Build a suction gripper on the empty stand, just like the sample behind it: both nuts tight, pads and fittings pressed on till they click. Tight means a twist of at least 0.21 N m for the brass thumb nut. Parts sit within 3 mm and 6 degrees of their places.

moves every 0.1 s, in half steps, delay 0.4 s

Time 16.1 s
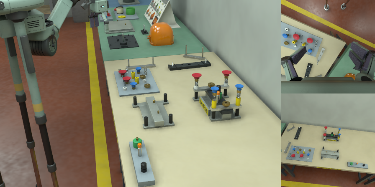C526 R446630692500600500448500585120e401600764

hold
B502497500
B507491500
B515482500
B522474500
B527467500
B530463500
B531462500
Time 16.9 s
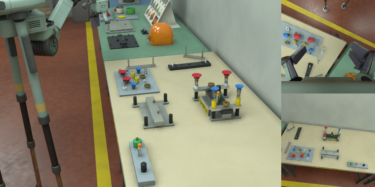C526 R449630691500600500448500585120e403600763

B530463501
B526467501
B522473500
B516481500
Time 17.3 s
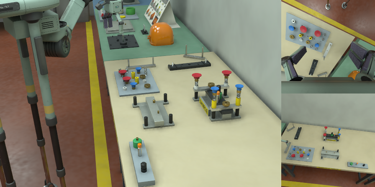C526 R466630685500600500448500585120e418600758

B509490500
hold
hold
hold
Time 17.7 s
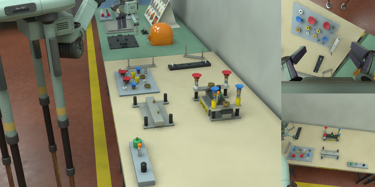C526 R482630680500600500448500585120e435600752

hold
hold
hold
R518510504500502500460
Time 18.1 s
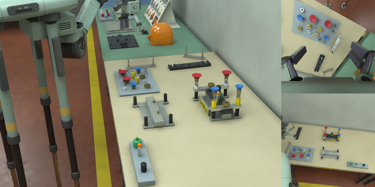C526 R484630679500600500448500585120e439600751

R537520508500506500460
R561534515498510500460
R578544519500512500460
R586550522500512498460
R588550521500514498460
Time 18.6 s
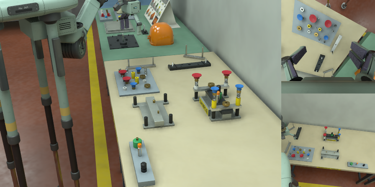C526 R485631680500600500448500586119e439601751

R588550523500514498465e541530493
R592552523500514498500
R592550523500514498500
R590550521500514498500
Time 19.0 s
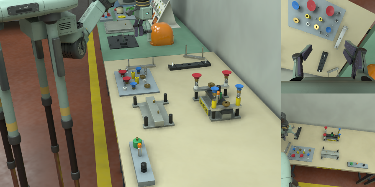C526 R500639683499600499455500589089e448607751

R592550523500514498500
R590550523500512496500
R590550523500514496500
R590550521500514498500
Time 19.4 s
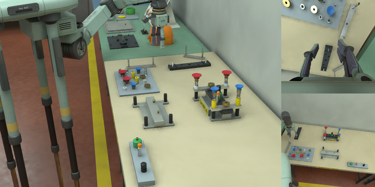C526 R519650688499600499465501594054e457614749

R590552521500514498500
R582550520502512498500
R557546515502508496500
R531540508500504496500
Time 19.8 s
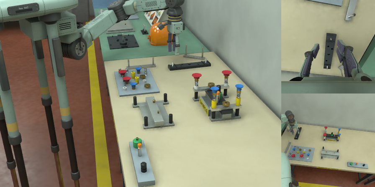C526 R538661693499600499474501597054e467621745

R512524503
hold
hold
hold
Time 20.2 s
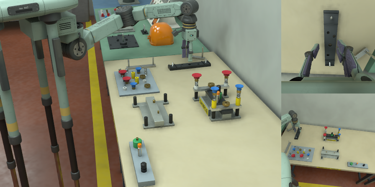C526 R554671696499600499482500598054e476627738

hold
R499510508
R496522514
R497530512
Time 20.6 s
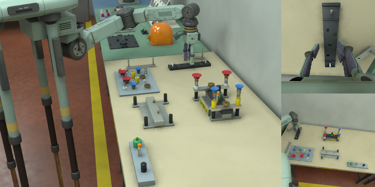C526 R555674697500600499483501599054e476629739

R498528504
R500516500
hold
R500500500
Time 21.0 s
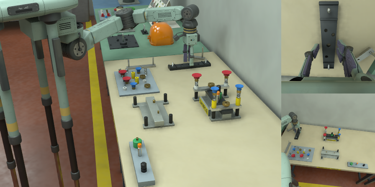C526 R555677699500600499483501599054e476630740

R500500500500500500478
hold
R500500500
hold
hold
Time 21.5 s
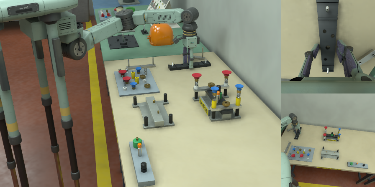C526 R555680699500600499483501599054e475632741

hold
R500496500
R498478498
R497454492500496500500
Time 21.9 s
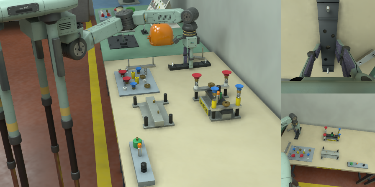C526 R555680699500600499483501599044e475632741

R486436466500488500500
R475434439500478500500
R464456413500470500500
R460480401500466500500
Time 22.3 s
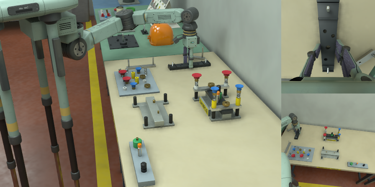C526 R555679699500600499483501599044e475631740

R456492394500464502500
R458494396500462502500
R458494394498462502500
R456496394498462500500
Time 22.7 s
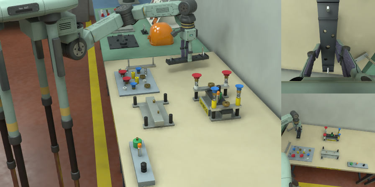C526 R550667687501600499468501595044e476624737

R456494394500462500500
R456494394500464500500
R458494394498464500500
R458494396498462500500
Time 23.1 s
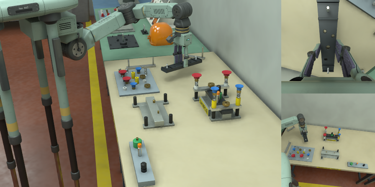C526 R541666665500600500444500583044e480620731

R456494394498462502500
R456494394500462502500
R454494392498462500500e527494425
R456494394498462500500e529506423
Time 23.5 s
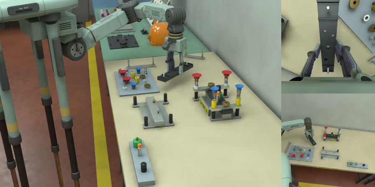C526 R532665643501600500423500564044e486616720

R458496396498462500500e524502420
R458494396500464500500
R458494396500464500500
R456494396498462500500e513510409
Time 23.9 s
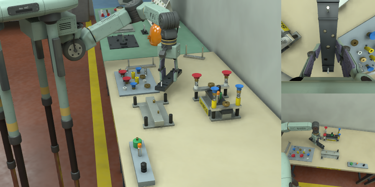C526 R522665620500600500408500540044e491612705

R458494398498462500500e511518409
R459498402498466500500
R470510428500476500500
R481522457500484500500
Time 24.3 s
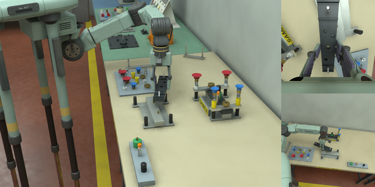C526 R513664598500600500401500514044e495611686

R494518483
hold
hold
hold
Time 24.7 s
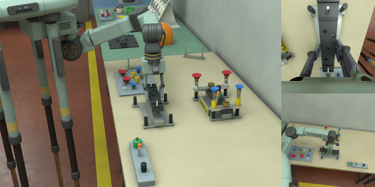C526 R505665579500600500401500490044e496613668

hold
R502502500500500498500
R506506501
R506508501
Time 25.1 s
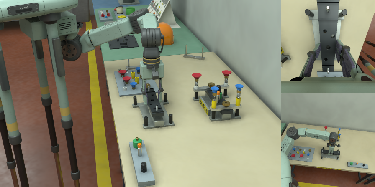C526 R504667577500600500401500487044e496614666

R504508500
R502510500
R500510500
R500510500
R500512500
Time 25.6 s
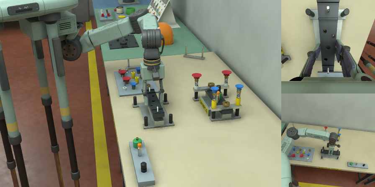C526 R505668577501600500401501487044e496615667

R500514500
R500506500
hold
hold
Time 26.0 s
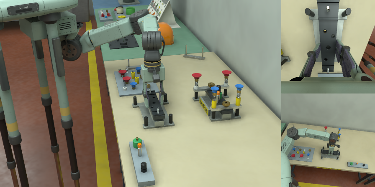C526 R505670576501600500401501487044e496615666

R500502500500500500510
hold
hold
hold
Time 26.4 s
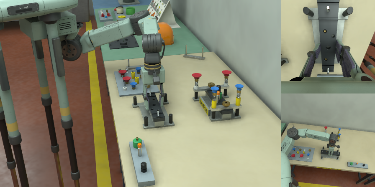C526 R505672576501600500401501487044e497616667

R500490502
R498470502
R498450518500494500500
R495438544498484500500
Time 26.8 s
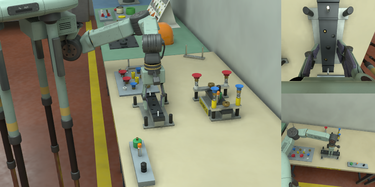C526 R505673576501600500401501487054e497616667

R493450574500474500480e498484570
R491474596500466500500e503506591
R492498604500462500500
R491506610500460502500
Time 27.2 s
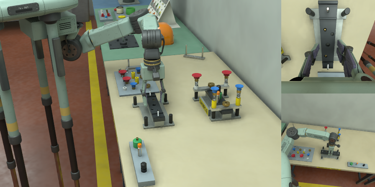C526 R505667578501600500401501485054e496614668

R489506609502460502500
R491508610502460502500
R491508608500462502500
R491508610500460502500
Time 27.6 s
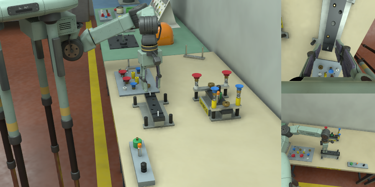C526 R503661596502600499407501463040e495612686

R489508609502460502500
R489508607502462502500
R491508608502462502500
R491508610500460502500e431512590
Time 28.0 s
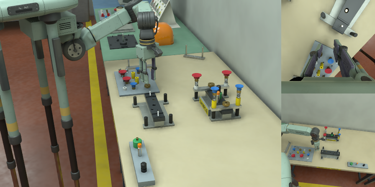C526 R502662619502600499421500439034e489610709

R489508607500462502500e427516586
R489508609500462500500e420514579
R491506610502460500500
R491506608502460502500
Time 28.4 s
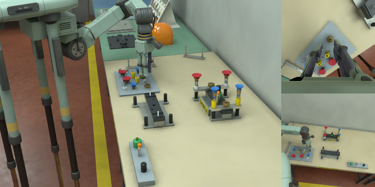C526 R500663642501600499441500419034e477610730

R491506608502462502500
R489508609500462500500
R489506605500462500500
R491506606502462502500
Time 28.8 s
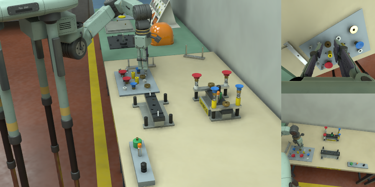C526 R498665664502600499467499406034e460613747

R493506590502468502500e421498521
R494504568502476500500e440494511
R495502542502484500500e465496506
hold
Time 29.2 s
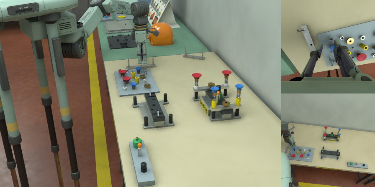C526 R496666687501600499494499400034e439617759

hold
hold
R500516500
R498532500502502500500
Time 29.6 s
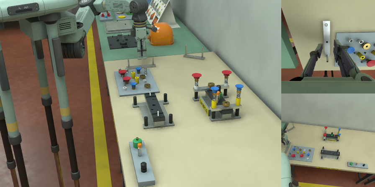C526 R494667702501600499513499401034e427617762

R496546498
R496548498
R496542498
R500530500
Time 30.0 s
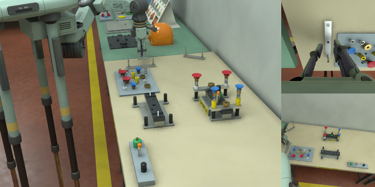C526 R494668703501600500514500401034e426617762

R500516500
hold
hold
R500500500500500500478
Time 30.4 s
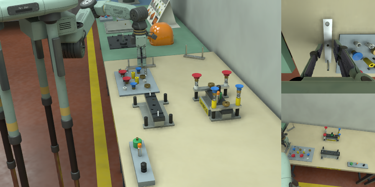C526 R494678702500600501513500401034e427621763

R500500500
hold
hold
hold
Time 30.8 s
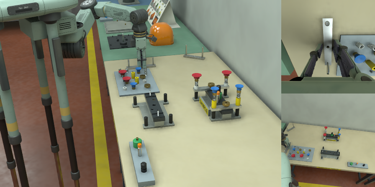C526 R494680702500600500513500401034e427622764

hold
R500496500
R500478498
R501456492
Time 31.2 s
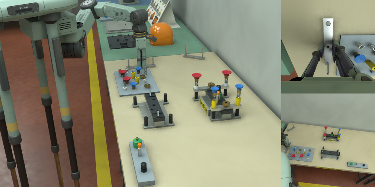C526 R493680702500600501513500401024e427622764

R504438468
R505434440
R508452412
R510476396e591482465
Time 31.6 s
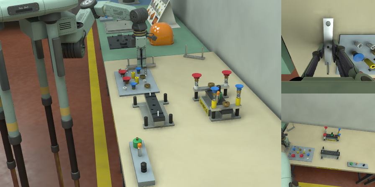C526 R494677702500600500513500401023e427621763

R511488389e605502460
R509492390e602498452
R509490390e603504446
R509490388e601498433
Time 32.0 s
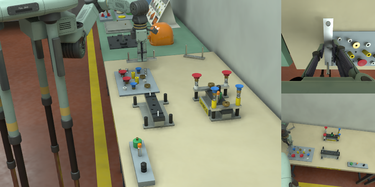C526 R495666688500600501513501401023e435612758

R511492391e589490426
R511490391e590504420
R509490390e583506415
R509490388e569492408
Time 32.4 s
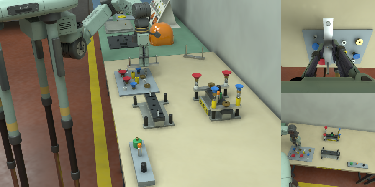C526 R497664664500600501513501401023e457611748

R511488389e560484402
R511488389e562508401
R511490391e556514400
R511492391e542504398
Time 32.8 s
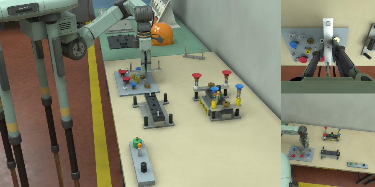C526 R499662641500600501513501401023e476611731

R511490391
R508494396
R507508424
R505522458
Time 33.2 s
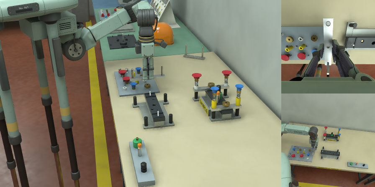C526 R501660618500600501513501401023e489611709

R504516484
R502506496
hold
hold
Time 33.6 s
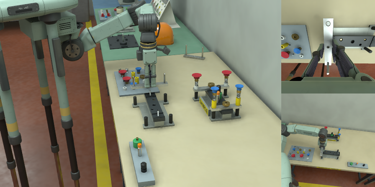C526 R502660599500600502513501401023e494610689

hold
hold
R500502502
R500506502
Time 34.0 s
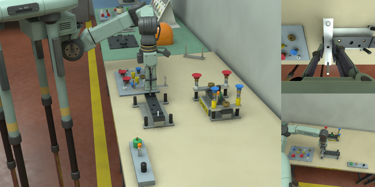C526 R503662598501600501513501401023e495611687

R500510502500498502500
R500510500
R500512500
R500512500
R500512500
R500510500
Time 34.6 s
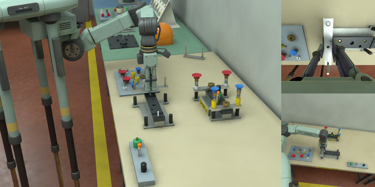C526 R502663598500600501513501401023e495611688

R500510500
R500510500
R500510500
R500510500
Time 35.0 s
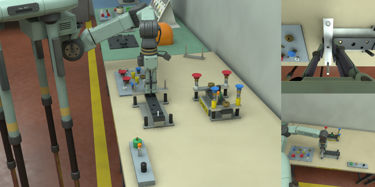C526 R503666598500600501514501401023e495613688

R500506500
hold
hold
R500502500500500500510
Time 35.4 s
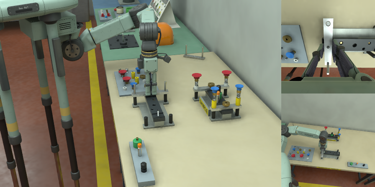C526 R502668598500600501514501401023e496614688

hold
hold
hold
R500490502
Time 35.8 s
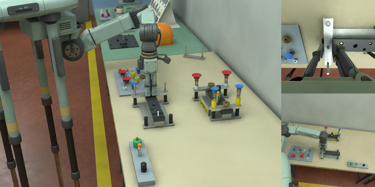C526 R502669598500600501514501401023e496614688

R502468504
R510452519500504500500
R526452551500508500500
R539466581500512500500
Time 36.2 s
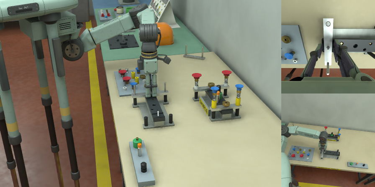C526 R502669598500600501514501401034e496614688

R545484596500514500500e486514581
R548494602500514500500
R550500605500514500500
R548500604500516500500
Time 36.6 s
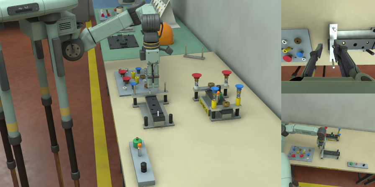C526 R506660605500600500510500401033e494611692

R550500605502516500500
R550498603502514500500
R548500602502514500500
R548500602502514500500
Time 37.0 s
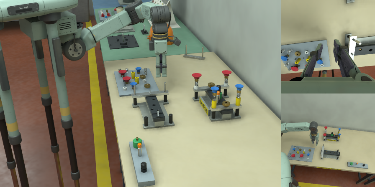C526 R516659627500600499499499400034e490614710

R550500603502514500500e464496548
R550500605500516500500e463490544
R548498602500516498500e469500539
R548498602500514498500
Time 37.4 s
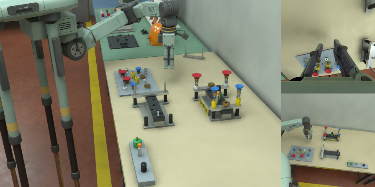C526 R526659648500600500488500401033e484618724

R548500602502514500500
R548500602502514500500
R550500605502516498500e484498516
R550500605502516498500e483484510
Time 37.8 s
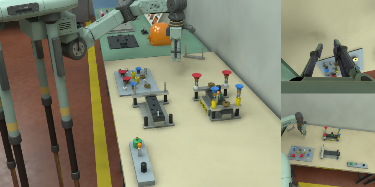C526 R537658670500600499477499403033e477618734

R548498600500514498500
R548496600500514498500
R548500602502514500500
R550500603502516500500
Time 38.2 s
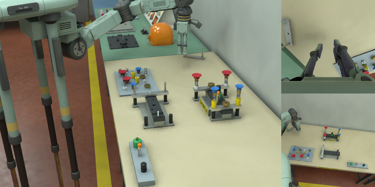C526 R548658692499600500467500406034e474620738

R549500598502516498500
R542506588502512498500
R530520556502508498500
R517524526
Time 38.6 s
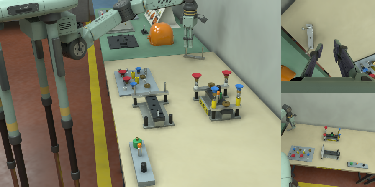C526 R558658714499600500457499410033e473619738

R507516509
hold
hold
hold
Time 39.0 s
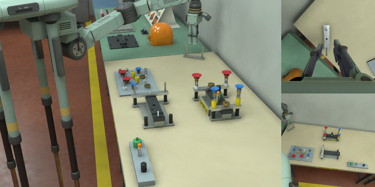C526 R565661729499600500450499413033e478621734

R500522500
R500546500
R500566500498500500500
R500572498
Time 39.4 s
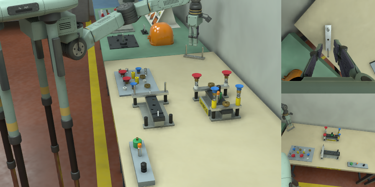C526 R566662730500600501450500413033e478622734

R498562500
R500544500
R500522500
hold
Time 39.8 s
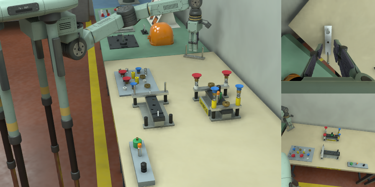C526 R566672730500600500450500413033e477626737

hold
R500500500500500500478
hold
hold
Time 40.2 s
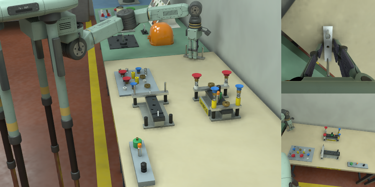C526 R566680730500600500450500413034e476631739

hold
hold
hold
R500496500
R498478496
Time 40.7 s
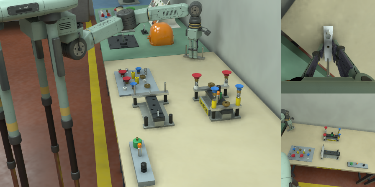C526 R566680730500600500450500413024e476631739

R494458483
R484454448500496498500
R472464416500490500500
R466474395500488500500
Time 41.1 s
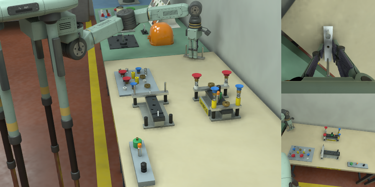C526 R566679730500600500450500413023e476631739

R465476391500488502500
R465478391500488502500
R465480387498488502500
R465480389498488500500
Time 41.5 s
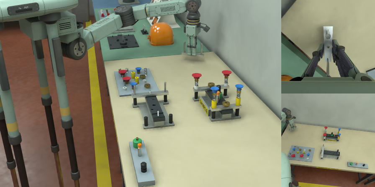C526 R561671717501600500454501411023e475626739

R465480387498488500500
R465480391500490502500
R465480389500488502500
R465480389500488500500
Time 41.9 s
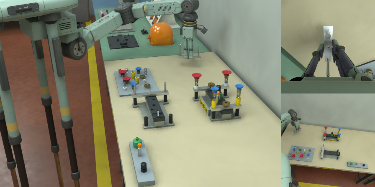C526 R554667695501600500462501407023e475622738

R465480389498488500500
R465480391498490500500
R465480389498488502500
R465480391500488500500e529486441
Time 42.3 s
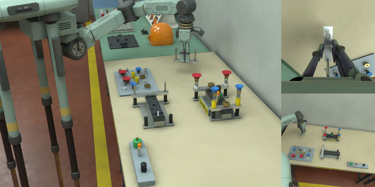C526 R547663671500600501470501405023e479618731

R464480393500488500500e528486437
R464480393500490500500
R466480393498490500500
R467480391498488500500
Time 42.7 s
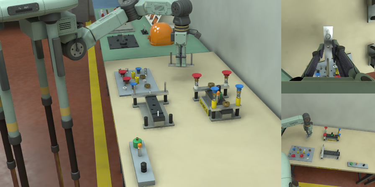C526 R539659648500600500478500402023e484614721

R465480391498488500500
R464480393500488500500
R465480391500488500500
R467480391498490500500
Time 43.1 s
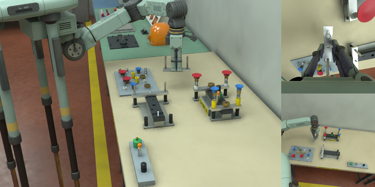C526 R531655626501600500486501401023e490610707

R465480391498490500500
R465480391498488500500
R466480393500488498500
R465480391498488498500
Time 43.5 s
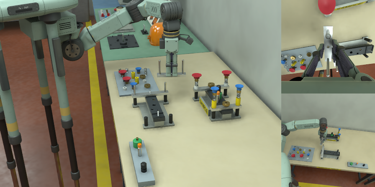C526 R524650603500600501495501400023e492606688

R465482391498490498500
R465492391498490500500
R470510400500490500500
R477548425500492500500
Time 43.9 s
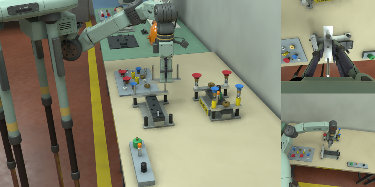C526 R517646580500600501504501400023e491604667

R487580456498494498500
R496584481
R500560496
R500532500
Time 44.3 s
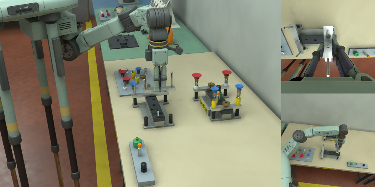C526 R509646558500600501511501401023e486606644

R500510502
hold
hold
R502500500
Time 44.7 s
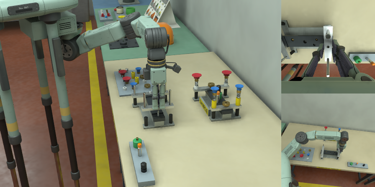C526 R508661554501600500513500401023e487612641

R504502500502500502500
R506504503
R504508502
R502510500
R500512500
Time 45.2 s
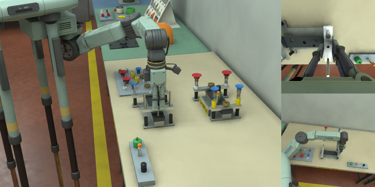C526 R508662554501600500513500401023e488613642

R500512500
R500512500
R500510500
R500510500
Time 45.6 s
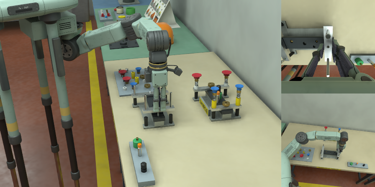C526 R509663555500600501513501401023e488614642

R500510502
R500510500
R500510500
R500508500
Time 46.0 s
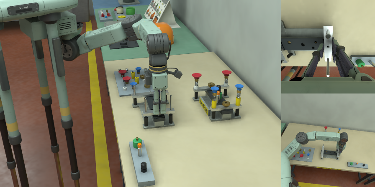C526 R509666555500600501513501401023e489615642

hold
hold
hold
R500502500500498500500
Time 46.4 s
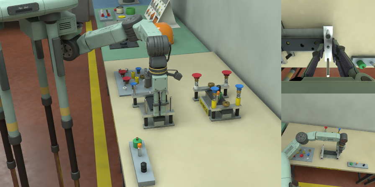C526 R509668555500600501513501401023e489615642

R500500500
R500502500
R500502500
R500504500
R500504500
hold
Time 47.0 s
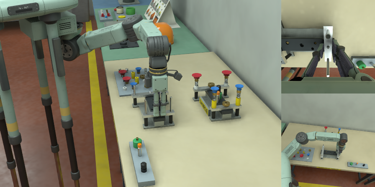C526 R509668555500600501514501401023e489615642

hold
hold
R500502500500500500510
hold
hold
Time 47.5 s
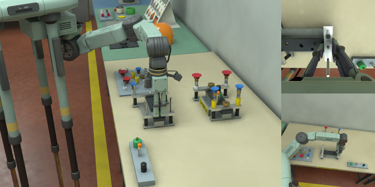C526 R509669555500600501514501401023e489616642

hold
R500498500
R500480502
R499460508
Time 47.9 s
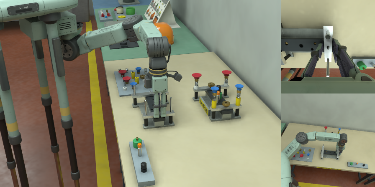C526 R509669555500600501514501401033e489616642

R496452536
R493460572500498500500
R492478598
R489496609e529504612
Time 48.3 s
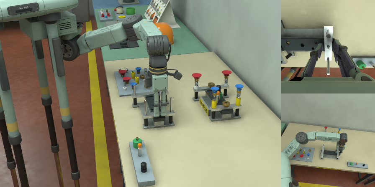C526 R509666555500600501514501401034e489615642

R488504613502498502500e527516614
R488506615502496502500e514508617
R488504615e502498615
R486504613502496500500
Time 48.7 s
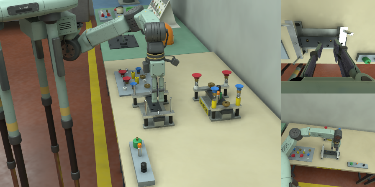C526 R508659571500600500515500401034e491609656

R488506613
R488506615502498502500
R488504615502498502500
R488506615502496502500
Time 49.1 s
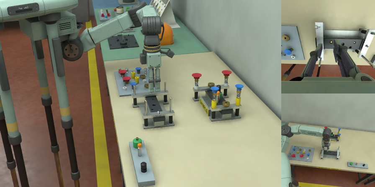C526 R505660594500600500517500401034e495610680

R487514609e464518602
R490524602500498502500e462526596
R493536572e474528567
R496542534e490522531
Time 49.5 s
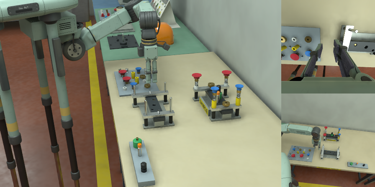C526 R503661618501600500519500402034e490610704

R497532510e501514508
Re502506500
hold
hold
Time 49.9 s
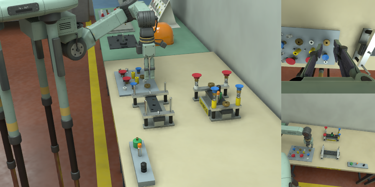C526 R501667636500600500520500402034e483614723

R498518500
R494534499
R494540499500498500500
R498532500500498500482
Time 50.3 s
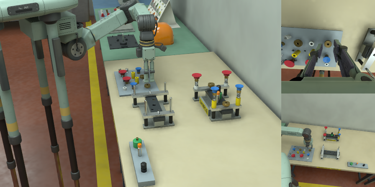C526 R501670636500600500520500402034e483616724

R498518500
R500506500
hold
hold
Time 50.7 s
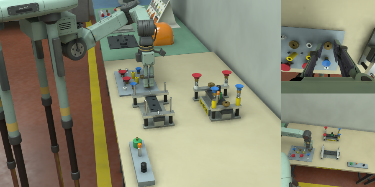C526 R500676636499600501521501402034e484618725

hold
R500498500
R500484498
R501464492500498498500
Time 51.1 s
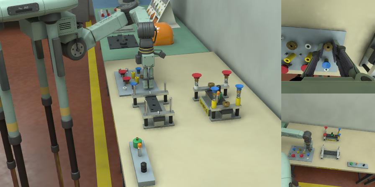C526 R500677636499600500521501402026e484619725

R501448472500486498500
R502442450502474500500
R505450426502462500500e531478427
R506464412500454500500e540496414
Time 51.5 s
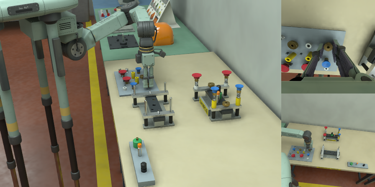C526 R500675636499600500521500402025e484619725

R507476408498450500500e533490411
R507476404498450500500e527490409
R505476406498450498500e525500408
R506482416500456498500e516496417
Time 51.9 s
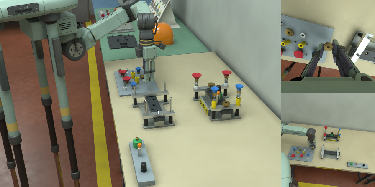C526 R501664624500600501541501409025e487612715

R505498440500468500500e509496441
R502516468498482500500
R501518488
hold
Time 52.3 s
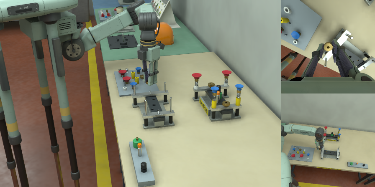C526 R502660605500600501571501430025e493611696

hold
hold
R498504502
R498508502
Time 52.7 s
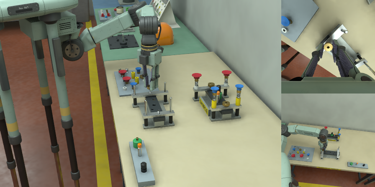C526 R503662598499600500579501438025e495611687

R498514502
R500518500500508500506
R500514500500550500500
R500506500500594500500
R500500500500618500500
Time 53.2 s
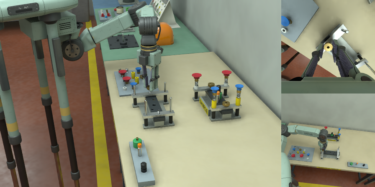C526 R502662598500600500579501438025e495611688

R498500500500622500500e513538493
R498500500500620500500
R500500500500622500500
R500500502500624502500e502504500
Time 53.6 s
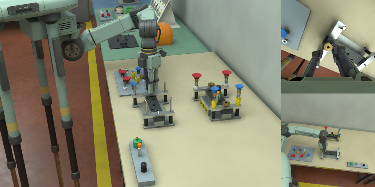C526 R502665598500600500553500415026e496615688

R500500502500622502500
R500500502500624500500e498492502
R498500502500624500500e498494500
R498500502502624500500
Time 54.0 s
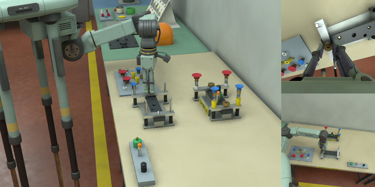C526 R502665598500600500468500405026e498622687

R498500502502622502500e500500498
R500500502502624502500e500500500
R500500502500624502500e500502500
R500500502500620502500e498494502
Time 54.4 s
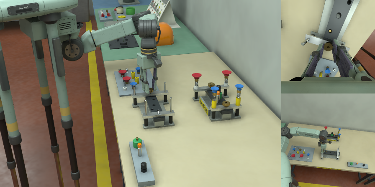C526 R502665598500600500406500465026e498621687

R500500502502620500500
R500500502502622500500e498492500
R500500502502624500500e500498500
R500500502500624502500
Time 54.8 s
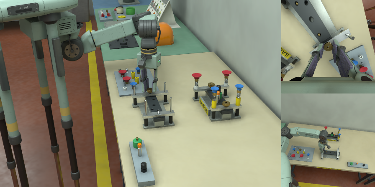C526 R502665598500600500414500552026e498622687

R500500502500622502500e500500500
R500500502500622500500e498492502
R500500502500622500500
R500500502500624500500
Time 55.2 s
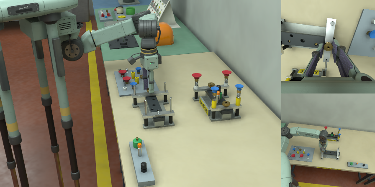C526 R502665598500600500486500599026e498621687

R500500502500616500510e498496500
R500500502500572500506
R500500500500528500500
hold
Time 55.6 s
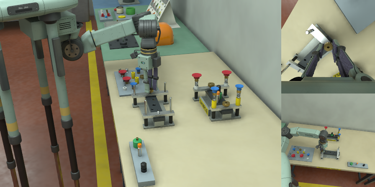C526 R502665598500600500567500574026e499623687

R500500500500492500500
R500500500500448500500
R500500500500404500500
R500500500500384500500
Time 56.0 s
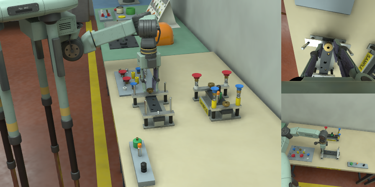C526 R502665599500600500596500527032e499622687

R500498500500376500500
R500500500500376500500
R500500500500378500500
R500500500500378500500e496486500
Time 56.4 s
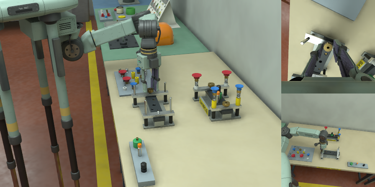C526 R502665598500600500582500558032e498620687

R500500500500374498500
R500500500500378500500e500502498
R500500500500376500500e500502500
R500500500500378500500e504510498
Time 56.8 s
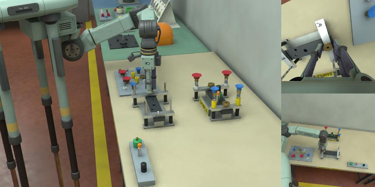C526 R502665598500600500507500600032e495613688

R500500500500376498500
R498500500500376500500e500502500
R500500500500376500500e500500500
R500500500500376500500e504510498
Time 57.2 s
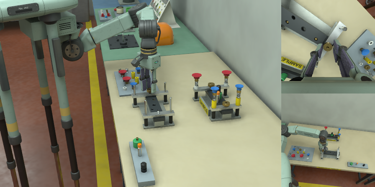C526 R502665598499600500426499568032e495613688

R500500500500376498500e500500500
R500500500500378500500e500500500
R502500500500378500500e500498500
R500500500500378500500e498494500
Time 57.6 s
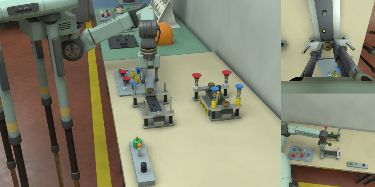C526 R502665598499600500401500484032e495612688

R500500500500378498500e500500498
R500500500500378500500e498498500
R500500500500376500500e502506498
R500500502502376500500
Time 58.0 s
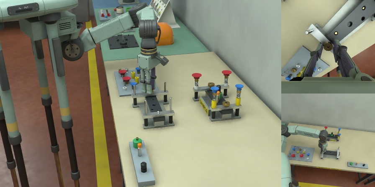C526 R502665598500600500451500413032e495613688

R498500500500388500490e502504498
R500500500500426500500e506516499
R500500500500472500500
hold
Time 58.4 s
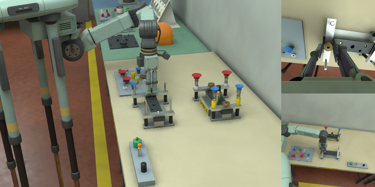C526 R502665598500600500537500407032e495612688

hold
hold
R500500500500508500500
R500500500500550500500
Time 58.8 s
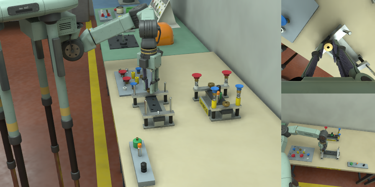C526 R502665598499600501580501440026e496614688

R500500500500596500500
R500500500500620500500e515540496
R500500500500622502500
R500500500500624502500
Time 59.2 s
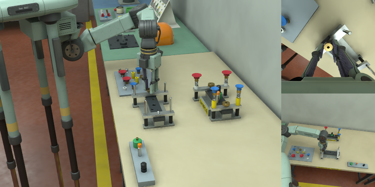C526 R502665598500600501579501438026e496614688

R500500500500622500500e500502500
R498500500500622500500
R498500502500622502500e502506500
R498500502500624502500e500498502
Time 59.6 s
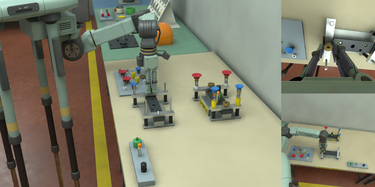C526 R502665598500600501513501401026e498620687

R500500502500624502500
R498500502500624502500e498494502
R498500502500624502500e498494500
R498500502500624500500
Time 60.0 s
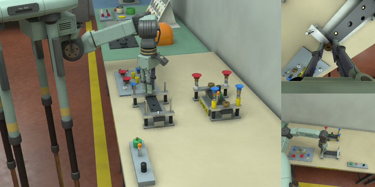C526 R502665598500600501431500427026e499622687

R498500502502624500500e500500500
R500500502502626500500e500498500
R500500502502622502500e500500500
R500500502502622502500e498494502
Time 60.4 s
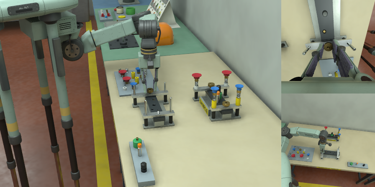C526 R502665598500600500400500508026e498621687

R500500502500624500500
R500500502500622500500e500498502
R500500502502624500500e498494500
R500500502502622500500
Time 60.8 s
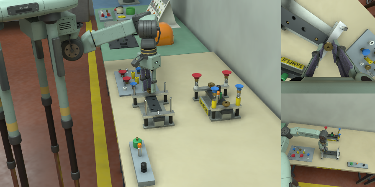C526 R502665598500600500443500582026e499622687

R500500502502624502500e500500500
R500500502500624502500e500496502
R500500502500618500500
R500500502500576500500
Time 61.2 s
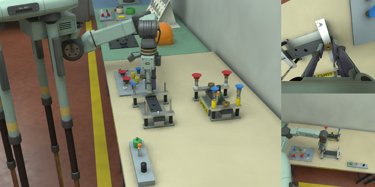C526 R502665598500600500528500596026e498621687

hold
R500500502500504500500
hold
hold
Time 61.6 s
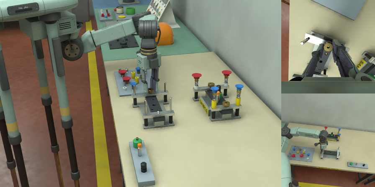C526 R502665598500600500592500539026e499622687

R500500502502498500510
R500500502502498500506
hold
hold
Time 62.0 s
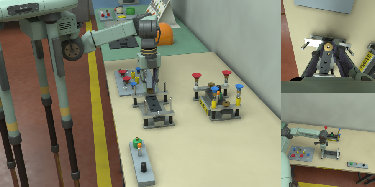C526 R502665598500600500596500527026e499623687

R500500498500492500500
R500500498500450500500
R500500500500406500500
R500500502500382498500
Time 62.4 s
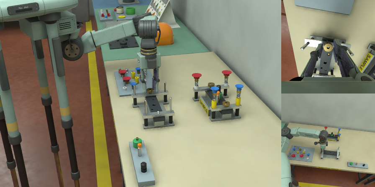C526 R502665599500600501596500527032e499623686

R500500500500376498500
R500500500500374500500
R500498500498374500500
R500500500500378498500e489476505
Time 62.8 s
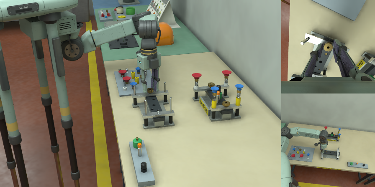C526 R502666598500600501582500558032e498621687

R500500500500378498500e496490502
R500500498500378500500
R500498500498376500500e500500502
R500498500500378500500e502506502
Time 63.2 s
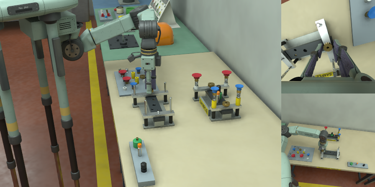C526 R502666598500600501505499600032e496614688

R500502500500378500500e504512500
R500500500500378498500
R500500500500376498500e500500500
R500498502500374500500e500500500
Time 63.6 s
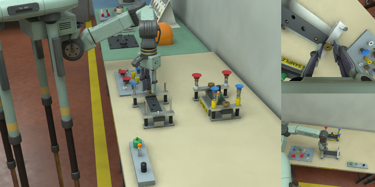C526 R502665598500600501426499567032e495612688

R500502500500376500500e506514499
R500500500500376500500
R500500500500378500500e500500500
R500500500500378498500e500500500
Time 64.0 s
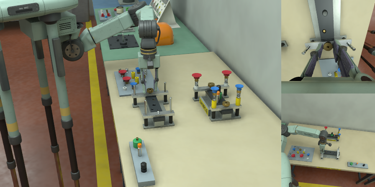C526 R502665598500600501401500484032e495612688

R500500500500378500500e500500500
R500500500500376500500e500500500
R500500500500378500500e500500500
R500500500500376500500e502504498
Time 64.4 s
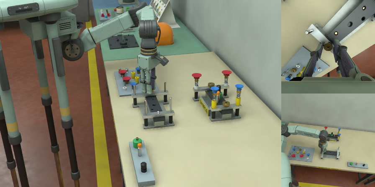C526 R502665598500600501451500413032e495612688

R500500500502382500490
R500500500502428500500
R500500500500472500500e498496500
hold
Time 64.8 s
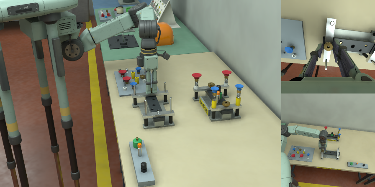C526 R502665598500600500536500407032e495612688

R500500500500508500500
R500500500500550500500
R500500502500596500500
R500500502500618500500
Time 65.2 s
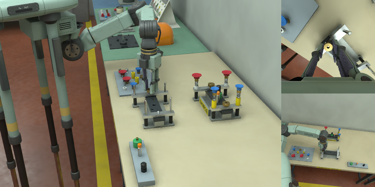C526 R502665598499600501580501440026e495611688

R498500500500626500500e515540496
R498500500500626502500
R500500500500624502500
R500500502500622500500e502508500
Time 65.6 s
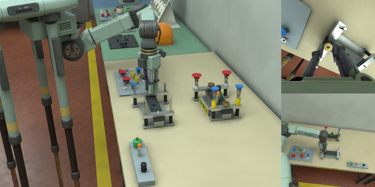C526 R502665598500600501556501417026e496614688

R500500502500624500500
R500500502500622502500
R498500502500626502500e500498500
R498500502500624502500
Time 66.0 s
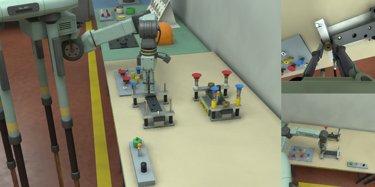C526 R502665598500600501470501405026e498621687

R498500502500622500500e500500500
R500500502502622500500e498494500
R500500502502626500500
R500500502502624502500e498492500
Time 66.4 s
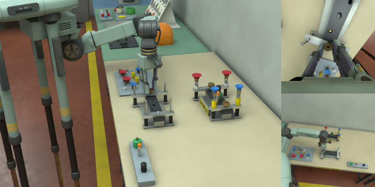C526 R502666598500600500407500464026e499622687

R500500502500622502500e498492502
R500500502500622500500
R498500502500624500500e500500500
R498500502502622500500e498494500
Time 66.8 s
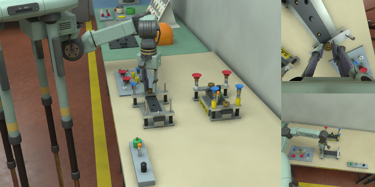C526 R502666598500600500414500551026e499622687

R498500502502626500500e500500500
R500500502502626502500e498494500
R500500502502622502500
R500500502500622500500
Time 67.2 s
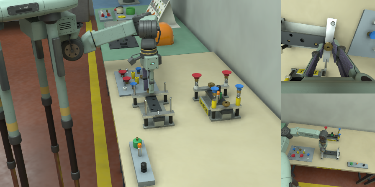C526 R502666598500600500484500599026e499622687

R500500502500614500510
R500500502500572500506
R500500502500530500500
hold
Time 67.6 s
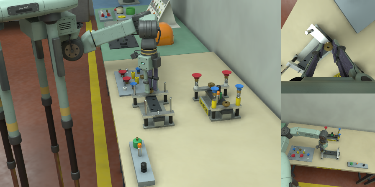C526 R502666598500600501568500573026e499622687

R500500500502492500500
R500500500502450500500
R500500500500406500500
R500500500498382500500
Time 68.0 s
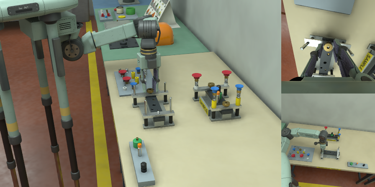C526 R502666599500600500596500528032e499626686

R500500500500378500500
R500500500500378500500
R500500500500376500500
R500500500500376500500
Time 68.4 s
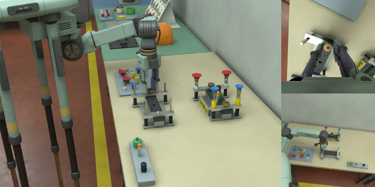C526 R502666599500600501581499558032e499623686

R500498500500376498500
R500498500500376498500e494484501
R500500500500376500500e498494502
R500500500500374500500e504510500
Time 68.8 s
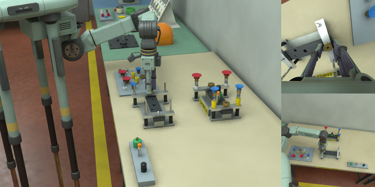C526 R502666598500600501507499600032e497617688

R500500500500376498500
R500500498500378498500e500502500
R500500500500376500500e500500502
R500500500500378500500e500500502
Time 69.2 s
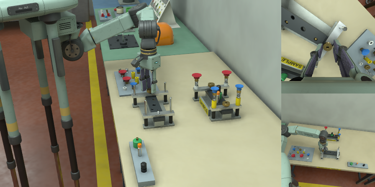C526 R502666598500600501426499568032e495613688

R500500500500376498500e500498502
R500500500500376498500e500500500
R500500500500376500500e502504500
R500500500500376500500e498496502
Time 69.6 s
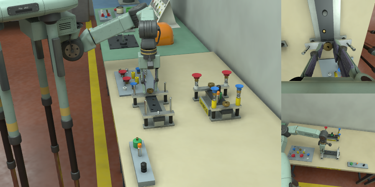C526 R502666598499600501401500485032e495613688

R500500500500378500500e500502500
R500500500500376498500e500500500
R500500500500374500500e504508500
R500500500500376500500
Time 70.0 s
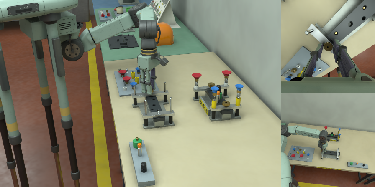C526 R502666598500600501450500413032e495613688

R500500500500386500490e492480501
R500500500502426498500
R500500500500472500500
hold
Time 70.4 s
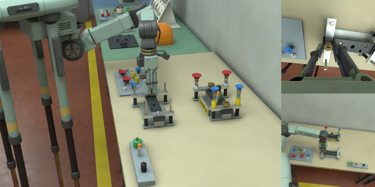C526 R502666598500600500537501407032e495613688

hold
hold
hold
hold
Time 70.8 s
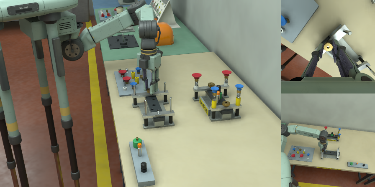C526 R502666598500600501580501440026e494610688

hold
R500500502500550500500
R500500502500598500500
R500500500500622500500
R498500500500622500500
R498500500500624500500e515542494
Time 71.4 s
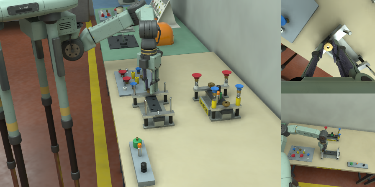C526 R502666598500600500578500437026e494610688

R498500502500624502500
R498500502502624502500
R498500502502624500500e500502498
R498500502500622502500
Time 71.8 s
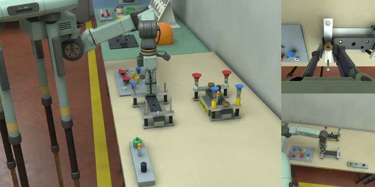C526 R502666598500600500503500400026e497616688

R500500502500624502500e500502500
R500500502502624502500e498494500
R498500502500622500500
R498500502500624500500e502504500
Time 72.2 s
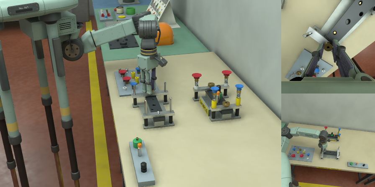C526 R502666598500600500424501435026e498622687

R500500502500624500500e500498500
R500500502502624500500
R500500502502620500500e498494500
R500500502502624502500e498492500
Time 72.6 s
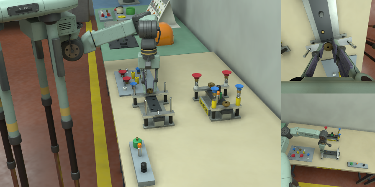C526 R502666598500600500402500519026e498622687

R500500502502622502500
R500500502500622500500e500500500
R500500502500624500500e498494502
R500500502500622500500e498494500
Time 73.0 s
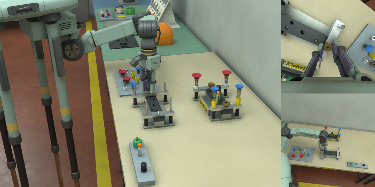C526 R502666598500600500453500588026e499622687

R500500502502622502500e498494500
R500500502502626500500
R500500502500616500510
R500500502500576500506
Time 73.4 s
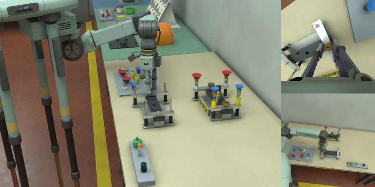C526 R502666598500600500539500592026e498622687

R500500500500528500500
hold
R500500498500492500500
R500500500500450500500
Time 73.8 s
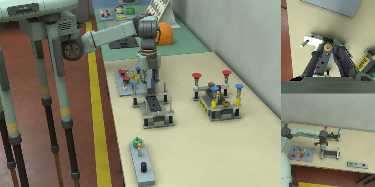C526 R502666599500600500595500532029e499624687

R500500500500406500500
R500500500500382500500
R500500500500376500500
R500500500500376500500
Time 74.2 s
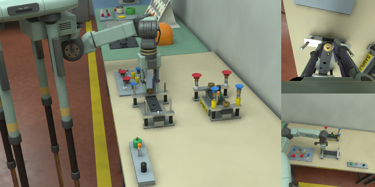C526 R502666598500600501594500533032e499624686

R500500500500378500500
R500500500500376500500
R500500500500378500500e494484501
R500500500500376498500e496490502
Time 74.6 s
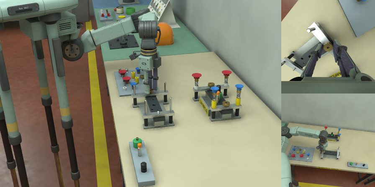C526 R502666598500600501539500592032e497619687

R500500500500378498500e500500500
R500498500500380500500e500500500
R500500500500380500500e498494502
R500500500500378500500e500500500
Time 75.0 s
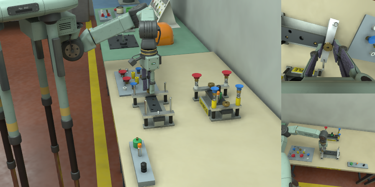C526 R502666598499600501453499588032e495613688

R500500500500378498500e502502500
R500500500500376500500e504508500
R500500500500380500500
R500500500500378500500e500502500
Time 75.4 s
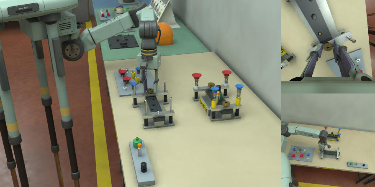C526 R502666598500600501402500520032e495612688

R500498502500378498500e498498500
R500500500500378500500e502506500
R500500500500378500500e500498500
R500500500500378500500e502504498
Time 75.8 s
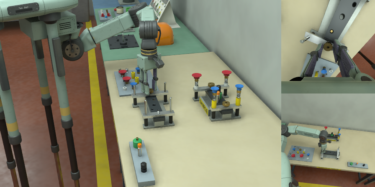C526 R502666598500600501423500436032e495612688

R500500502502376498500e500500498
R500500500500376500500e500500498
R500500500500378500500e500500500
R500500500500378500500
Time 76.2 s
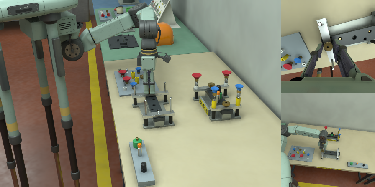C526 R502666598500600500499500400032e495613688

R500500500500384500483e488472499
R500500500500426500500
hold
R498500500500496500500
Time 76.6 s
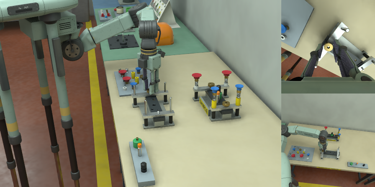C526 R502666599499600501577501437032e495613688

hold
hold
R498500500500508500500
R498500500500548500500
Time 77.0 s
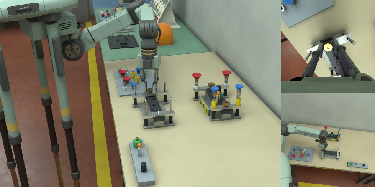C526 R502666598500600500597500476026e493609688

R498500500500592500500e514534498
R500500500500614502500
R500500502500618502500
R498500502500620500500
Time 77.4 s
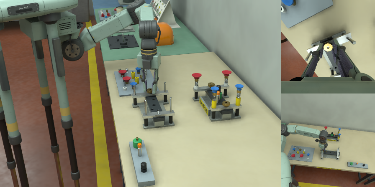C526 R502666598500600500596500471026e493609688

R498500502500622500500
R498500502500620500500e513538493
R498500502502618500500
R498500502502618502500e502506498
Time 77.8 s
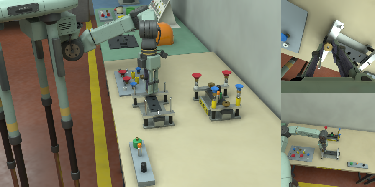C526 R502666598500600500546500411026e496616688

R498500502502620502500
R500500502502622502500e500502500
R500500502500620500500e498492502
R500500504500618500500
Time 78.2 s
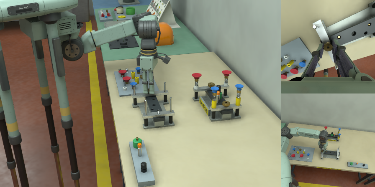C526 R502666598500600500463500407026e499622687

R500500504502616502500e502506500
R500500502502618502500e498496500
R500500502502620500500
R500500502500620500500e498494502
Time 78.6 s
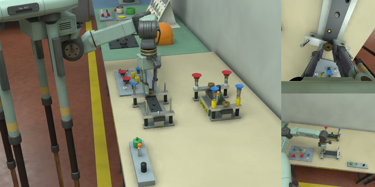C526 R502666598500600500405500469026e498622687

R500500502500618502500e498492502
R500500502502618500500
R500500502502620500500e500498500
R500500502502618500500e500498500
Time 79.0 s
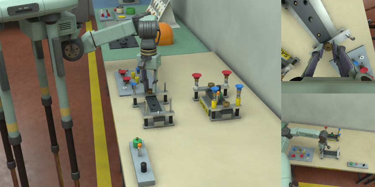C526 R502666598500600500414500551026e499622687

R500500502502614502500
R500500502502598502500e500502498
R500500502500576500500e496486502
R500500502500542500500
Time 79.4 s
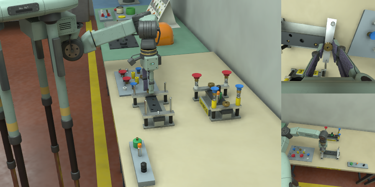C526 R502666598500600500483500598026e498622687

R500500502500518500500
hold
hold
R500500500502502500510
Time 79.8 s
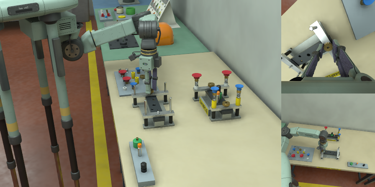C526 R502666598500600500544500590026e498621687

R500500500502502500506
hold
hold
R498496500
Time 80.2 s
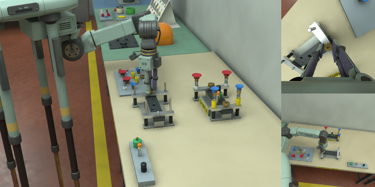C526 R502666598500600500547500588026e498621687

R498478502498498500500
R499458508498492500500
R498456530500470500500
R494466552502450500500
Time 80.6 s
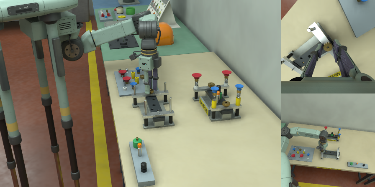C526 R502666598500600501547499588032e498621687

R492486564500440500500
R492502566500436500500
R494510566500436500500
R492510564500436500500e470480567
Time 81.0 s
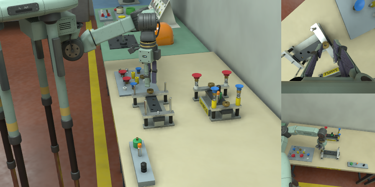C526 R502659602500600501534499594032e497617689

R492510566502436500500e466478566
R492510568502436502500
R494510566500438502500
R492510566500436500500e468504563
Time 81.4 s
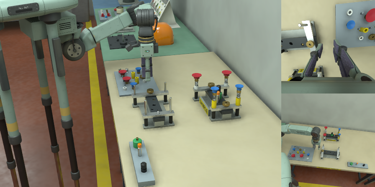C526 R500659616500600500489500599032e493614703

R492510566500436500500e473518559
R492510564500436500500e467512556
R492510566502436500500
R492510566502438500500
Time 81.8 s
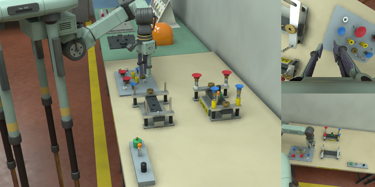C526 R499661630500600500445500584032e485610717

R494510566500436500500
R494510566500436500500e459520554
R492510564500438500500e462526550
R493514560500442500500
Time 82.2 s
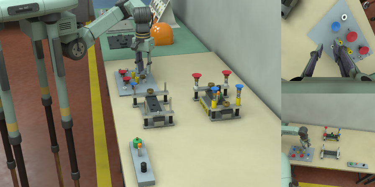C526 R497663644500600501414500550032e478612730

R495522546502456500500
R496528530502472502500
R499520512500488502500
R500508504500496500500
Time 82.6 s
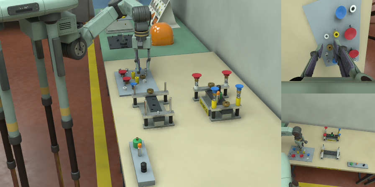C526 R496665657500600500400500507032e468614741

hold
hold
R500518498
R500534500
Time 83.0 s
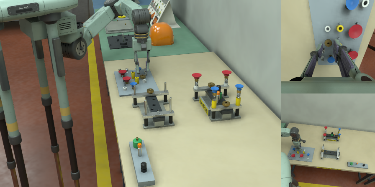C526 R495670663499600500401499488032e462615746

R500540500
R500532500500500500484
R498518500
hold
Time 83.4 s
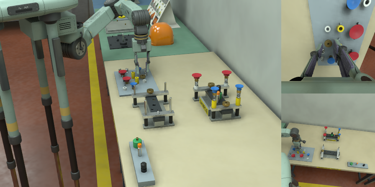C526 R495672663500600501401500488032e462615746

R500500500
hold
hold
R500496500
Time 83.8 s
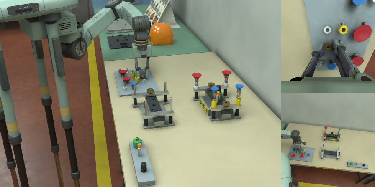C526 R495678663500600501401500488026e463618747

R500480498
R501458492500496500500
R504438470500482500500e515466474
R508434447500466500500e542476455
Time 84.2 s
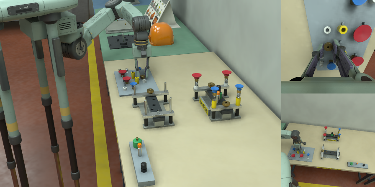C526 R495678663500600501401500488026e463618747

R511448423500452500500e558476436
R513470407500442500500e570488424
R512484401500438500500e572496416
R512488401500438498500e567500415
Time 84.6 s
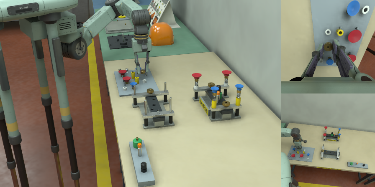C526 R495668659500600501402500480025e464614745

R514486403498438498500e559500414
R513486405498440498500e548498415
R514488403498440500500e539490410
R514488403498438498500e537498408
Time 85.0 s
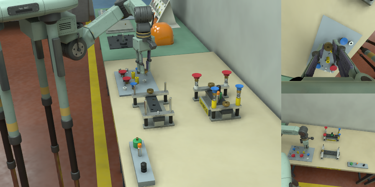C526 R498662640499600501419500442025e477611729

R513488405498440498500e529494409
R511488405498440498500e527502407
R513486405500440498500e521506406
R514488403500438500500e512496403
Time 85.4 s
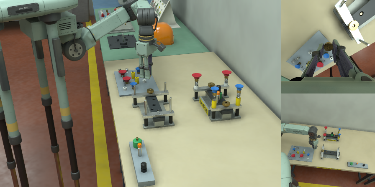C526 R501659619499600501451501413025e488609710

R514488403498438500500e501484405
R511486405498440498500
R514486403498440498500
R514486401498438498500
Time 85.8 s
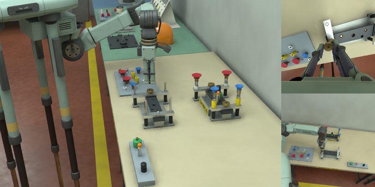C526 R503656599499600501494501400025e494610690

R514488403498438498500
R514492403500438498500
R515512411500444498500
R511536423498452498500
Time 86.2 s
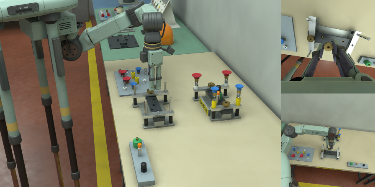C526 R506654579499600501536502407025e493607669

R508548451498468498500
R505544478498486498500
R504526497
hold
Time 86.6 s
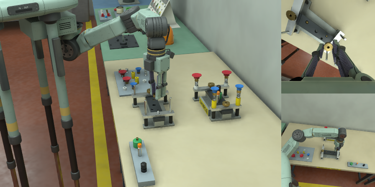C526 R508654559499600501572502430025e488607647

R500502502
hold
R500500500
hold
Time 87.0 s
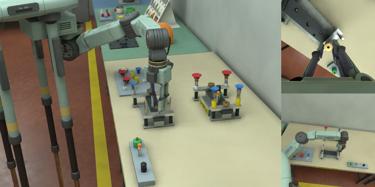C526 R509661555500600501579501438025e487611641

R500504502
R498508504
R498514502
R500518500500506500506
R500514500500548500500
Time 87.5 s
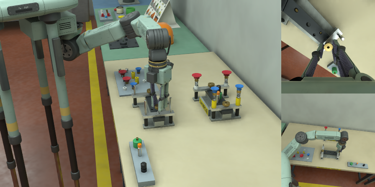C526 R509662555500600500578501438025e487611641

R502504500500592500500
R500500500500616500500
R500498500500620500500
R500498502500624502500
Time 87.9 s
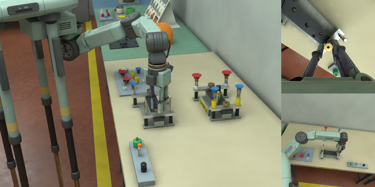C526 R508665555500600501575501434026e488612642

R500498502500622502500
R500498500500622500500
R500498500500620500500
R500498502500622502500
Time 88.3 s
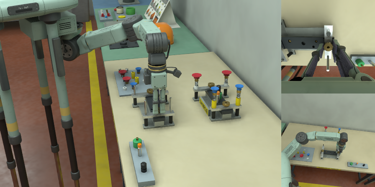C526 R508665555500600501503501400026e489615642

R500498502500620502500
R500498502500622500500
R500498502500620500500
R500498502500620502500
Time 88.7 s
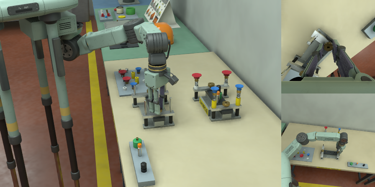C526 R509665555500600501425500434026e490618642

R500498502502622502500
R500498502502620500500
R500498502500622500500
R500498504500620502500
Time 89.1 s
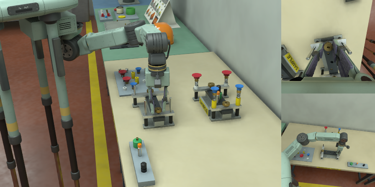C526 R509665555500600500401500516026e491620642

R500498504502622502500
R500498502502620500500
R500498502502620500500
R500498502500622500500
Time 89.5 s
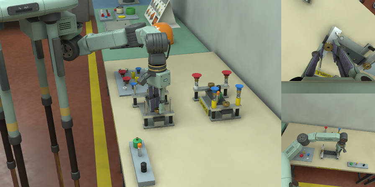C526 R508665555500600500449500586026e491622642

R502500504500614500510
R502498504500572500506
R500498502502526500500
hold
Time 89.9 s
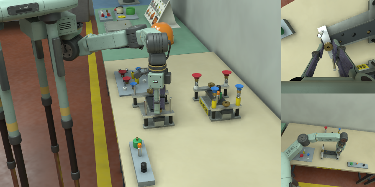C526 R508665555499600500533500594026e491624641

R500500498500492500500
R500492500500450500500
R500486500500406500500
R500488500500384498500
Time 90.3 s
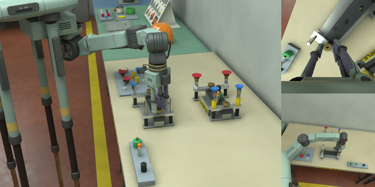C526 R508665555500600501570500572032e492624641

R500494500500378498500
R500500500500374500500
R500502500500376500500
R500500500500376500500
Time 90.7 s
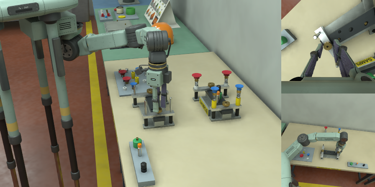C526 R508663555499600501532500595032e491623641

R500498500500376500500e500500500
R500500500500376500500
R500502500500378500500
R500500500500376498500
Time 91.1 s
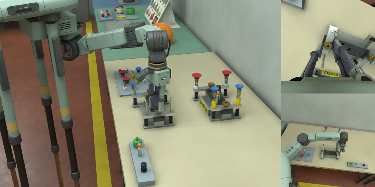C526 R508663555500600501446499584032e491621641

R500498500500378498500
R500500500500378500500
R500500500500378500500
R500500500500374500500
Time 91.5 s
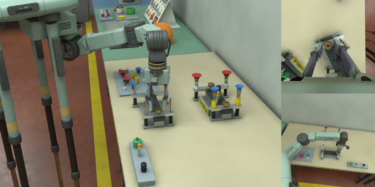C526 R508663555500600500400500510032e491620641

R500500500500376500500
R500500502500376500500
R500498500500376500500
R500498500500376500500
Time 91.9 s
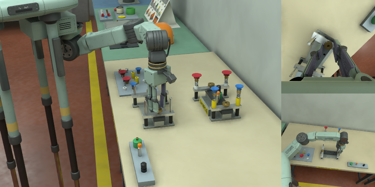C526 R509663555500600501429500429032e490618642

R500500500500378500500
R500500500502376500500
R500502500500376500500
R500510500500376498500
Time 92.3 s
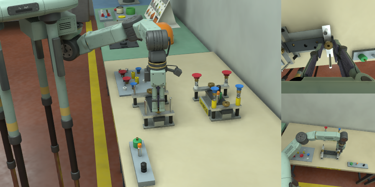C526 R508663555500600500511500401032e489615642

R500516502500384498490
R500512500500424500500
R500504500
hold
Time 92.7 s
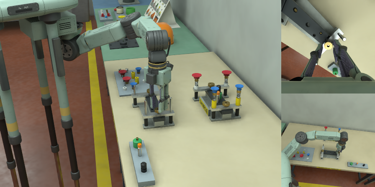C526 R508663555500600500584500446032e488612642

R500500500500500500500
hold
R500500500500508500500
R500500500500550500500
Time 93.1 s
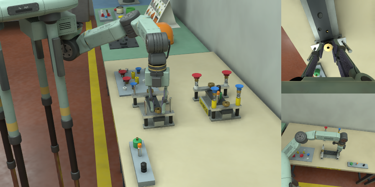C526 R508665555500600501599500488026e487611642

R500500500500596500500
R500500500500620502500
R500500500500620502500
R500500500500622500500
R500500500500624500500
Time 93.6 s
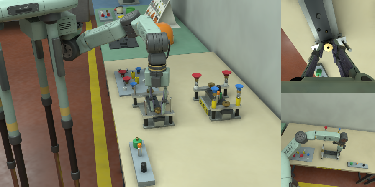C526 R508665555500600501597500474026e488611642

R500500500500622500500
R500500500500624502500
R500500502500622502500
R498500502500624500500
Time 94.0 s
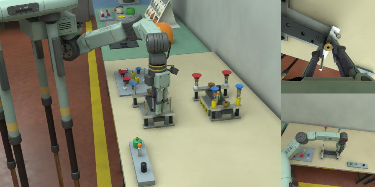C526 R509665555500600501542501409026e489615642

R498500502500624500500
R500500502500626502500
R500500502502622502500
R500500502502624500500
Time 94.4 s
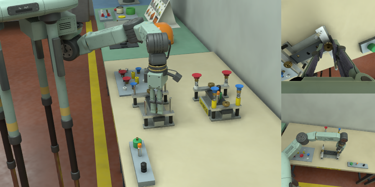C526 R509665555500600501456500410026e490618642

R500500502500622500500
R500500504500622502500
R500500504502624502500
R500500504502624500500
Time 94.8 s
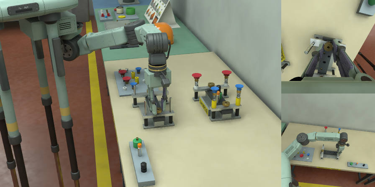C526 R509665555500600500402500478026e491620642

R500500504502624500500
R500500504502622500500
R502500504500624500500
R502500504500624502500
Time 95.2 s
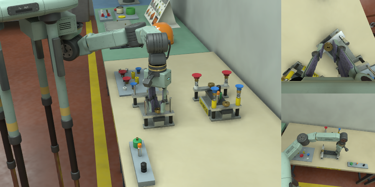C526 R508665555500600500422500562026e491622642

R502500504502622500500
R502500502502614500500
R500500502502574500500
hold
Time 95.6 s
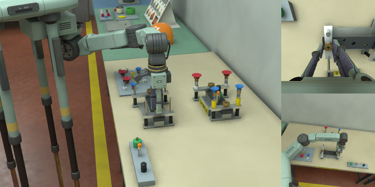C526 R508665555500600500500500600026e492624641

hold
R502500502500500500500
hold
hold
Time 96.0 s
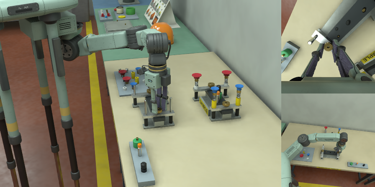C526 R508665555499600501568500573026e492625641

R502500502500498500510
R502500502500498500506
R500500502
hold
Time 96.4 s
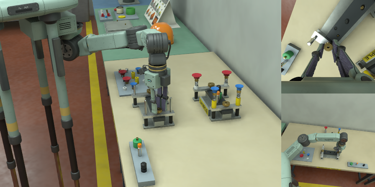C526 R508665555499600500570500571026e492625641

R500498500500492500500
R500492500500450500500
R500484500500406498500
R500488500502382498500
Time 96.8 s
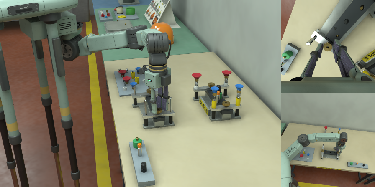C526 R509665555499600500570500572032e492625641

R500494500500376500500
R500500500500376500500
R500500500500378500500
R500500500500376500500
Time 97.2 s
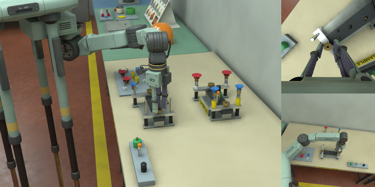C526 R508664555500600500542500591032e491623641

R500500500500376500500
R500500500500378498500
R500500500500378498500
R500500500500376500500e500500500
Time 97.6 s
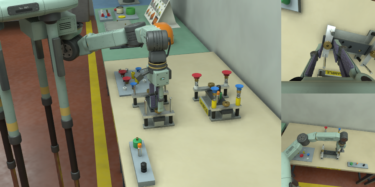C526 R508663555500600501456499590032e491621641

R500500500500376500500
R500500500500378500500
R500500500500376500500
R500498500500378500500
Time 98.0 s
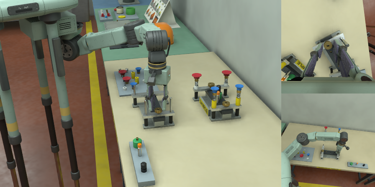C526 R508663555500600501402500521032e490619642

R500500500500378500500
R500500500500378498500
R500500500500376498500
R500500500500378500500
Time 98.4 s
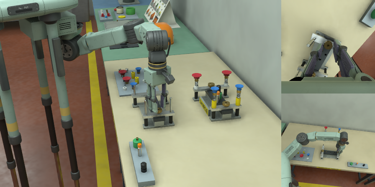C526 R508663555500600500423500437032e490618642

R500500500500378500500
R500500500500378500500
R500500500500378500500
R500508500500378500500
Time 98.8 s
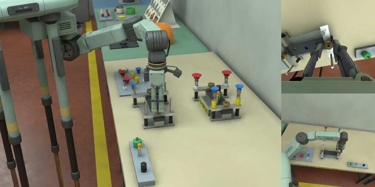C526 R509663555500600500501500400032e489615642

R500516500500386500490
R500512500500426500500
R500504500500470500500
R500500500
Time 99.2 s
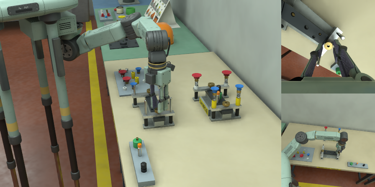C526 R509663555500600500578500438032e488612642

R500500500500508500500
R500500500500550500500
R500500500500596500500
R500500500500620502500
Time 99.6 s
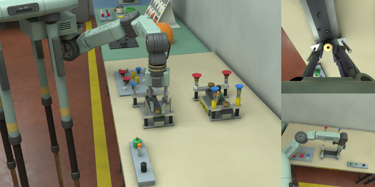C526 R508665555500600501599500488026e487611642

R500500500500624502500
R500500500500624502500
R500500500500624500500
R498500502500624500500
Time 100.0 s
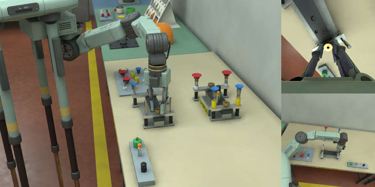C526 R509665555500600501589500455026e488612642

R498500502500622502500
R498500502500622502500
R500500502500622500500
R500500502500624500500
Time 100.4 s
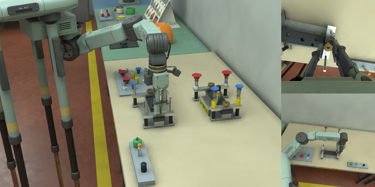C526 R509665555500600501520501402026e489616642

R500500502502622502500
R500500504502622502500
R500500504500622500500
R500500504500626500500
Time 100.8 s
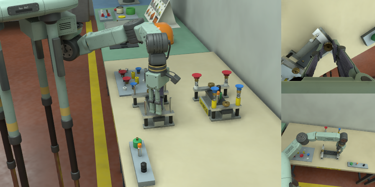C526 R509665555500600500437500422026e490618642

R502500504502626500500
R502500504502624500500
R502500504502622500500
R502500504502622500500
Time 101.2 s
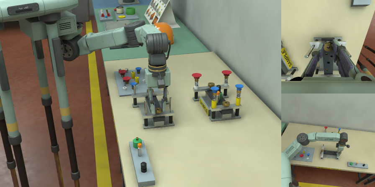C526 R508665554500600500400500499026e491621642

R502500502502622500500
R502500502502624500500
R502500502500622500500
R502500502500624500500
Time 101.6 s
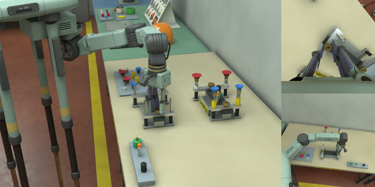C526 R508665555500600500438500578026e491623642

R502500502500616500510
R502500502502572500506
R500500502502530500500
hold
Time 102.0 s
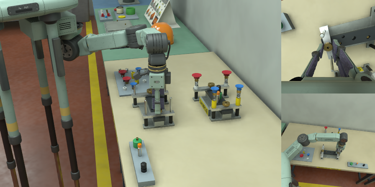C526 R508666555500600500522500598026e492624641

R498498498500492500500
R500492498500450500500
R500486500500404500500
R500488500500382500500
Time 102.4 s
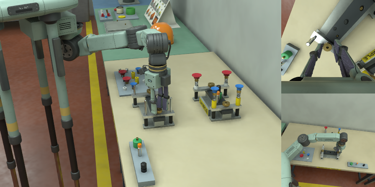C526 R509666555500600501570499572036e492625641

R500494500500378498500
R500500500500378498500
R500500500500378500500
R500500500500376500500
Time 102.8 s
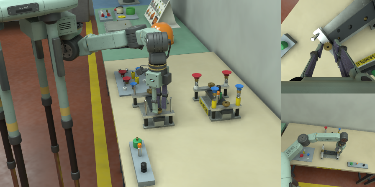C526 R508664555499600501541499591032e491624641

R500500500500376498500
R500500500500378498500
R500498500500376500500
R500500500500378500500
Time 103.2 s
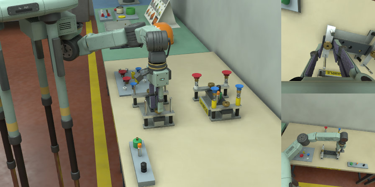C526 R508663555500600501456499590032e491621641

R500500500500378498500
R500500500500376498500e500496502
R500500500500376500500
R500502500500376500500
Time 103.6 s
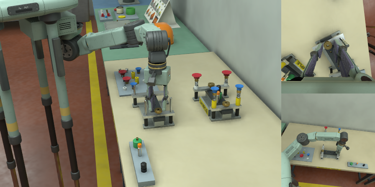C526 R508663555500600501402499521032e490619641

R500500500500376498500
R500498500500378498500
R500498500500376500500
R500500500500376500500
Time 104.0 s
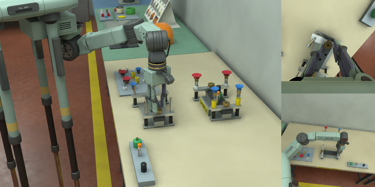C526 R508663555500600501422500438032e490618642

R500502500500378500500
R500500500500378498500
R500500500500374500500
R500508500500376500500
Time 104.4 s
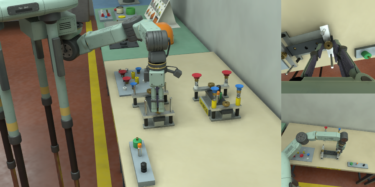C526 R508663555500600501500501400032e489615642

R500516500500386500490
R500512500500426500500
R500504500500474500500
hold
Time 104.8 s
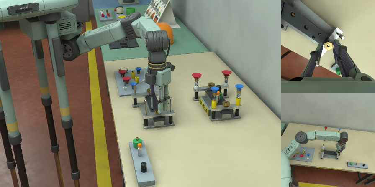C526 R508663555500600501578501438032e488612642

hold
R500500500500500500500
hold
hold
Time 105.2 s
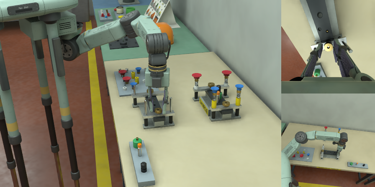C526 R508666555499600501599501487032e487611642

R500500500500500500496
hold
hold
hold
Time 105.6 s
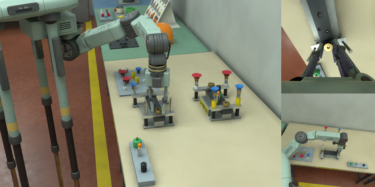C526 R508666555499600501599501488026e487611642

hold
R500500500500550500500
R500500500500600500500
R500500500500622500500
R500500500500624500500
R500500500500624502500
R500500500500624502500
R498500502500624502500
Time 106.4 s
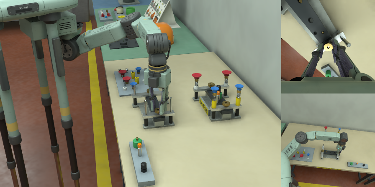C526 R509666555500600501584501445026e488612642

R500500502500624500500
R500500502500624502500
R500500502500622502500
R498500502500622502500
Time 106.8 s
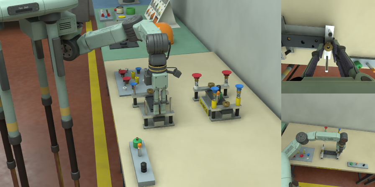C526 R509666555500600501510501401026e489616642

R498500502500624500500
R500500502500622500500
R500500502502622502500
R500500504502624502500
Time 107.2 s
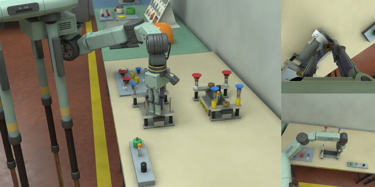C526 R509666555500600500428500430026e490618642

R500500504500622500500
R500500504500622500500
R500500504502624500500
R500500504502622500500
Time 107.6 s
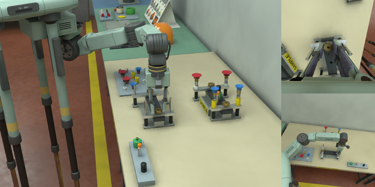C526 R509666555500600500401500512026e491621642

R500500504502624500500
R502500504502622500500
R502500504502626500500
R502500504502626500500
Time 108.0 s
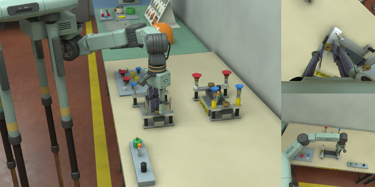C526 R508666555500600500447500585026e491623642

R502500502502616500510
R502500502502574500506
R500500502500528500500
R498500500500506500500
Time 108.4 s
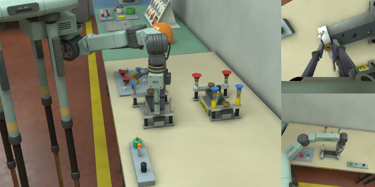C526 R508666555500600500532500595026e492624642

R500498500500492500500
R500492500500454500500
R500486500500412500500
R500488500500390500500
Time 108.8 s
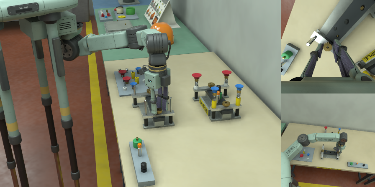C526 R509666555500600500570500572032e492625641

R500494500502386500500
R500498500502384500500
R500500500500386498500
R500500500500384498500
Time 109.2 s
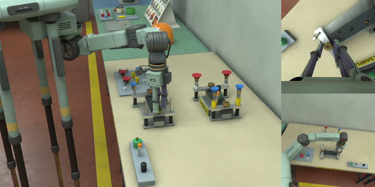C526 R508664555500600500535500594032e492624641

R500500500500386500500
R500500500500388500500
R500500500500386498500
R500500500500386498500e500500502
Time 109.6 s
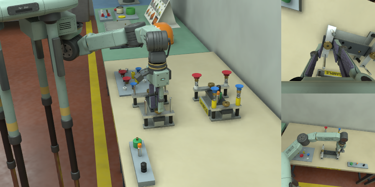C526 R508664555500600501453499589032e491621641

R500500500500386500500
R500500500500386500500
R500500500500388500500
R500500500500386498500
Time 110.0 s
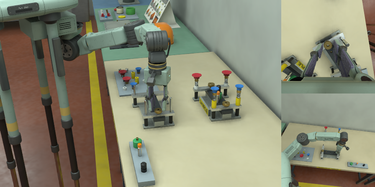C526 R508663555500600501403500526032e490620641

R500500500500384498500
R500500500500384500500
R500500500500386500500
R500500500500386500500
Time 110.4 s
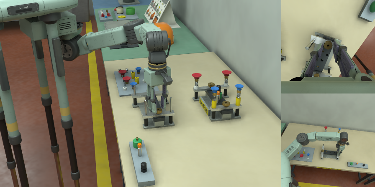C526 R508664555499600501415500447032e490619641

R500500500500386498500
R500500500500384498500
R500500500500386500500
R500498500500384500500
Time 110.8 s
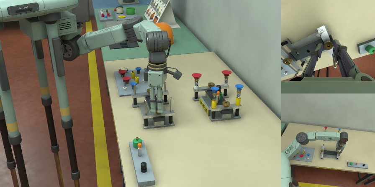C526 R508664555500600501483501402032e489616642

R500500500500386500500
R500508500500388500500
R500516500500394500483
R500514500500430500500
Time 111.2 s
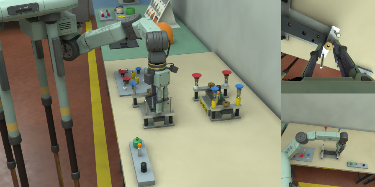C526 R509664555500600501562501421032e488614642

R500504500500474500500
R500500500
hold
hold
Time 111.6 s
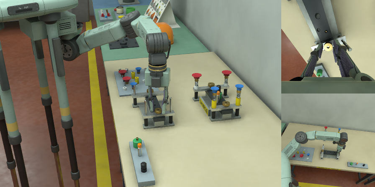C526 R508666555499600501599501487028e487611642

R500500500500508500500
R500500500500550500500
R500500500500594500500
R500500500500618500500
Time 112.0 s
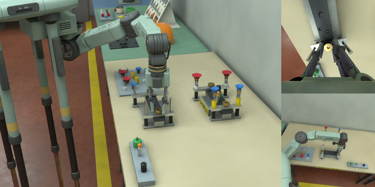C526 R508666555499600501600501491026e487611642

R500500500500620500500
R500500500500622502500
R500500500500622502500
R500500500500622502500
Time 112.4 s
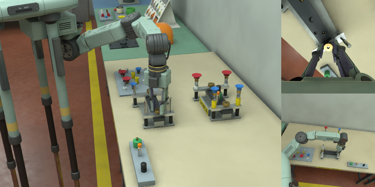C526 R509666555500600501586501449026e488612642

R500500502500622502500
R498500502500620502500
R498500502500620500500
R498500502500620502500
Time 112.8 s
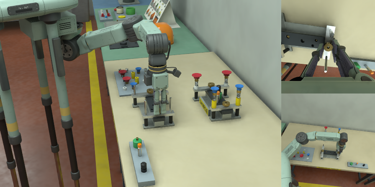C526 R509666555500600501515501401026e489616642

R500500502500622502500
R500500502500622502500
R500500504500622500500
R500500504502622500500
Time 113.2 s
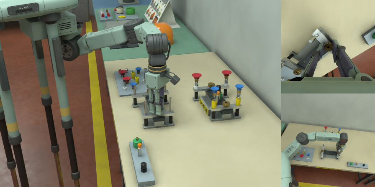C526 R509666555500600500434501425026e490618642

R500500504502622500500
R500500504502622500500
R500500504502624502500
R500500504502622502500
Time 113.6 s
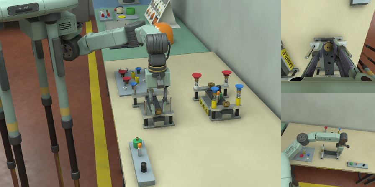C526 R508666555500600500400500502026e491621642

R502500504502620500500
R502500504502618500500
R502500504502620500500
R502500504500622500500
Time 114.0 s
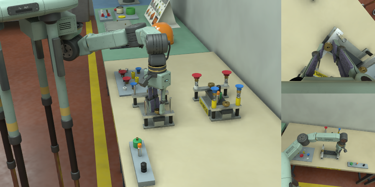C526 R508666554500600500439500579026e491623642

R502500504500618500500
R502500502502600500500
R502500502502576500500
R500500502500544500500
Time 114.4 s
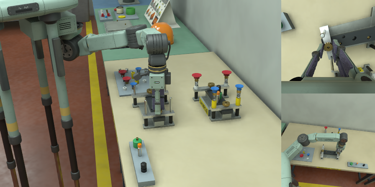C526 R508666555500600500521500598026e492624641

R502500502500518500500
R502500502
hold
R502500502500504500500
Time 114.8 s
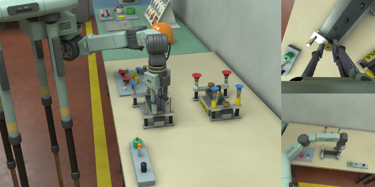C526 R508666555500600501575500566026e492625641

R502500502500526500500
R502500502500544500500
R500500502500536500500
hold
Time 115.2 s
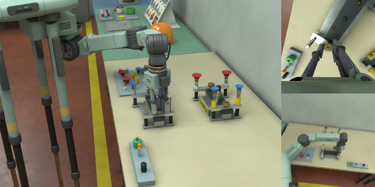C526 R508666555499600500578500563025e492625641

hold
R502500500
hold
R502500500500500498510
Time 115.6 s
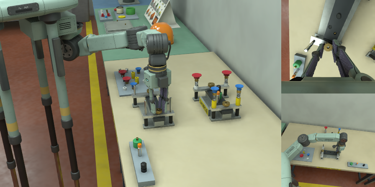C526 R508666555499600500590501544026e492626641

R502500500500500498506
hold
hold
R500496500
R500478500
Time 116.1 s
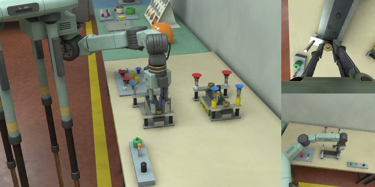C526 R508666555500600500590500544030e492626641

R498454504
R489430521500490500500
R479422544500480500492
R467446573500468500500
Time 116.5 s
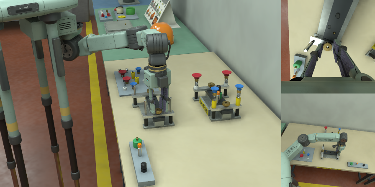C526 R509665555500600500590500544032e492625641

R459478592502458500500
R455500603502452502500e521476613
R453508605500450502500e512472618
R451510609502450502500
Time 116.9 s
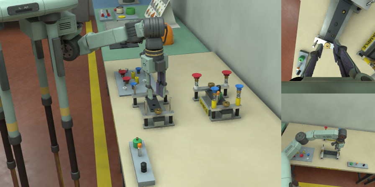C526 R506651561500600500585500553030e491619644

R451510607502452502500
R451510605502452502500
R451510607502450502500
R451510605502450502500e486504603
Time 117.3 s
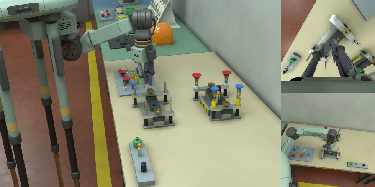C526 R496651582501600500563499578024e496614667

R451510607502452502500
R453512603502452504500
R453520603502452502500
R462546586500460502500
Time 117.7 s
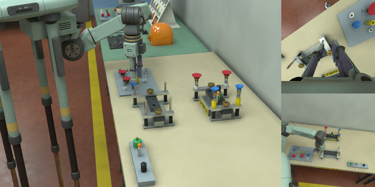C526 R486653605501600500531499595024e494611690

R472572563500472502500
R484572534502484502500
R492558513
R498530502
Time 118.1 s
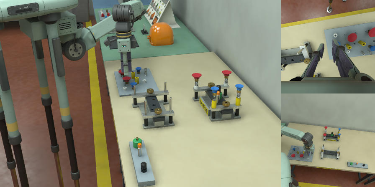C526 R477657626501600500498500600024e488611712

hold
hold
R500500500
R500504500
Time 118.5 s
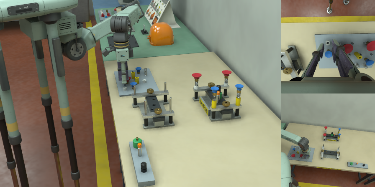C526 R474670632500600501488499599024e486617721

R502518500498500502500
R502534498
R502538498
R502532498
R502518500
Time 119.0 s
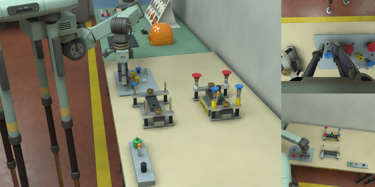C526 R474670632500600501488499599024e486617721

hold
R500500500
R500500500498500500485
hold
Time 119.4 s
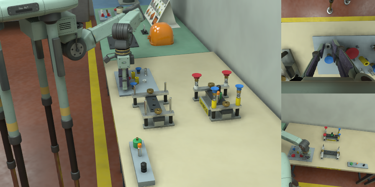C526 R474677632499600500488500599024e487621722

hold
hold
hold
hold
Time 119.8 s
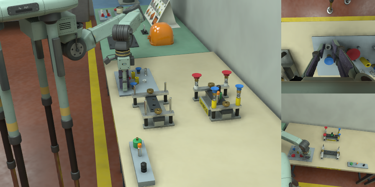C526 R475678632499600500488500599024e487622722

R500496500
R500478500
R502454498
R515430490
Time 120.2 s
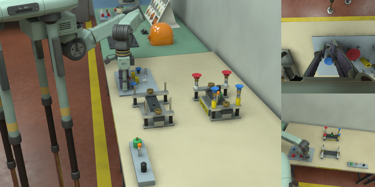C526 R475678632499600499488501599016e487622722

R535418476502502500500
R557430458502504500500
R577450445500504500500
R588468436500504500500
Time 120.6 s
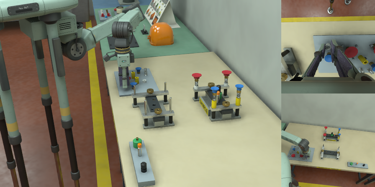C526 R475673632499600499488501599016e486620722

R590476434500506498500
R593478433
R590478436498504498500
R590480436498506498500
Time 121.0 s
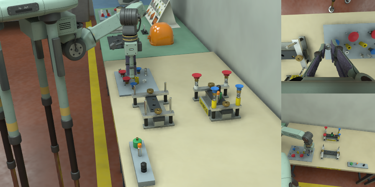C526 R486659624499600500490500600016e488614714

R586484440
R566500453500504496500
R540518472
R516518488
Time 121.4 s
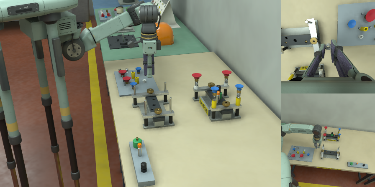C526 R505654610498600500493500600016e494613698

hold
hold
hold
R500506500
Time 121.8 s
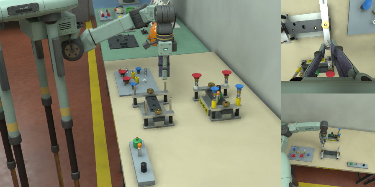C526 R518653601499600500497500600016e496614686

R500514500
R500522502
R500528500
R500530500
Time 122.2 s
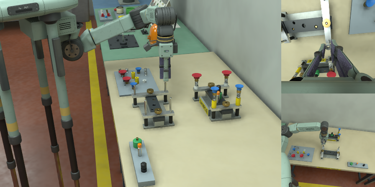C526 R518654600500600500497500600016e496614686

R500532500
R500532500
R500530500
R500522500
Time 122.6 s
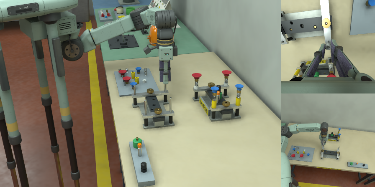C526 R518658600500600500497500600016e497616686

R500514500
hold
hold
R500500500
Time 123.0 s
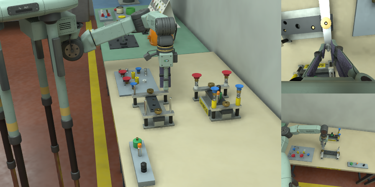C526 R518665600500600500497500600016e498619687

hold
R500500500500502500510
R500500500500502500508
hold
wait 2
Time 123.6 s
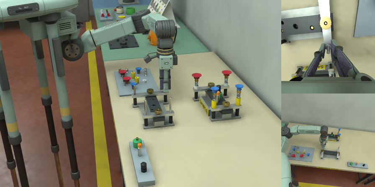C526 R518667600500600500496500600016e498620688

hold
hold
hold
R500498500
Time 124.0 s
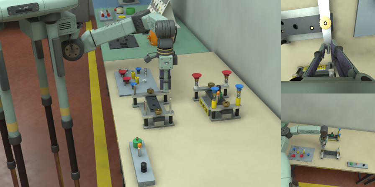C526 R518667600500600500497500600017e498620688

R500482500
R500462500
R500436500
R500422500
R500428500
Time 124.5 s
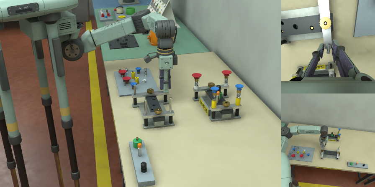C526 R518667600500600500497500600024e498620688

R500450500
R500476500
hold
hold
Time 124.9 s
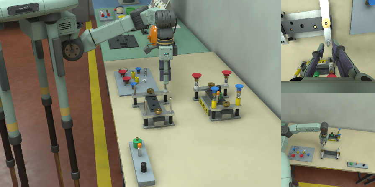C526 R518655600500600500497500600024e496615686

hold
B499499500
B495494500
B490487500
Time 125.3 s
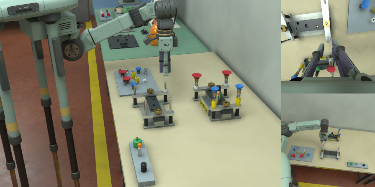C526 R518648600500600500497500600024e495611685

B485479500
B481473500
B477467500
B474463500
R500500500 B471460500
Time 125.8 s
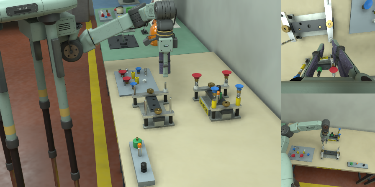C526 R518648596500600500497500600024e495611681

B470460500
B470459500
B471460500
B474462500
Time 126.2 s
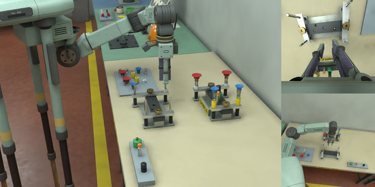C526 R517648579500600500497500600024e494611665

B477467500
B480472500
B484478500
B489484500
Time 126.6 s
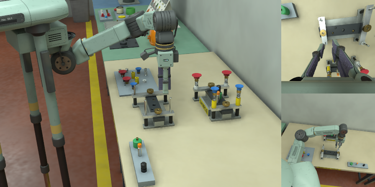C526 R515648558500600500497500600024e492611644

B494492500
hold
hold
hold
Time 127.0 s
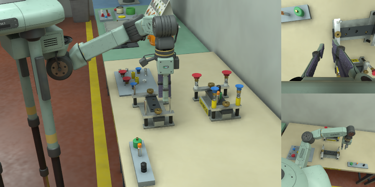C526 R514648544500600500497500600024e491611629

hold
hold
hold
R499480508
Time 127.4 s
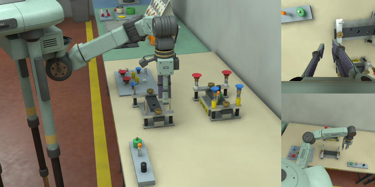C526 R514648543500600500497500600024e491611627

R498462520
R492470553500498500500
R486494587
R483512607500498500500
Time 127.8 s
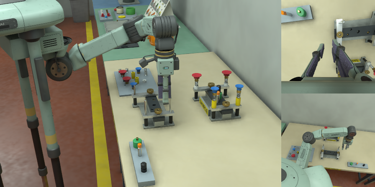C526 R514648543500600500497500600024e491611627

R483522611500498500500
R483526611
R483528611502496502500
R481528611
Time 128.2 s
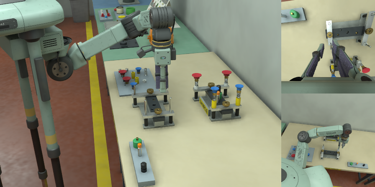C526 R512643556500600499496501600024e489609636

R481526609e442512598
R483526611500498502500e428498596
R483526613502496502500
R483528613e419508585
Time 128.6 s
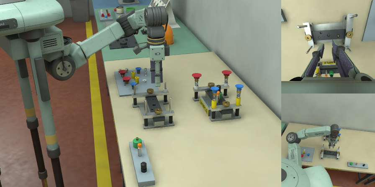C526 R509649579500600499494501600024e483614659

R483528609502498500500e412502576
R481526612e411512572
R481526612500496500500e406512565
R483526609e403502553
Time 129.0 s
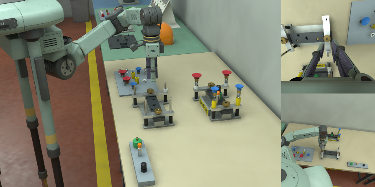C526 R505654602500600499493501600024e469616679

R483526611e406510547
R481524609502498500500e415522540
R482528601e412504530
R489532573e436496516
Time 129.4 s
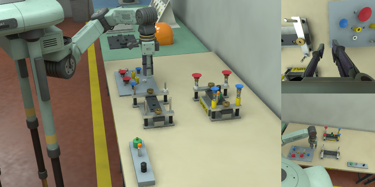C526 R501660626500600499490501600024e450619695

R493534541502498502500e465504510
R498524514
R500510504
hold
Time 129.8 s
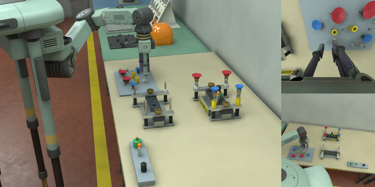C526 R498666647500600500489500599024e431621704

hold
R500520502500500498500
R500538502
R498542502
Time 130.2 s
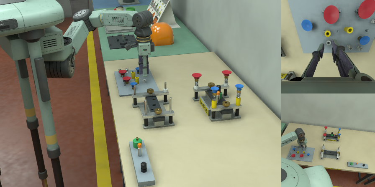C526 R497670651499600500489500599024e426622705

R500534502
R500520500
hold
hold
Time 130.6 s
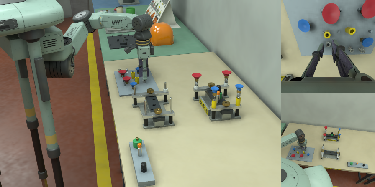C526 R497675651500600500489500599024e426624706

R500498500498498500485
hold
R500500500500500500500
hold
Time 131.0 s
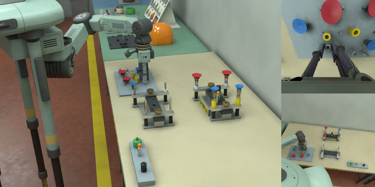C526 R497678651500600500489500599024e426626706

hold
R500500500500500500493
R500498500
R500478500
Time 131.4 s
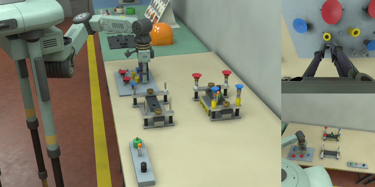C526 R497678651500600500488500599016e425626706

R499456494
R493436471
R488428446500502500500
R485440420500504500500
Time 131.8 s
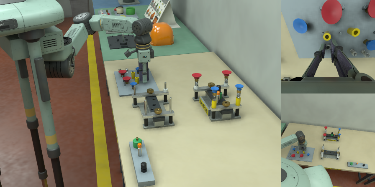C526 R497678651500600500488500599015e426626706

R482456401500506500500
R479468393500506500500e555452464
R479470393498506502500e555452460
R479470393498504502500e571472458
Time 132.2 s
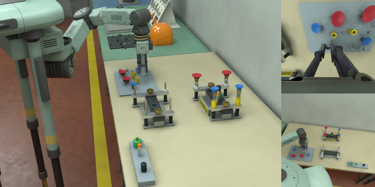C526 R495664643501600500489500599015e428620704

R481472393498504500500e582490455
R480474395498506500500e579486447
R480476399e583496443
R485494424e566504455
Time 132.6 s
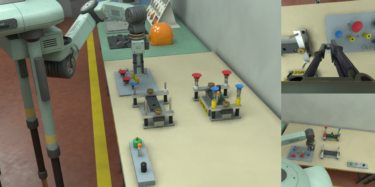C526 R491657621501600500493500600015e439609697

R493514457498502500500
R498516484
hold
hold
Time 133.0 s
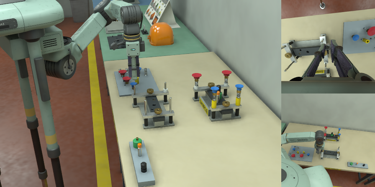C526 R486651600501600500496500600015e456606686

R500500500
R500502500
R502508500502500502500
R504514498
R504522498
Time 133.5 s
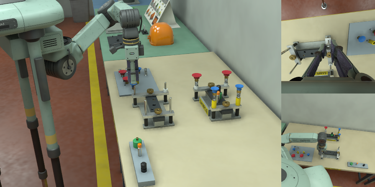C526 R486654596501600499497501600015e461607682

R502528500
R500530500
R500530500
R500530500
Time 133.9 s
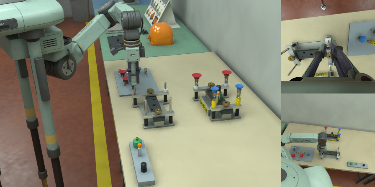C526 R486656596500600500497500600015e461608682

R500530500
R500522500
R500514500
hold
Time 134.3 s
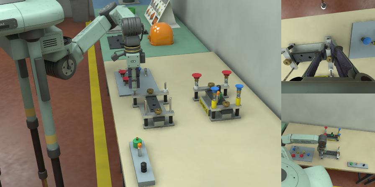C526 R487662596500600500497500600015e462610682

hold
R500502500
hold
R500500500500502500510
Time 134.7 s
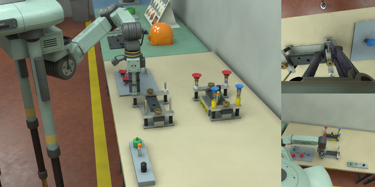C526 R487667596500600500497500600015e463612683

R500500500500502500508
hold
hold
R500498500
R500482500
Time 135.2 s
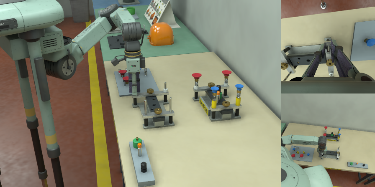C526 R487667596500600500497500600019e463612683

R500460502
R499432506
R500418518
R502440547
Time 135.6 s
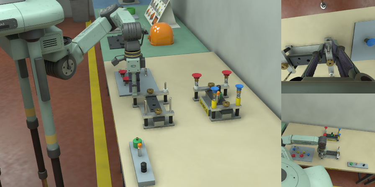C526 R487666596500600500498500600023e463612683

R503474579
R503508597
R502528599e434548561
R501538595e421530553
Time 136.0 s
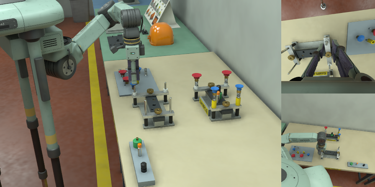C526 R487652599500600500498500600023e461609683

R501538597e410516548
R500538599e405506539
R502538599e408506531
R501536593e422520525
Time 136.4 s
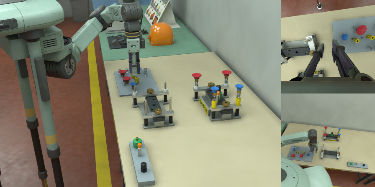C526 R487654618500600499498501600023e449616695

R502536587
R501538559
R500536532
R501522510
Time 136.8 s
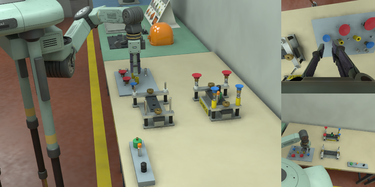C526 R488662639500600499498501600023e430619703

hold
hold
hold
R500510498500498500500
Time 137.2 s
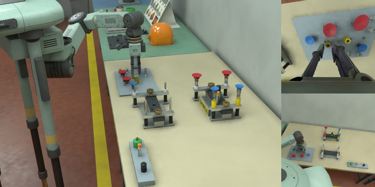C526 R488670649500600499498501600023e420626707

R502520496
R502524498
R500520500
hold
hold
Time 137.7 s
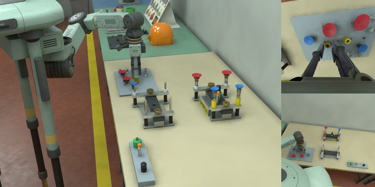C526 R488671649500600500497500600023e420627707

hold
R500500500500500500485
hold
hold
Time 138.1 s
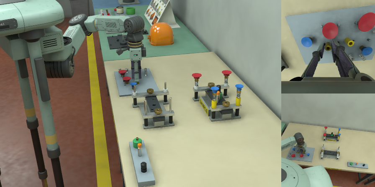C526 R488675649500600500497500600023e420629708

hold
hold
hold
R500488498
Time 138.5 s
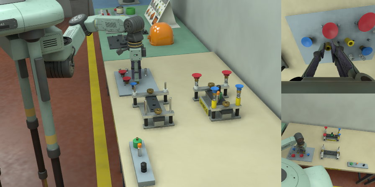C526 R488675649500600500497500600016e420629708

R500468498
R503444490
R509422475
R518424450
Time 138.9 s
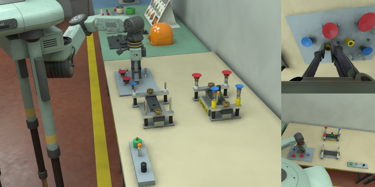C526 R488675649500600500497500600015e420629708

R527444425e569440466
R531466405
R534478397
R534482397
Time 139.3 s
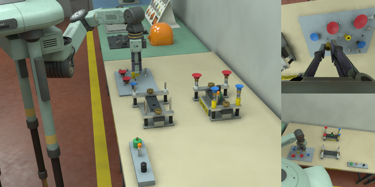C526 R489662646500600500497500600015e423623706

R536482398
R536482398e588482438
R537482396e593496433
R535484395e585494428
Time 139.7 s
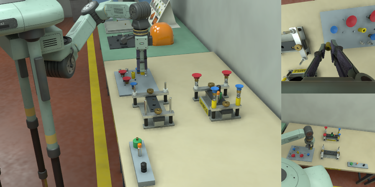C526 R496654626499600500497500600015e439611697

R535482395e584500421
R534482397e580508417
R537484396e573504412
R537484396e558488406
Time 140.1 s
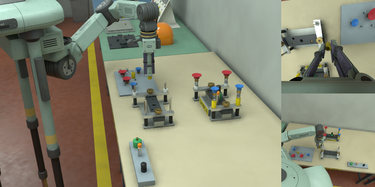C526 R503651604499600500497500600015e458607684

R534484397
R534482399
R536484402
R530494415
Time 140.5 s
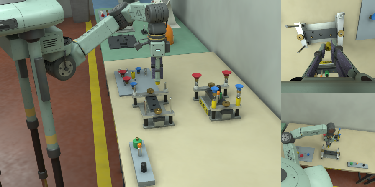C526 R511647582499600500497500600015e475607666

R519514446
R511520475
R505512493
hold
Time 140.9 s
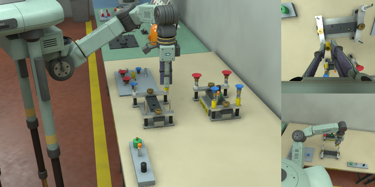C526 R518644561499600500497500600015e484604644

hold
hold
hold
hold
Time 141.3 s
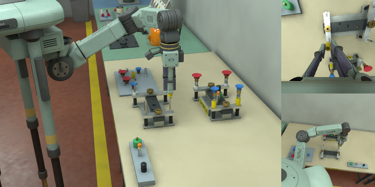C526 R519646556500600500497500600015e487605638

R500500502
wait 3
R504506502
R506512503
R504520502
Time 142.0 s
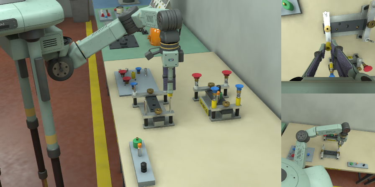C526 R519646556500600500497500600015e486605638

R500524500
R500528500
R500528500
R500526500
R500526500
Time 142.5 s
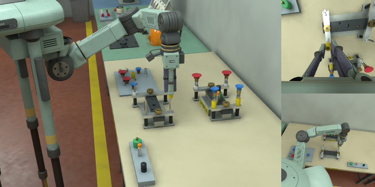C526 R520649556500600500497500600015e487606638

R500528500
R500528500
R500526500
R498524500
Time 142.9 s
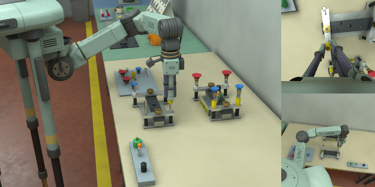C526 R520654556500600500497500600015e488609640

R500520500
R500514500
R500506500
R500502500
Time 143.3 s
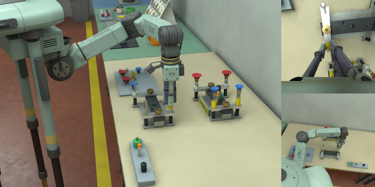C526 R520660556500600500497500600015e489611640

hold
hold
R500500500500500500510
R500500500500500500508
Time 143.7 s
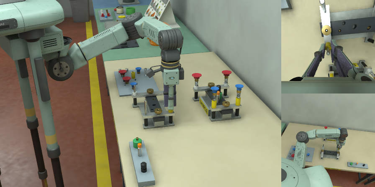C526 R520663556500600500497500600015e489613641

hold
hold
R500488500
R500468500
R500442504
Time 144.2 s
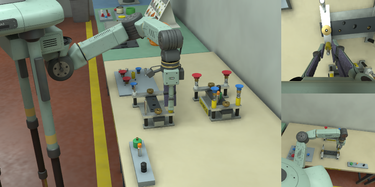C526 R520663556500600500497500600024e489613641

R497418512500498500500
R488422533500494500500
R476448566500490500500
R469482591500488502500e460482584
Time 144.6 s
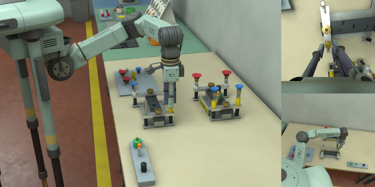C526 R520659556500600500497500600024e489612641

R466508599500488502500
R466520601502486502500
R464524600502486500500
R466524599500486500500
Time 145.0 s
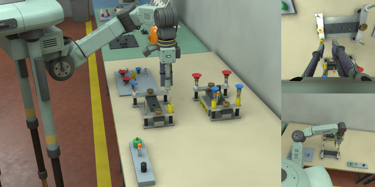C526 R517646566500600499492501600024e484605646

R466524601500486502500
R466524603502486502500
R464524600502486502500
R464522598502486502500
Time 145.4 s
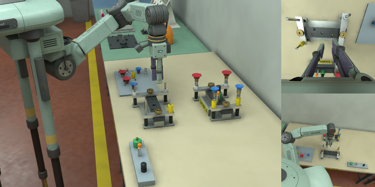C526 R510649587501600500482501598024e474605666

R466522601500486502500
R466524601500486502500
R466524601502486502500e411526558
R464522598502486500500
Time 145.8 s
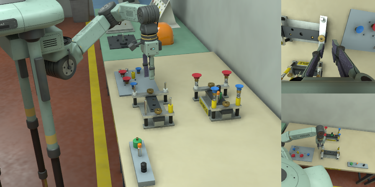C526 R502654608500600499472501596024e461610684

R464522600502486500500e404524543
R466522599502486502500e395504532
R466524601502486502500e392500523
R464522598500486500500e401518518
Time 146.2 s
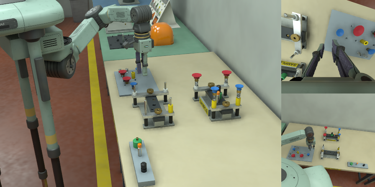C526 R495659629500600499462501593024e443617698

R466522599500486500500e408524515
R472526581502488500500e419504504
R482532548e444488497
R492528519502498500500e474492497
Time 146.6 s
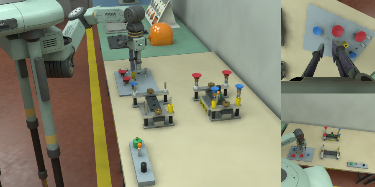C526 R488663650500600500453500588024e421619705

R499514506
R500504502
hold
hold
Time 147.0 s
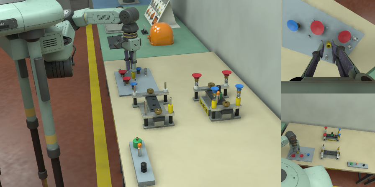C526 R483669664500600500447500585024e405622707

R504510500
R506518501
R506522501
R502518500
R500512500
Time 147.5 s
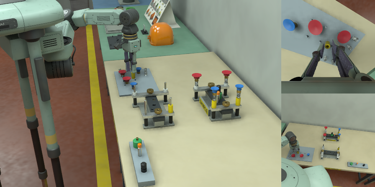C526 R483671665500600500447500585024e404622707

R500504500
hold
R500500500500500500485
R500500500
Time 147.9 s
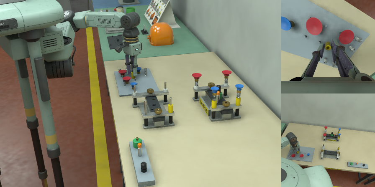C526 R484675665500600500447500585024e405623707

hold
hold
hold
hold
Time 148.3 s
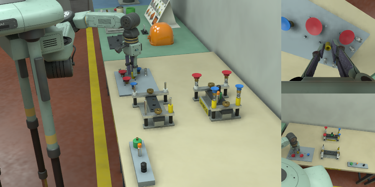C526 R484675665500600500447500585021e405624707

R500496500
R500478500
R500454496
R502432480
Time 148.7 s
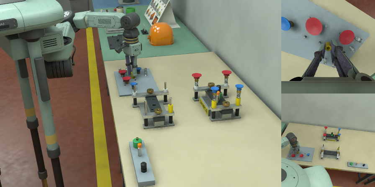C526 R484675665500600500447500585016e405624707

R507418461
R510432431500502502500
R513456405
R515474391500504500500e570450474
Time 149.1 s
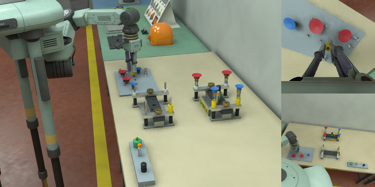C526 R484669664500600500447500585015e405622707

R515482391e579470477
R513484393498502500500e591490477
R515486391e604502474
R515484391498502500500e605498464
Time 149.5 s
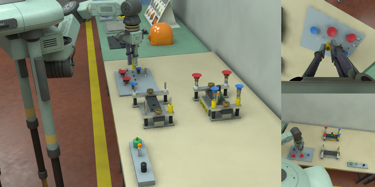C526 R486656648499600501448499585015e414612703

R515484391498504500500e598488453
R515484391e601494446
R513486391498502500500e600498437
R515484391498502500500e601506429
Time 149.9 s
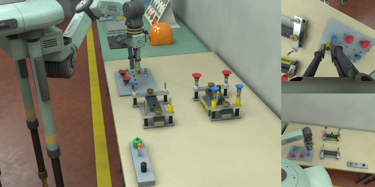C526 R489653625499600500449499586015e433607698

R515484391e588496420
R515484393500502498500e583498415
R513484389498504498500e580500407
R515486389498504500500e566494405
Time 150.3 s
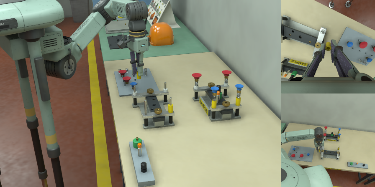C526 R492649602499600500451499587015e455605686

R515486393e550486403
R515484393498502498500e555506398
R514486399498502498500e548512403
R511506429
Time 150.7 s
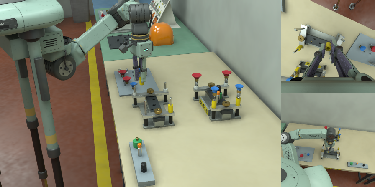C526 R495646579499600500453500588015e473605667

R507520459
R504518484498502498500
hold
R500500500
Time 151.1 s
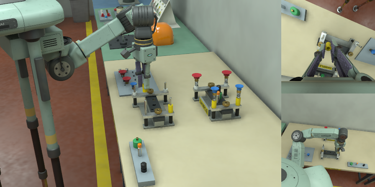C526 R497643557499600500454499589015e484605646

hold
R500502500
R496508498
R493516495
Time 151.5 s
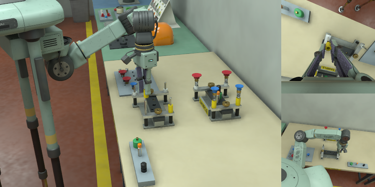C526 R498646554500600500455500589015e486606641

R495522495
R498526498
R500526500
R500526500
R500526500
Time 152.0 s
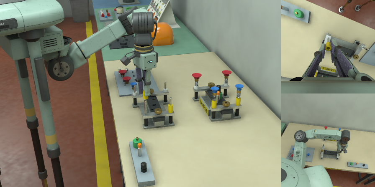C526 R497647553500600500455500589015e486606641

R500526500
R500526500
R500528500
R500528500
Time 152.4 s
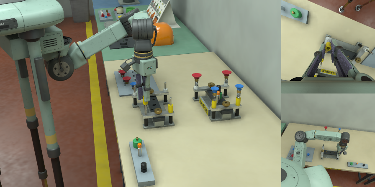C526 R497653553500600500455500589015e487609642

R500526500
R500520500
R500514500
hold
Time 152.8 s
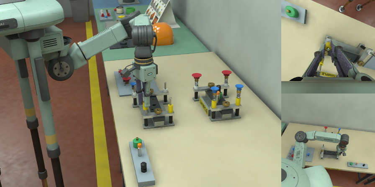C526 R497659553500600500455500589015e488611642

hold
hold
R500500500500500500510
R500500500500500500508
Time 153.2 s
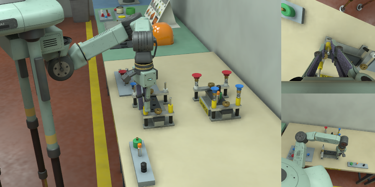C526 R497663553500600500455500589015e489613643

hold
hold
R500488500
R500468500
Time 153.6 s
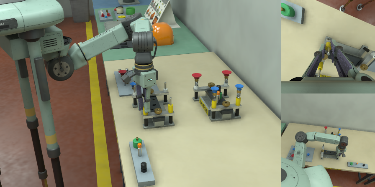C526 R497663553500600500455500589017e489613643

R500440504
R500416514
R499422540
R501450575
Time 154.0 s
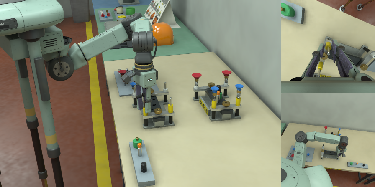C526 R497663553500600500455500589024e489613643

R500488599500498502497
R501510607
R501520607502500500500
R501524609
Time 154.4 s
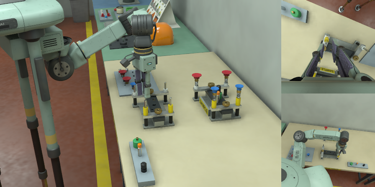C526 R497648557500600499455501589024e486607645

R501524609
R501524609e435520589
R499524611e422506583
R499524609e421510575
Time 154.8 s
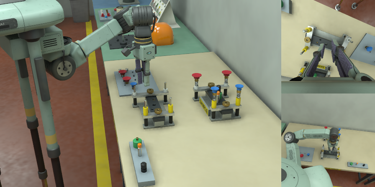C526 R497648578500600499454501589021e479611664

R501524611e411504570
R501524607e414508560
R499522609e409502554
R499522609e410504548
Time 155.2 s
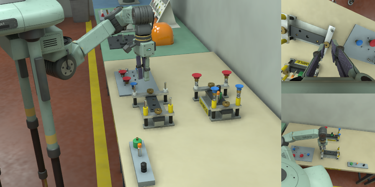C526 R497652601500600499455501589021e466616682

R501522611e417514540
R501524609e420510533
R501524609e419500525
R499522609e427508521
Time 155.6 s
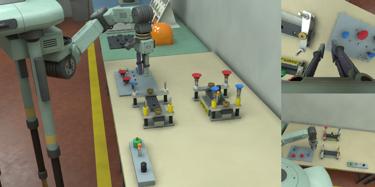C526 R497658624500600499455501589021e447618696

R500522605e441524519
R501524609e440510513
R500526587e451492504
R500530552e470496502
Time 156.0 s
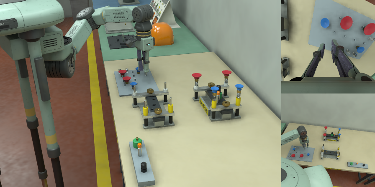C526 R498662647500600499455501589021e429619704

R501528524
hold
hold
R500500498
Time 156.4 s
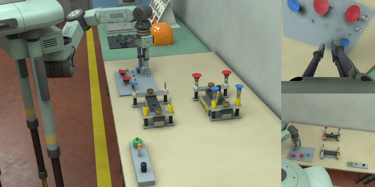C526 R498668668500600499455501589021e417622707

hold
hold
R504510500
R508522501
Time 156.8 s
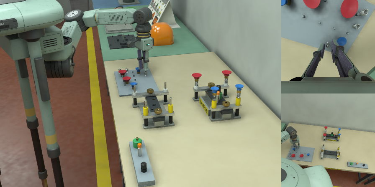C526 R498671671500600500455500589021e416623707

R508528501
R504522500
R500512500
hold
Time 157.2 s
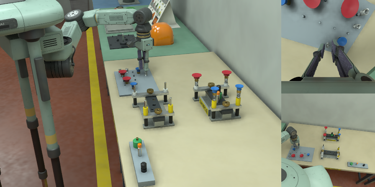C526 R498672671500600500455500589021e416623707

hold
R500500500500500500487
hold
hold
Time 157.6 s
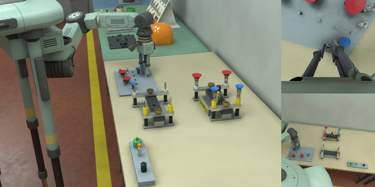C526 R499676671500600500455500589021e417625707

hold
hold
hold
R500496500
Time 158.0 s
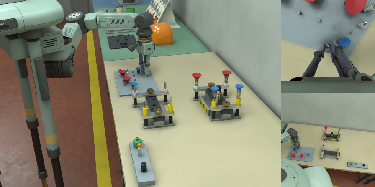C526 R499677671500600500455500589014e417625707

R500482498
R501464490
R510456463
R520456432
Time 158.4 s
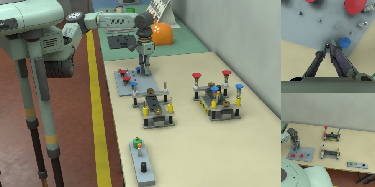C526 R499677671500600500455500589011e417625707

R527462413
R527468407
R525472406
R528472403
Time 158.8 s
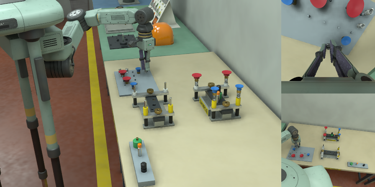C526 R500669666500600500455500589011e419622706

R527472405
R527470405e566466457
R527470405e568472454
R527470405e578498455
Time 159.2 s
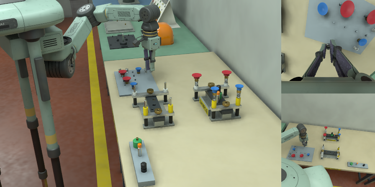C526 R506662647500600500455500589011e433615701

R528472403e580502451
R527472405
R527472407
R525476412
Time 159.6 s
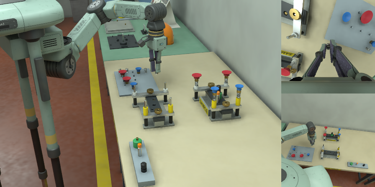C526 R511656627499600500454500589011e447608692

R518496438
R510514467e526516483
R503516488e514524500
R500508496e506514503
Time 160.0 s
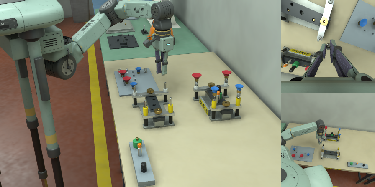C526 R517650607499600500455499589011e463606680

Re500502502
R500500500
hold
R498508502498502500500
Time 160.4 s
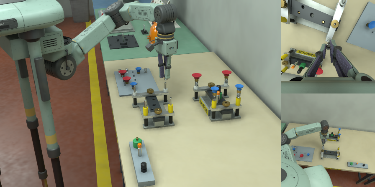C526 R519652600500600500455500589011e469608674

R496518502
R498526502
R500530500
R500530500
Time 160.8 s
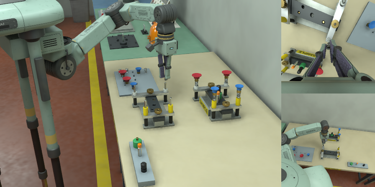C526 R519652600500600500455500589011e469608674

R500530500
R500524500
R500514500
R500506500
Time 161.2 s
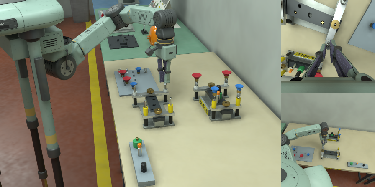C526 R518658600500600499455501589011e469610676

hold
hold
R500500500500500500510
hold
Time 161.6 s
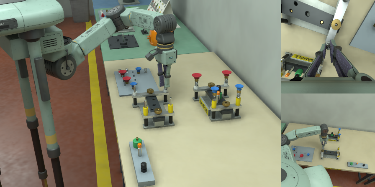C526 R518662600500600499455501589011e470612676

hold
hold
R500496500
R500476502
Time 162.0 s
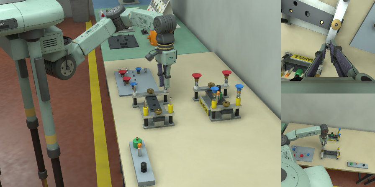C526 R518662600500600499455501589014e470613676

R497456508
R482446534
R466450562
R455476587
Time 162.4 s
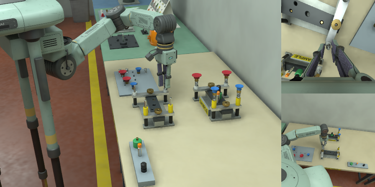C526 R518661600500600499455501589021e470613676

R450502599
R448518601
R448520599
R447520602e406530559
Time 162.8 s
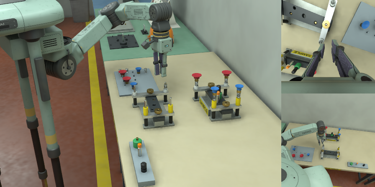C526 R514651609500600499455501589021e464609680

R447520602e399524550
R448520601e387504539
R446520600e388506531
R447518602e387502521
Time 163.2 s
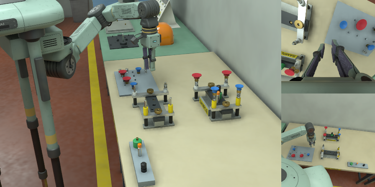C526 R503654630501600498455502590021e447615695

R447520604e386504513
R448518601e392514509
R448518597502500500500e401510500
R450528597e404502493
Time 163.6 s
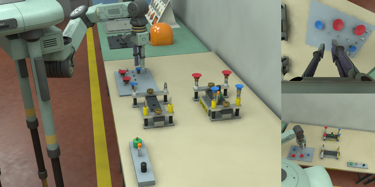C526 R492658652500600498456502590021e424618704

R453536589e418514492
R469542559
R487544529
R497530506
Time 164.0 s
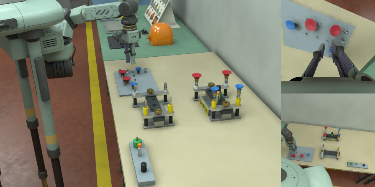C526 R481662673500600499455501590021e401620706

hold
hold
hold
hold
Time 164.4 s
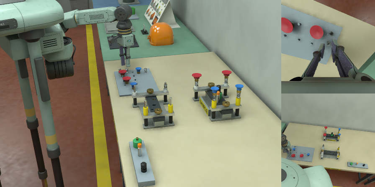C526 R476671683500600499455501590021e389625706

R500512502
R500522502
R500526502500498500500
R500520500
hold
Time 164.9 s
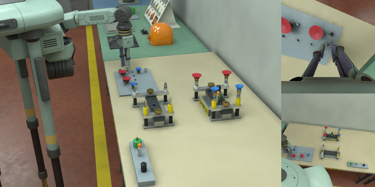C526 R476671683500600499455501589021e389625706

R500504500
hold
R500500500500500500487
hold
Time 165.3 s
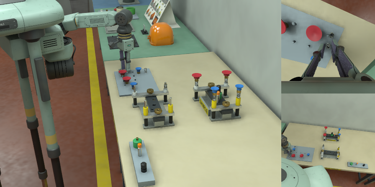C526 R476676684500600499455501589021e389628706

hold
hold
hold
hold
R500488498
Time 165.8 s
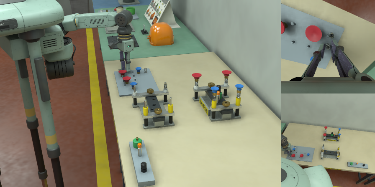C526 R476677684500600499455501589017e389628706

R500470498500500500497
R502448484
R505432460
R510436433
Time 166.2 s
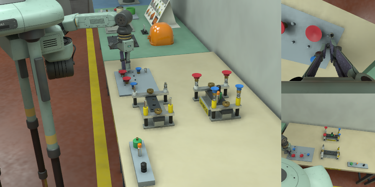C526 R476676684500600499455501589011e389628706

R513456411e543452493
R514474397e551452492
R515482395
R515482395
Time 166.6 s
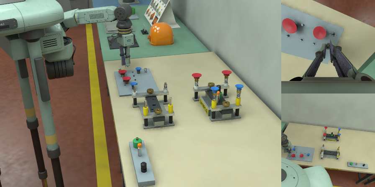C526 R476667680500600499455501589011e391622706

R515482395e578476491
R515482395e588488492
R515484393e600496490
R515482391e605492480
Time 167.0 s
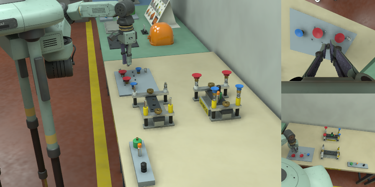C526 R479659660500600500455500589011e401612704

R517482395e608494473
R517482393e609492463
R516482397e608496454
R515482395e605494446
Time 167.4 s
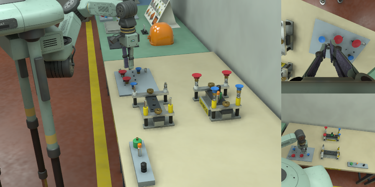C526 R482655637500600500455500589011e419608701

R515482395e604498440
R512494417e585506446
R509512445e554510466
R505520474
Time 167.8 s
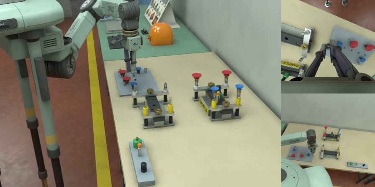C526 R485652615500600500454500589011e442606693

R501512492
hold
hold
R498508498
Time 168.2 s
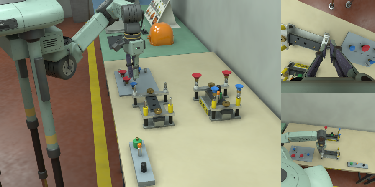C526 R487650598500600500455500589011e460606682

R494518497500502500500
R496526498
R498528500
R500532500
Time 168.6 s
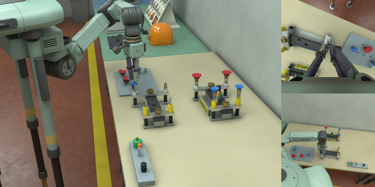C526 R487652597500600500455500589010e461606682

R500530500
R500524500
R500514500
hold
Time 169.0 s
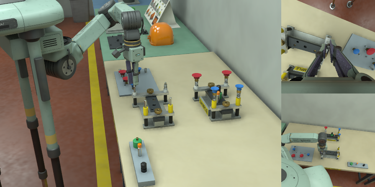C526 R487657596500600500455500589011e461608682

R500502500
hold
hold
R500500500500500500510
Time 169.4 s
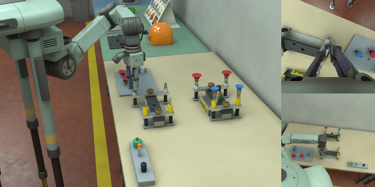C526 R487662596500600500455500589011e462610683

hold
hold
hold
R500496500
R500478500
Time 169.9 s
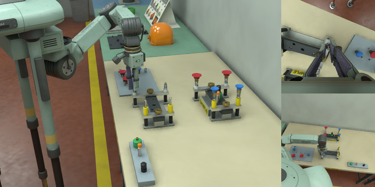C526 R487662596500600500455500589015e462610683

R500456504500498500500
R495436524500488500500
R488430547500476500500
R481460574500460500500
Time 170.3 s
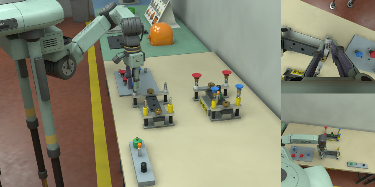C526 R487661596500600500455500589021e462610683

R477498594500450502500
R475520606500444502500
R475526608500444502500e384520559
R475528606502444500500e383522549
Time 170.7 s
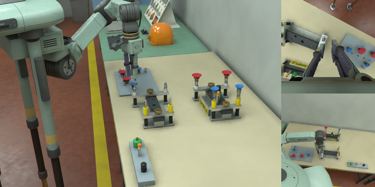C526 R485648603501600499445501583021e456606685

R473528606502444500500e387524537
R473528608502444502500e386528531
R475528606502446502500e391526521
R476528604502446500500
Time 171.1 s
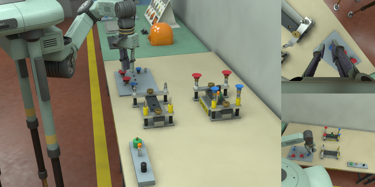C526 R480652624500600499417501555021e435610698

R475528606502444500500
R476528604500444500500
R475528606500444500500
R476528604502446502500
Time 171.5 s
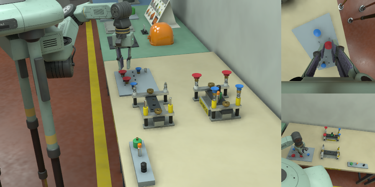C526 R475658647500600499402500518021e411616705

R476528598502448502500
R484532569502464500500
R492534537502480500500
R498524514502492500500
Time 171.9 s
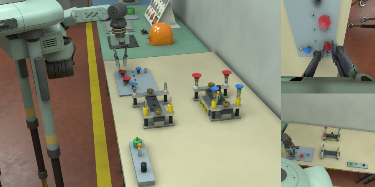C526 R470664669500600498403500477021e390622705

hold
R502500500
hold
R500502500
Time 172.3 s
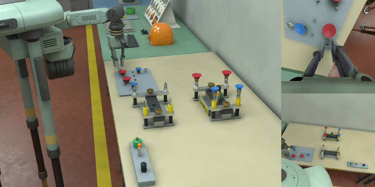C526 R467671682500600499411499455021e380626704

R502510500
R504520498500500498500
R504524498
R500522500
hold
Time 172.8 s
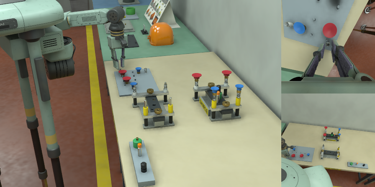C526 R467672682500600499411500455021e380626704

R500504500
hold
R500500500500500500487
hold
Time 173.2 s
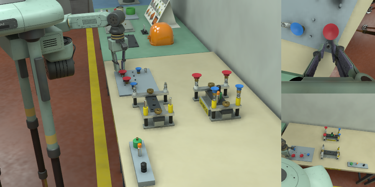C526 R467676682501600499411500455021e380628704

hold
hold
hold
hold
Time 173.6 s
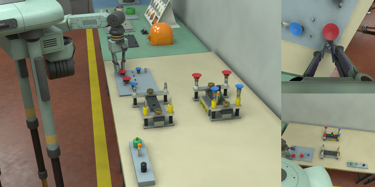C526 R467676682501600499411500455016e380629704

R500488500
R500468500
R503444490
R511422473500496500500
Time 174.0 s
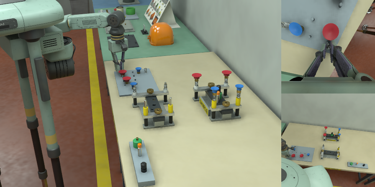C526 R467676682501600499411500455011e380629704

R525422447500494500500
R534446421500490502500e559434495
R541472406500488502500e569434492
R544482399500488500500
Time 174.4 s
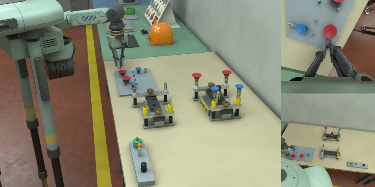C526 R468668680501600499411501455011e381626704

R545486397498488500500e591466497
R545488397498488498500e605488500
R546488399498488500500e617502500
R547488395498488500500e628508493
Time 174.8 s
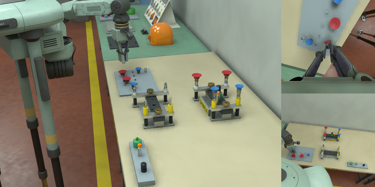C526 R475658664500600500414500448011e392612702

R545488397498488500500e623500480
R545488397498488498500e619496468
R544486399500488498500e612492459
R544486401500488498500e611498451
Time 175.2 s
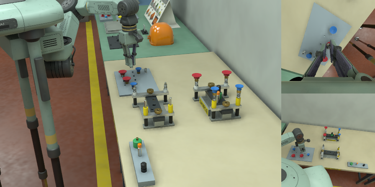C526 R484655642500600500419500441011e413607701

R545486397498488500500e610498441
R545488397498488500500e604504436
R546488399498488498500e597504429
R546488399498486498500e584492421
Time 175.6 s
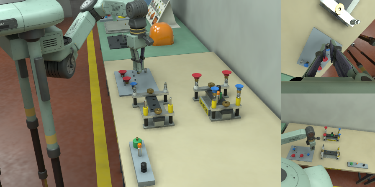C526 R493652621500600500425500434011e439606695

R544486399498486498500e578496417
R544486399500488498500e575506412
R544488399500488500500e565500407
R546488399498488500500e552488403
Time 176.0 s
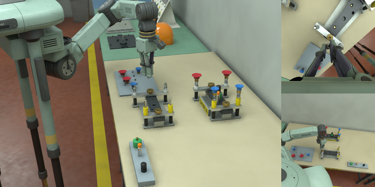C526 R503649599500600500431500428011e461606681

R544486403498488498500e539486406
R544488401498488498500
R538498416500490498500
R526514447
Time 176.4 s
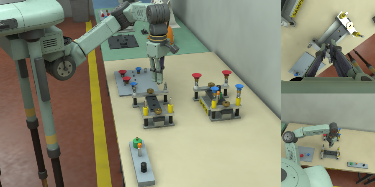C526 R512646577499600500438500421011e477605661

R515520474498498498500
R507514493
hold
hold
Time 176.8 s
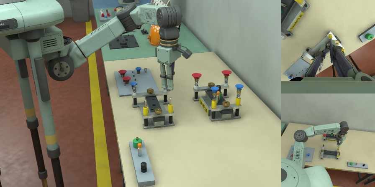C526 R520645559499600501444500417011e485603641

hold
R498508502500498500500
R496516502
R496524500
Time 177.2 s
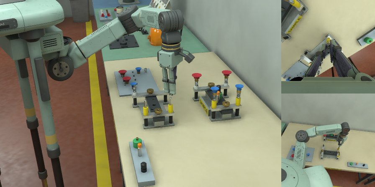C526 R521647557500600500445500417011e486605638

R498530500
R500534500
R502532502
R500524500
R500514500
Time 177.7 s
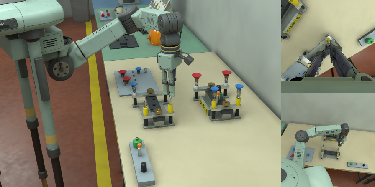C526 R520650557500600500446500416010e486605639

hold
hold
hold
R500500500500500500510
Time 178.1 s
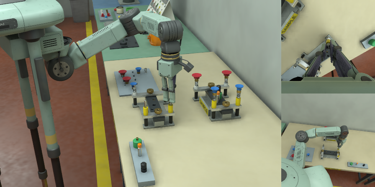C526 R520656557500600500445500416010e487608640

hold
hold
hold
hold
hold
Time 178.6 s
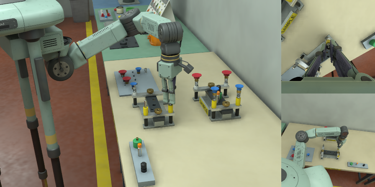C526 R520657557500600500445500416011e487608640

R500488502
R500468502
R496450520500496500500
R490444549500488500500e483490538
R484458581500482500500e482508568
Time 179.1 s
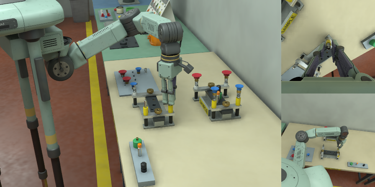C526 R520657557500600500445500416021e487608640

R482488599500478500500e473514587
R481510609500476500500
R479518610500476502500
R479518612502476502500
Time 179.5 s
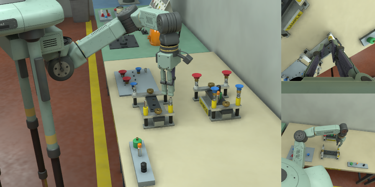C526 R519648561501600500449500414021e485605644

R479520612502474502500
R479518612502474502500
R479518608500476502500
R479518610500476500500e428524576
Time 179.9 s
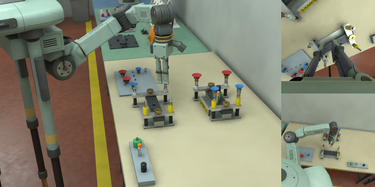C526 R515648583501600499463499407021e477608663

R479518610502476500500e421512567
R479518610502476502500e416504559
R479518608500476502500
R479518608500476502500
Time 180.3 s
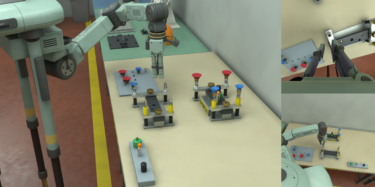C526 R511652606501600499481499402021e464610681

R481516611502474500500
R479516608502474500500
R479518610502476500500
R479518610500476502500
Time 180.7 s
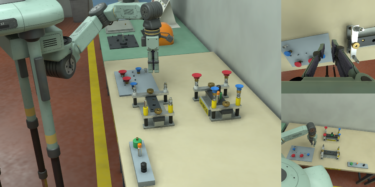C526 R507655629501600499498499400021e447614695

R481516607500476500500
R481522607502476500500e432510514
R480532600502478500500e438512511
R484540581502482500500
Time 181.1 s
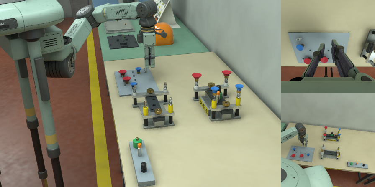C526 R502659652501600499517499401021e430618703

R493544543500490500500
R498536516
hold
hold
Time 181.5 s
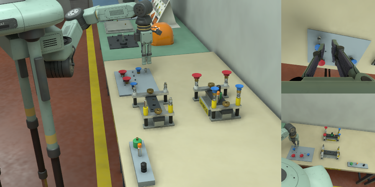C526 R498664674501600499533499406021e415621707

hold
hold
R506514503502500500500
R509524505
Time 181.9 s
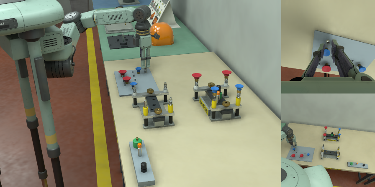C526 R497671680500600499537499407021e412625708

R508528503
R504524500
R500514500
hold
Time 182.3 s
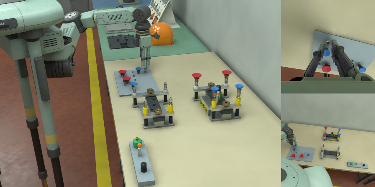C526 R498672680501600500537500407021e412625708

hold
R500500500500500500487
hold
hold
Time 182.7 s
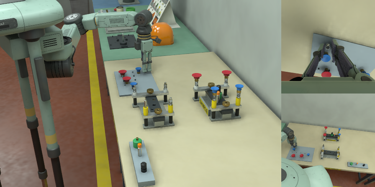C526 R499677681500600500537500407021e413627708

hold
hold
hold
R500496498
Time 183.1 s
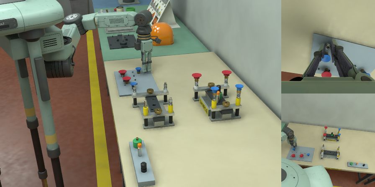C526 R499677681500600500537500407014e413627708

R500480496
R500462486
R499458454
R500462419
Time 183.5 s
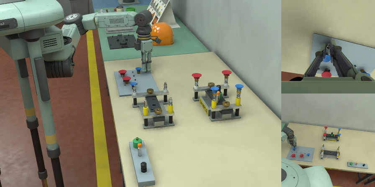C526 R499677681500600500537500407011e413627708

R500472399
R501476393
R501478391
R499478391
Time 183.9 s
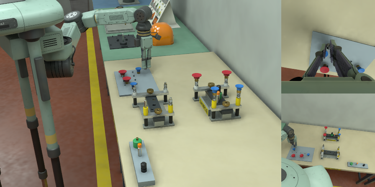C526 R499670677501600500537500407011e414624707

R499480393
R501478393e562472471
R501478391e571476466
R501480393e580498467
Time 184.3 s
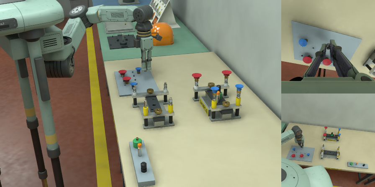C526 R499665655500600501537501407011e424616704

R501478391e583496460
R501480393e578486451
R500478395e583494445
R499478391e584494439
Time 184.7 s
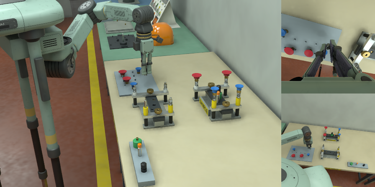C526 R498660632500600501537501407011e437610698

R501480393e575486432
R500480395e577498425
R500478395e572500420
R501480393e563490415
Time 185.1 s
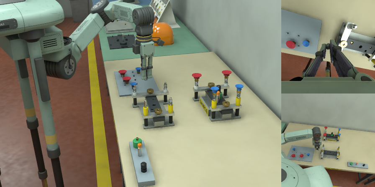C526 R498656609500600501537501407011e455608687

R499478393e563500409
R499478393e558502406
R500482395e541490406
R500484401e527482409
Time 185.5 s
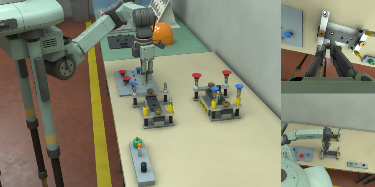C526 R498651587500600501537501407011e471607671

R499500427
R501516460
R502518484
hold
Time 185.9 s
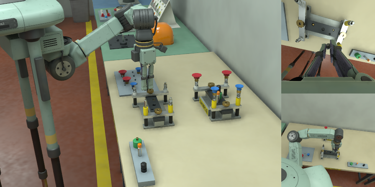C526 R498647564500600501537501407011e482605651

hold
hold
R496504500
R492508497
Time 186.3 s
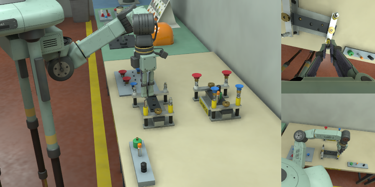C526 R498648554500600501537500407011e485604641

R494518499
R498528500500500502500
R500532500
R500530500
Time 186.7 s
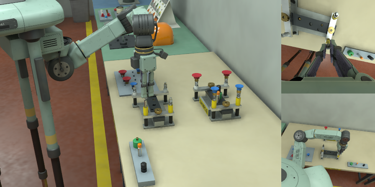C526 R498649554500600500537500407011e485605642

R498524500
R500514500
hold
R500502500
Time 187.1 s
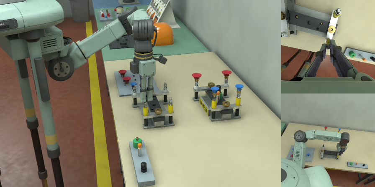C526 R497654553499600500537500407011e486607642

hold
hold
R500500500500500500510
hold
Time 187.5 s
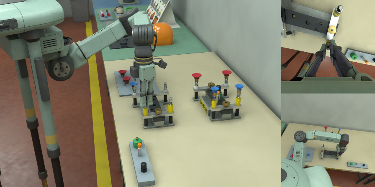C526 R497657553500600500537500407011e487608642

hold
hold
R500496500
R500478502
R499458508
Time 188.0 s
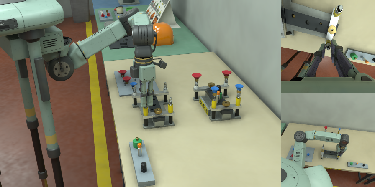C526 R497657553500600500537500407019e487608642

R492446533
R484448563500500500525
R479472590e468502581
R478500602e467520595
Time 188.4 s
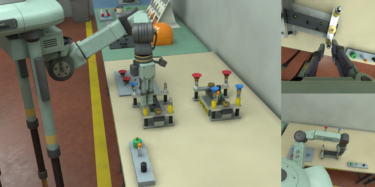C526 R497654554500600500537500407021e486607642

R477516610e460528602
R475518608e454530597
R473518608e446534594
R473518608e441538590
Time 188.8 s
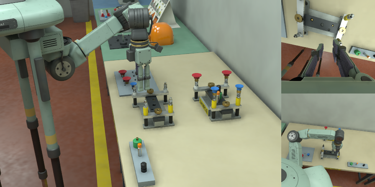C526 R493646568500600500537500407032e481604652

R475518608e431538588
R475518608e409518586
R475518608e398512578
R475516608e385506571
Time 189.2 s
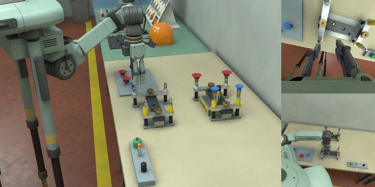C526 R488650591500600500537499407046e471611674

R475518608e374498559
R473518608e369498549
R473516606e369498537
R476520604e380512528
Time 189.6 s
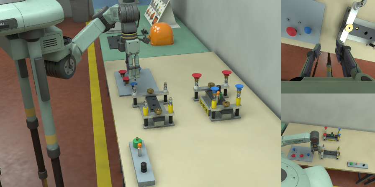C526 R483653613500600499537499407046e453616692

R479538592e391510517
R483558577e412522514
R490560547
R496548520
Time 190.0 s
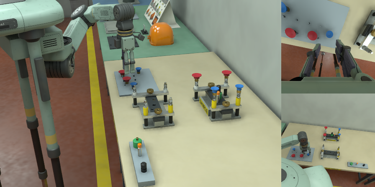C526 R478657636500600499537499407046e425617704

R500530504
hold
hold
hold
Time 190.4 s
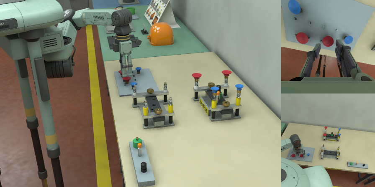C526 R475668650499600499537500407046e407622707

R506508501
R512518501
R510522501
R504520498
R500510498500500498500
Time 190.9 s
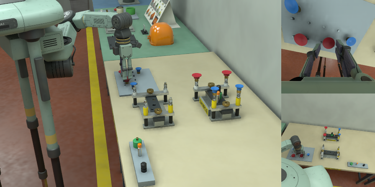C526 R475670650500600500537500407046e407624708

hold
hold
R500500502500500500487
hold
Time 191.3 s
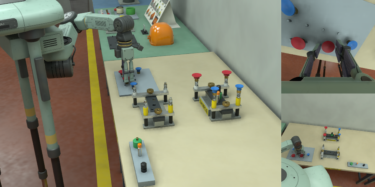C526 R477674650499600500537500407046e408625708

hold
hold
hold
hold
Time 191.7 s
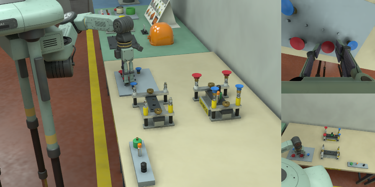C526 R477675650500600500537500407045e408625708

R500498498
R500480498
R502456496
R512430487
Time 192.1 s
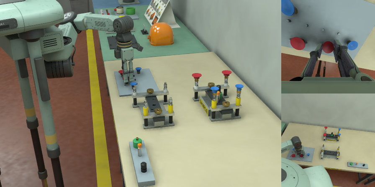C526 R477675650500600500537500407034e408625708

R526418471
R547430447
R563454429e599446467
R570474420e607456460
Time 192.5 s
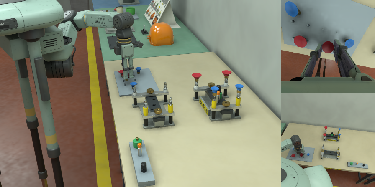C526 R477669649500600500537500407034e408623707

R570478416e606460454
R573480414e613480451
R572482418e613500451
R572484418e601496444
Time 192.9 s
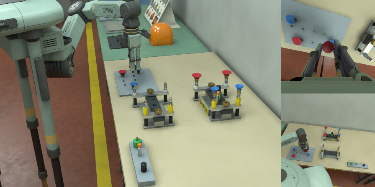C526 R487656638500600500537500407034e422612702

R572482418e592490434
R570482418e595508433
R568486423e589514432
R551504442
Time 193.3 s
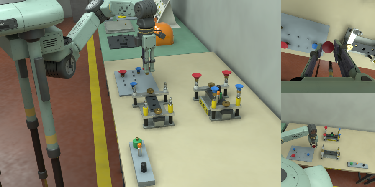C526 R502651620499600500537501407034e446607692

R528518467
R512518487
hold
hold
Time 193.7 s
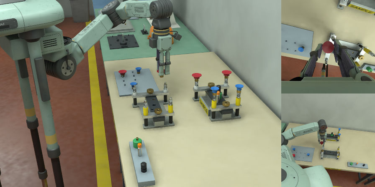C526 R516648603499600501537501407034e466607678

hold
R500500500
R500504500
R498508500
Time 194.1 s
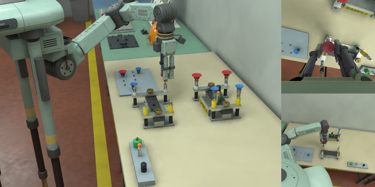C526 R519651601500600500537500407036e469608674

R498510500500500500505
R498510500500500500490
R500510500
R500512500
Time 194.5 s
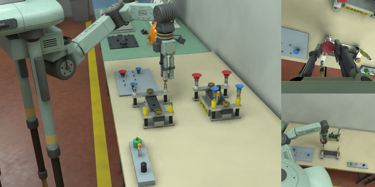C526 R519652601500600500537500407037e469608674

R500514500
R500512500
R500516500
R500518500500500502500
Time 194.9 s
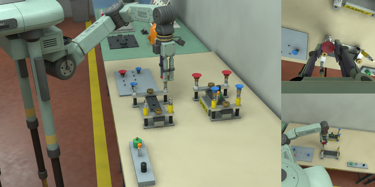C526 R518654600500600500537500407037e469609675

R500520500
hold
hold
R498508500
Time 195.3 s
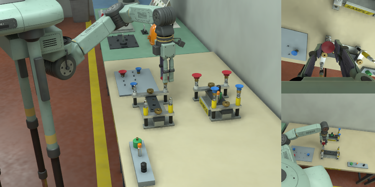C526 R518655601501600500537500407037e470609675

R498502500500500500510
R498500500500500500508
hold
hold
R500496500
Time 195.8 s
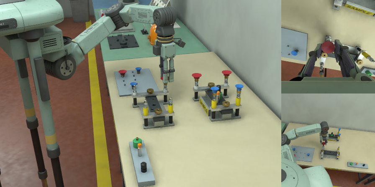C526 R518655601500600500537500407037e470610675

R500480502
R495462507
R478460532
R461470558
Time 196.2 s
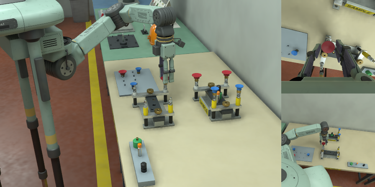C526 R518655600500600500537500407046e469609675

R449494576e442514562
R444512582
R441524586
R441524588
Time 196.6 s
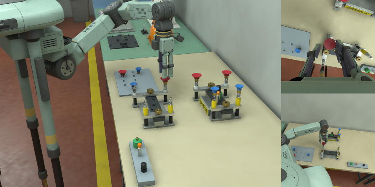C526 R516649603500600500537500407046e467607676

R441522586
R439522587e401520551
R439524587e392510542
R439524587e391512533
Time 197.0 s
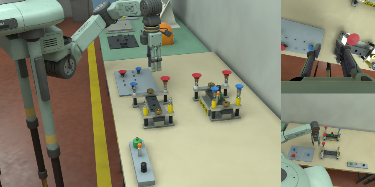C526 R505650620501600500537500407046e452611690

R441522586e384506524
R441522586e387510517
R439522587e384506506
R441524586e387506499
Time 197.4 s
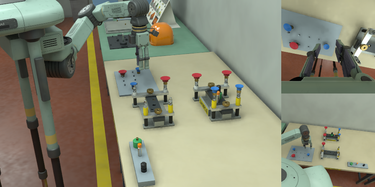C526 R493654638501600500537500407046e432616702

R444532580e394516495
R454540567e411506487
R468546545e441502487
R487540521
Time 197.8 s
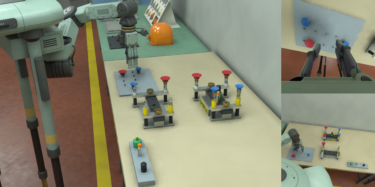C526 R480659656501600500537499407046e407618706

R498526504
R500510500
hold
hold
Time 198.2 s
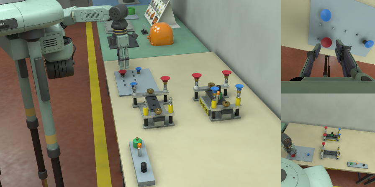C526 R471667670500600500537500407046e388620704

R502510502502500502500
R504520502
R504522500
R502518500
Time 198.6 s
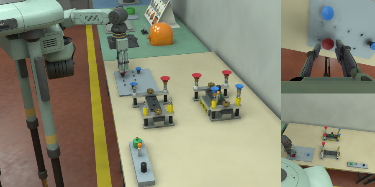C526 R470670671500600500537500407046e387621704

hold
R500504500
hold
R500500500500500500487
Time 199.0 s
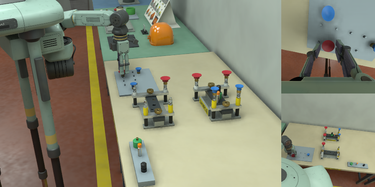C526 R471673671499600501537501407046e388622705

hold
hold
hold
hold
hold
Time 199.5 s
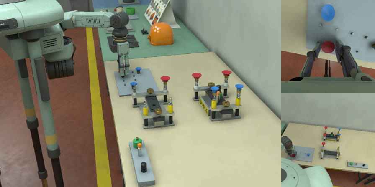C526 R471675671499600501537501407046e388623705

R500490500
R500470500
R503444490
R507420473
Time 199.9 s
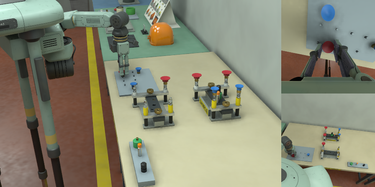C526 R471675671499600501537501407034e388623705

R513424445
R518446420
R522468400
R525478392e585468494
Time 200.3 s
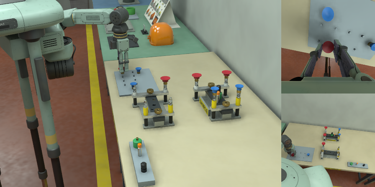C526 R471669671499600501537501407034e389620704

R525484392e603488498
R525486392e615504500
R525486390e615492485
R523486394e616494476
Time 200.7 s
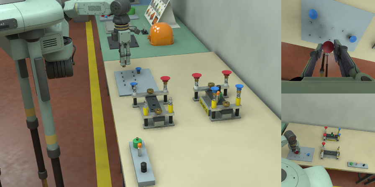C526 R474656655499600501537501407034e399608702

R523484394e621500468
R525486392e626504457
R524486396e619506448
R524486396e606498438
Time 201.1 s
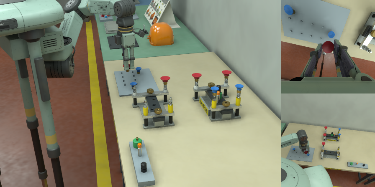C526 R479653633499600501537502407034e422606700

R521496412e591508444
R513514443e563518465
R505520474e532520488
R501512492
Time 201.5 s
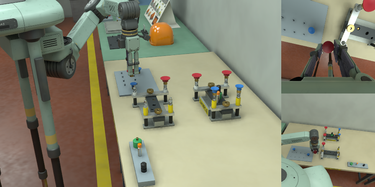C526 R484650610499600501537502407034e448605690

hold
R500500500
R500500500498500500500
R500502500
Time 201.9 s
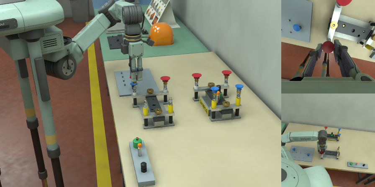C526 R487651597499600501537502407034e462607681

R498504498498500500500
R497508496
R498510498
R500512498500500498490
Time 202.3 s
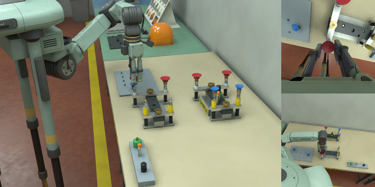C526 R487651597499600500537501407037e462608681

R500512500
R500514500
R500518500
R500514500
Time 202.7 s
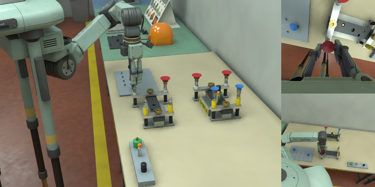C526 R487653596499600500537500407037e462608682

R500518500
R502520500
hold
hold
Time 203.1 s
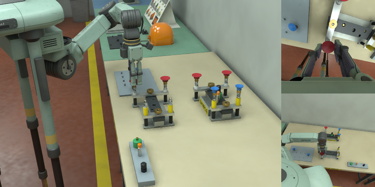C526 R487654596500600500537500407037e462609682

R502510500
R502502500500500502510
R502500500498500502508
hold
hold
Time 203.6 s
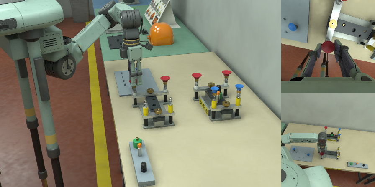C526 R486655596501600500537500407037e462609682

R500496500
R500482500
R499466508
R498460534
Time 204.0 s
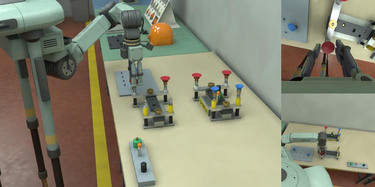C526 R487655596500600499537499407045e462609682

R497464562502500500491
R494484584e451530553
R493504596
R492518600e422534559
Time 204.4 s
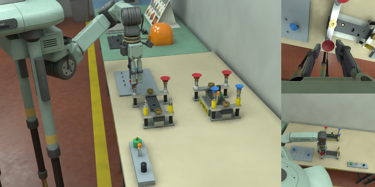C526 R487651597500600499537499407045e461608682

R492524600e403514553
R491538590e398500542
R493558572e419516535
R497576546
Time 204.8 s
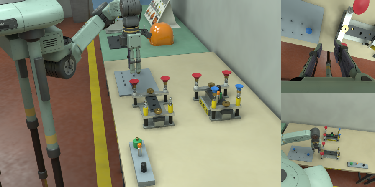C526 R486647612500600499537499407036e451613692

R499584522
R499572508
R498548502
R500522500
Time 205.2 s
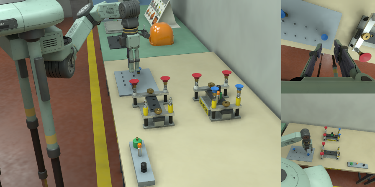C526 R484655631500600500537500407036e432616702

R500508500
hold
hold
hold
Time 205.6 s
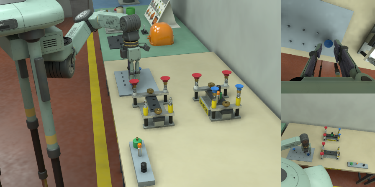C526 R484670634499600500537500407036e429623705

R502510498
R504520498
R504522498
R502518498
hold
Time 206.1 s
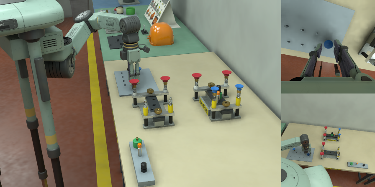C526 R484671634500600500537500407036e429624705

hold
hold
R500500502500500500486
hold
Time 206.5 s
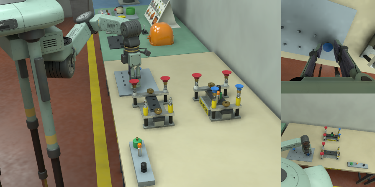C526 R484675634499600500537500407036e430625705

hold
hold
hold
hold
R500490498
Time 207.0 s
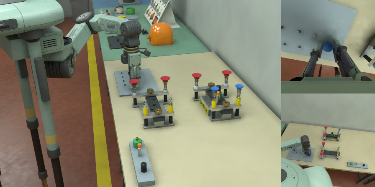C526 R484675634499600500537500407029e430625705

R502470496
R508448485
R516432466
R527434443
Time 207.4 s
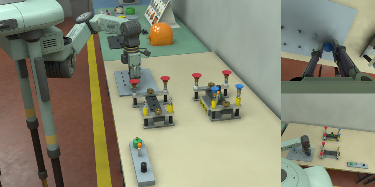C526 R484675634499600500537500407027e430625705

R537452424e580454453
R543468408e591458442
R543476406e586464438
R545476407e581464431
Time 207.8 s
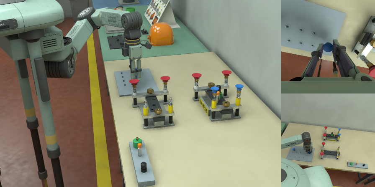C526 R487664629500600500537500407027e433619702

R545476407e587486430
R546476405e589502426
R543478406e578500423
R543478406
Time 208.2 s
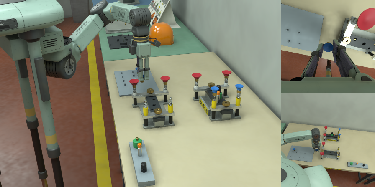C526 R495656610499600501537501407027e451610690

R543476406
R546476405
R545476407e553504408
R545476407e556520404
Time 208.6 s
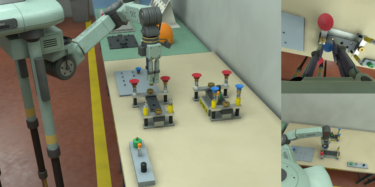C526 R505651590499600500537501407027e469607674

R545478409e546512403
R537490424
R522510450
R513520477
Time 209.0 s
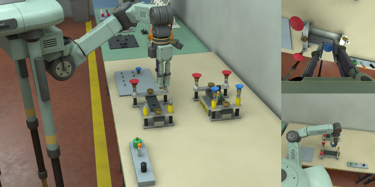C526 R514646570499600500537501407027e480605655

hold
hold
hold
R500500500
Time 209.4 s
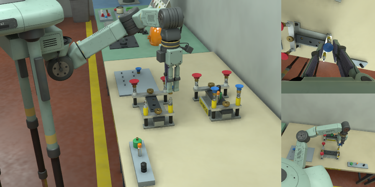C526 R520646556499600500537501407027e487606638

R498504500
R496506500
R496510502
R496510502
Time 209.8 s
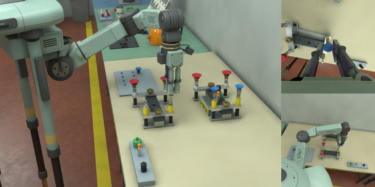C526 R521646556500600500537500407027e488607638

R498512500500500500490
R500512500
R500512500
R500514500
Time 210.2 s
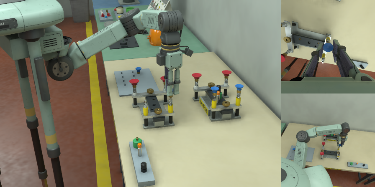C526 R520648556500600500537500407027e488607638

R500518500
R500524500
R500528500
hold
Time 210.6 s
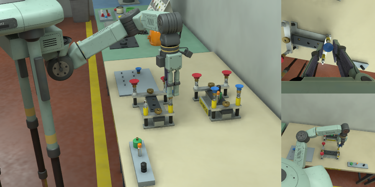C526 R520649556500600500537500407027e488608639

hold
R500510500
R500502500500502502510
R500502500500500502509
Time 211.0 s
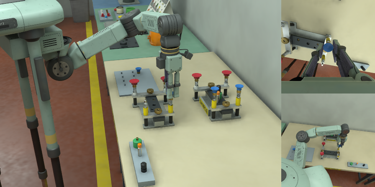C526 R520651556500600500537500407027e488609639

R500498500500500500500
hold
R500494500
R500478500
R498454504
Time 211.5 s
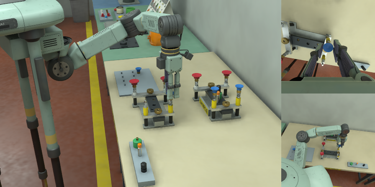C526 R520651556499600500537500407035e488609639

R493434525
R488430551
R480462580
R474500600e471510591
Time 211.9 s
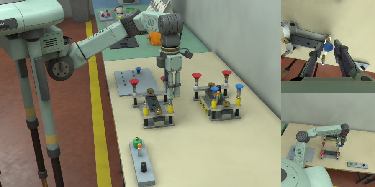C526 R520649556500600500537500407036e488608639

R473526610
R473530608
R473530608
R473530610
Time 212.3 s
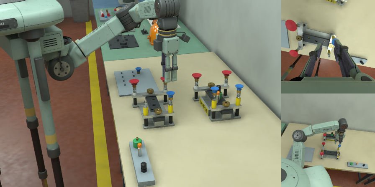C526 R517637566500600500537500407036e483602645

R473530612e445536590
R471530611e441542586
R473530612e424524582
R473530608e411506572
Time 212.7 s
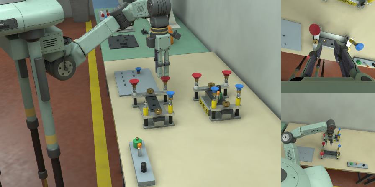C526 R512642588501600499537499407036e475607667

R473530610
R471530607e408516560
R473530608e401506551
R473528608e402508543
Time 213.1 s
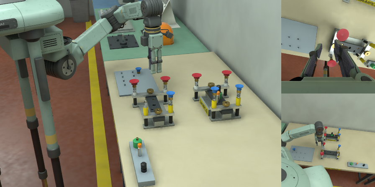C526 R506648611500600499537499407036e461614686

R473530610e399504534
R473530610e404510529
R471528609e411518524
R473528608e414506514
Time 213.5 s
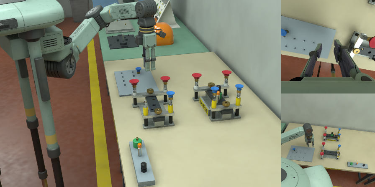C526 R501655634500600499537499407036e441617699

R473530608e416502508
R474530602e431516508
R482534570502500500500
R491534539
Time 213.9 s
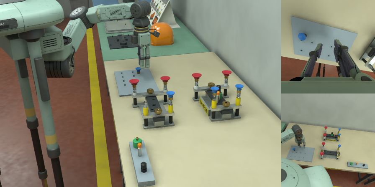C526 R495661657500600499537499407036e421620705

R496524514
hold
R500500500
hold
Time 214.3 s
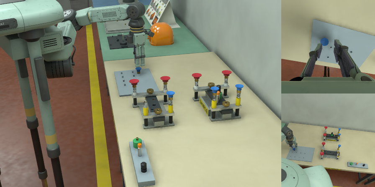C526 R490667677500600499537499407036e406623707

R502502500
R504510500
R504520500
R504522500
R502520500
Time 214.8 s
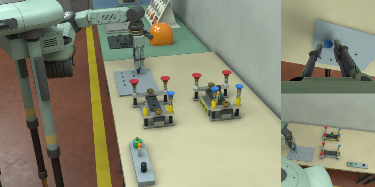C526 R489670679500600500537500407036e405624708

hold
hold
hold
R500500500502498500486
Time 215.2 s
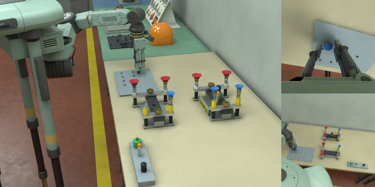C526 R490674679499600500537500407036e406626708

hold
R500502500500500500500
hold
hold
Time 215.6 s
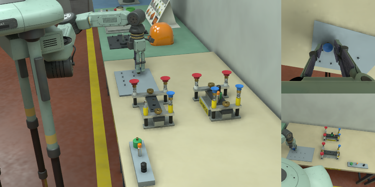C526 R490675679500600500537500407036e406626708

hold
R500490500
R500470498
R500446482
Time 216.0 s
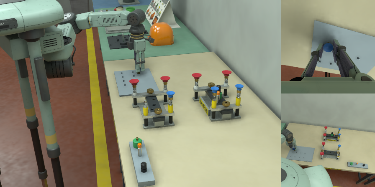C526 R490675679500600500537501407028e406626708

R503428458
R504432432
R506452412
R508466398
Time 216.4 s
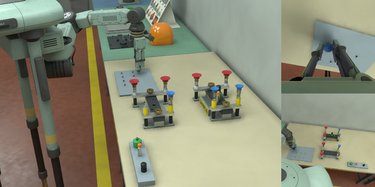C526 R490671679500600500537501407028e406625708

R509474394
R507476394
R507476394
R507474394e575484477
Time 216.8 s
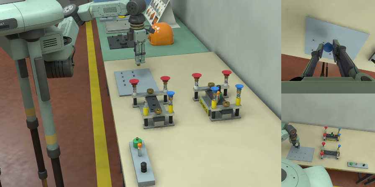C526 R491658663500600501537501407028e412616705

R507474394e585498476
R509476392e587490466
R509476392e592492459
R509474394e590492452
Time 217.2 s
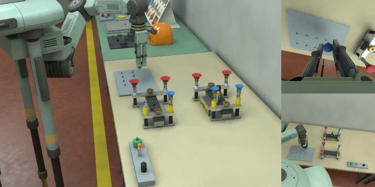C526 R493653641499600501537501407028e424607700

R506476396e593500447
R507474394e586490438
R507476394e583492429
R509474392e580492423
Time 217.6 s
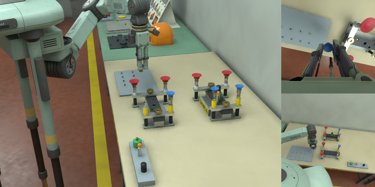C526 R494648619499600501537501407028e442605693

R509476394e570490418
R506474396e569498414
R507474394e561496407
R507476392e548486405
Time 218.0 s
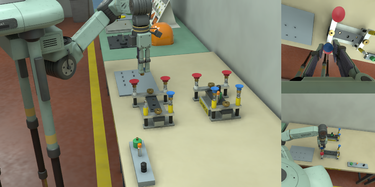C526 R495642596499600501537501407028e461603679

R509480392e544492401
R507502404e545514413
R506538420e538526434
R504558448e526526465
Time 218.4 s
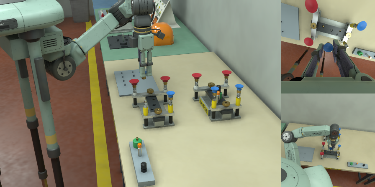C526 R497637574499600501537501407028e475602661

R503558476
R500542496
hold
R500504502
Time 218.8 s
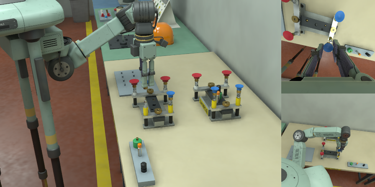C526 R498640555499600501537502407028e484603641

hold
hold
R498502500
R494504499
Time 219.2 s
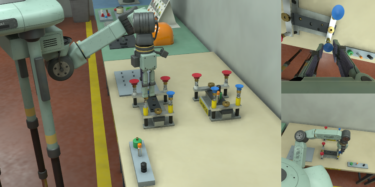C526 R498647554500600501537501407028e486606641

R494508499
R496510500
R498512500500500500490
R500510500
R500510500
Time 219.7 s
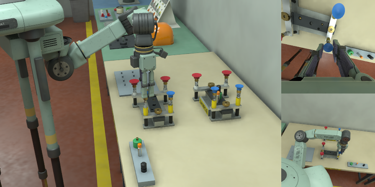C526 R497648553500600501537501407028e486606641

R500512500
R500514500
R502518500
R502520500
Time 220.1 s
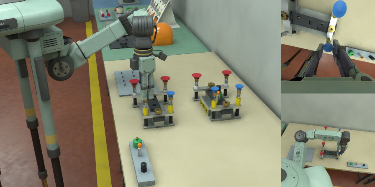C526 R497650553500600501537501407028e487607641

hold
hold
hold
hold
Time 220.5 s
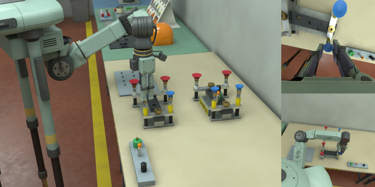C526 R497650553500600501537501407027e487607641

R500510500
R500502500500500500510
R500500500500500500508
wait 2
R502496500
R500480498
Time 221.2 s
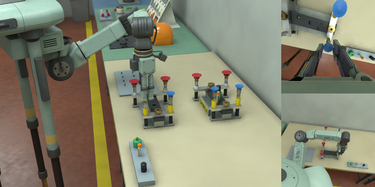C526 R497650553500600501537501407031e487607641

R499460492
R492456465
R487470436
R482502413
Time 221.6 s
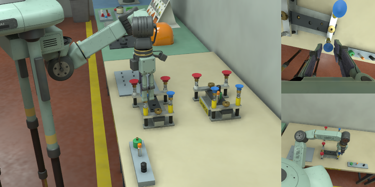C526 R497650553500600501537501407035e487607641

R481532405e514512415
R479548403
R481550405
R481556409
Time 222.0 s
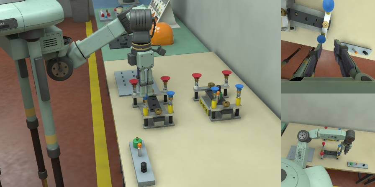C526 R495642544500600501537501407035e486603633

R483564421
R490560450
R495550477
R499530494
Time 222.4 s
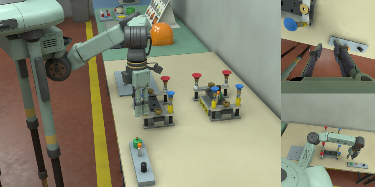C526 R491652524500600501537501407035e488605615

hold
hold
hold
R500514500
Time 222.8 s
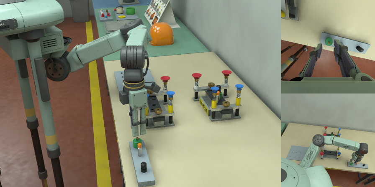C526 R489663515500600501537501407035e489610604

R502528500498500502500
R502538500
R502540498
R500534498
R498524500
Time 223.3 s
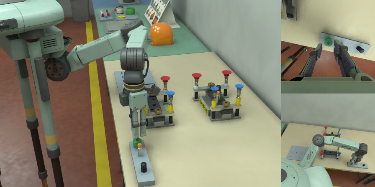C526 R489664515500600501537501407035e490611605

R498512500
R500504500
hold
R500500500500502500481
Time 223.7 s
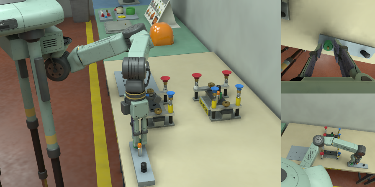C526 R489672515499600500537500407035e491615605

hold
hold
hold
hold
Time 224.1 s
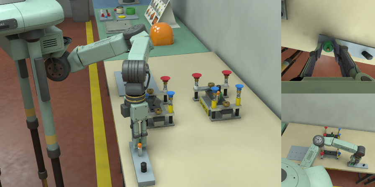C526 R489674515499600500537500407035e492615605

hold
R500496500
R500478500
R500454500
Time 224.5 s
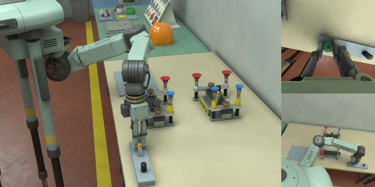C526 R489674515499600500537500407028e492615605

R500424500
R502402500e485464492
R502390502
R503392510
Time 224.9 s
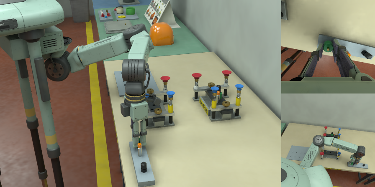C526 R489672515499600500537500407028e491615605

R510410537
R518428565
R524460589
R526484602
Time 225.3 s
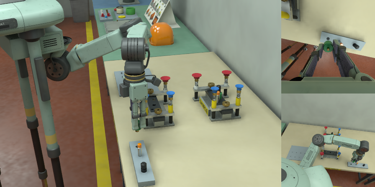C526 R489653515499600499537500407028e488607604

R527498608
R527502610e498512598
R527502610e495516596
R528502606e489516591
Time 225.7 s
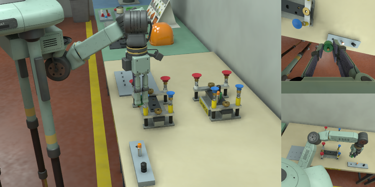C526 R492638527499600499537499407028e486600614

R529502610e483518593
R527510608e479522588
R525536596e482532580
R520564573502500500500e490542569
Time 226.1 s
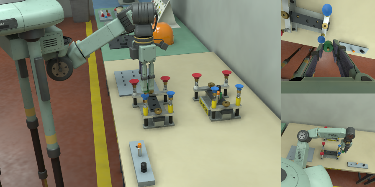C526 R498638549500600499537499407028e485602636

R511588542e498548548
R504596517e505546529
R500582502e506536515
R498556500e505524509
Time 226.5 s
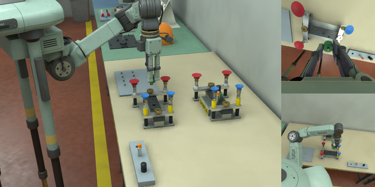C526 R504641571499600499537499407028e482607655

R498530500e503516506
hold
hold
hold
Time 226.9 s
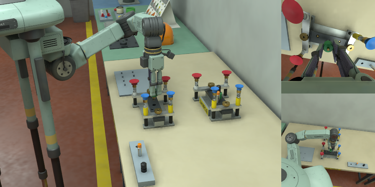C526 R505659577499600500537501407028e482616662

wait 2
R502502500500498500500
R502506500
R502510500
R500512500
R500512500
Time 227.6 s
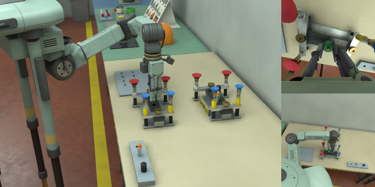C526 R505663577499600500537500407028e483618663

R500512500
R500514500
R500514500
R500510500
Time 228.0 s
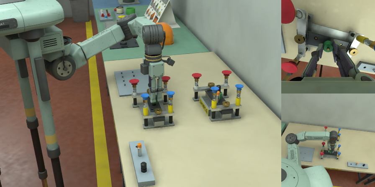C526 R506665577499600500537500407028e483619663

R500512500
R502518500502500500500
R500522500
R502524500
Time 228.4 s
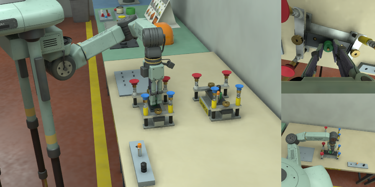C526 R505667577499600500537500407028e483620663

hold
hold
R502510502
R502502502500500500510
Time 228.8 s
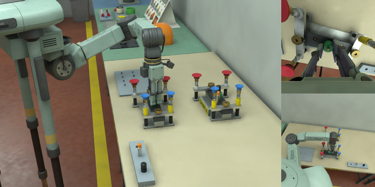C526 R505667576500600500538500407028e483620663

R500500502500500500509
R500496500
hold
R500496498
R500480500
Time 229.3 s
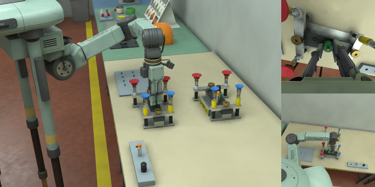C526 R505668577500600500537500407030e483620663

R500456500
R500428498
R499410492e497462477
R496412467
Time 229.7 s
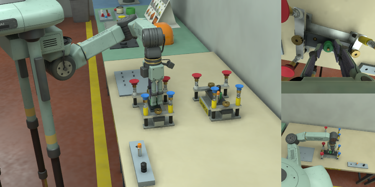C526 R505667577500600500537500407037e483620663

R489426440502498500483
R484456415502496500500
R484484401500496500500
R482498395
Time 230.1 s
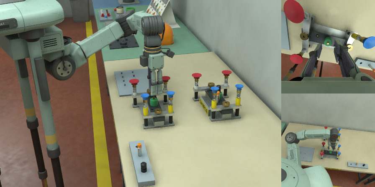C526 R505653576500600500538500407037e482613661

R481502391500496500500
R481502393e516496403
R483502393498496500500
R482502395498496500500
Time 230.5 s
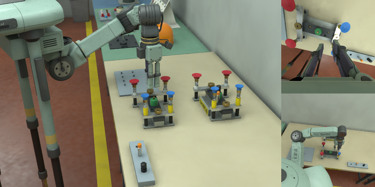C526 R503643560500600501539501408023e485605645

R483502393498496500500
R481502393498496498500
R482506395
R484520399498498498500
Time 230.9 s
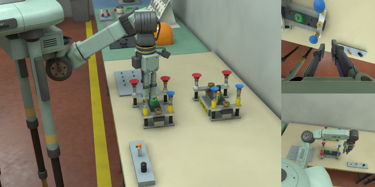C526 R499643538499600501542502409020e488604624

R485542408498496500500
R489570436
R496588467
R499582490
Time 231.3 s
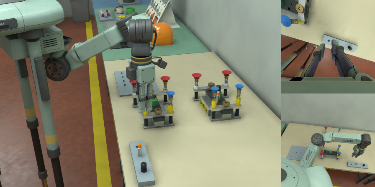C526 R495643515499600501544501410020e486603602

R500556498
R500528500
R500510500
hold
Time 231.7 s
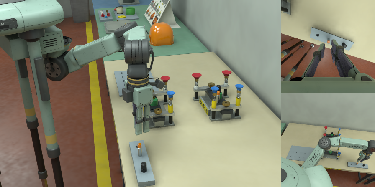C526 R492656501499600501546501411020e485609590

hold
R498512500
R494524499500502500500
R496526502
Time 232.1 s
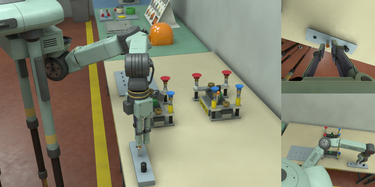C526 R492663501500600500546501411020e487613591

R498522500
R500512500
hold
hold
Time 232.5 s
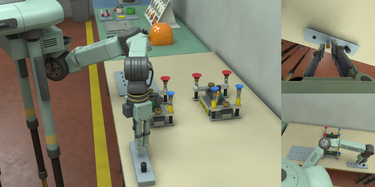C526 R491667501499600500545501411020e487614591

R500500500500500500480
hold
hold
hold
hold
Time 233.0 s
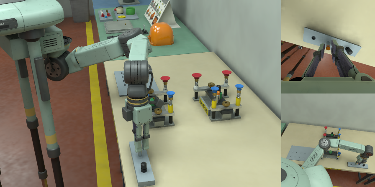C526 R491669501500600500545501411020e488615591

hold
hold
hold
R500488500
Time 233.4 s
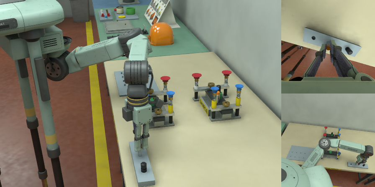C526 R491669501500600501545501411011e488615591

R500468500
R501442506
R504418515
R508412535
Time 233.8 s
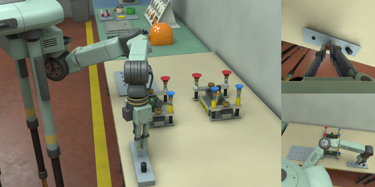C526 R491669501499600501545501411010e488615591

R511418562e500466550
R514436586
R517452597
R518460601
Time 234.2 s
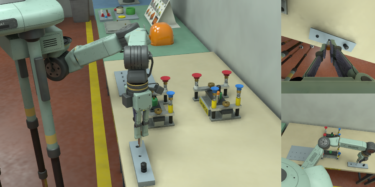C526 R492655503500600500545500411010e486610592

R518462603
R518462601
R518462603
R518464603
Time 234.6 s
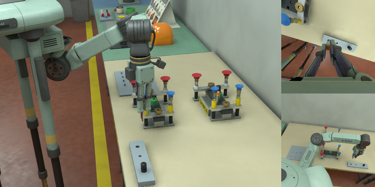C526 R495643521500600500545500411010e486603606

R518464601e486498581
R518472603e484504581
R518488603e484510583
R516524586e489522575
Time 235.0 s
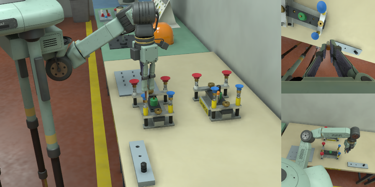C526 R499634542500600500545500411010e485599626

R510568552e501538557
R504598521e510546537
R501606506e513548526
R500590502e512542518
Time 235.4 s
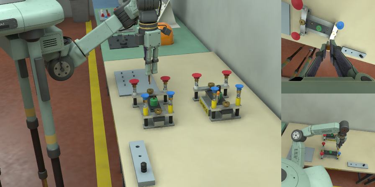C526 R502630563500600500545500411010e482600643

R498570502
R498542500
R500518500
hold
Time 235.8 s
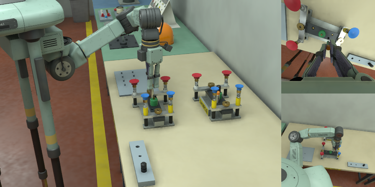C526 R503650568499600501545501411010e483608653

hold
hold
R500502500
R502508498
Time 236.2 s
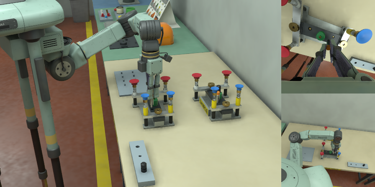C526 R503657568499600500545501411010e484613654

R502512498500498500500
R500512500
R500512500
R500512500
R500512500
R500510500
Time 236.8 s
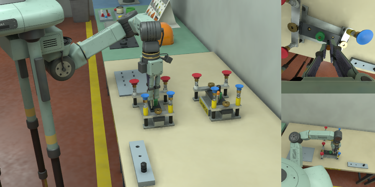C526 R503659568499600500545501411010e485614654

R500510500
R500512500
R500514500
R500520500
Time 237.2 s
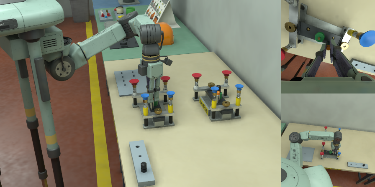C526 R503661568500600500546501411010e485615655

hold
hold
R500510500
R500502500502500502510
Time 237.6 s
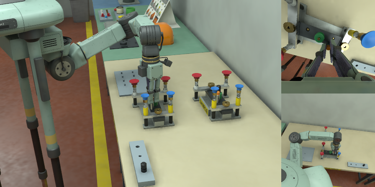C526 R503662568500600500546500411010e485615655

R500500500
R500500500500502500500
hold
R500496500
R500478500
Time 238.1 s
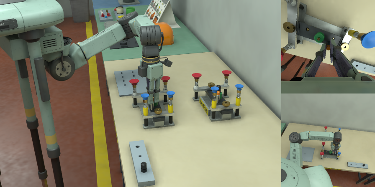C526 R503662568499600501546501411010e485615655

R500454500
R500424496500498500500
R499408488e493460475
R497416459500492500500e502460450
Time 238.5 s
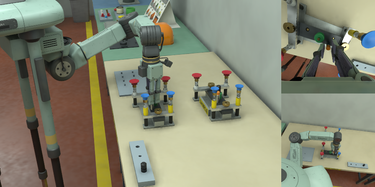C526 R503662568499600500545501411020e485615655

R494444429500488500505
R491480406502484500500
R490508396500482500500
R489522390500482498500
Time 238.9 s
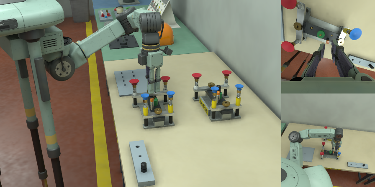C526 R503648567499600500546501411020e483608652

R489524390500482498500e520516400
R489524390498480498500e522534396
R489528392498480500500
R489528392498480500500
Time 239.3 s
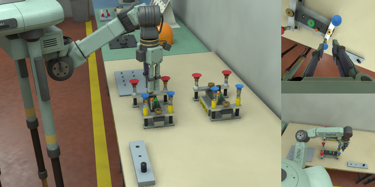C526 R502642549499600501555501417025e486602635

R489524390498480500500
R489524388498482498500
R491526390498482498500
R489526392498480498500
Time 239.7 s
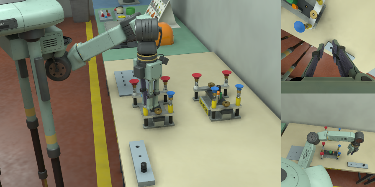C526 R499647526499600501566501425025e489606613

R489532392500480500500
R491548406500484498500
R493566423498488498500
R496566453498492498500
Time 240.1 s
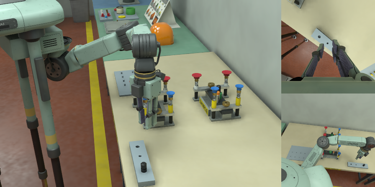C526 R497651504499600501576501434025e485609591

R498552480
R501532494
hold
hold
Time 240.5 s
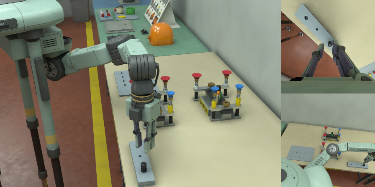C526 R495661484499600502583502444025e477616570

hold
R500512502498500500500
R498522502
R498526502
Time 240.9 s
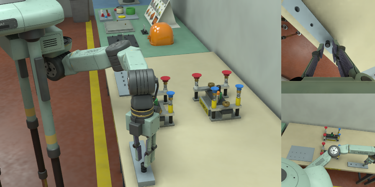C526 R494668481499600501584501445025e477619568

R500520500
R500512500
R500504500
hold
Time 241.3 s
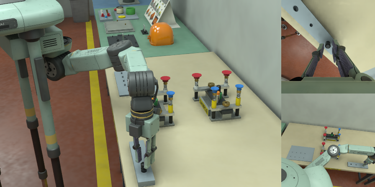C526 R494670481500600500584500445025e478620570

R500500500500500502481
hold
R500500500500500500500
hold
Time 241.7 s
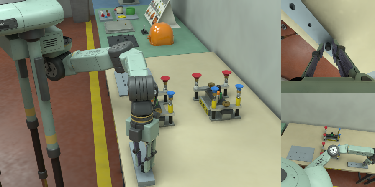C526 R494673481500600500584500445025e479621570

hold
hold
R500496500
R500478502
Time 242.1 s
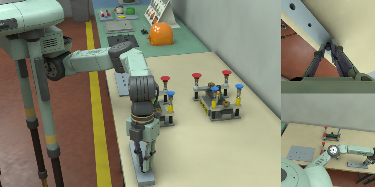C526 R494673481499600500584501445017e479621570

R501456506
R503434529
R506424553
R510436582
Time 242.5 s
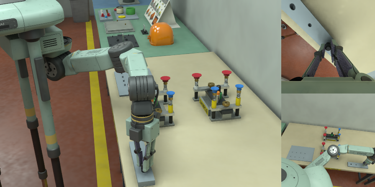C526 R494672481499600500584501445016e479621570

R512454598
R513466608
R511466608e528482604
R511466608e520484603
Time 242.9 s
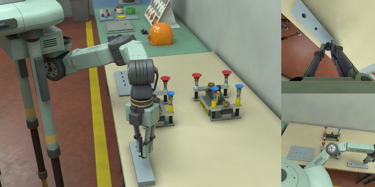C526 R495660487500600500584500445016e480614575

R513468608
R513468608
R513468610
R513466610
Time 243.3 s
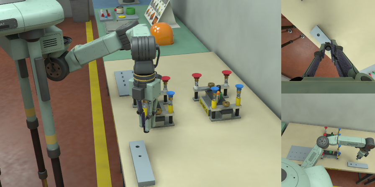C526 R497652508500600499584500445016e487608597

R511468608
R511468608
R513468610e481498590
R512468606e480504584
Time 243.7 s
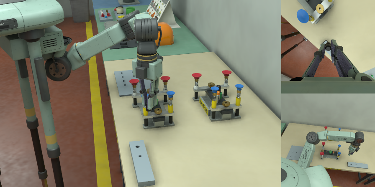C526 R500645531500600499584500445016e488604619

R512474606
R510502600
R510536586
R508574555
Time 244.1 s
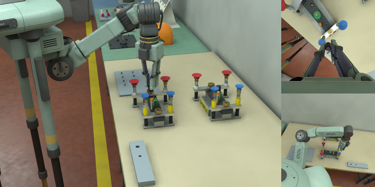C526 R502638554500600499584500445016e484602639

R504594521e506548537
R500582504e512542518
R500558500
R500530500
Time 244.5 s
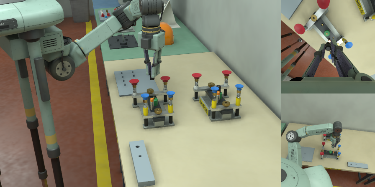C526 R505638574500600500584500445016e480605656

hold
hold
hold
hold
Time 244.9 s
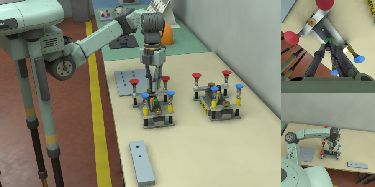C526 R505654577499600500584501445016e481613661

hold
R502504500
R504508500
R504510500
R502510500
R500512500
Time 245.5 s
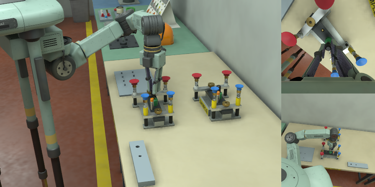C526 R505656577499600500584501445016e481614662

R500512500
R500512500
R500512500
R500512500
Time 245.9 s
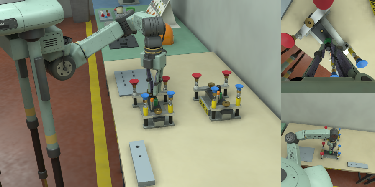C526 R506657577499600500584501445016e481614662

R500518500
hold
hold
R500508500
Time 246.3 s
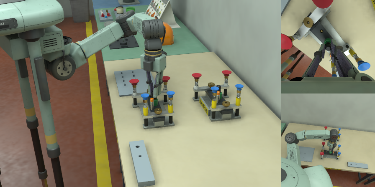C526 R506659577499600500584501445016e482615662

R500502500500500500510
R500500500500500500509
hold
hold
R500496500
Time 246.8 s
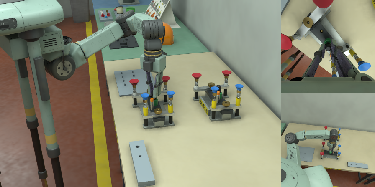C526 R505660577499600500584500445016e482615662

R500480500
R500460500
R500432500
R498414500e492466483
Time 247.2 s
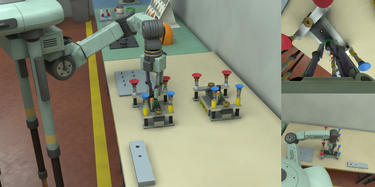C526 R505660577499600500584500445025e481615662

R485408506e487464488
R470412513500502500540e480462498
R447432524500500500540e472466515
R432452530502500500540e468478528
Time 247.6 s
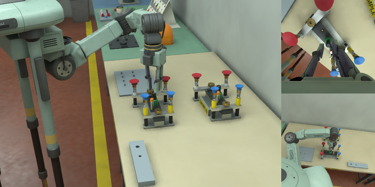C526 R506652577499600500584500445025e480611661

R438470527502500500539
R455480519
R479492510
hold
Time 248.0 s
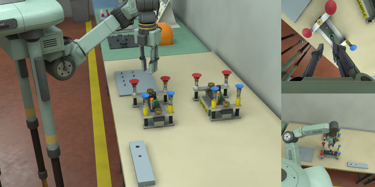C526 R499634579500600499584500445031e476604661

R500500500500500502500
hold
hold
hold
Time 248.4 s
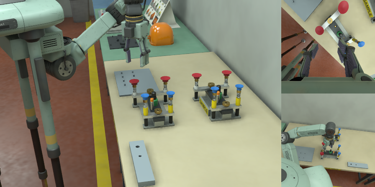C526 R490629584500600500584500445065e472601666

hold
hold
hold
hold
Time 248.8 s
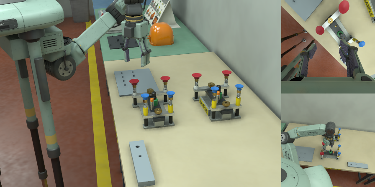C526 R490629584499600500584501445070e472601666

hold
hold
hold
hold
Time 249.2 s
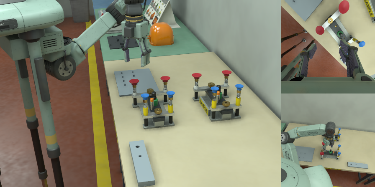C526 R490629584499600500584501445070e472601666

hold
hold
hold
hold
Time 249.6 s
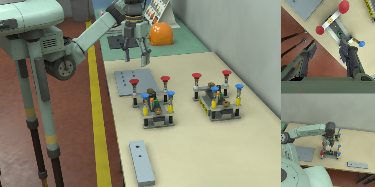C526 R490629584499600500584501445070e472601666

done
